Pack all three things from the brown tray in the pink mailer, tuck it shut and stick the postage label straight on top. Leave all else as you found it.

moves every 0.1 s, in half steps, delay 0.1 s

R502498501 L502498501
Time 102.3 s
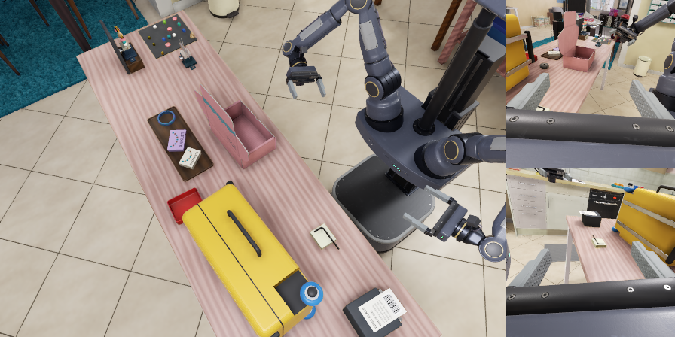C560 R533776484524510403407474474110e577719549 L604765369426509567567498574110e686718383

R502494501 L502494501
R502482501e500482500 L502482501e500482500
R502464501e499466502 L502464501e500464500
R502452501e501454498 L502450501e499454502
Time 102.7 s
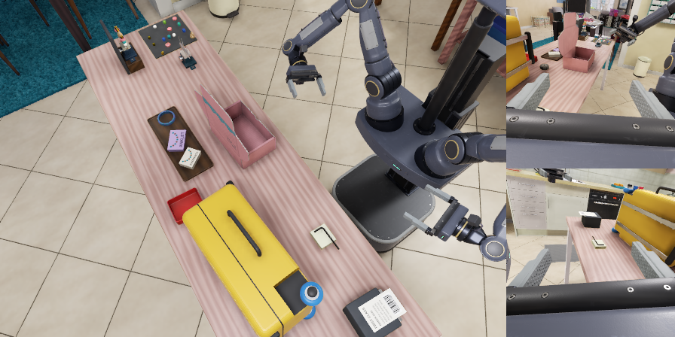C560 R533772484524510403407474474110e578715549 L604761368426509567567498574110e686714383

R503448502e506452494 L503448502e500454504
R502448501e505452496 L503448502e500454504
R502454501e500458500 L502456501e500458500
R502458501e499458502 L502458501e501458498
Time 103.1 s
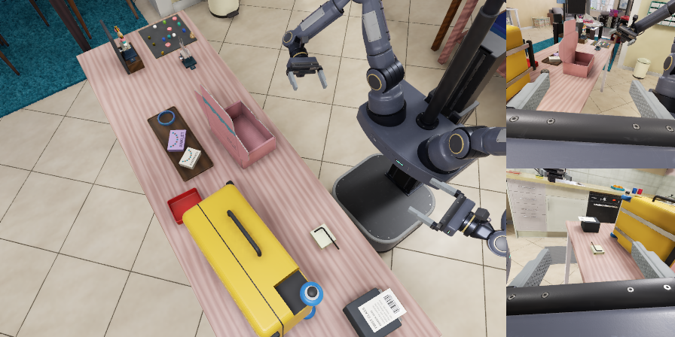C560 R533761484524510403407474474110e578706548 L604750368426509567567498574110e686705384

R503460502e499460502 L502458501e501460498
R502462501e498462503 L502462501e501460498
R502472501e493468508 L502474501e500466493
hold
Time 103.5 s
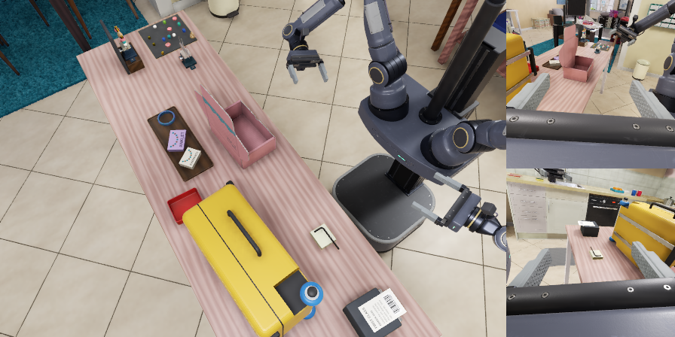C560 R533754484524510403407474474110e578698549 L604743368426509567567498574110e686697383

hold
hold
hold
hold
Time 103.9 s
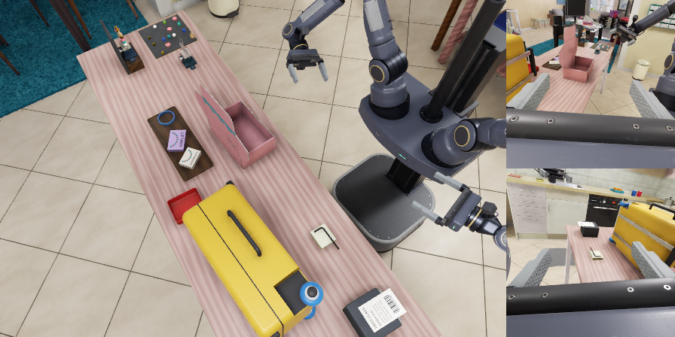C560 R533754484524510403407474474110e577697549 L604743368426509567567498574110e686696383

B501498501
B506492504
L501498503 B513482510
B521472515
B528462520
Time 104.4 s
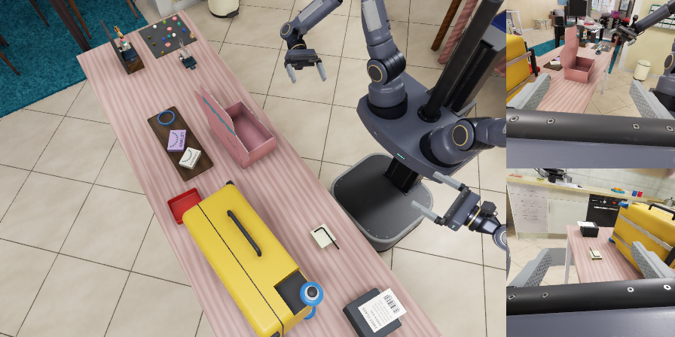C560 R526754483527510404408474472110e568697550 L600743370424509565565498576110e681696386

B533455524
B536451527
B539449528
B538450527
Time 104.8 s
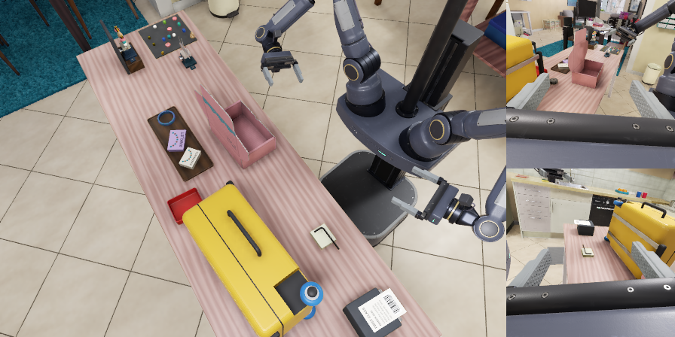C560 R504754482533510406410474466110e538697551 L585743373420509560560498580110e663696396

B536452526
B532456524
B527463520
B521472515
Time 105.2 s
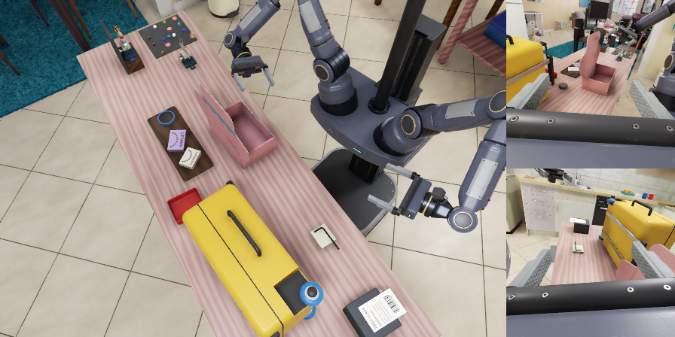C560 R479754478540509409412475459110e511697549 L569743376416509554554497584110e646696404

B513482509
B505493504
hold
hold
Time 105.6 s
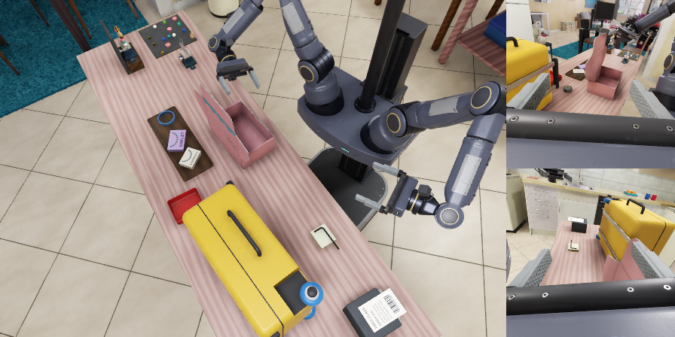C560 R472754476542510410414474457110e504697548 L564743376415509552552498586110e642696406

hold
hold
hold
hold
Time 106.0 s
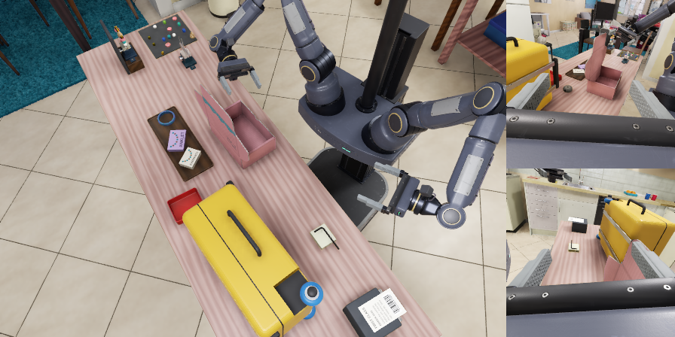C560 R472754476542510410413474457110e504697548 L564743376415509552552498586110e642696406

hold
R489526519509500505500
R473554537518502510500
R458574551525502514500
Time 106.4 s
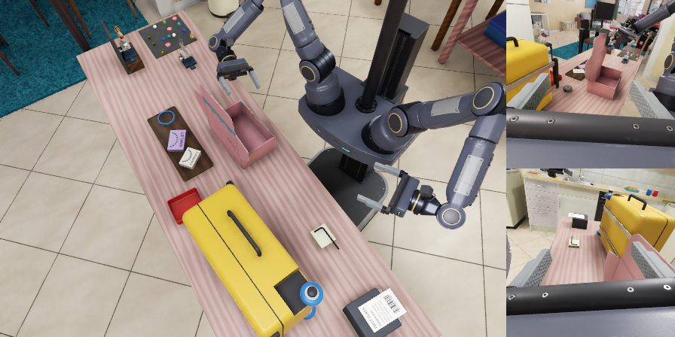C560 R470760479541517410414474456110e502699550 L564743376415509552552498586110e642696406

R454584555528502517500
R452592561531502516500
R452590561531502516500
R452588561530502518500
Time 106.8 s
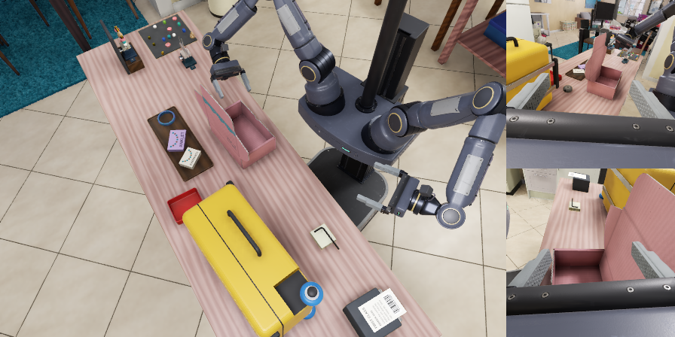C560 R459778492537540416416474451110e496705553 L564743376415509552552498586110e642696406

R452588561531502519500e476530516
R450588563532502518500
R450588563531502516500
R449590564531502516500
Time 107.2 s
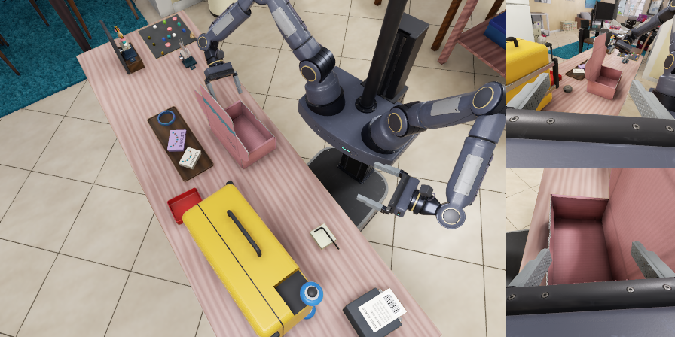C560 R448797505530561427419475447110e491711556 L564743376415509552552498586110e642696406

R452586561530502518500
R456578557528502517500
R466560545522502514500
R479534527513502509500
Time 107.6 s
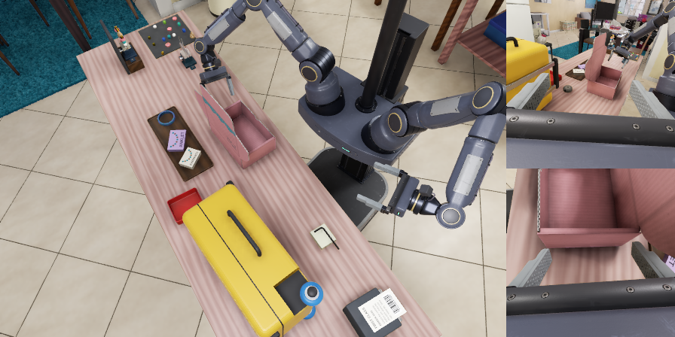C560 R439814516521577440421477443110e485717556 L564743376415509552552498586110e642696406

hold
R502498501
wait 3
R504496501
hold
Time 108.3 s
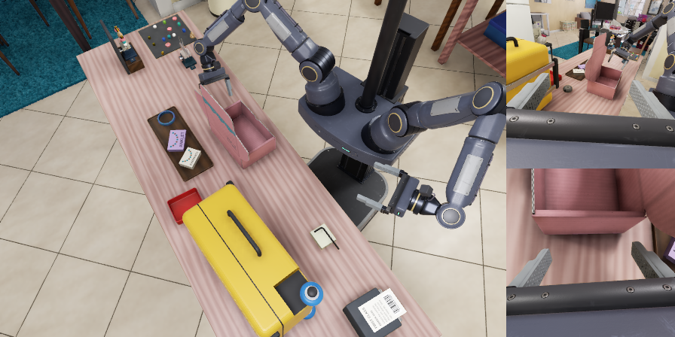C560 R438815517520579441421477443110e485717556 L564743376415509552552498586110e642696406

hold
hold
R504520493
R505540483
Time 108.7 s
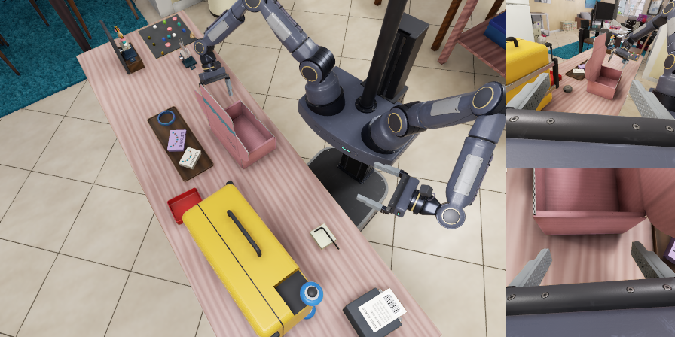C560 R438817517520579441421477443110e485718556 L564743376415509552552498586110e642696406

R505554476
R510554474501500498500
R515538471e487520502
R519518469
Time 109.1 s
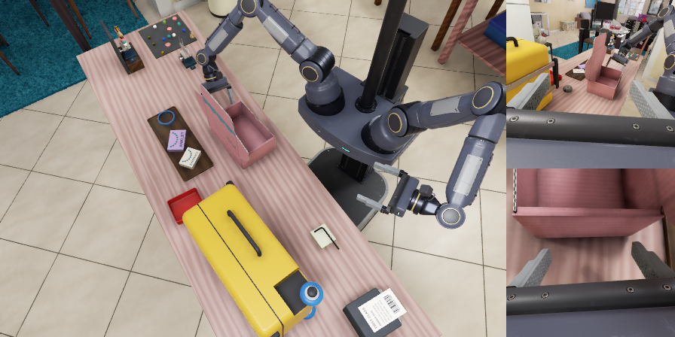C560 R440827511521579442421478443110e480724556 L564743376415509552552498586110e642696406

R523506467
R526502464
R532500451
R540498436
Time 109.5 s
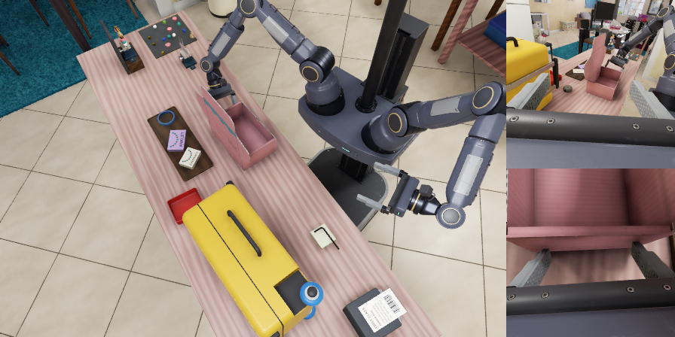C560 R446829501520579442421478443110e480722554 L564743376415509552552498586110e642696406

R545498428
R547498425
R548498427
R548498427
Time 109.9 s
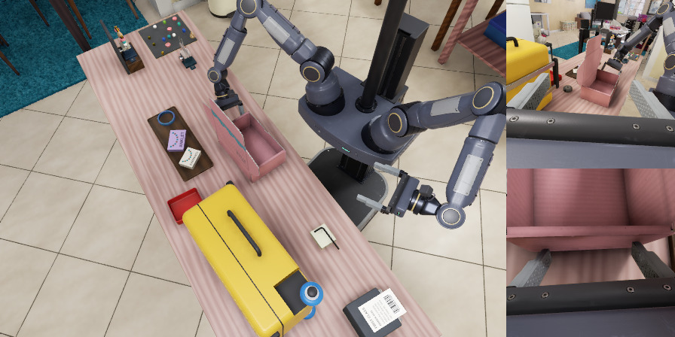C560 R455829487520579442421478443110e479719549 L564743376415509552552498586110e642696406

R546498426
R546498426
R546498426
R545498428e485504471
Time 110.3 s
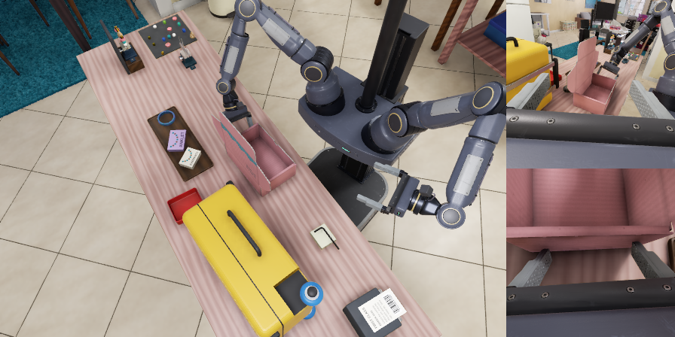C560 R464829471520579442421478443110e477718542 L564743376415509552552498586110e642696406

R542498433
R539498441
R528498456
R519498472
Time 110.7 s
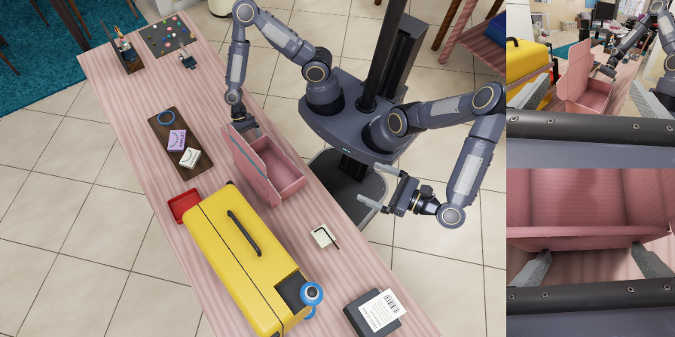C560 R472829458520579442421478443110e474719536 L564743376415509552552498586110e642696406

R508498488
hold
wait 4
R500500503
hold
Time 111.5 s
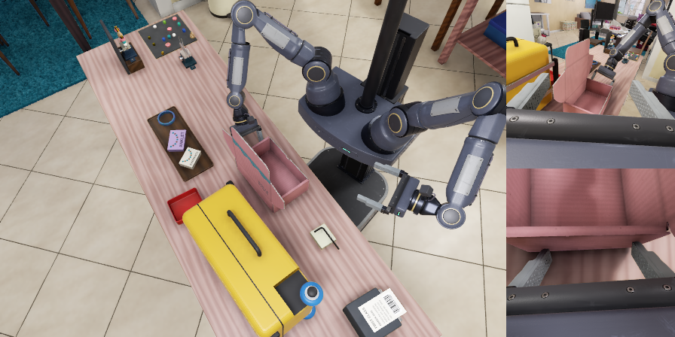C560 R473829456520579442421478443110e473719535 L564743376415509552552498586110e642696406

hold
hold
R487494521
R473488540500500500474
R454486550500504500500
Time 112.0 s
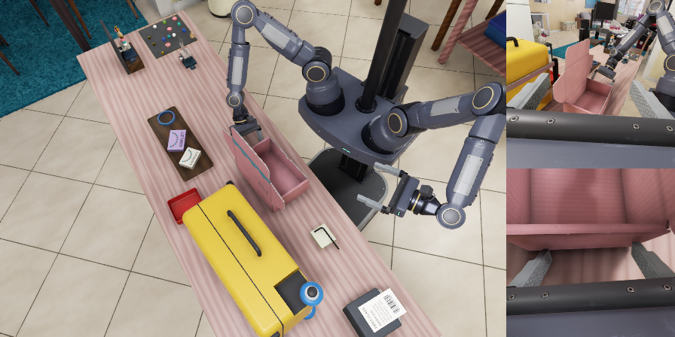C560 R471828459520579442421478443110e475718537 L564743376415509552552497586110e642696406

R437486548503510497500
R416490538505516497500
R404494528507522495500
R401496522507524492500
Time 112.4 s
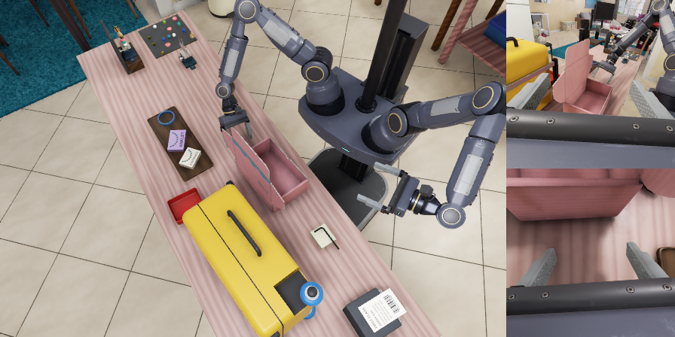C560 R456826468517580442416481449084e476717538 L564743376415509552552498586110e642696406

R401496522507524492500
R398494522505524494500e481520489
R398494522507526495500e479524487
R401496522507526495500
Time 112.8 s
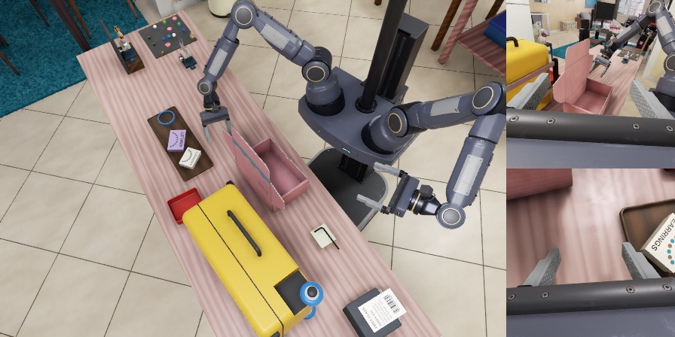C560 R434825472511582443407488464084e472721535 L564743376415509552552498586110e642696406

R401496519505524494500
R399494521507524492500
R400494524508524494500
R401494522507526495500
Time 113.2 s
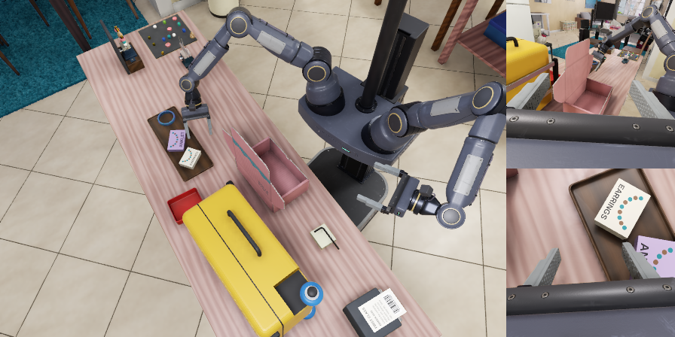C560 R412824477506584446402495481084e467728530 L564743376415509552552498586110e642696406

R401496522507526495500
R412496519504522495500
R427496516504518495500
R461496508
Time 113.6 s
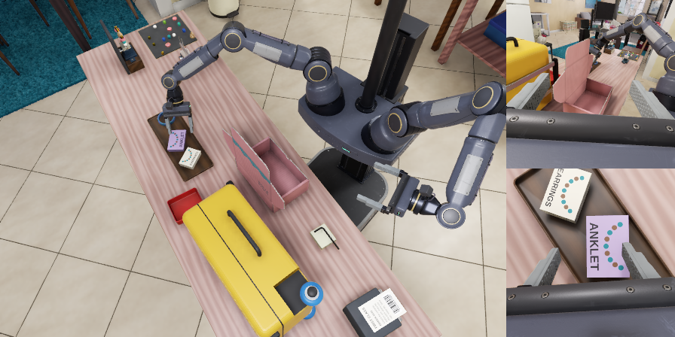C560 R392824481501586449400500498084e461740524 L564743376415509552552498586110e642696406

R487496502502504501500
hold
hold
R502516491
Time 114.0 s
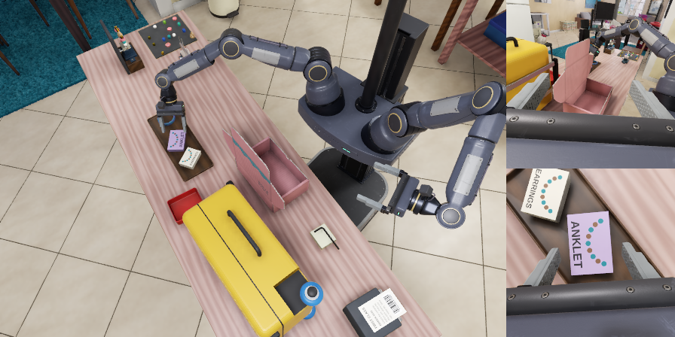C560 R389823482500587450400500501084e461741523 L564743376415509552552498586110e642696406

R502534483
R504544477
R504540480
R503530487
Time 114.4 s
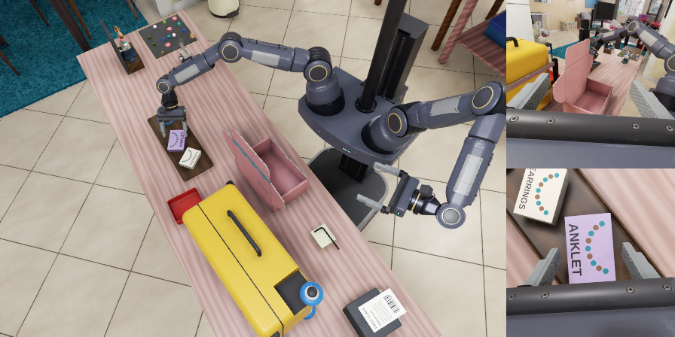C560 R389831478500587450400500501084e459746520 L564743376415509552552498586110e642696406

R502520494500500500484
R501510498
R501504498
hold
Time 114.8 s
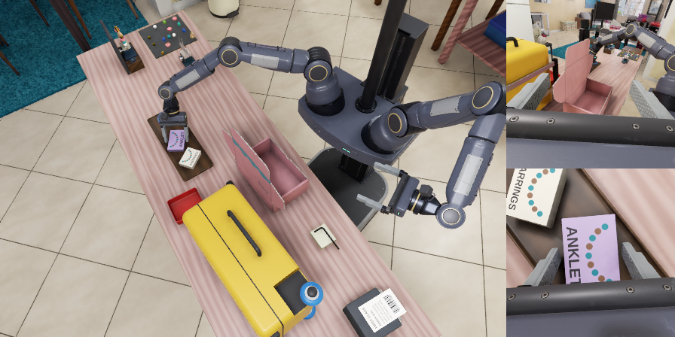C560 R389835476500587450400500501077e458749520 L564743376415509552552498586110e642696406

hold
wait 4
R504498501
hold
hold
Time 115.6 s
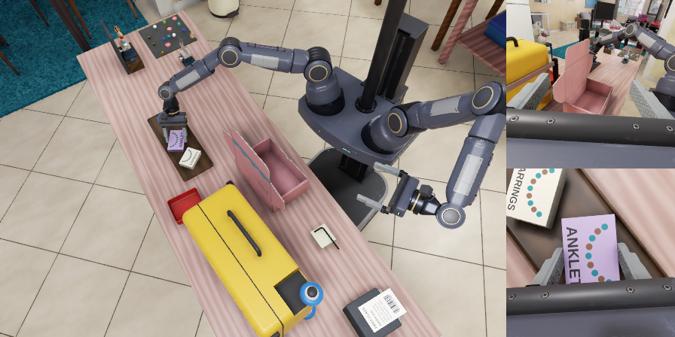C560 R390835476500587450400500501070e459748520 L564743376415509552552498586110e642696406

hold
R502480504
R502460510499502502500
R500430518499508502500
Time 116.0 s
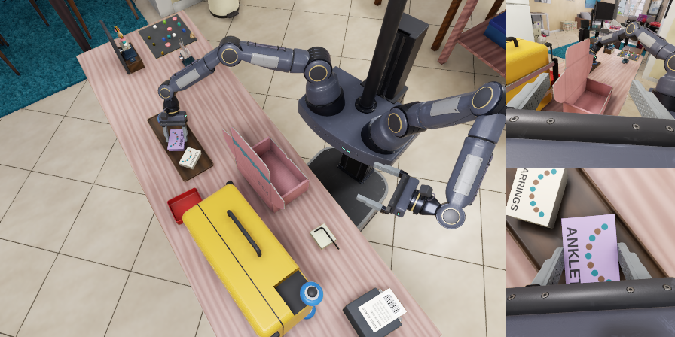C560 R390831477499587450400500501070e459745521 L564743376415509552552498586110e642696406

R502414528500514500500
R512408529500516500500
R530422524497518500500
R557446510494520500500e549412538
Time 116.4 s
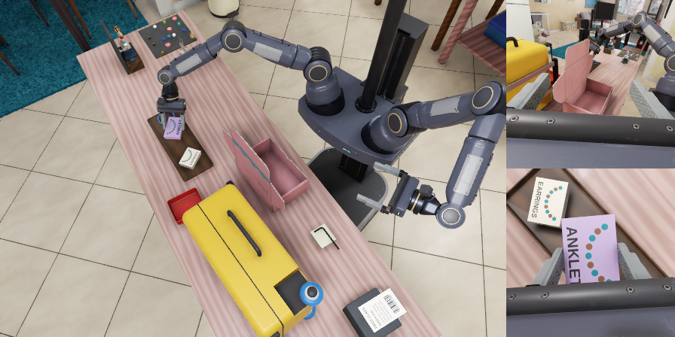C560 R392814482493586450401500513070e466729525 L564743376415509552552498586110e642696406

R582468497492520501500
R599484491490520502500
R606490489490520502500
R611492488492520501500
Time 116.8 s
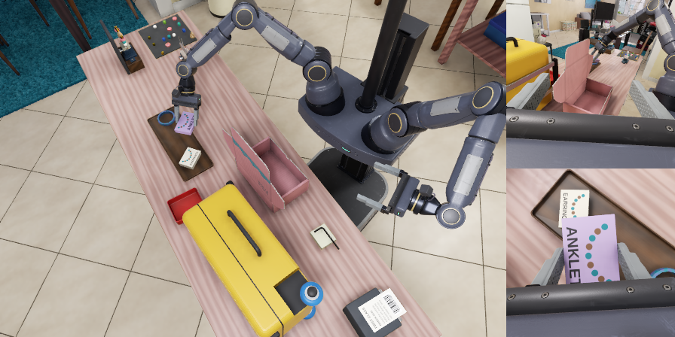C560 R411810481483582446404499528070e478712533 L564743376415509552552498585110e642696406

R613494487493518502500
R611496486494518500500
R607496487494520500500
R608496483497520500500
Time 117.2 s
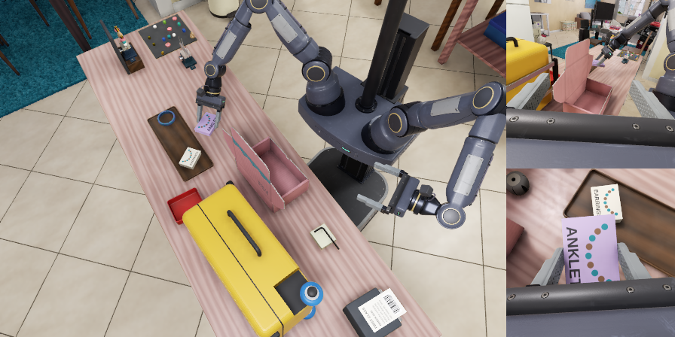C560 R433808478474580445409499542070e491702538 L564743376415509552552498585110e642696406

R608494477498520499500
R603494465503520497500
R592496456505518497500
R587496443507518495500
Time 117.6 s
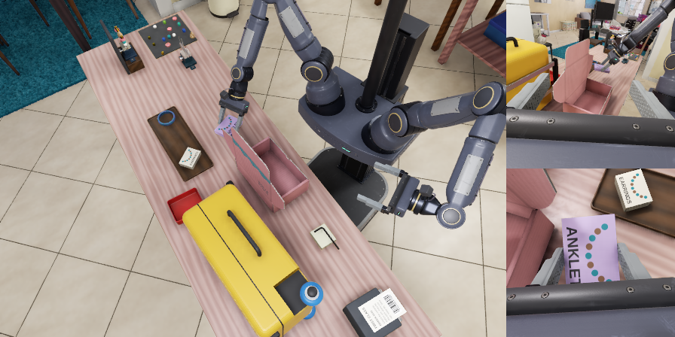C560 R455807471467581451416499555070e498697539 L564743376415509552552498586110e642696406

R589496437507520492500
R588494433507520492500
R582496436507520492500
R581498432505520494500
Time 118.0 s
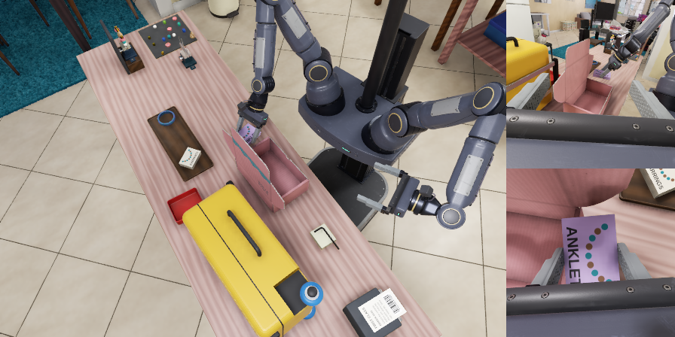C560 R473807457465585461426500567070e494696529 L564743376415509552552498586110e642696406

R573500429504518495500
R565504419503518497500
R557508414501520498500
R547510419500518500500
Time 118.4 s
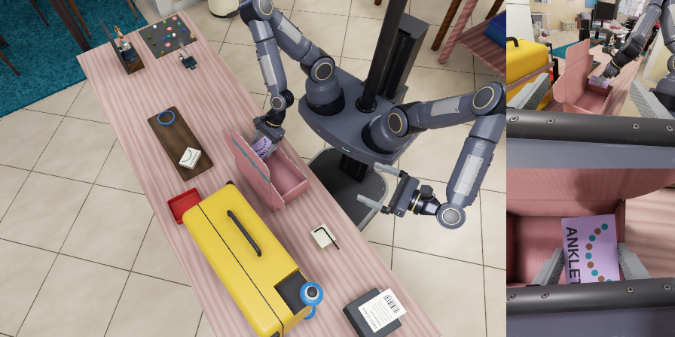C560 R487808440462587468436500577070e483704510 L564743376415509552552497586110e642696406

R535508435499514502500
R520504465499508502500
hold
R502498501
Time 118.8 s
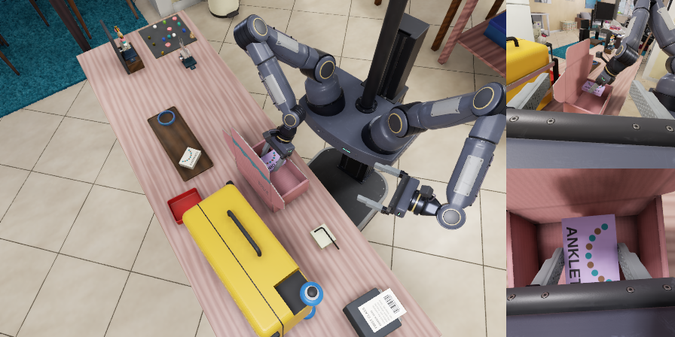C560 R492809430459586471442500581070e481708497 L565743376415509552552498586110e642696406

hold
R500502500
R498524496
R495548490
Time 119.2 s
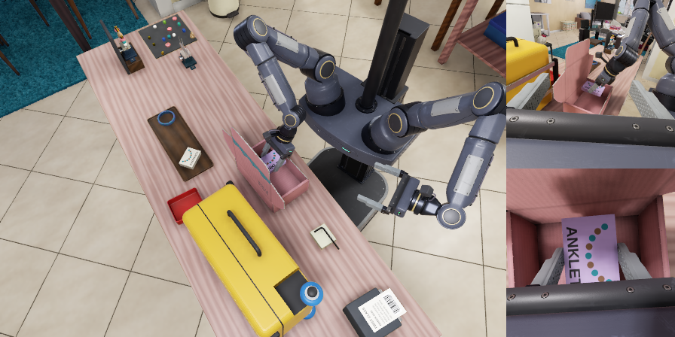C560 R492811430459586470441500581070e480710495 L565743376415509552552498586110e642696406

R493568486e467560453
R492576485e466570451
R493578486500498500500
R493572486
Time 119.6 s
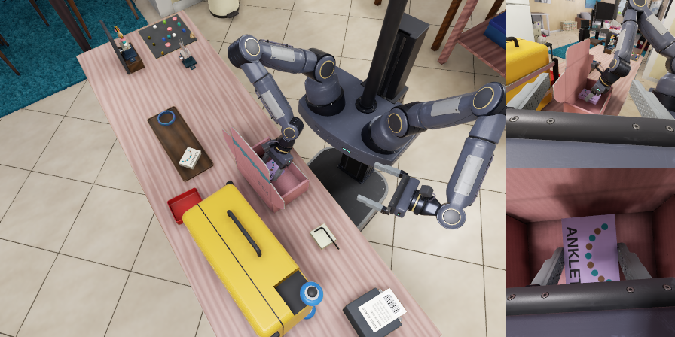C560 R490827426459586470441500581070e474723485 L564743376415509552552498586110e642696406

R497552492
R497530497500500500514
R499512502
hold
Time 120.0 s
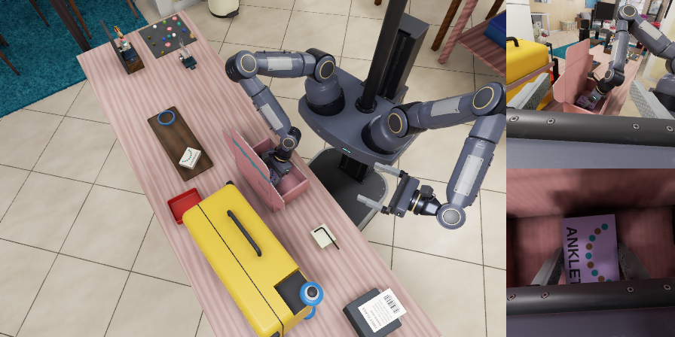C560 R489835425460587470441500580077e472730481 L565743376415509552552498586110e642696406

hold
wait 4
R499498502
hold
hold
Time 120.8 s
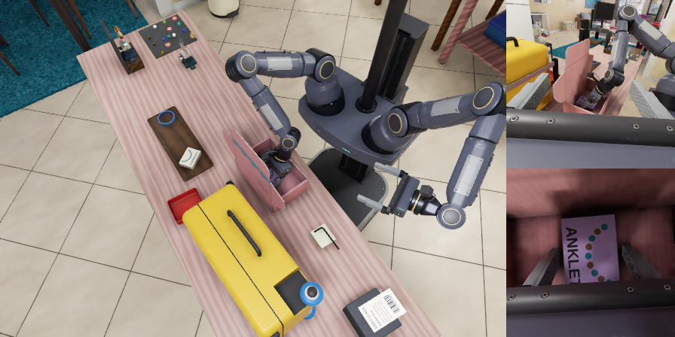C560 R489835425460587470441500580084e472730481 L565743376415509552552498586110e642696406

hold
R505478507
R509452511
R512424516
R511408523500502500492
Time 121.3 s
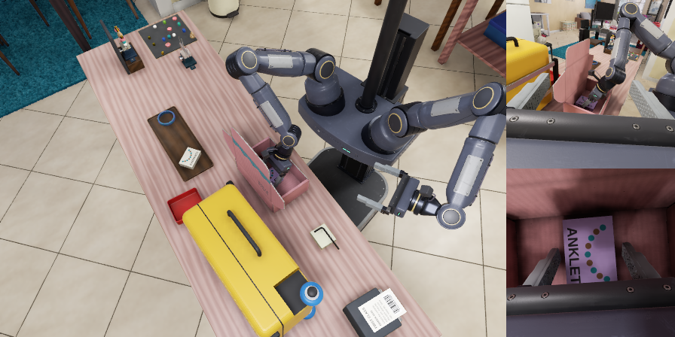C560 R490828426460587470441500580084e475722486 L564743376415509552552498586110e642696406

R506406532501500498500e532422570
R497418540503498500500e531432580
R477444557506494500500e527444590
R455468575510492498500
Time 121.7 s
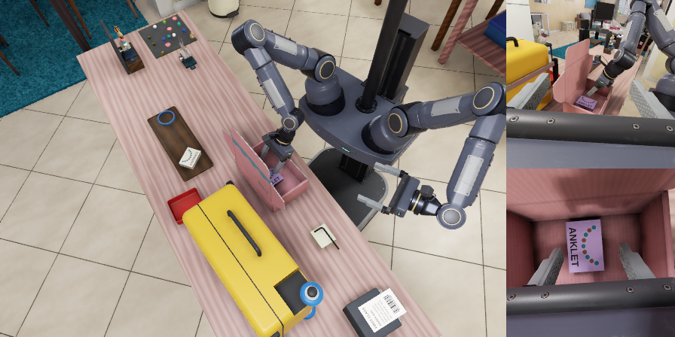C560 R491810433460587471440499580076e481707502 L565743376415509552552497585110e642696406

R443486586511490496500
R438492589510490498500
R438494589508488499500
R435492589508486499500
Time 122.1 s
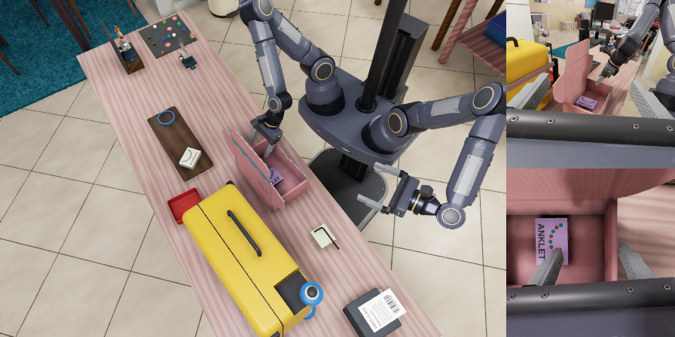C560 R478807451463590475434494575076e490698522 L564743376415509552552498585110e642696406

R438494584506486500500
R434496575503486500500
R429502560500484500500
R422508541497482500500
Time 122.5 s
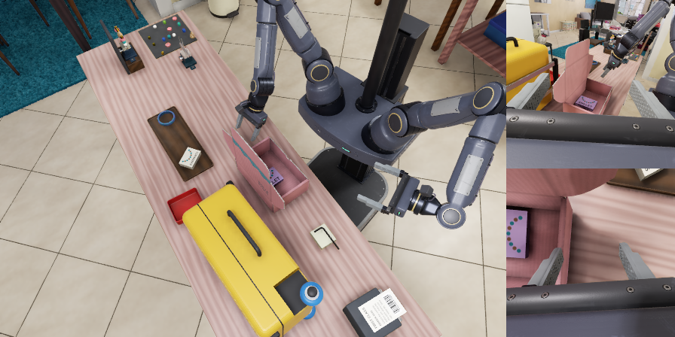C560 R464806468467591474427493568076e499694533 L565743376415509552552498586110e642696406

R412516519493480499500e458538535
R404522501490480499500e435562544
R402526491490480499500e424580550
R403528484492480501500
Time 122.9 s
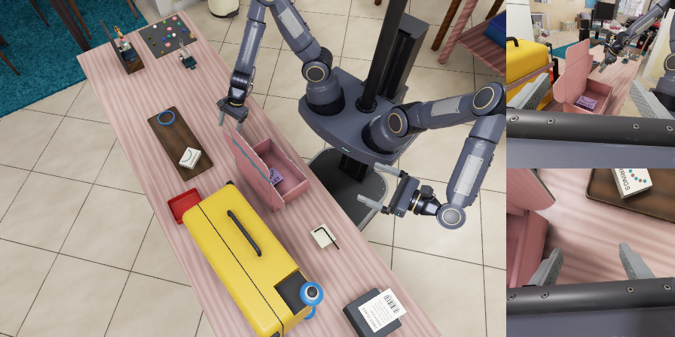C560 R445810470472589465418497558076e487706541 L564743376415509552552498586110e642696406

R403530477492480501500
R407530472494482500500
R409530468496482502500
R411532465499484502500
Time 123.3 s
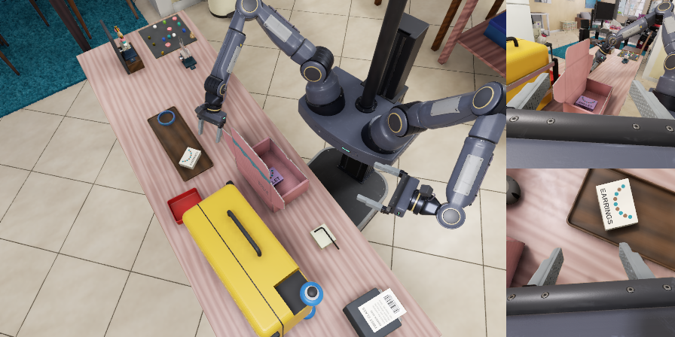C560 R424817465478587457411500546076e472728547 L564743376415509552552498586110e642696406

R423530467499486502500
R437524472500488500500
R465512483
hold
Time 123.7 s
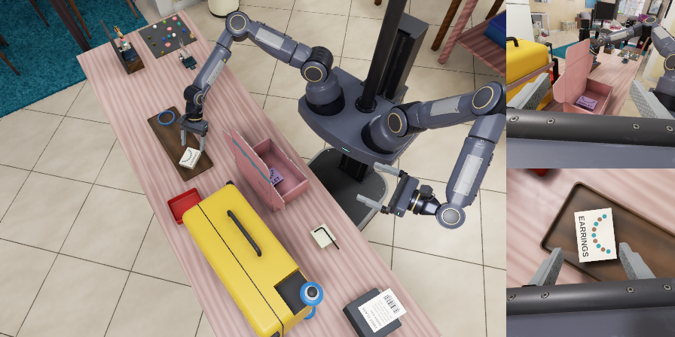C560 R409823459483587454407501537076e464743542 L564743376415509552552498586110e642696406

R500496500500500503500
hold
R502502501
R498516493
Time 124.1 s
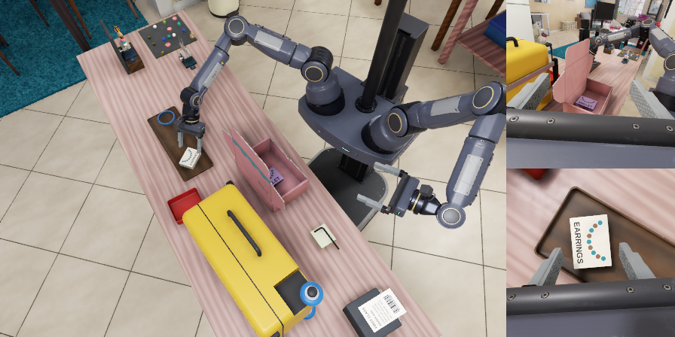C560 R408823458482587454407500537076e464743541 L564743376415509552552498586110e642696406

R495532482500498500500
R493542478
R493544478499498502500
R496532486
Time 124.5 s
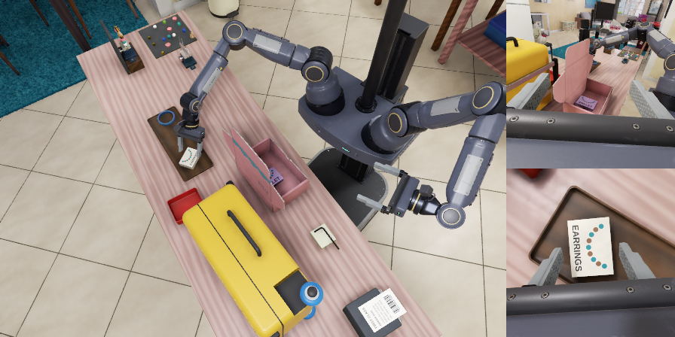C560 R407831454483587454407500536076e461749537 L564743376415509552552498586110e642696406

R500520494502500501483
R501510498
R501504498
R500500500
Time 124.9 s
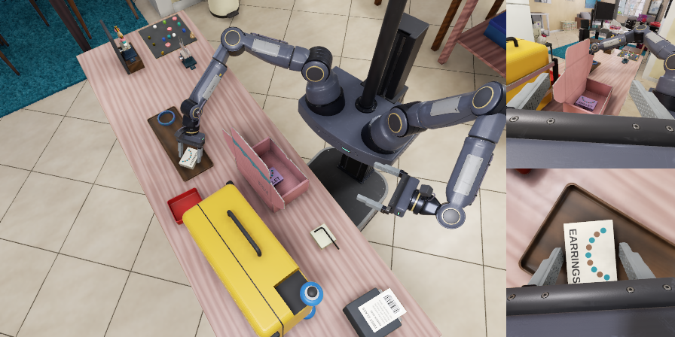C560 R406835453482587455406500535074e461751536 L564743376415509552552498586110e642696406

hold
hold
R503480503
R505460507
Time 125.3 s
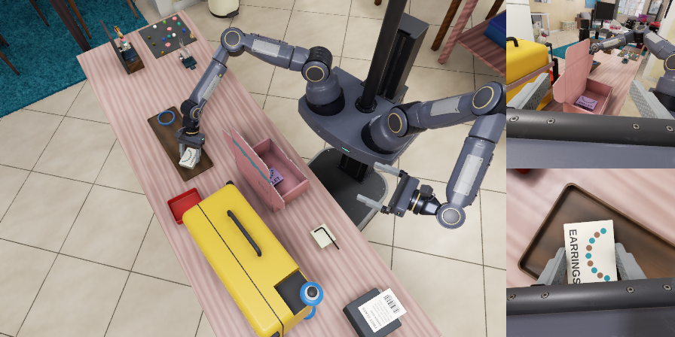C560 R406835453482587455406500535062e461751536 L564743376415509552552498586110e642696406

R506432511
R517422514498502499500
R543430527498506499500
R569452539500510500500
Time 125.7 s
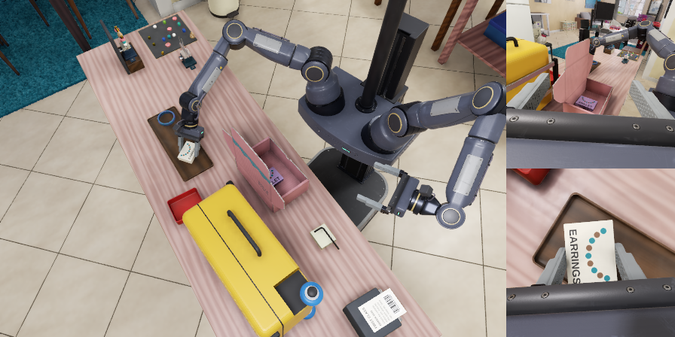C560 R409821455482587454407500537062e465739541 L564743376415509552552498586110e642696406

R587464547500514500500
R594470548500516500500
R599472544500516500500
R602474536500516500500
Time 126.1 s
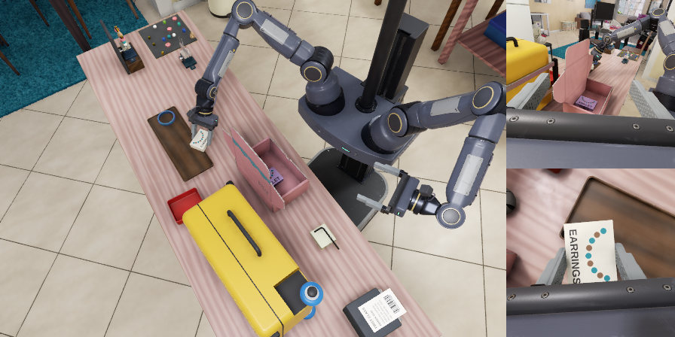C560 R427814465477587457411499546062e478720547 L564743376415509552552498585110e642696406

R601476527500516500500
R602476520500516500500
R604478509498516499500
R596482496500514497500
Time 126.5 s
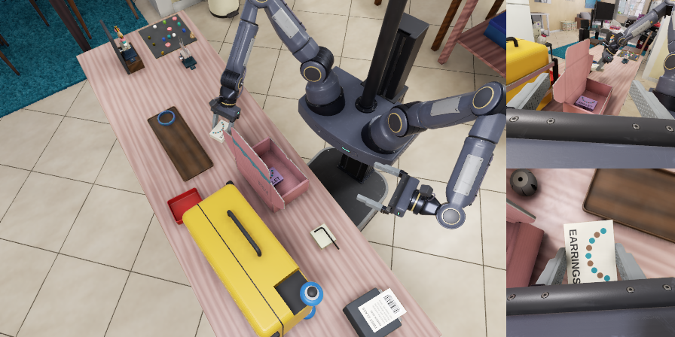C560 R448809470471587460418499557062e494700540 L564743376415509552552498586110e642696406

R581488483501514498500
R566494473501514498500
R560498462498512499500
R560500446498514499500
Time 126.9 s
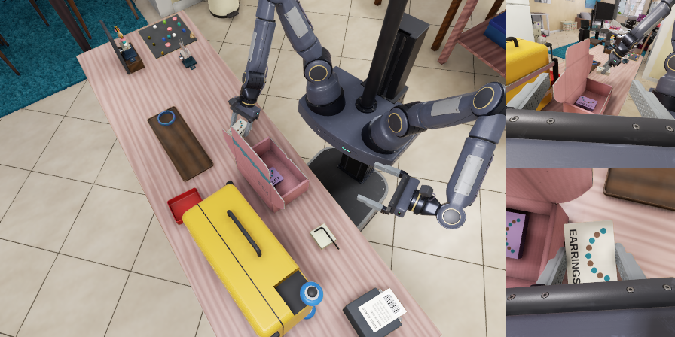C560 R465807466468587463424500565062e500693531 L564743376415509552552497586110e642696405

R563502428500516500500
R565506416500518500500
R562506414498516499500
R561506412498516499500
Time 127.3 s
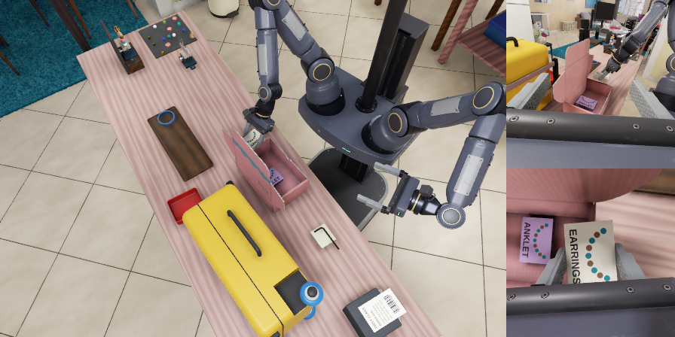C560 R478808450464587467431500573062e489699519 L564743376415509552552498586110e642696406

R561506415500516500500
R553504427499514502500
R544502443499510502500
R524502473500506500500
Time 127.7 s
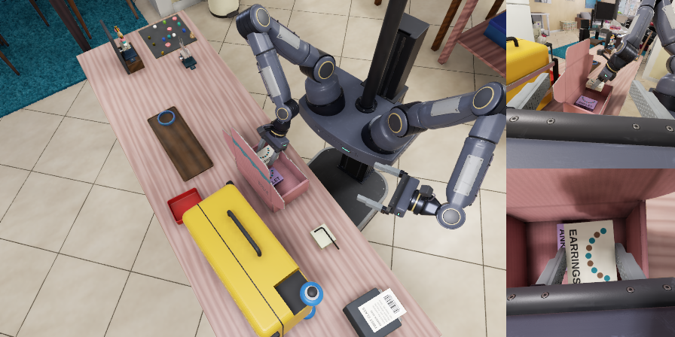C560 R490809433460587470440500580062e483706498 L564743376415509552552497586110e642696406

hold
hold
R499498502
R498504499
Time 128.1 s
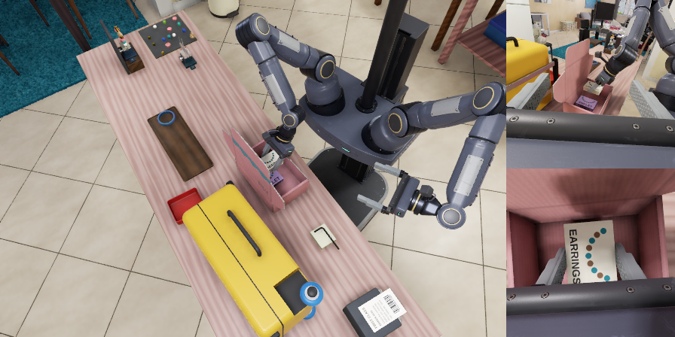C560 R492809431460587471441500581062e483706497 L565743376415509552552498586110e642696406

R497522495
R495544490
R495560485
R493566483
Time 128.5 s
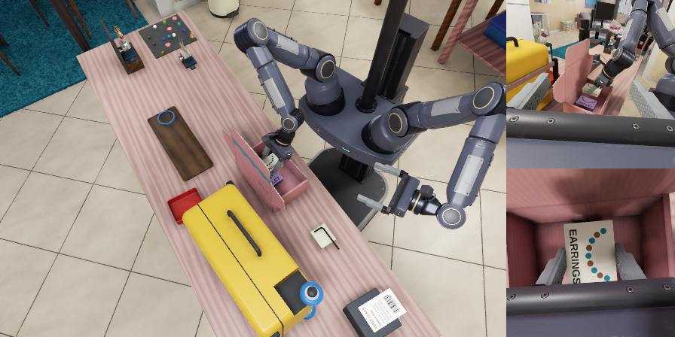C560 R491816428460587471441500581062e479713490 L565743376415509552552498586110e642696406

R495564485e472560459
R495558488
R494538495
R497520500498500499514
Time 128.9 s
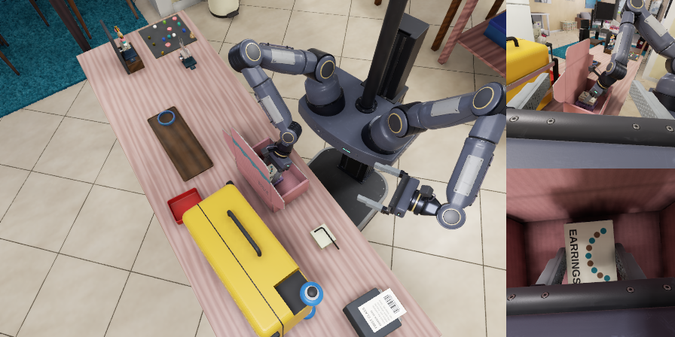C560 R489829425460587471441500581062e475724483 L564743376415509552552497586110e642696406

R500508503
hold
hold
hold
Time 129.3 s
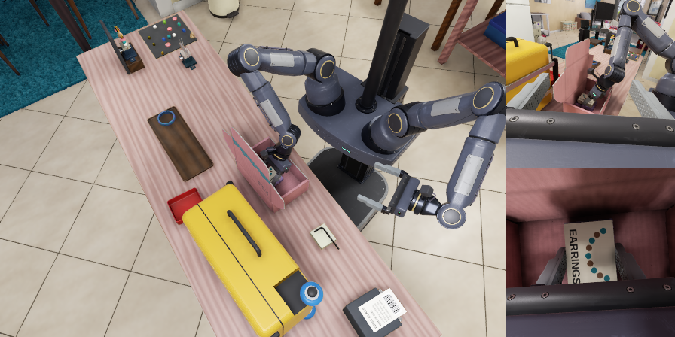C560 R489831425461587471441500581073e474725483 L565743376415509552552498586110e642696406

hold
hold
hold
R505476507
R509450511
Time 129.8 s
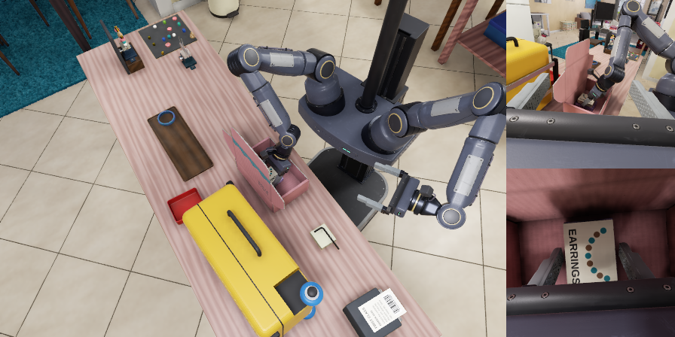C560 R489829425461587471441500581076e475723484 L564743376415509552552497586110e642696406

R514424520
R515410529500500500521
R503414545502504501500
R487434560500510500500
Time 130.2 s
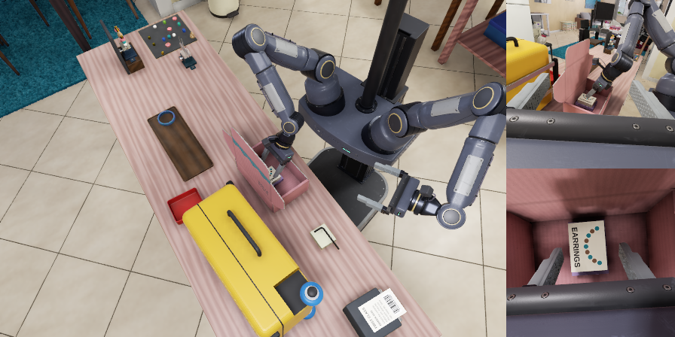C560 R491812431460587471442500581076e482708495 L565743376415509552552498585110e642696406

R466458579500518500500
R448478590500524500500
R435488589502526501500e524474579
R426492587500526500500e525478572
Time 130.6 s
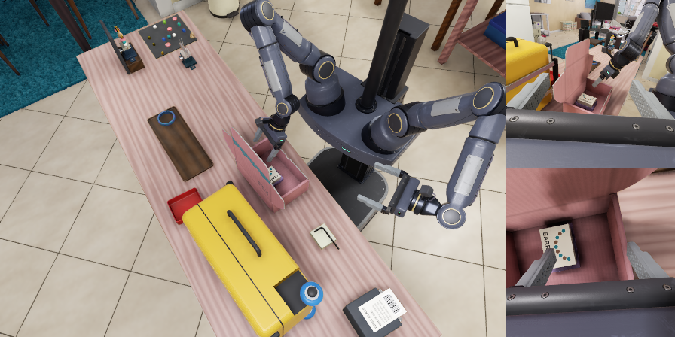C560 R481806448456587478455500589097e488699513 L565743376415509552552498585110e642696406

R420498579500526500500e522484559
R414500574500526503500
R412502567500524503500
R409502567500524500500
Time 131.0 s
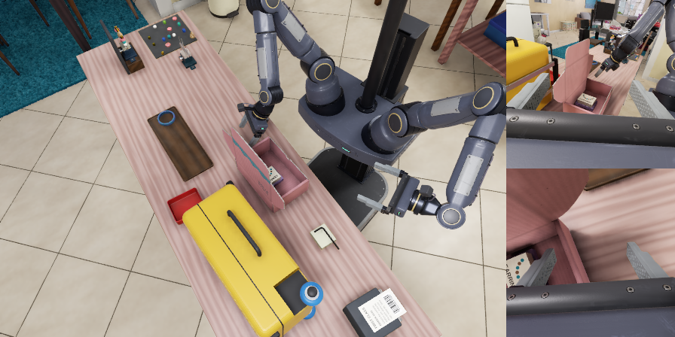C560 R464806464452587486472500596097e493697524 L564743376415509552552497586110e642696406

R408502568500526500500
R410502570502526501500
R411504565500526503500
R409506561499526502500
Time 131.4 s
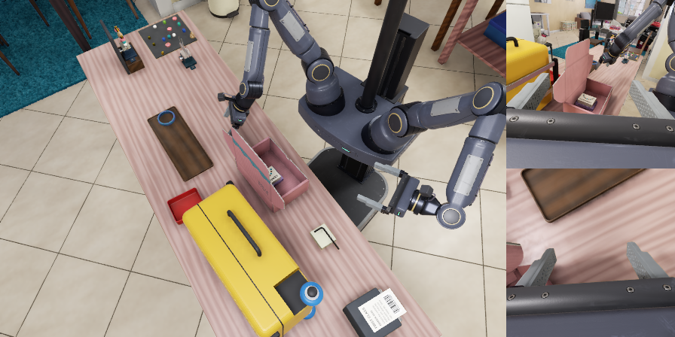C560 R444807478450587496491500600097e493697528 L564743376415509552552498586110e642696406

R406512559499526502500
R404516555502526501500e461532508
R404518549502526501500
R402520545499526502500
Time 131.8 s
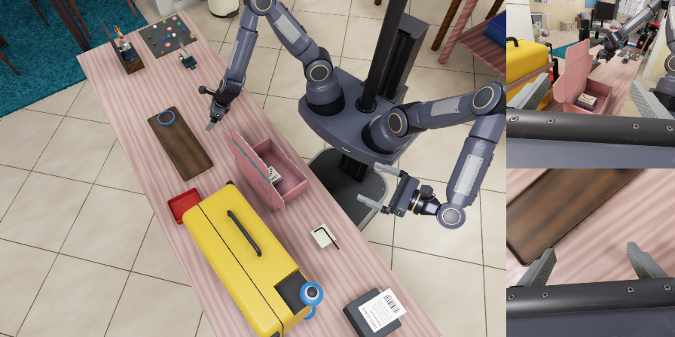C560 R424811489450586505510500600097e486703529 L564743376415509552552498586110e642696406

R404524543499524502500
R402526542502524501500
R402526542502526501500
R402524539500526503500
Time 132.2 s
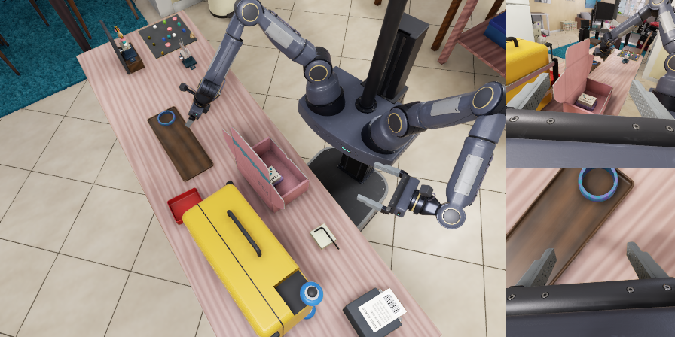C560 R403816498452586514528500596097e476714528 L564743376415509552552498586110e642696406

R402524542500526503500
R405524539499524502500
R414522534499522502500
R431516527500518503500
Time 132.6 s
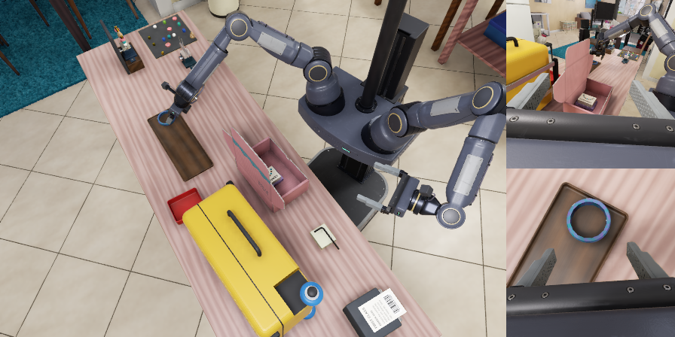C560 R383822506455586523545500589097e466728526 L564743376415509552552498586110e642696406

R463508515500510503500
R488500505
hold
hold
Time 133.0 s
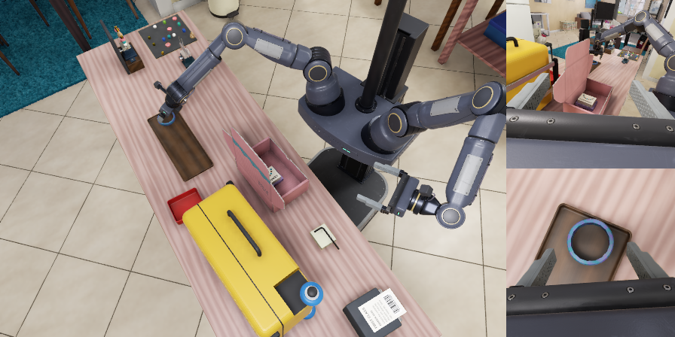C560 R377823508455586525549500587097e464733525 L564743376415509552552498586110e642696406

R503498500500500500500
hold
R496508502
R488524505
R479540508
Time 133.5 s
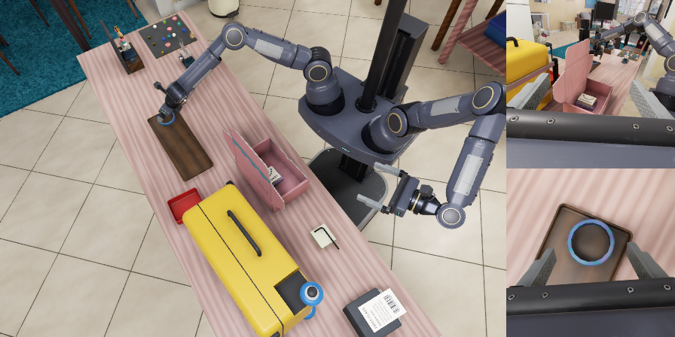C560 R376825508455586525549500587097e463735525 L564743376415509552552498586110e642696406

R478548510
R482540508
R491528508
R496514505502500501483
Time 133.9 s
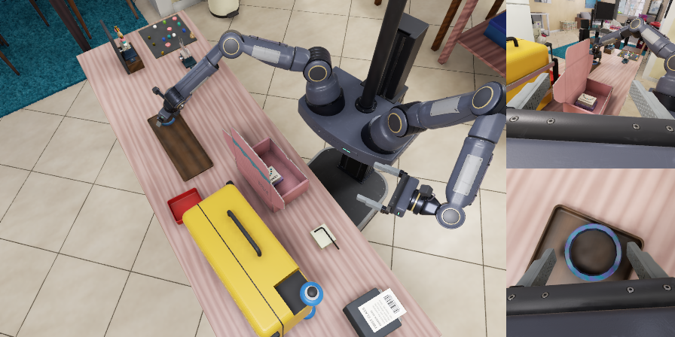C560 R372834510455586525549500587097e460744524 L564743376415509552552498586110e642696406

R500506503
R501500498
hold
hold
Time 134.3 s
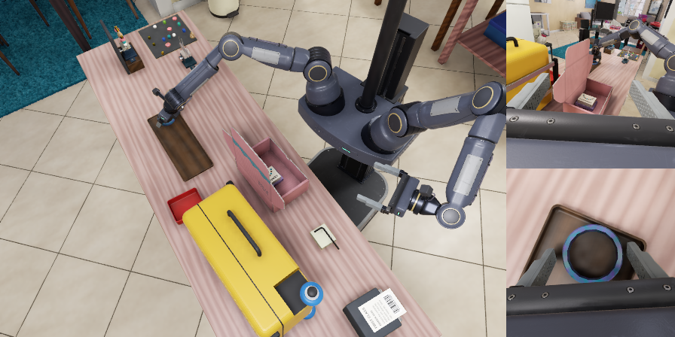C560 R372835510455586525549500587086e460744523 L564743376415509552552498586110e642696406

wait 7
R503498500
hold
hold
hold
R506482500
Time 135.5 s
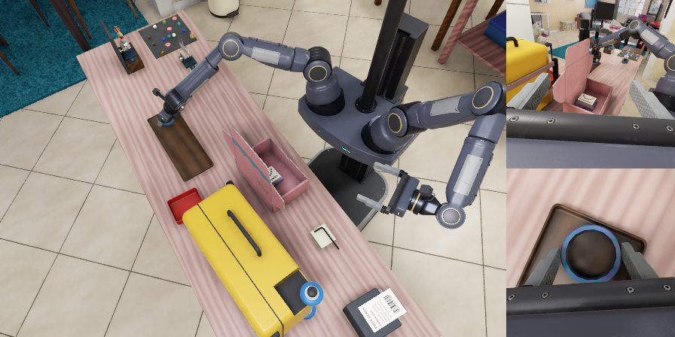C560 R372835510455586525549500587082e460744523 L564743376415509552552498586110e642696406

R510462498
R515434492500494500500
R523418489498486499500
R534416485500482500500
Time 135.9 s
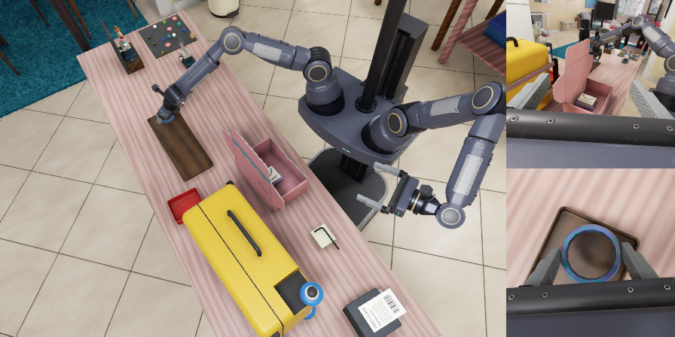C560 R375823508454586523544500590082e463735526 L564743376415509552552498586110e642696406

R546422481500480500500
R564444476500480500500
R578466475500480500500
R592482474500478500500e544442520
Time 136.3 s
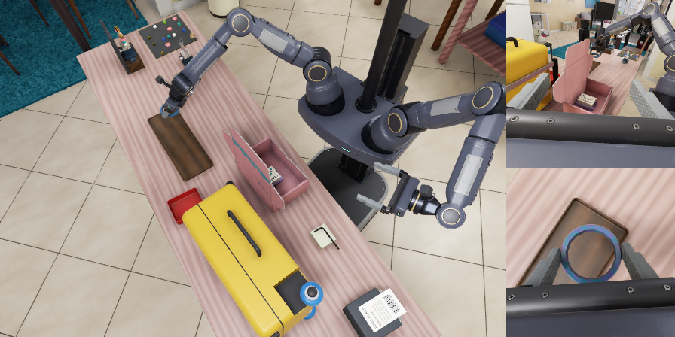C560 R387811503450585516531500595082e472719530 L564743376415509552552498585110e642696406

R599490475498478499500
R602496475498480499500
R603496473500480500500
R602496472501478498500
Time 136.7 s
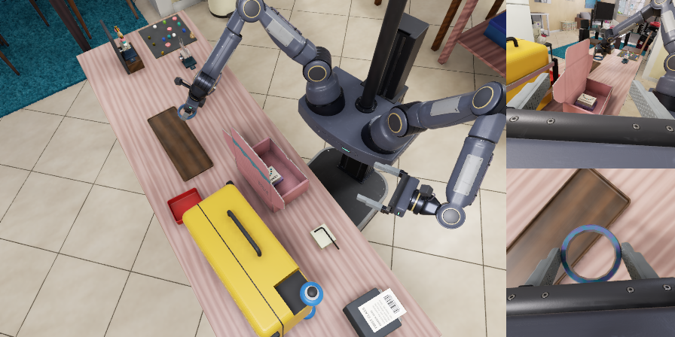C560 R409810498448585508515500599082e482707532 L564743376415509552552498585110e642696406

R602496472500478497500
R602496472498478499500
R603496470500478500500
R598496464500480500500
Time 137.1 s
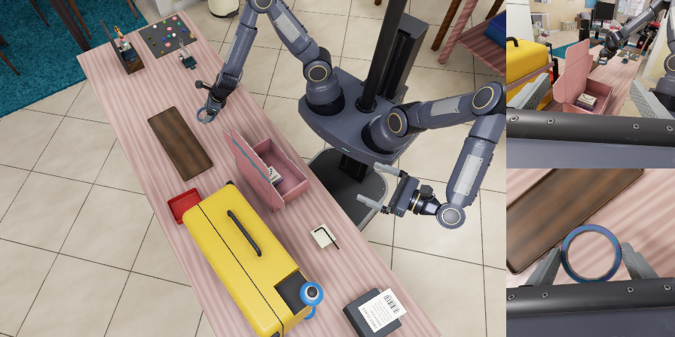C560 R430809491448586499499500600082e492699532 L564743376415509552552498585110e642696406

R592496458500480500500
R589496450500478500500
R586494445498478499500e508492494
R581494438500480497500e498498490
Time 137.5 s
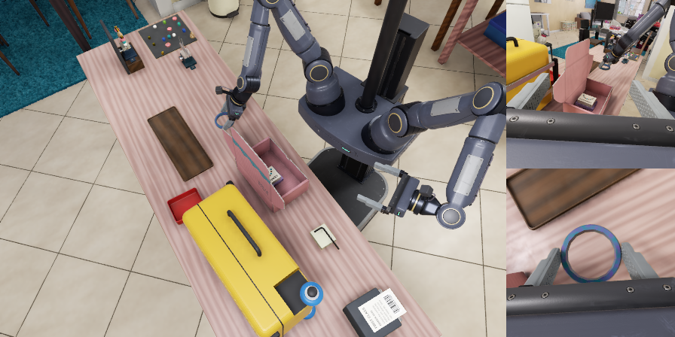C560 R449808481449585491483500599082e496696531 L564743376415509552552498586110e642696406

R579494431501480498500
R577496427500478500500
R577494427500478500500
R576494428500478500500
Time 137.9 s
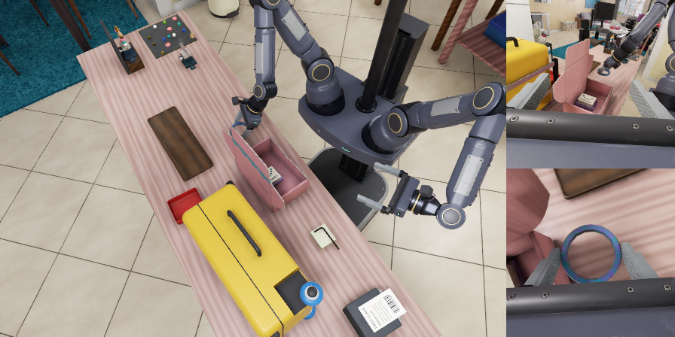C560 R466807465451586484468500595082e493697525 L564743376415509552552498586110e642696406

R576496425498478499500
R571498422498478499500
R565500419500480500500e465528437
R561506415500478500500e463536427
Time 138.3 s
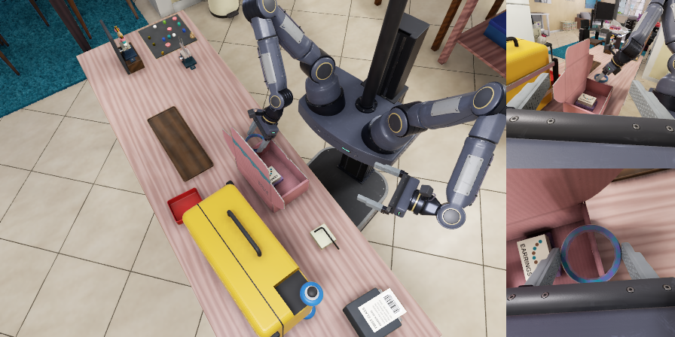C560 R481807448454586476454500589082e487701513 L564743376415509552552498586110e642696406

R552510416498480499500e469536423
R546510420498482499500e477532426
R535508435500484500500
R522504463
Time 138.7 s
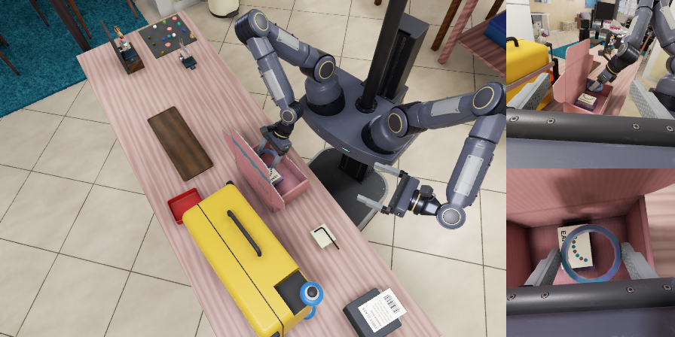C560 R491809432458586471442500582082e482707498 L564743376415509552552497586110e642696406

R508500488
hold
hold
hold
hold
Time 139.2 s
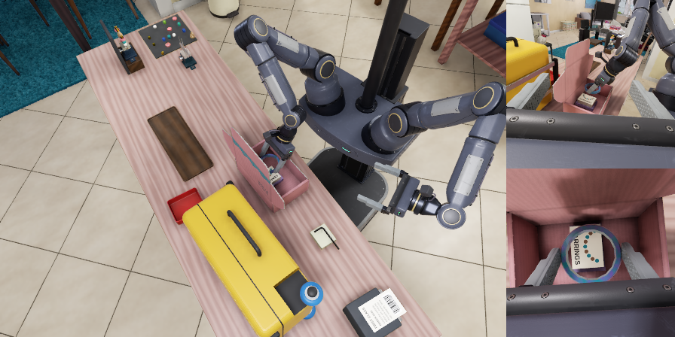C560 R492809430458586470441500581082e482708496 L565743376415509552552498586110e642696406

R499500504
hold
hold
R500498503
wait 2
R498524493
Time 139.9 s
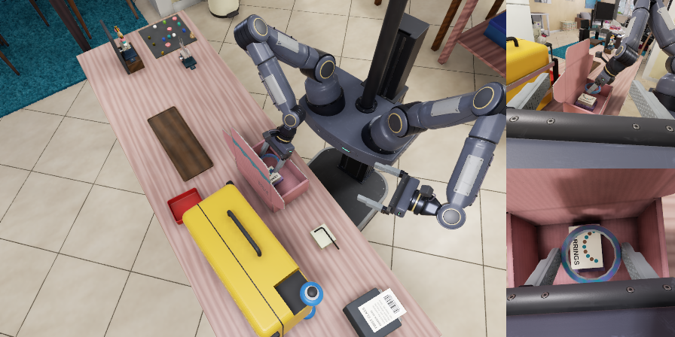C560 R491809430458586470441500581082e481708497 L565743376415509552552498586110e642696406

R495550485
R492566479
R492566479
R493552486
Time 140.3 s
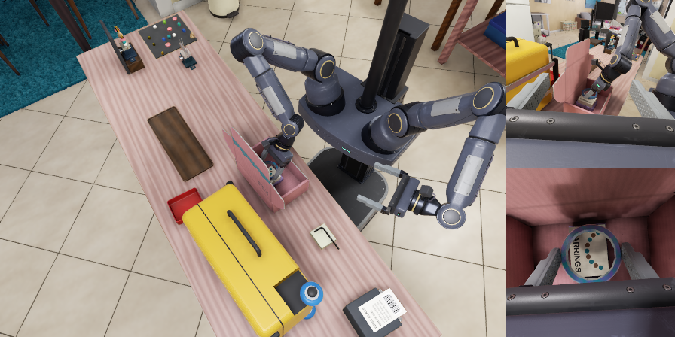C560 R490823425459586470441500581082e477718487 L564743376415509552552497586110e642696406

R497530495497498500515
R499514502
R500506503500500500500
hold
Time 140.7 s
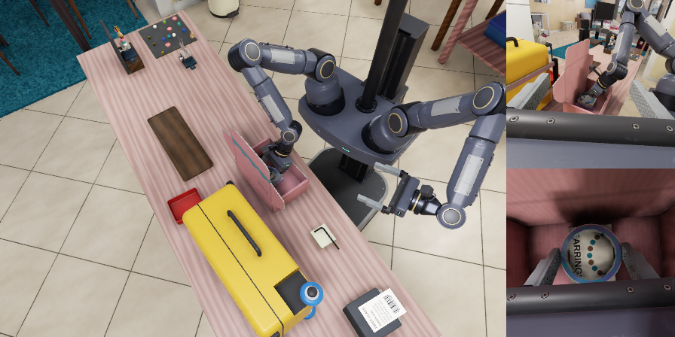C560 R489825425458585469441500581082e475721485 L565743376415509552552498586110e642696406

hold
hold
hold
hold
hold
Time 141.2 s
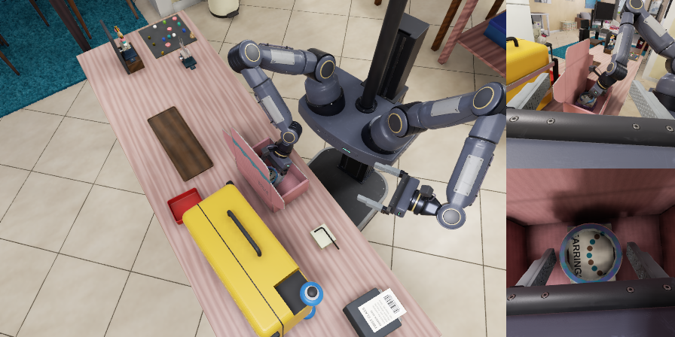C560 R489826425458586469441500581097e475722484 L565743376415509552552498586110e642696406

R505478507
R508454512e512468526
R516430524e521448545
R521418537
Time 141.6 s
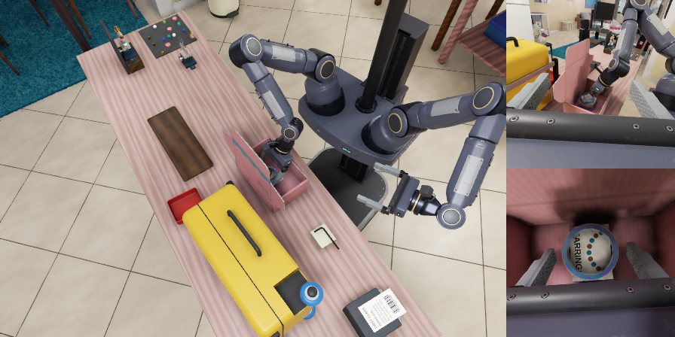C560 R491815428458586469441500581097e478715490 L564743376415509552552497585110e642696406

R529418552
R535428560
R535440560
R530452550
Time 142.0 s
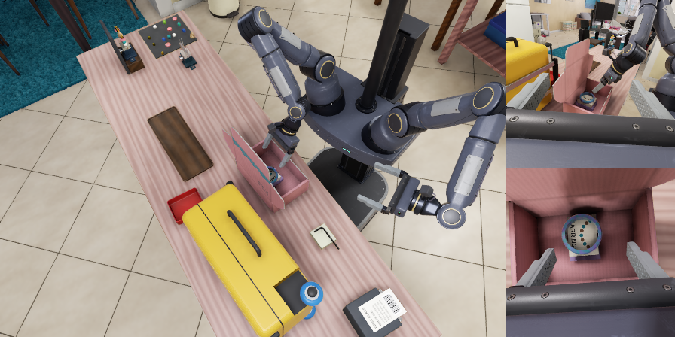C560 R498802438458585469441500581097e488700505 L565743376415509552552498585110e642696406

R518474531
hold
hold
hold
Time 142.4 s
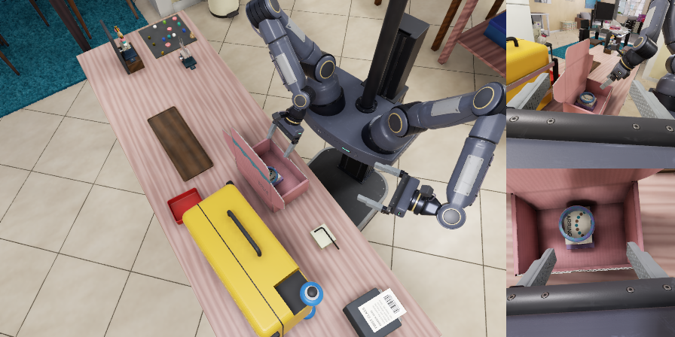C560 R500799442458586469441500581097e492697509 L564743376415509552552497586110e642696406

B499500499
B493496491
B481490476
B467484459
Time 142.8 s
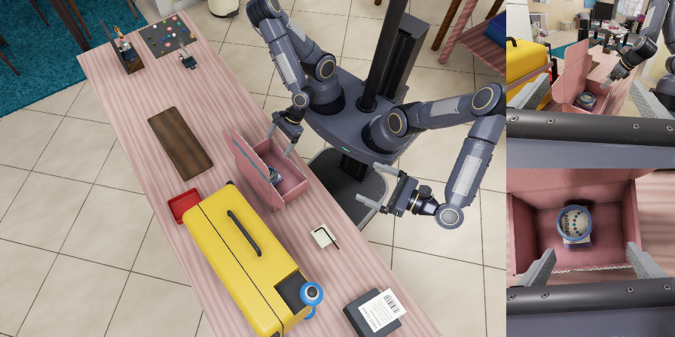C560 R499799448458586471443500582097e493697516 L562743379417509554554497584110e641696408

B456480445
B448476436
B445475432
B446476432
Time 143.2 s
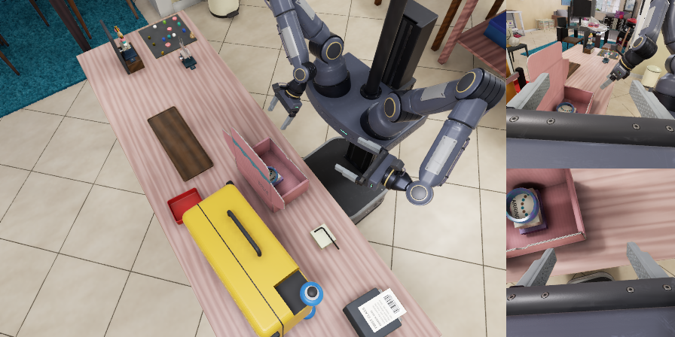C560 R501799487453586479459500591097e507697554 L550743408428509568568498573110e633696421

B453479440
B461482450
B473487466
B487494484
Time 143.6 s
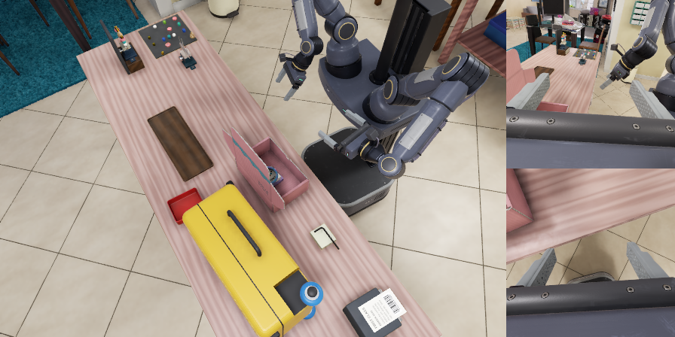C560 R508799518450586486473500596097e523697582 L545743433438509578578498562110e628696433

hold
hold
hold
hold
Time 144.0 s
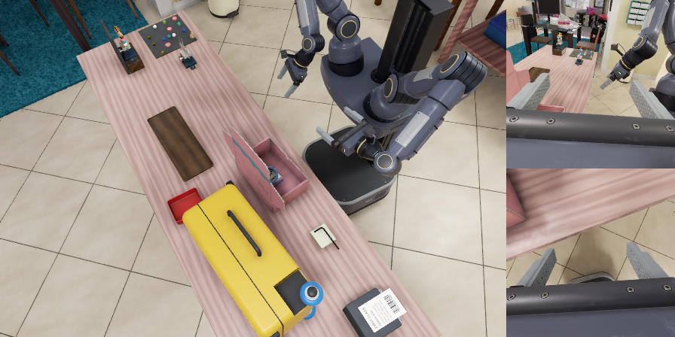C560 R507799518450586486473500596097e524697583 L544743432439509579579497562110e628696433

hold
hold
hold
R487496489497490503466 L487518478493496495460
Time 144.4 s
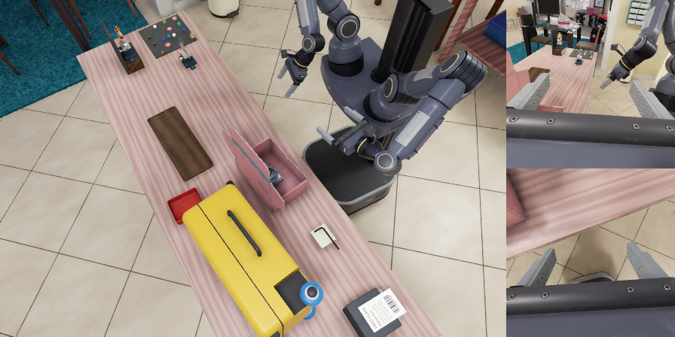C560 R508799518450586486473500596097e524697583 L545743433439509579579498562110e628696433

R475492476495480507500 L472536454487494489460
R463490467494472511500 L462552435485492484460
R459488461491468512500 L456560424481488482500
R456486458490464511500 L453562419479486482460
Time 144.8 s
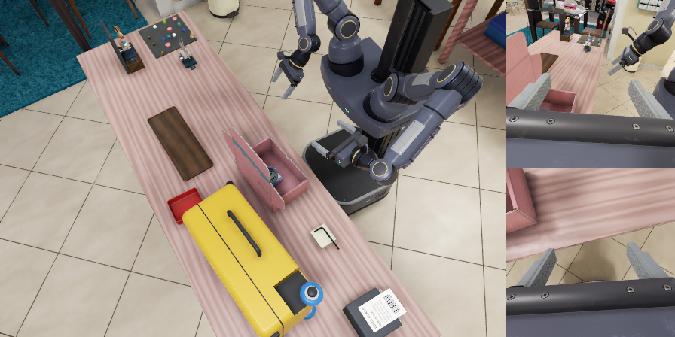C560 R501797511449582473456502590083e523698586 L537753420436523573575496566092e624702425

R455486460490464511500 L454562417479488482471
R457486461491466512500 L453562419479488482500
R458486459491466512500 L453562419479488482500
R458486459491466512500 L454560417479488482500
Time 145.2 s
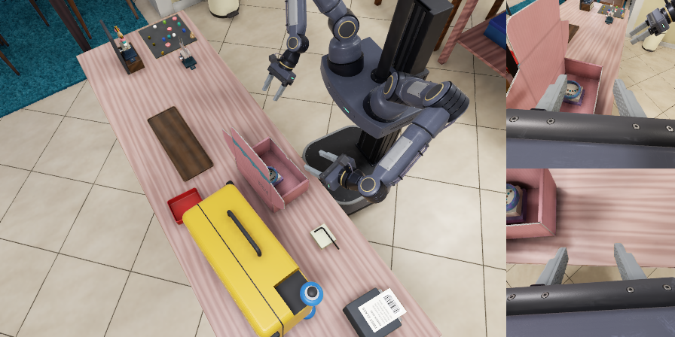C560 R491795502452575455434503575063e521700589 L527767402435542563569497573063e616710416

R458486459490464509500 L454562417479486482500
R460486459491464507500 L455560419481488482500
R461486462493466508500 L458558423481488482500
R469490469495474507500 L466544447485492488500
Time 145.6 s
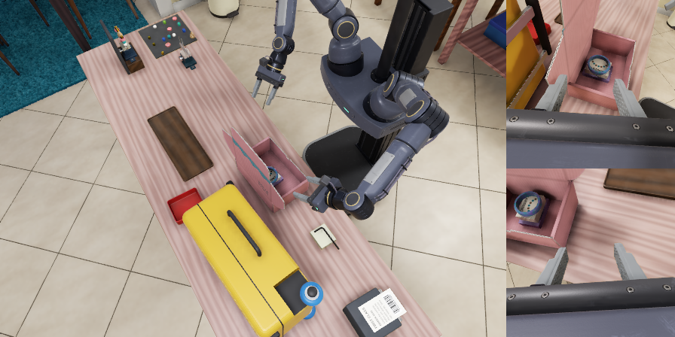C560 R482792493461570440417502556063e518703589 L517780384437559551562499578063e604721410

R482492480497482503500 L479526477491494495500
R488492487497486503500 L486516491495496496500
R485494488497488503500e497500486 L488516493
R484496486497486501500e489508490 L485518494497498497500
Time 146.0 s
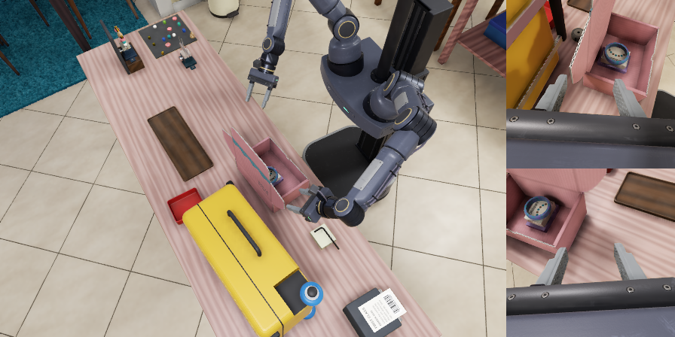C560 R478791489467568434411501546063e517703586 L513785380438563547560500580063e599724409

R482494480497484501500e463538518 L489512496
R477492476497480503500e438576547
R476494478497478503500e432598552
R473490475497474503500e435608542
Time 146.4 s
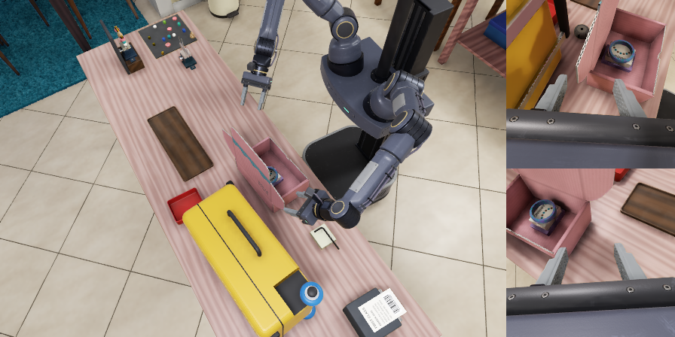C560 R473790484475566429406501533063e507716593 L511787379438564546559500580063e597725409

R468486467499468504500e435624527
R461486462499464502500
R457488461497462501500
R460488459497462501500
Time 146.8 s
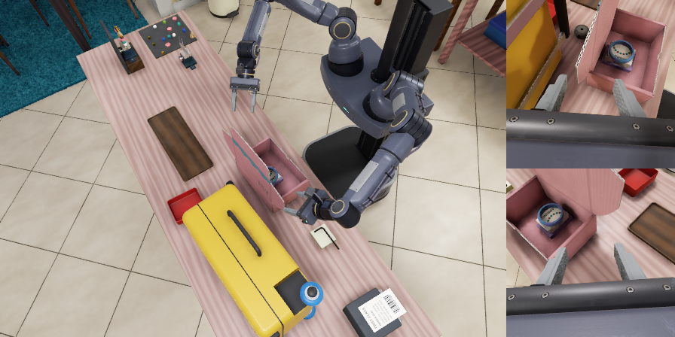C560 R465788476493565424400500509063e495741594 L511787379438564546559500581063e598725409

R461488460499462502500
R460488459499462502500
R459488461500462500500
R467494462500468500500
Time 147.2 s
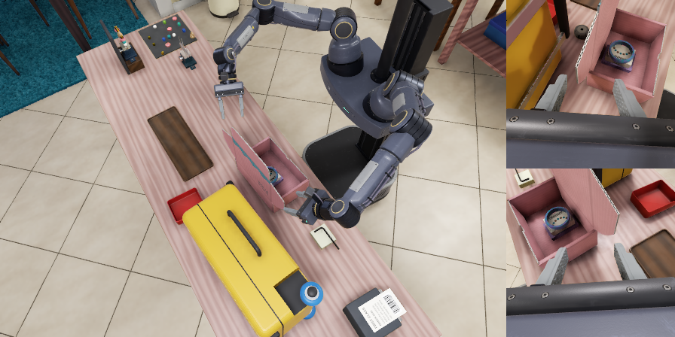C560 R456785467514565425402500481063e489755578 L511787379438564546559500581063e598725409

R480504461499476502500
R490512471499486502500
R497506486
hold
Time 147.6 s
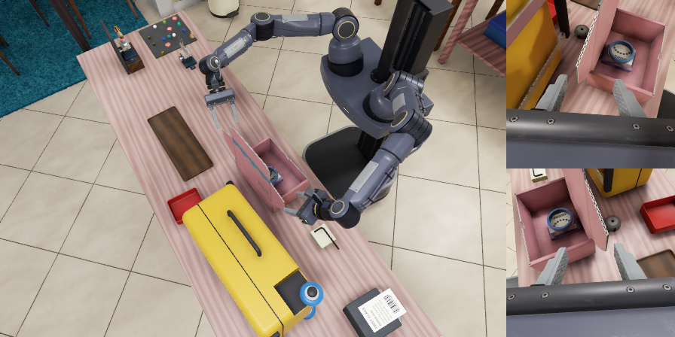C560 R453787460524564427405500469063e488758564 L511787379438564546559500580063e598725409

hold
hold
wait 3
L502496505
hold
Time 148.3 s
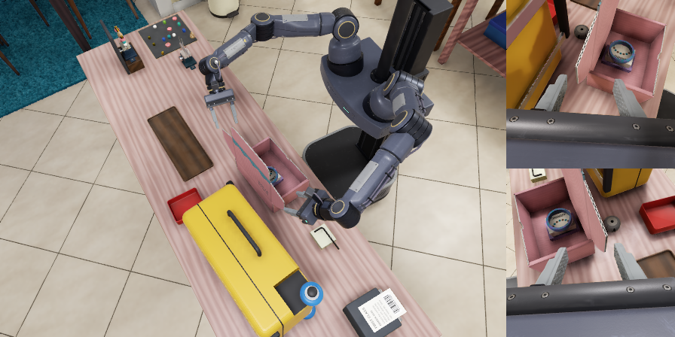C560 R453787460523564427405500470063e488758564 L511787379438564546559500580063e598725409

hold
hold
R505510491 L492510510
R508520479 L481520516
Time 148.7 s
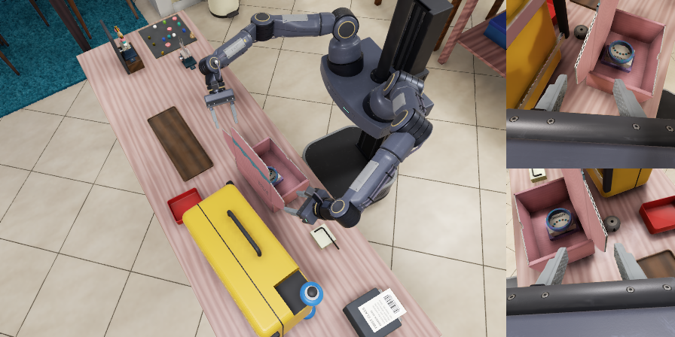C560 R453787460523564427405500470063e488758564 L511787380438564546559500581063e598725409

R511528470 L475528523498498499500
R510530467 L472530524
R511528470500498500500 L475528523
R509522476500498500460 L479522518500500500460
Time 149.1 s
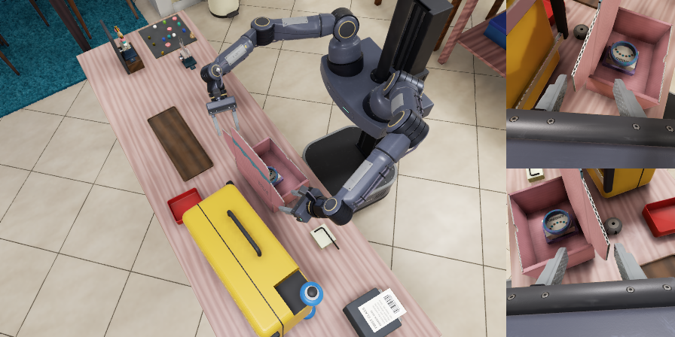C560 R455793454523564427405500469063e489762558 L506793384438565545559500581063e594727409

R507512486500500500460 L489512513500500500460
R503504497500500500460 L497504508500500500460
L500498504500500500460
L501498503500500500460
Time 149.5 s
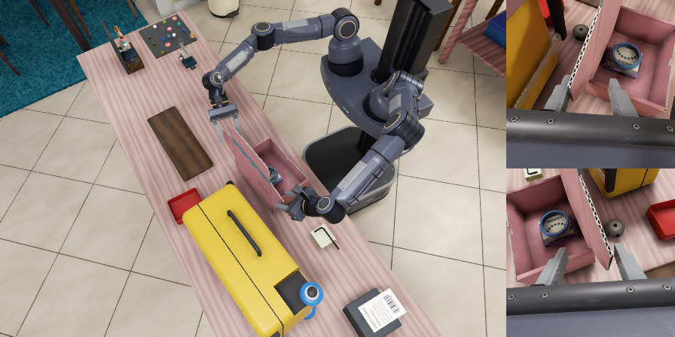C560 R456796451524565428405500469055e489763556 L503796386438565545559500581035e593728409

R502498501498500499460 L501498503500500500473
R504498501498500499467
hold
hold
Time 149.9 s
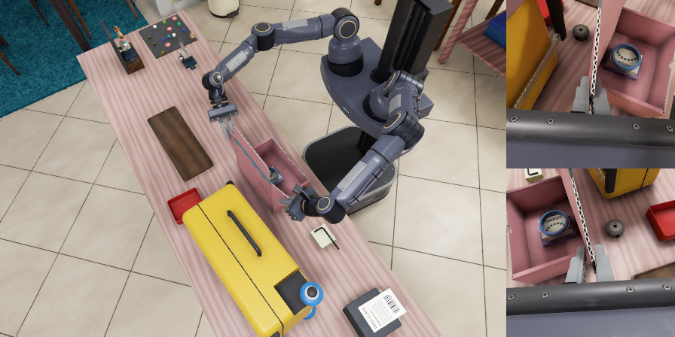C560 R456796450524564427405500468003e489763556 L503796386438565545559500581003e593728409

R500498504
hold
hold
R503498503500512500500 L505498504500488500500
R505498504502522501500 L506498507500478500500
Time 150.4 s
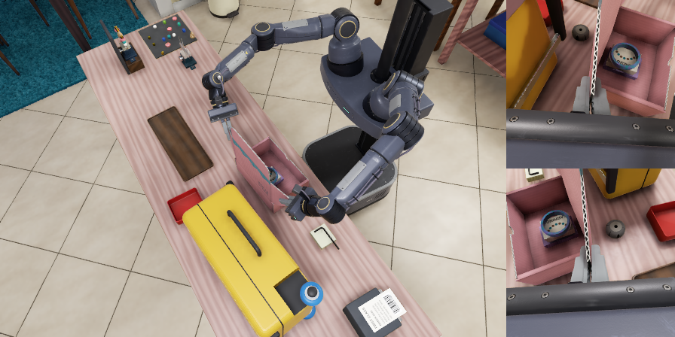C560 R456796450523564427404500471002e489763557 L503796386437565544557500582002e594727409

R511498506502530501500 L507498511499470502500
R513498505502536501500 L506498513499466502500
R515500506502538501500 L505498515500464500500e532462516
R516500504502536501500 L505498515500464500500
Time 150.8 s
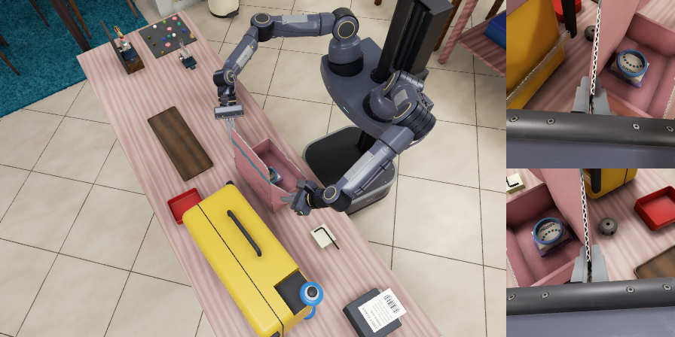C560 R458796451504564423400500495002e488757568 L504796388429564527536500593002e601718412

R515498501502536501500 L505498515500464500500
R516498502502536501500 L505498515500464500500
R517498500503536499500 L505496517500464500500
R515500499503536499500e535392462 L503496516500464500500
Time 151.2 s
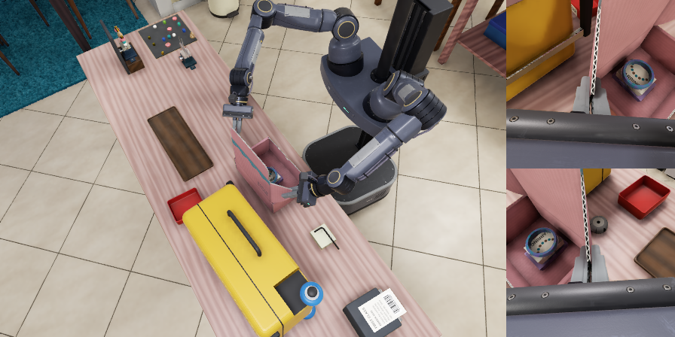C560 R461796451484564425402500521002e491742569 L505796391424565508510500599002e605711417

R516500497503536499500e549386443 L501498515499466502500
R516500497502534501500 L501498515499468502500
R513500499502530501500e561414427 L501498513499470502500
R513500500503528499500e544448444 L500498513499474502500
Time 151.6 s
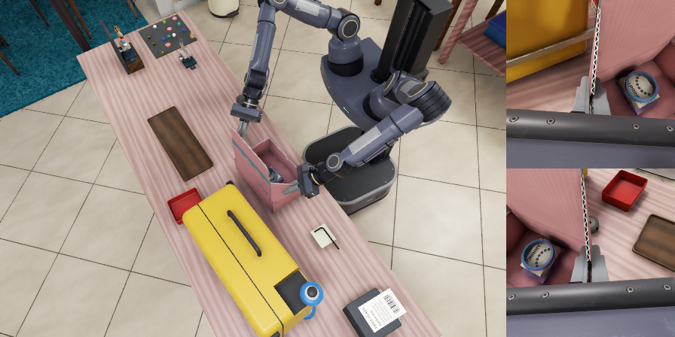C560 R464796450466563430410499543002e503719556 L505796394424564488485500599002e607708419

R511502500500528500500 L499498515499476504500
R513504499500532500500 L496498516497472503500
R516506497498534499500 L498500516497468503500
R516504497497534501500 L496500516498466506500
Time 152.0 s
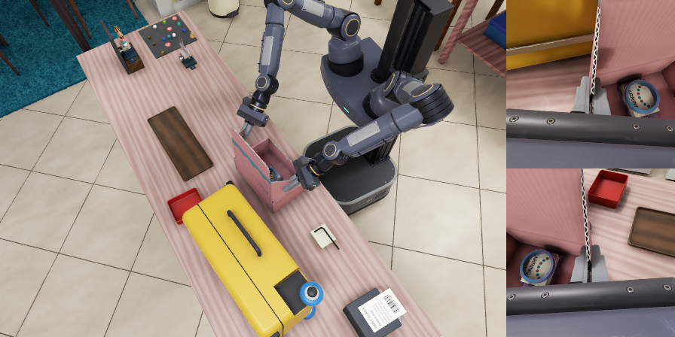C560 R466796449450562439422499563002e506717550 L505796397428563472464501593002e608710417

R517504495497534503500 L499502515497466508500
R517506495494534504500 L500502517494468511500
R518508498493532508500 L502506518493468514500
R519512505488522515500 L505510517489476519500
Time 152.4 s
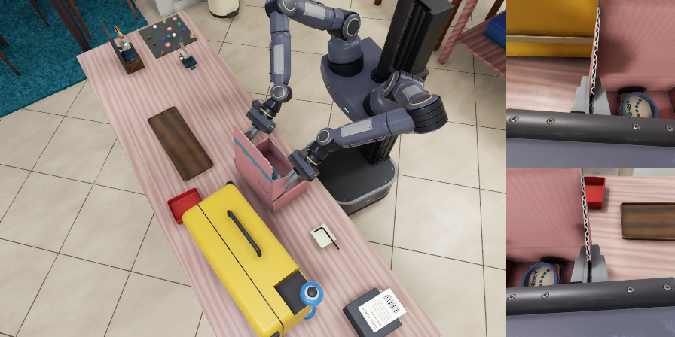C560 R470797447434556451440500580002e508719541 L505797400433557453442500582002e605717412

R518516509484514520500 L510514514485486524500
R519520513480508525500 L514518514481492527500
R517520513482504525500 L517520513479498528500
R516522514481500527500 L517522513479500528500
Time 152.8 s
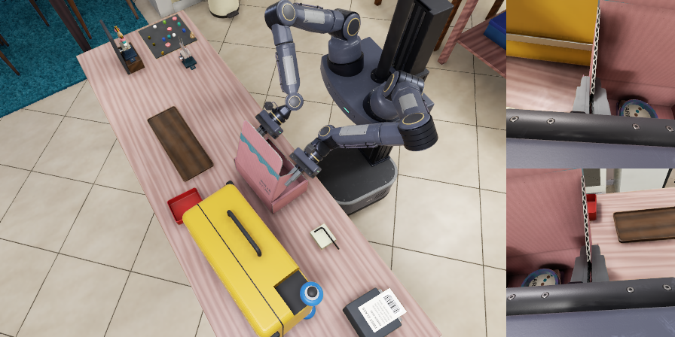C560 R474800449422536449446502584002e506726535 L507801403427537442437499578002e602731405

R514524514481500527500 L515522512479500528500
R512526513481498529500 L515524510477502528500
R510524512483496530500 L514524507478504526500
R510522512486496527500 L512522507478506524500
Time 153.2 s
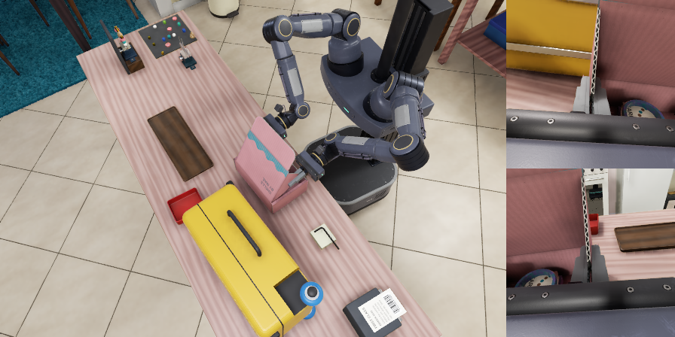C560 R476806451418511443443502582002e504738529 L510806405421512439439498579002e600749399

R507518511490496522500 L509516505483504517500
L507510505488502510500
R500502504499500504500
hold
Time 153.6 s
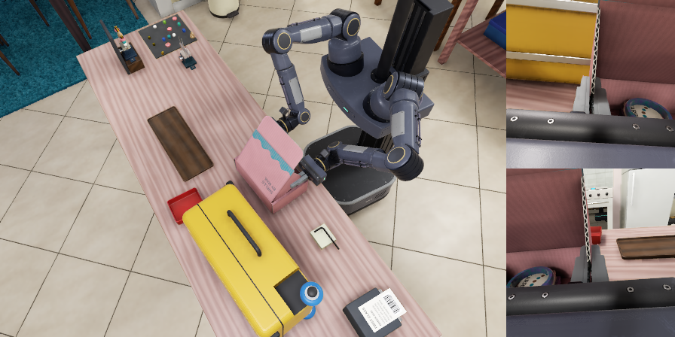C560 R477808452419499441441500581002e503745527 L511808405419500441441500581002e600757398

L501498503500500500500
hold
hold
R501500503500500500514
hold
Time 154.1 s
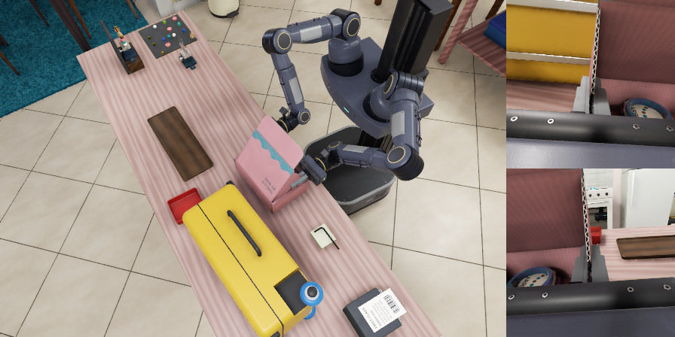C560 R477808452419500441441500581002e503744527 L511808405419500441441500581002e600756398

hold
hold
R503498503
R518496515
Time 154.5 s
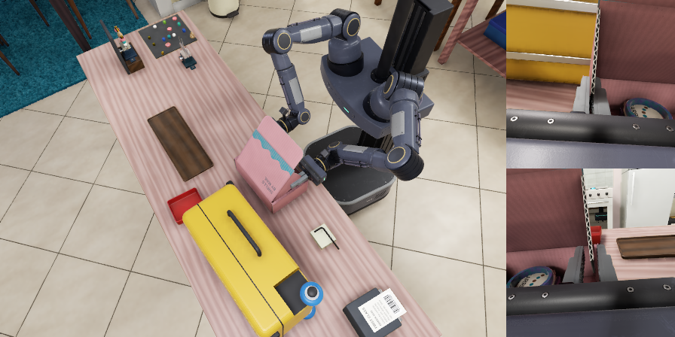C560 R477808452419500441441500581016e503745527 L511808405419500441441500581002e600757398

R536496530502500501500e505492498
R547498541502498501500e505490498
R552498545503496499500
R536490546507488494500
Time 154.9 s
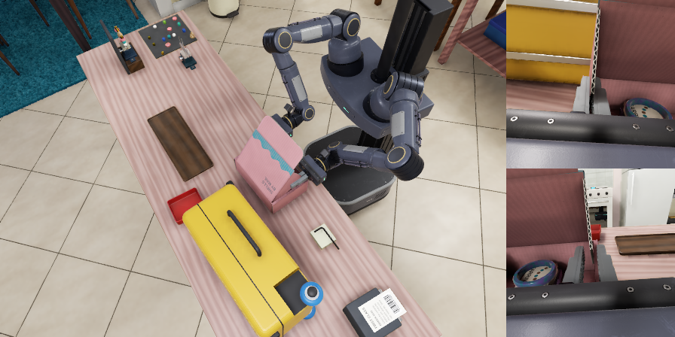C560 R486808460420501440440499580016e504742527 L511808405419500441441500581002e600757398

R518484543511480487500
R504480540514476484500
R499476536517474483540
R497472531517472483540
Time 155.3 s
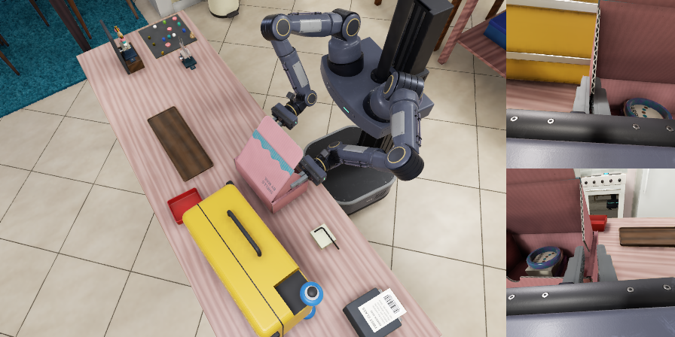C560 R488805467430513430429498571016e502728541 L511808405419500441441500581002e600757398

R494468523518472485540
R490460515519472488540
R486454508519470490540
R482452502519470490540
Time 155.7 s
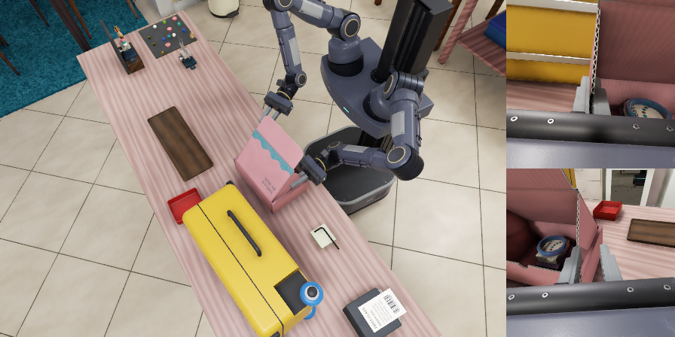C560 R487798471448530420416498554039e508712559 L511808405419500441441500581002e600757398

R481450499520470492540e524464586
R481448499522468493531e508488593
R481450499520468492500e494512592
R478448501520468492500e482530583
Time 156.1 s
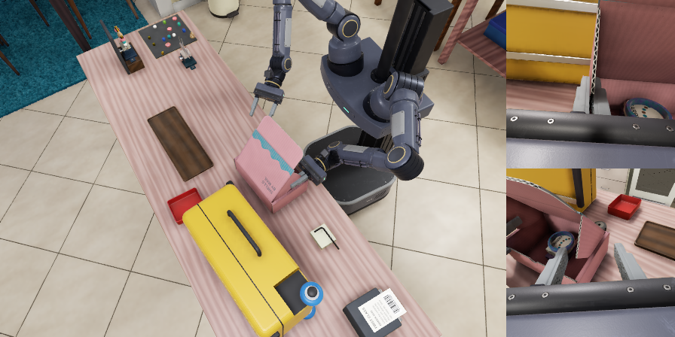C560 R482787470468544416406496534077e511708578 L511808405419500441441500581002e600757398

R479450499520470492500e476540564
R482454497521472495500
R493454489519466494500
R497462484520468497500
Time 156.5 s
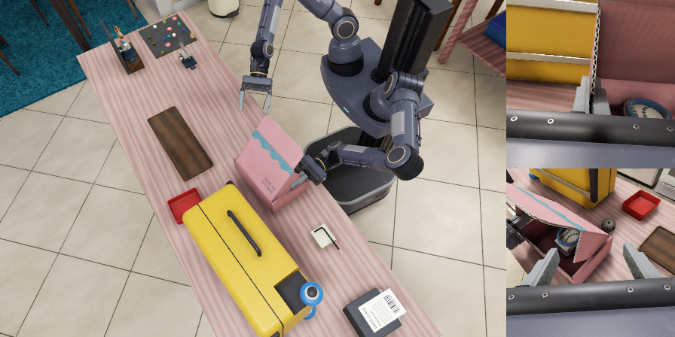C560 R478777469489557419401497512087e506714586 L511808406419500441441500581002e600757398

R502472477520470499500
R507476469519470501500
R509482465520470503500
R512486462520470503500e480522428
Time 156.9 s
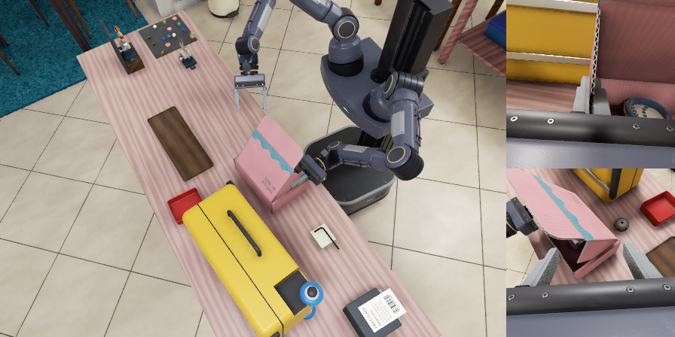C560 R478771464507569428401498489087e503718576 L511808406419500441441500581002e600757398

R513486460520468503500
R513488460519468505500
R512488462519470505500
R515492465518470504500
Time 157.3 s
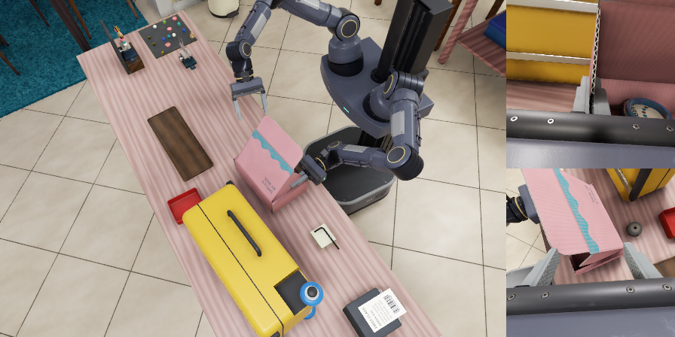C560 R480768455520579442406498466087e500722558 L511808406419500441441500581002e600757398

R517502472514470503500
R523522485508470503500
R526538499504472501500
R527550512500484500500
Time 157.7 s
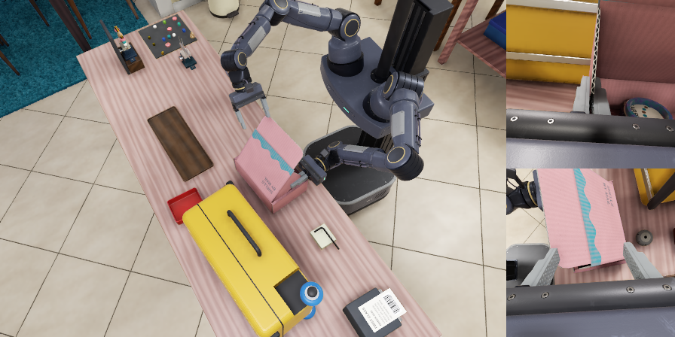C560 R484770450530584454416500446087e501727547 L511808405420500440440500580002e600757398

R528560517
R523566517499500502500e484516532
R517564513
R503566503
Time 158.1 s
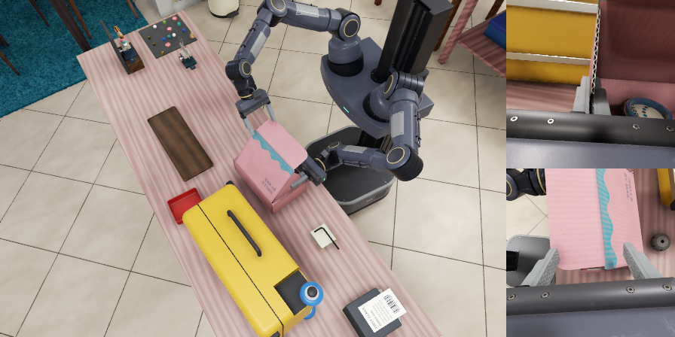C560 R489782452532584457419501441087e498730551 L511808405420499440440500580002e600757398

R489564494
R481554489
R475542487
R477534487
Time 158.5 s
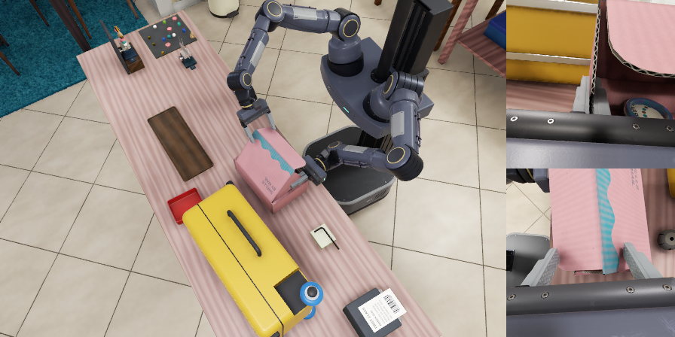C560 R486793450532584456419500441087e496736548 L511808405420500440440500580003e600757398

R483526489
R491516495
hold
R499504502499502502497
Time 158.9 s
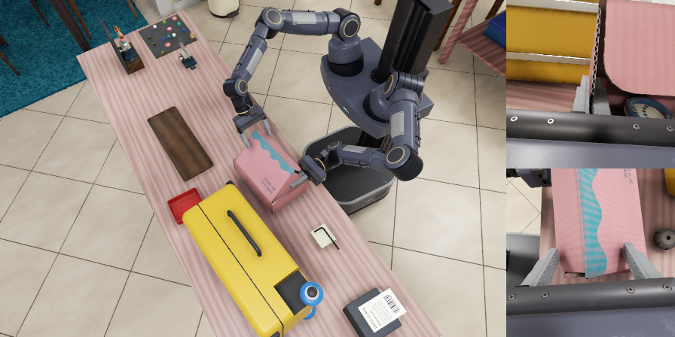C560 R483797448532584457419501441087e496739545 L511808405420500440440501580002e600757398

R499502502499502502496
R501502503500502500509
hold
R500502504
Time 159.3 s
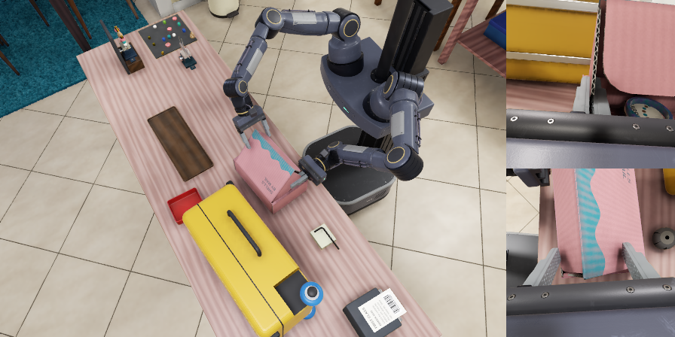C560 R483797448532584456419500441084e496739545 L511808405420500440440501580002e600757398

hold
hold
L501498503499502502514
hold
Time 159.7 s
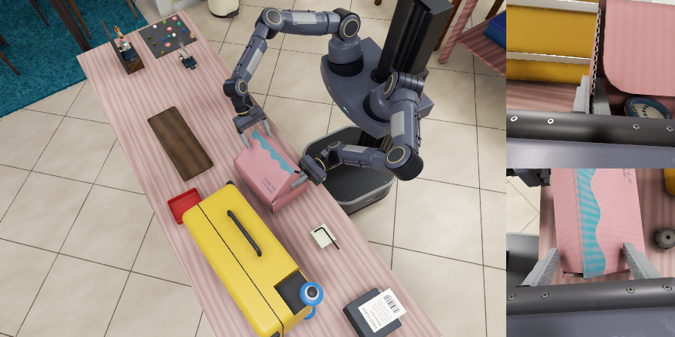C560 R483797448532584456419500441087e496739545 L511808405420500440440501580002e600757398

hold
hold
hold
L501498503
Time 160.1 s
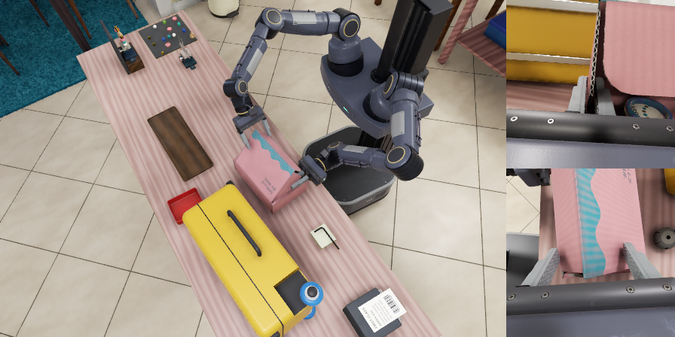C560 R483797448532584456419500441087e496739545 L511808405419500441441501581016e600757398

L511498510
L528498523
L548498533
L558498539499500497500
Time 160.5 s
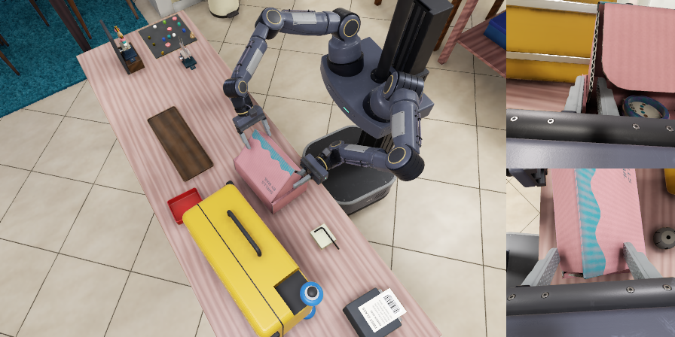C560 R483797448532584456419500441087e496739545 L515808408419500441441500581016e602758398

L571498526501502496500e531488497
L585496500505506493500
R499502502498500499490 L587494466500508487528
R497504501498500499490 L578496444492510482500
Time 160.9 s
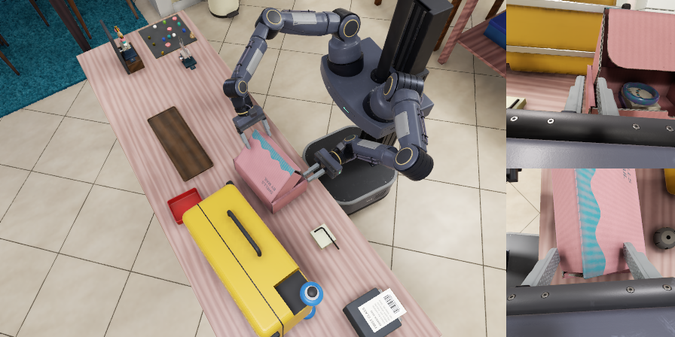C560 R483797448532584456419500441087e496739545 L531808411418504444444501583016e614749398

R496506500500498500490 L566498433484510481500
R494510500 L556500425476510478500
R496512500500498500490 L551502419472508477500
R497516501500500500490 L552502417470508476500
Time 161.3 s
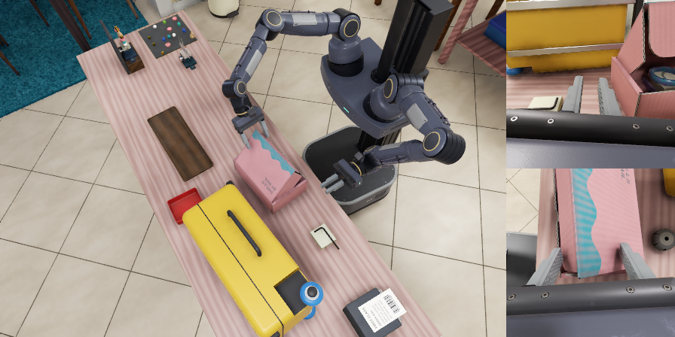C560 R482798448532584456420499440078e496741544 L545808396415509449451521585035e626733403

R502518505 L551502421470508476500e518456521
R507520509 L551500419470510476500e512464519
R510522512 L551500419472510477500e512474515
R512524513500500500497 L553502420472508477500e511484510
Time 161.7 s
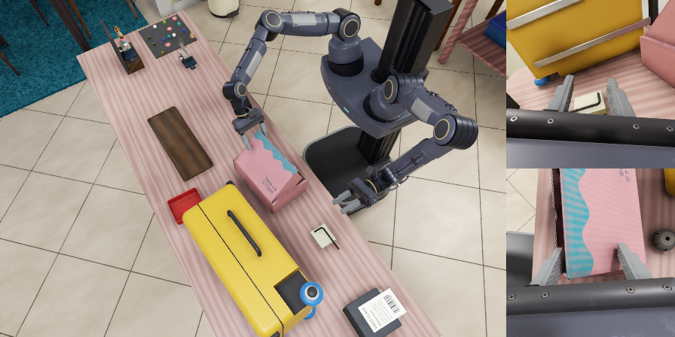C560 R483801448532584455420498440068e495741546 L555809378413514452463546581044e630725407

R511524510499500504500 L551502421472508477500
R509524510496500505500 L551502419470508476500
R507524509495500509500e492506521 L550502423472508479500
R505518508 L529500455483504487500
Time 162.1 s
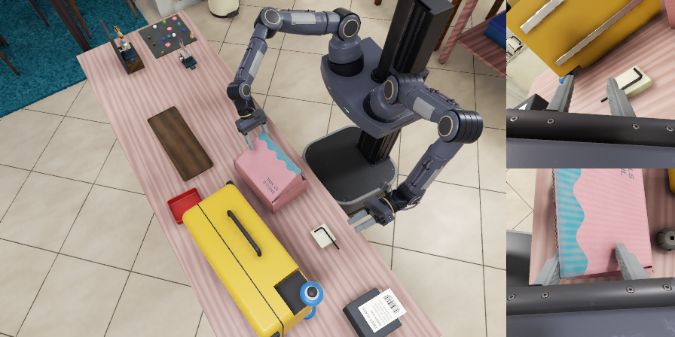C560 R484805449528583453421493440067e494741550 L566809360413519454477567571044e632724408

L509498486
hold
R501498503500500500500 L501498503500500500500
hold
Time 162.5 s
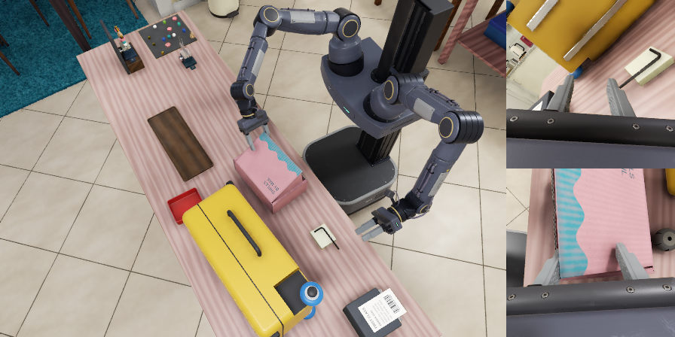C560 R485806449526583451421489440067e494740551 L569810356413520455481571568044e632725408

hold
hold
hold
R504512506499502502500 L515498478490502492500
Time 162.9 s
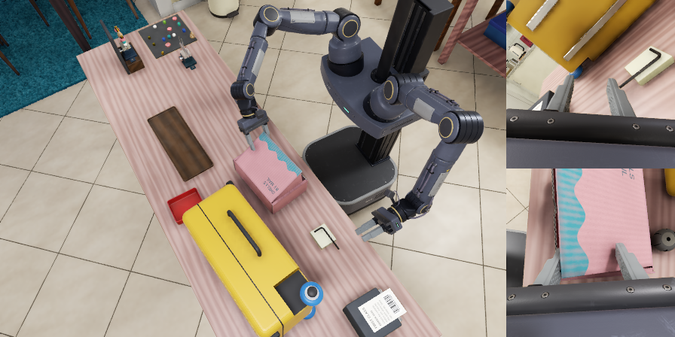C560 R485806449525583451421488439066e494740551 L569810356413520455481571568044e632725408

R505522508497502503500 L531500452482506485500
R505524510496502505500 L545500431475508480500
R504520508495500507500 L549502424473508479500
R504514508 L551502421472508479500
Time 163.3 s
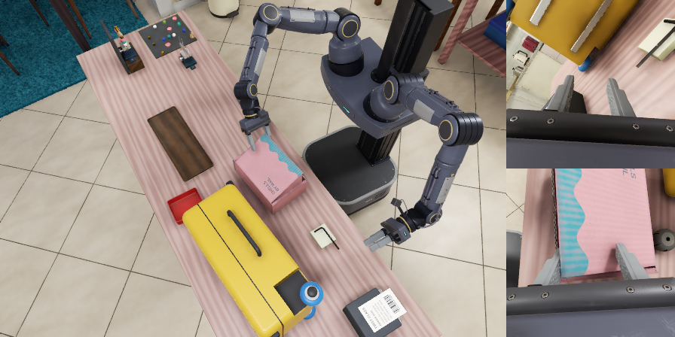C560 R486809450521582447422481440067e493740554 L577810343414524456494583556044e632727407

R502508507500502500500 L553502420470508476500
L554500418470508476500
L554500418470508476500
R502504505 L553502420472508477500
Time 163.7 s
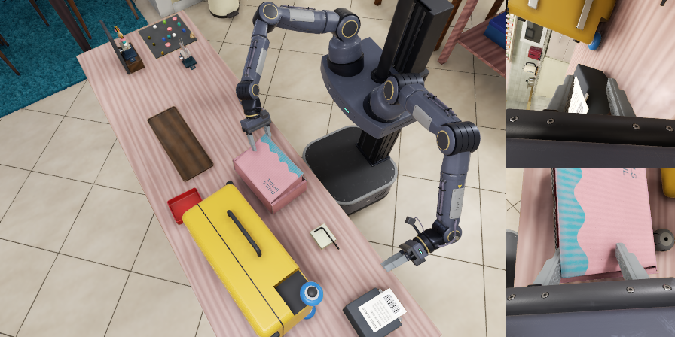C560 R486809450520582446422480441067e493740555 L588811325415529456513592537044e632735403

L553500421472508477500
L547500430473506479500
L539500442478504483500
L523498468486502491500
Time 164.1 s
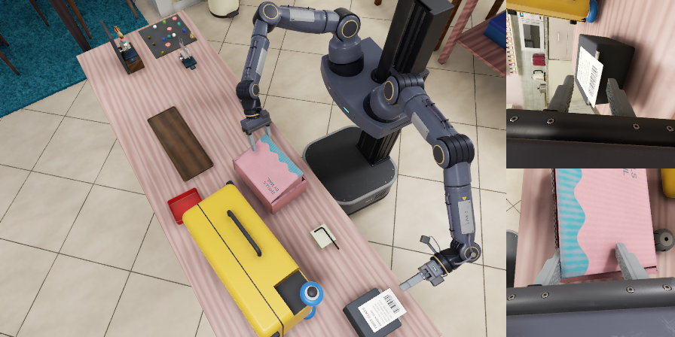C560 R486809450520582446422480441067e493739555 L598812309417534455528594518044e633748400

L507496492
hold
L499496502
hold
R501498503500500500500
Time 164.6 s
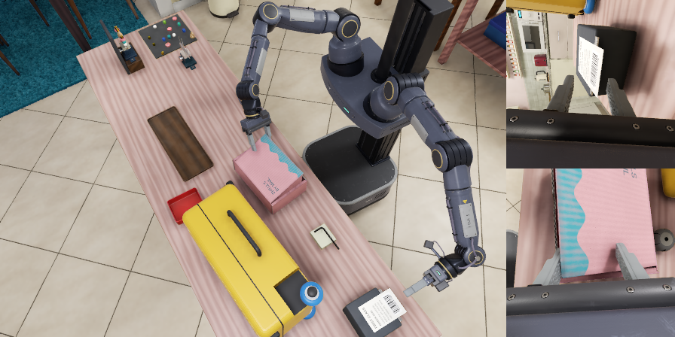C560 R486809450520582446422480441067e493739555 L599812308418534454530594516044e633749399

hold
hold
hold
R501500503501500498522
hold
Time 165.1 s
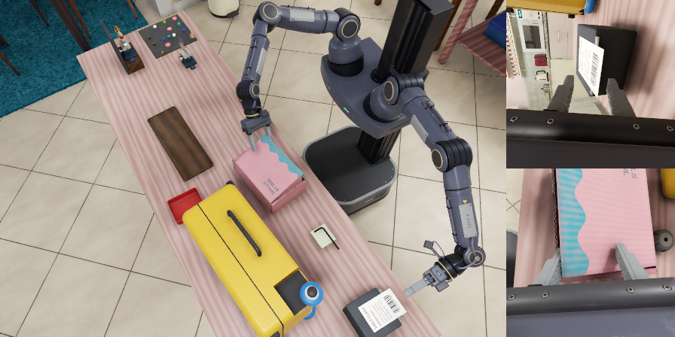C560 R486809450520582446422480440067e493739555 L599812308418534454530594516044e633749399

hold
hold
hold
hold
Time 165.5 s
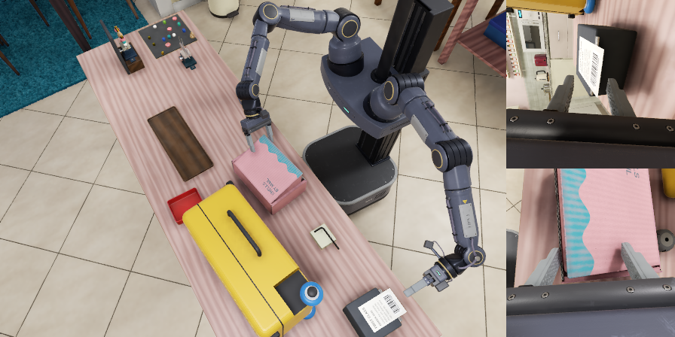C560 R486810450520582447422480440089e493740555 L599812308418534454530594516044e633749399

hold
R502504505505502493500
R504512508510502485500
R504518508513500483500
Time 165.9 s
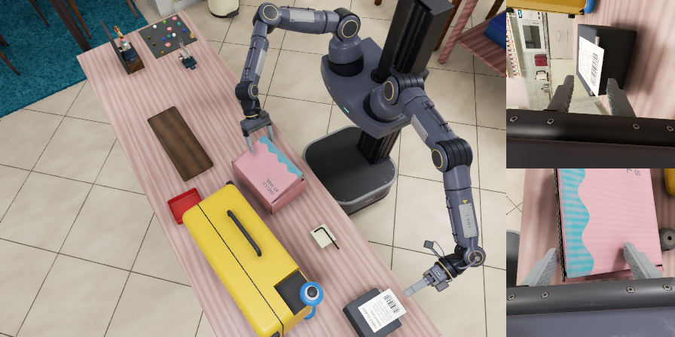C560 R486810450524583449421486440089e493741553 L599812308418534454530594516044e633749399

R502522507512500485500
R500522504510500489500
R502522505508500490500
R502520505505500491500
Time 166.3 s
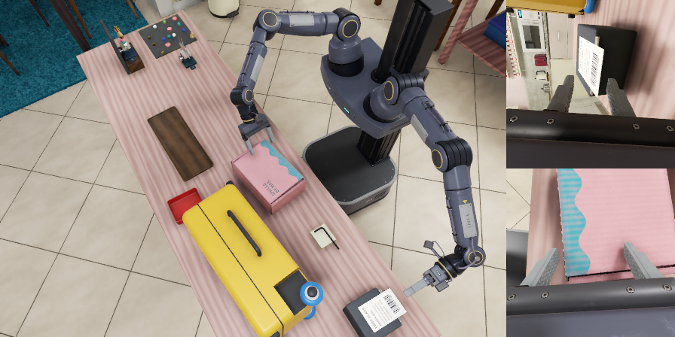C560 R486815451531584455420497440089e493745549 L599812308418534454530594516044e633749399

R502516505504500495500
R502510505
hold
hold
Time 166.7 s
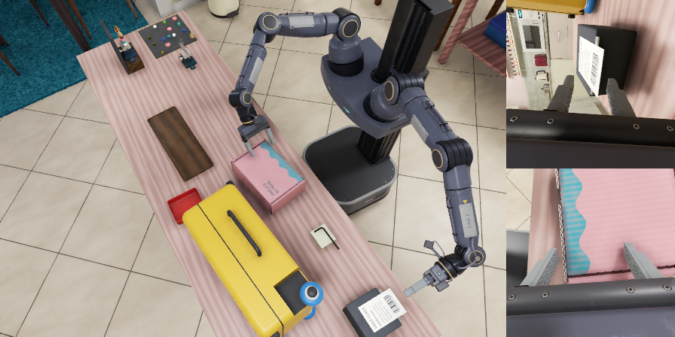C560 R486816451532583455420499440089e493746548 L599812308418534454530594516044e633749399

R502510505503500497500 L489502496
L481506489
L475510487
L475510487500498500500
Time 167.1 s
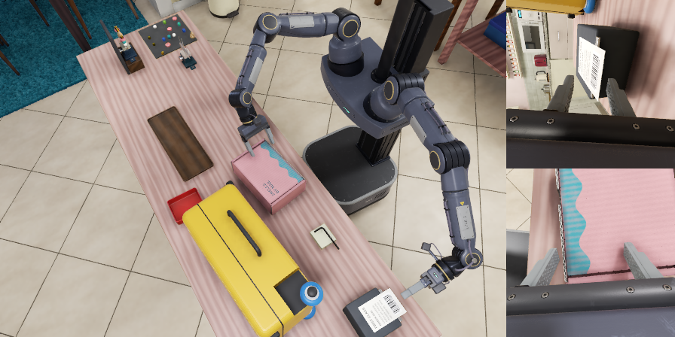C560 R486816451533583455420499440088e493746548 L596813306418534454530594516044e631752398

L480506490
L485502494500500500460
L492500497500500500460
L496500500500500500460
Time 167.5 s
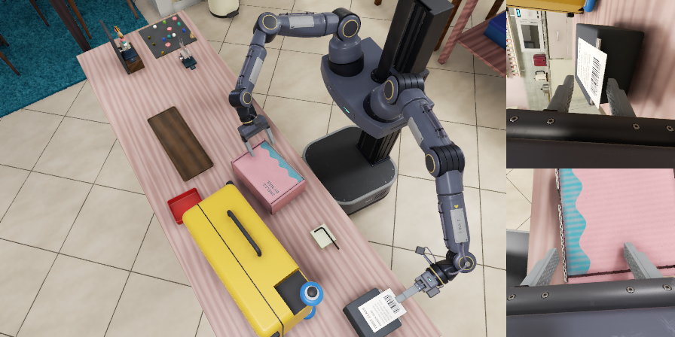C560 R486816451533583455420499440088e493746548 L592815304418534454530594517044e629755398

hold
L501496503500500500461
hold
hold
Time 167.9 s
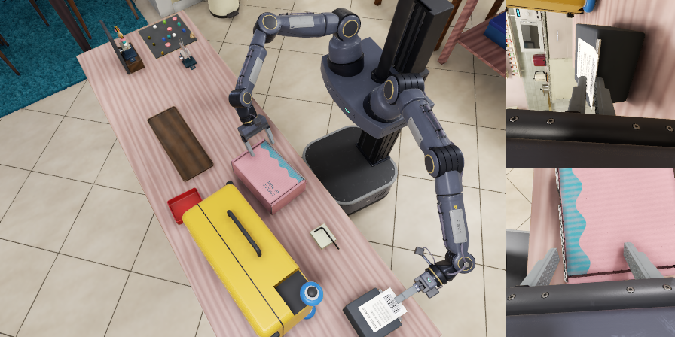C560 R486816451533583455420499440088e493746548 L592815304418534454530594517000e629755398

hold
hold
hold
L503488503
L504478506
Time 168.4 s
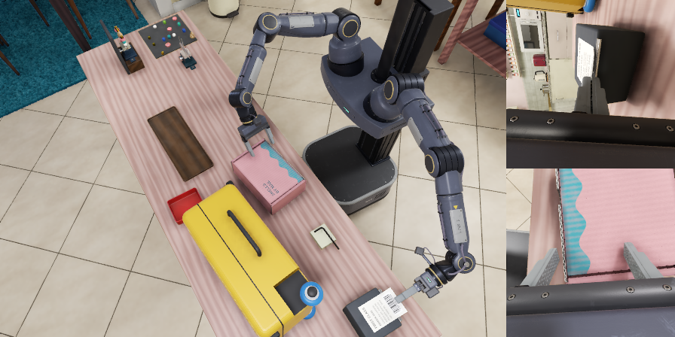C560 R486816451533583455420499440088e493746548 L592814304418534454530594517000e629754398

L512462509
L519448513
L516434519501498498500
L507430528504498495500
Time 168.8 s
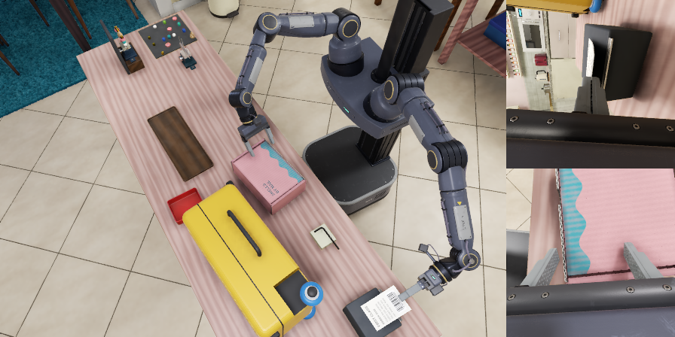C560 R486816451533583455420499440088e493746548 L595806305418534454530594517000e630744400

L477448549505498493500
L448474570505498493500
L431488581505498493500
L428492584505498493500e481424540
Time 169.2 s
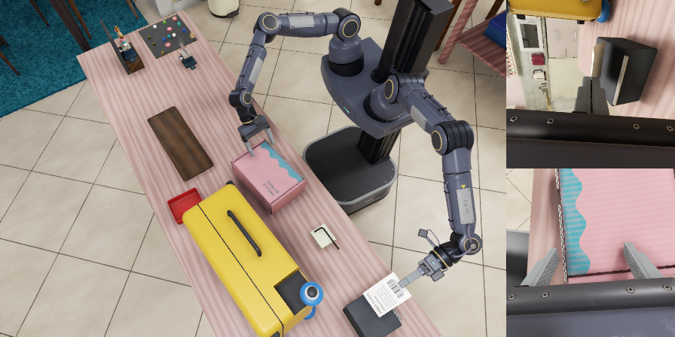C560 R486816451533583455420499440088e493747548 L588797316421539453534592520000e625724407

L426494585505498493500e485432541
L428494586505498493500
L428494584505498493500
L428492584505498493500
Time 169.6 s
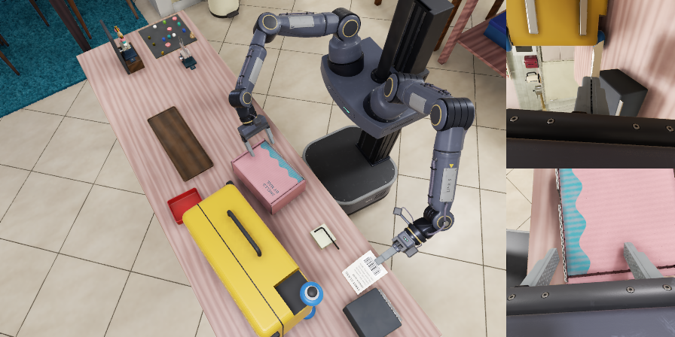C560 R486816451533583455420499440088e493747548 L573796334424545452538590524000e622711416

L427492586505498493500
L427494586505498493500
L428494584507498494500
L429494582507496494500
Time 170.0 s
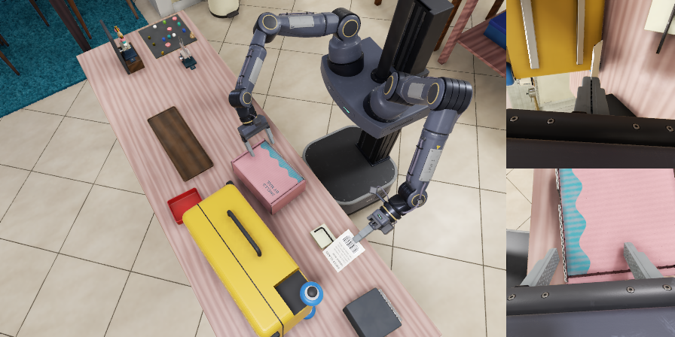C560 R486816451533583455420499440088e493746548 L557795351427550453541587528000e619703424

L428492586505496493500
L428494586505498493500
L431492583505498493500
L428494584505498493500
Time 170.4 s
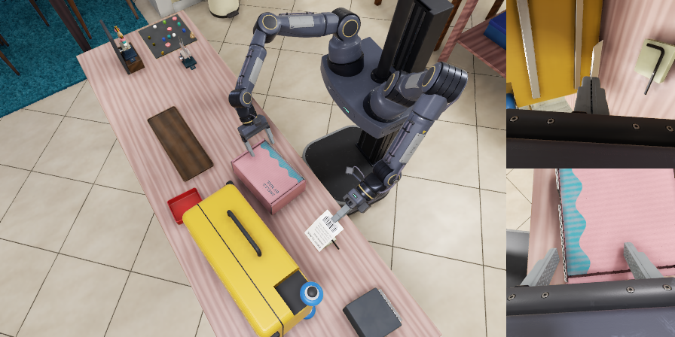C560 R486816451533583455420499440088e493746548 L542794369431555453545583532000e613697430

L428492584505498493500
L428494584505496493500
L428492586505496493500
L426492584504496495500
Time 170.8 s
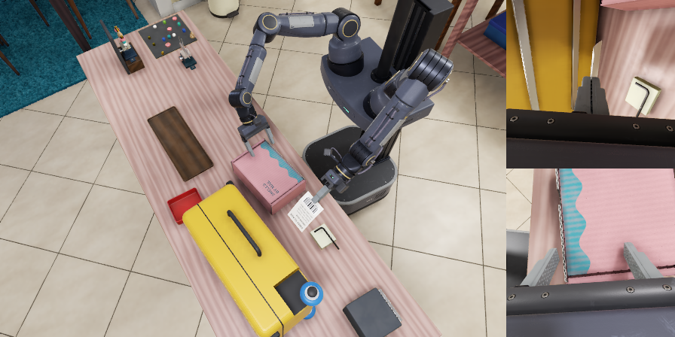C560 R486816451533583455420499440088e493746548 L525793389436561454549579536000e601693440

L428492584504498495500
L427492586505498493500e420488590
L427492586505496493500e416494605
L426492585505496493500
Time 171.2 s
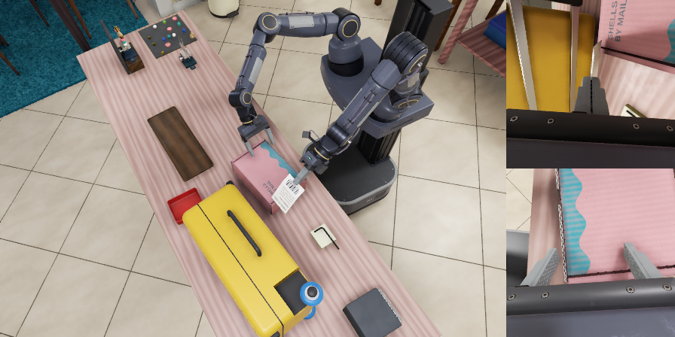C560 R486816451533583455420499440089e493746548 L512792404439565454552576540000e585690458

L428492584505498493500
L428492584504498495500
L435492576501498496500
L449494562501498496500
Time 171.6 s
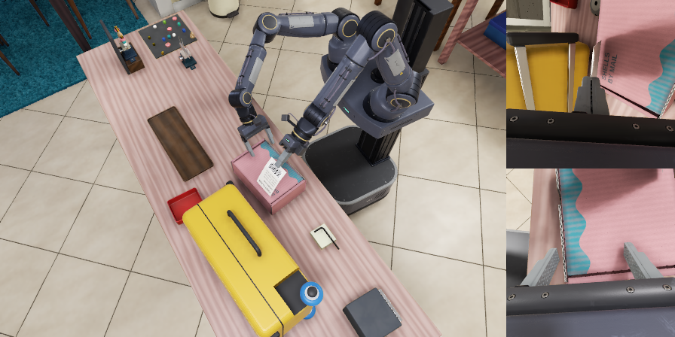C560 R486816451533583455420499440089e493746548 L496791421443569455554572543000e571694483

L472496536
hold
hold
hold
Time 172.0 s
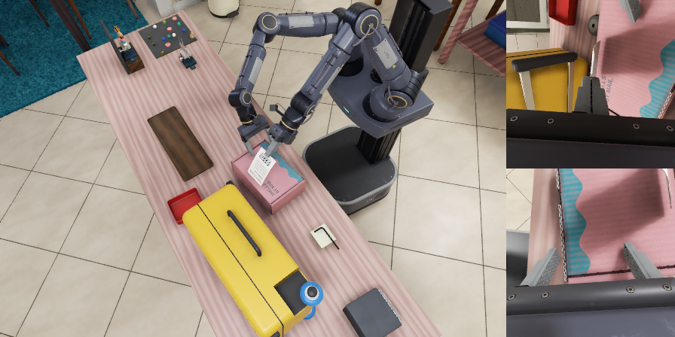C560 R486816451533583455420499440089e493746548 L491790428445570455555571544000e569696491

L502498501
hold
L502504501
L505516504
L510524508501500498500
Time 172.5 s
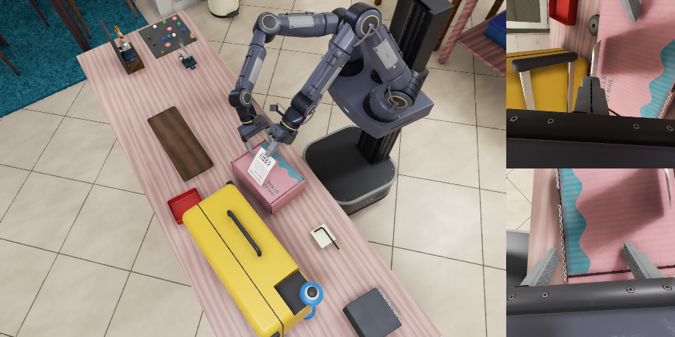C560 R486816451533583455420499440089e493746548 L491791428445570455555571544000e568697490

L519528511
L522530515
L522532517
L518532515
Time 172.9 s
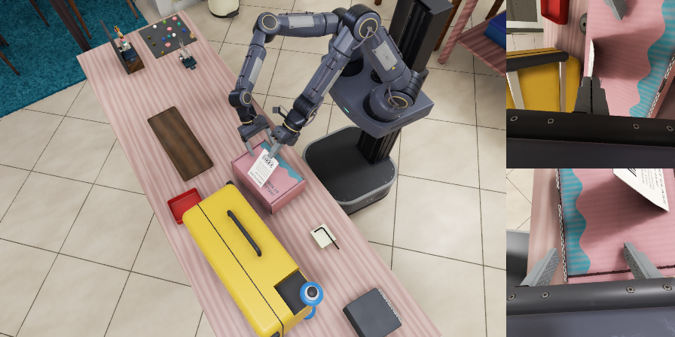C560 R486816451533583455420499440089e493746548 L495798430445571455555571544000e567697488

L517536513
L513534511
L512532507
L507526505
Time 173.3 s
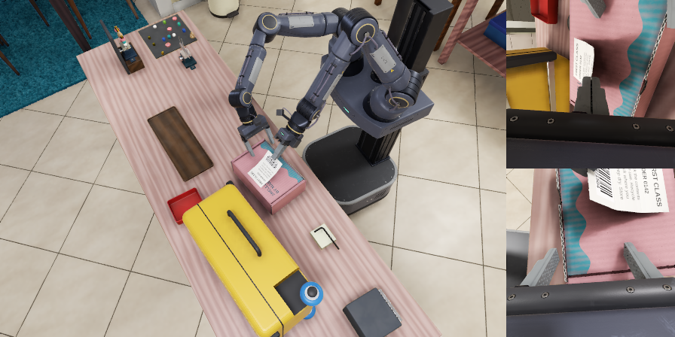C560 R486816451533583455420499440089e493746548 L497805433445571455555571544000e565699484

L505524504
L503520503
L503518503
L501512503502502501514
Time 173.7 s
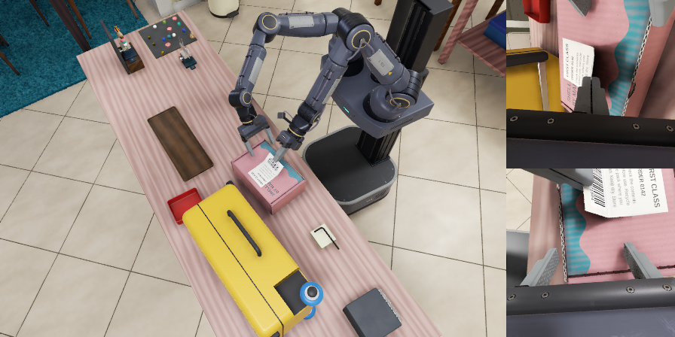C560 R486816451533583455420499440089e493746548 L498810433445571455555571544000e562701482

hold
hold
hold
hold
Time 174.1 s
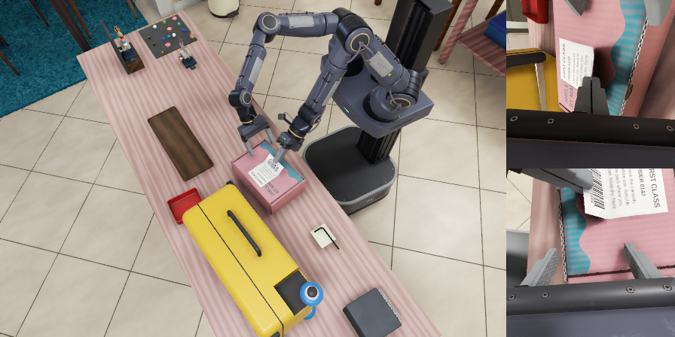C560 R486816451533583455420499440089e493746548 L498811433445571456555571544007e562701480

L502498501
hold
hold
hold
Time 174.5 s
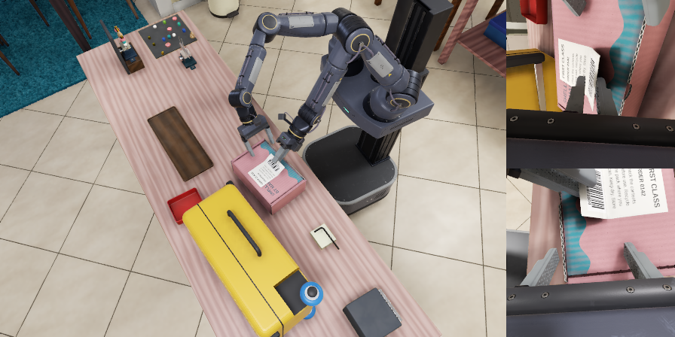C560 R486816451533583455420499440089e493746548 L498811433445571456556570544014e562701480

hold
hold
L501500498
hold
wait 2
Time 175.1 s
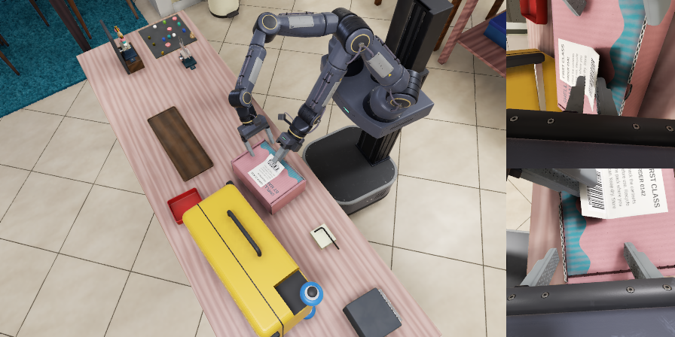C560 R486816451533583455420499440089e493746548 L498811433445571456556570544014e562701480

L511488506
L519476513
L523468517499502502500
L520468516499506502500
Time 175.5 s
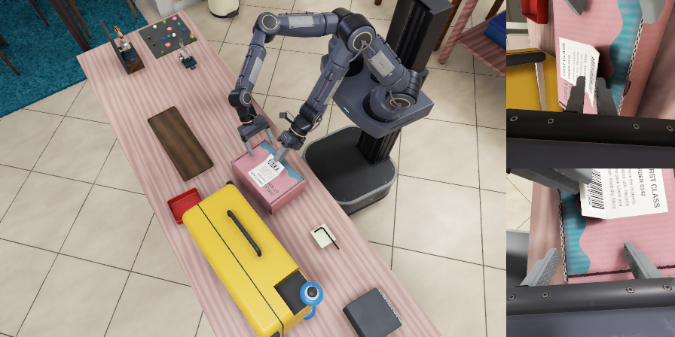C560 R486816451533583455420499440089e493746548 L501808435445571457556570544014e566697482

L501478498497518501500
L479488482497528501500
L465496468499532504500
L456500462499530504500
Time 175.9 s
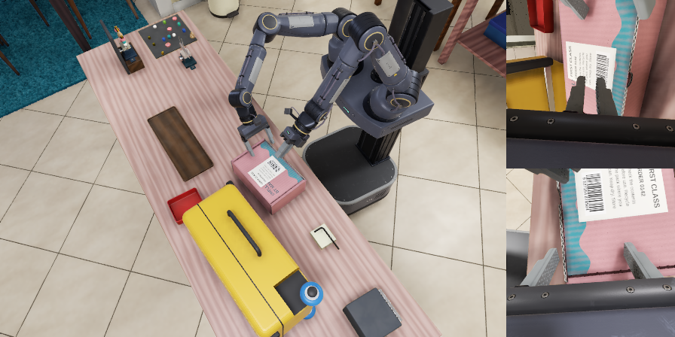C560 R486816451533583455420499440089e493746548 L498804433437569466561572533014e571695467

L443514453499518504500
L431528445
L434534448
L446528456
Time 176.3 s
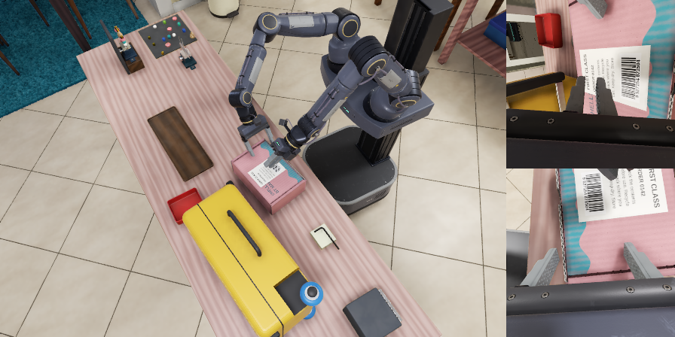C560 R486816451533583455420499440088e493746548 L486809423433568470563573527014e565704453

L469524476
L489522494
L501514503
L503504503
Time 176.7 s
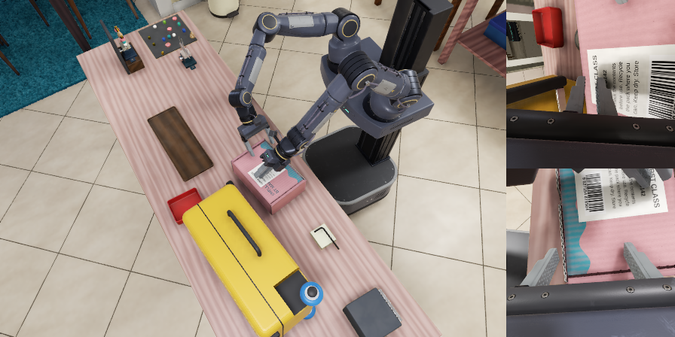C560 R486816451532583455420499440089e493746548 L481813418433568470562573527013e562709450

L504496501
L509486505
L531488524e512478519
L550496542e514474525
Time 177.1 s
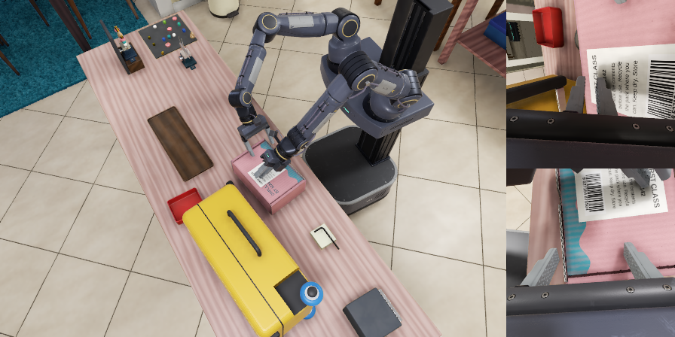C560 R486816451533583455420499440088e493746548 L482812419433568470562573528014e564706452

L541508534e506490513
L516516514e494506500
L504514501e491510497
L502504501e496504499
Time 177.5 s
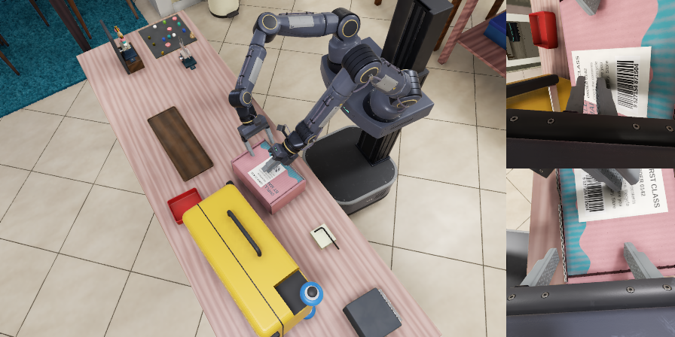C560 R486816451532583455420499440089e493746548 L488813424433568470562573527014e564705453

L502496501e502498501
L507486505e509490505
L533486525e515480516
L558496545e518476521
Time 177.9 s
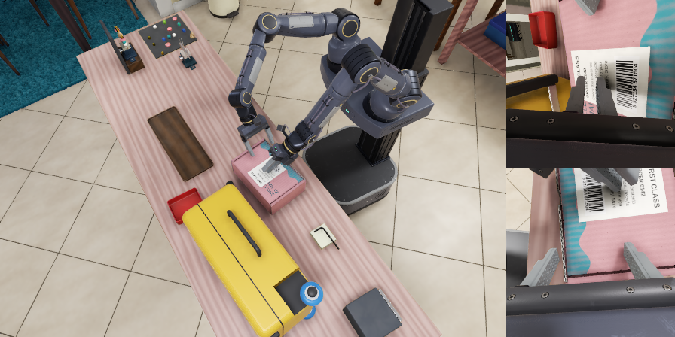C560 R486816451532583455420499440089e493746548 L489812425433568470562573528014e566703455

L546510536e504492512
L516518514e490508498
L501514503e489510496
Le494506498
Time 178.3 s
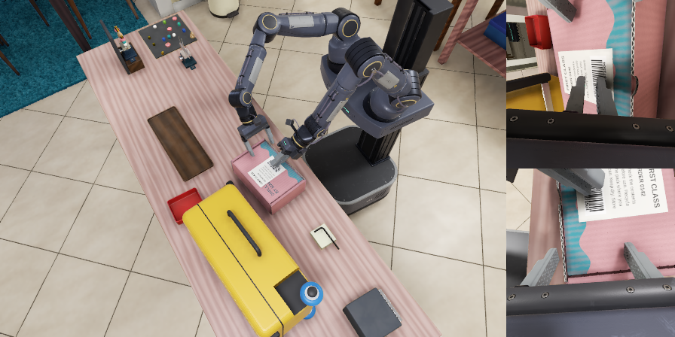C560 R486816451532583455420499440089e493746548 L497814431433568470562573527014e566702456

hold
hold
R505498504 L500492500
R504482506 L503478499501500498537
R504466518 L517462495
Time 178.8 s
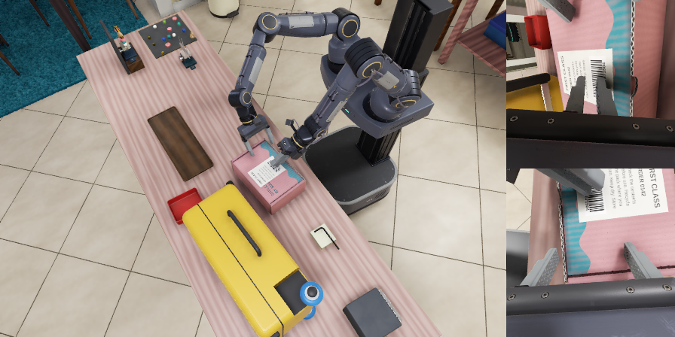C560 R486815451533584456420500440089e493745548 L496812431433568470563573528014e568701457

R501454537 L537454492
R501454560e496468556 L558454487
R499458577e496470573 L573460480
R497462584e499470577 L579462478
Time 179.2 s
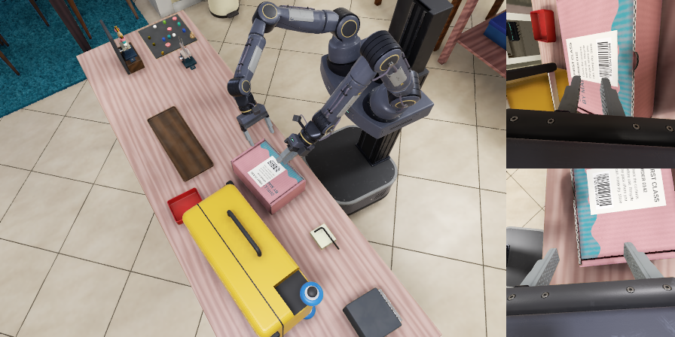C560 R486806462533584456420500440089e493738560 L507803428433569471563573528041e581693454

R497462584 L581462477
R500468570 L568468483
R500474558 L557474485
R501486532 L531486492
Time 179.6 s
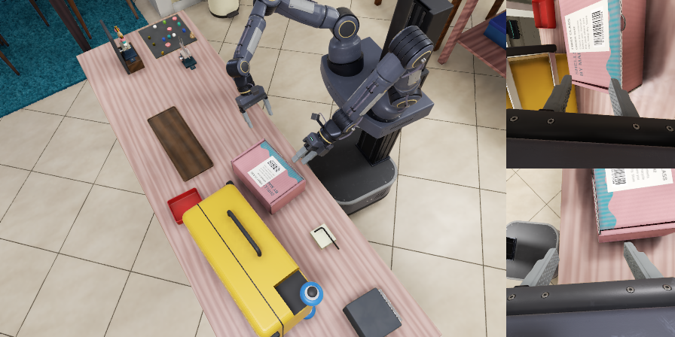C560 R485799478533584456420500440089e495731574 L522796424433568471563573527050e599688451

L511496498
hold
hold
hold
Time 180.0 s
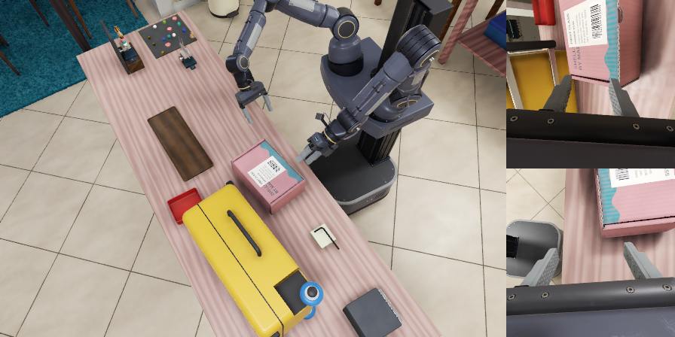C560 R485798479533584457420501440089e495731575 L523796424433569471563573528050e600688451

hold
hold
R503498499
hold
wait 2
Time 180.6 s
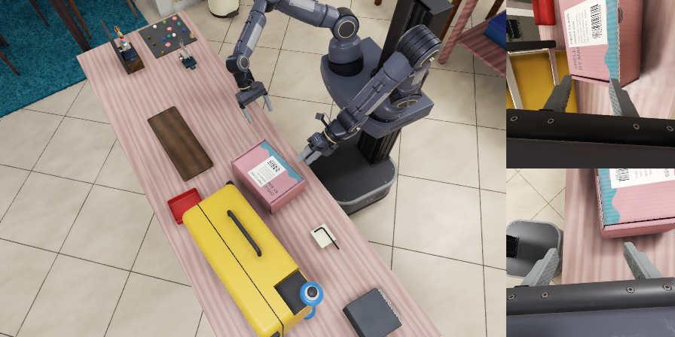C560 R485798479533584457420501440089e495731574 L523796424433569471563573528050e600688451

hold
hold
hold
hold
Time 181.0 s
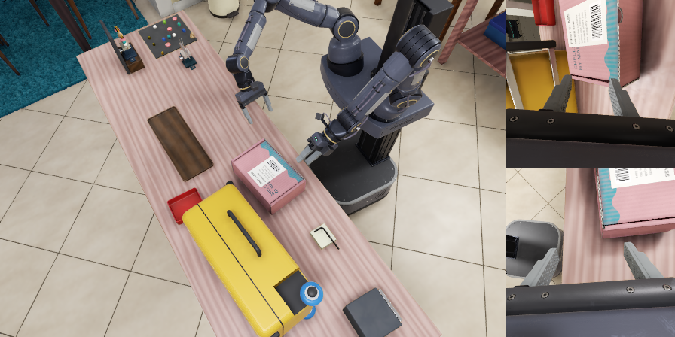C560 R485798479533584457420501440089e495731574 L523796424433569471563573528050e600688451

hold
hold
hold
hold
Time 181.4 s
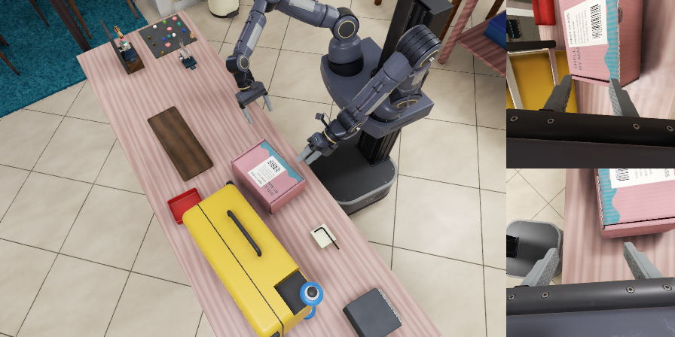C560 R485798479533584457420501440089e495731574 L523796424433569471563573528050e600688451

done
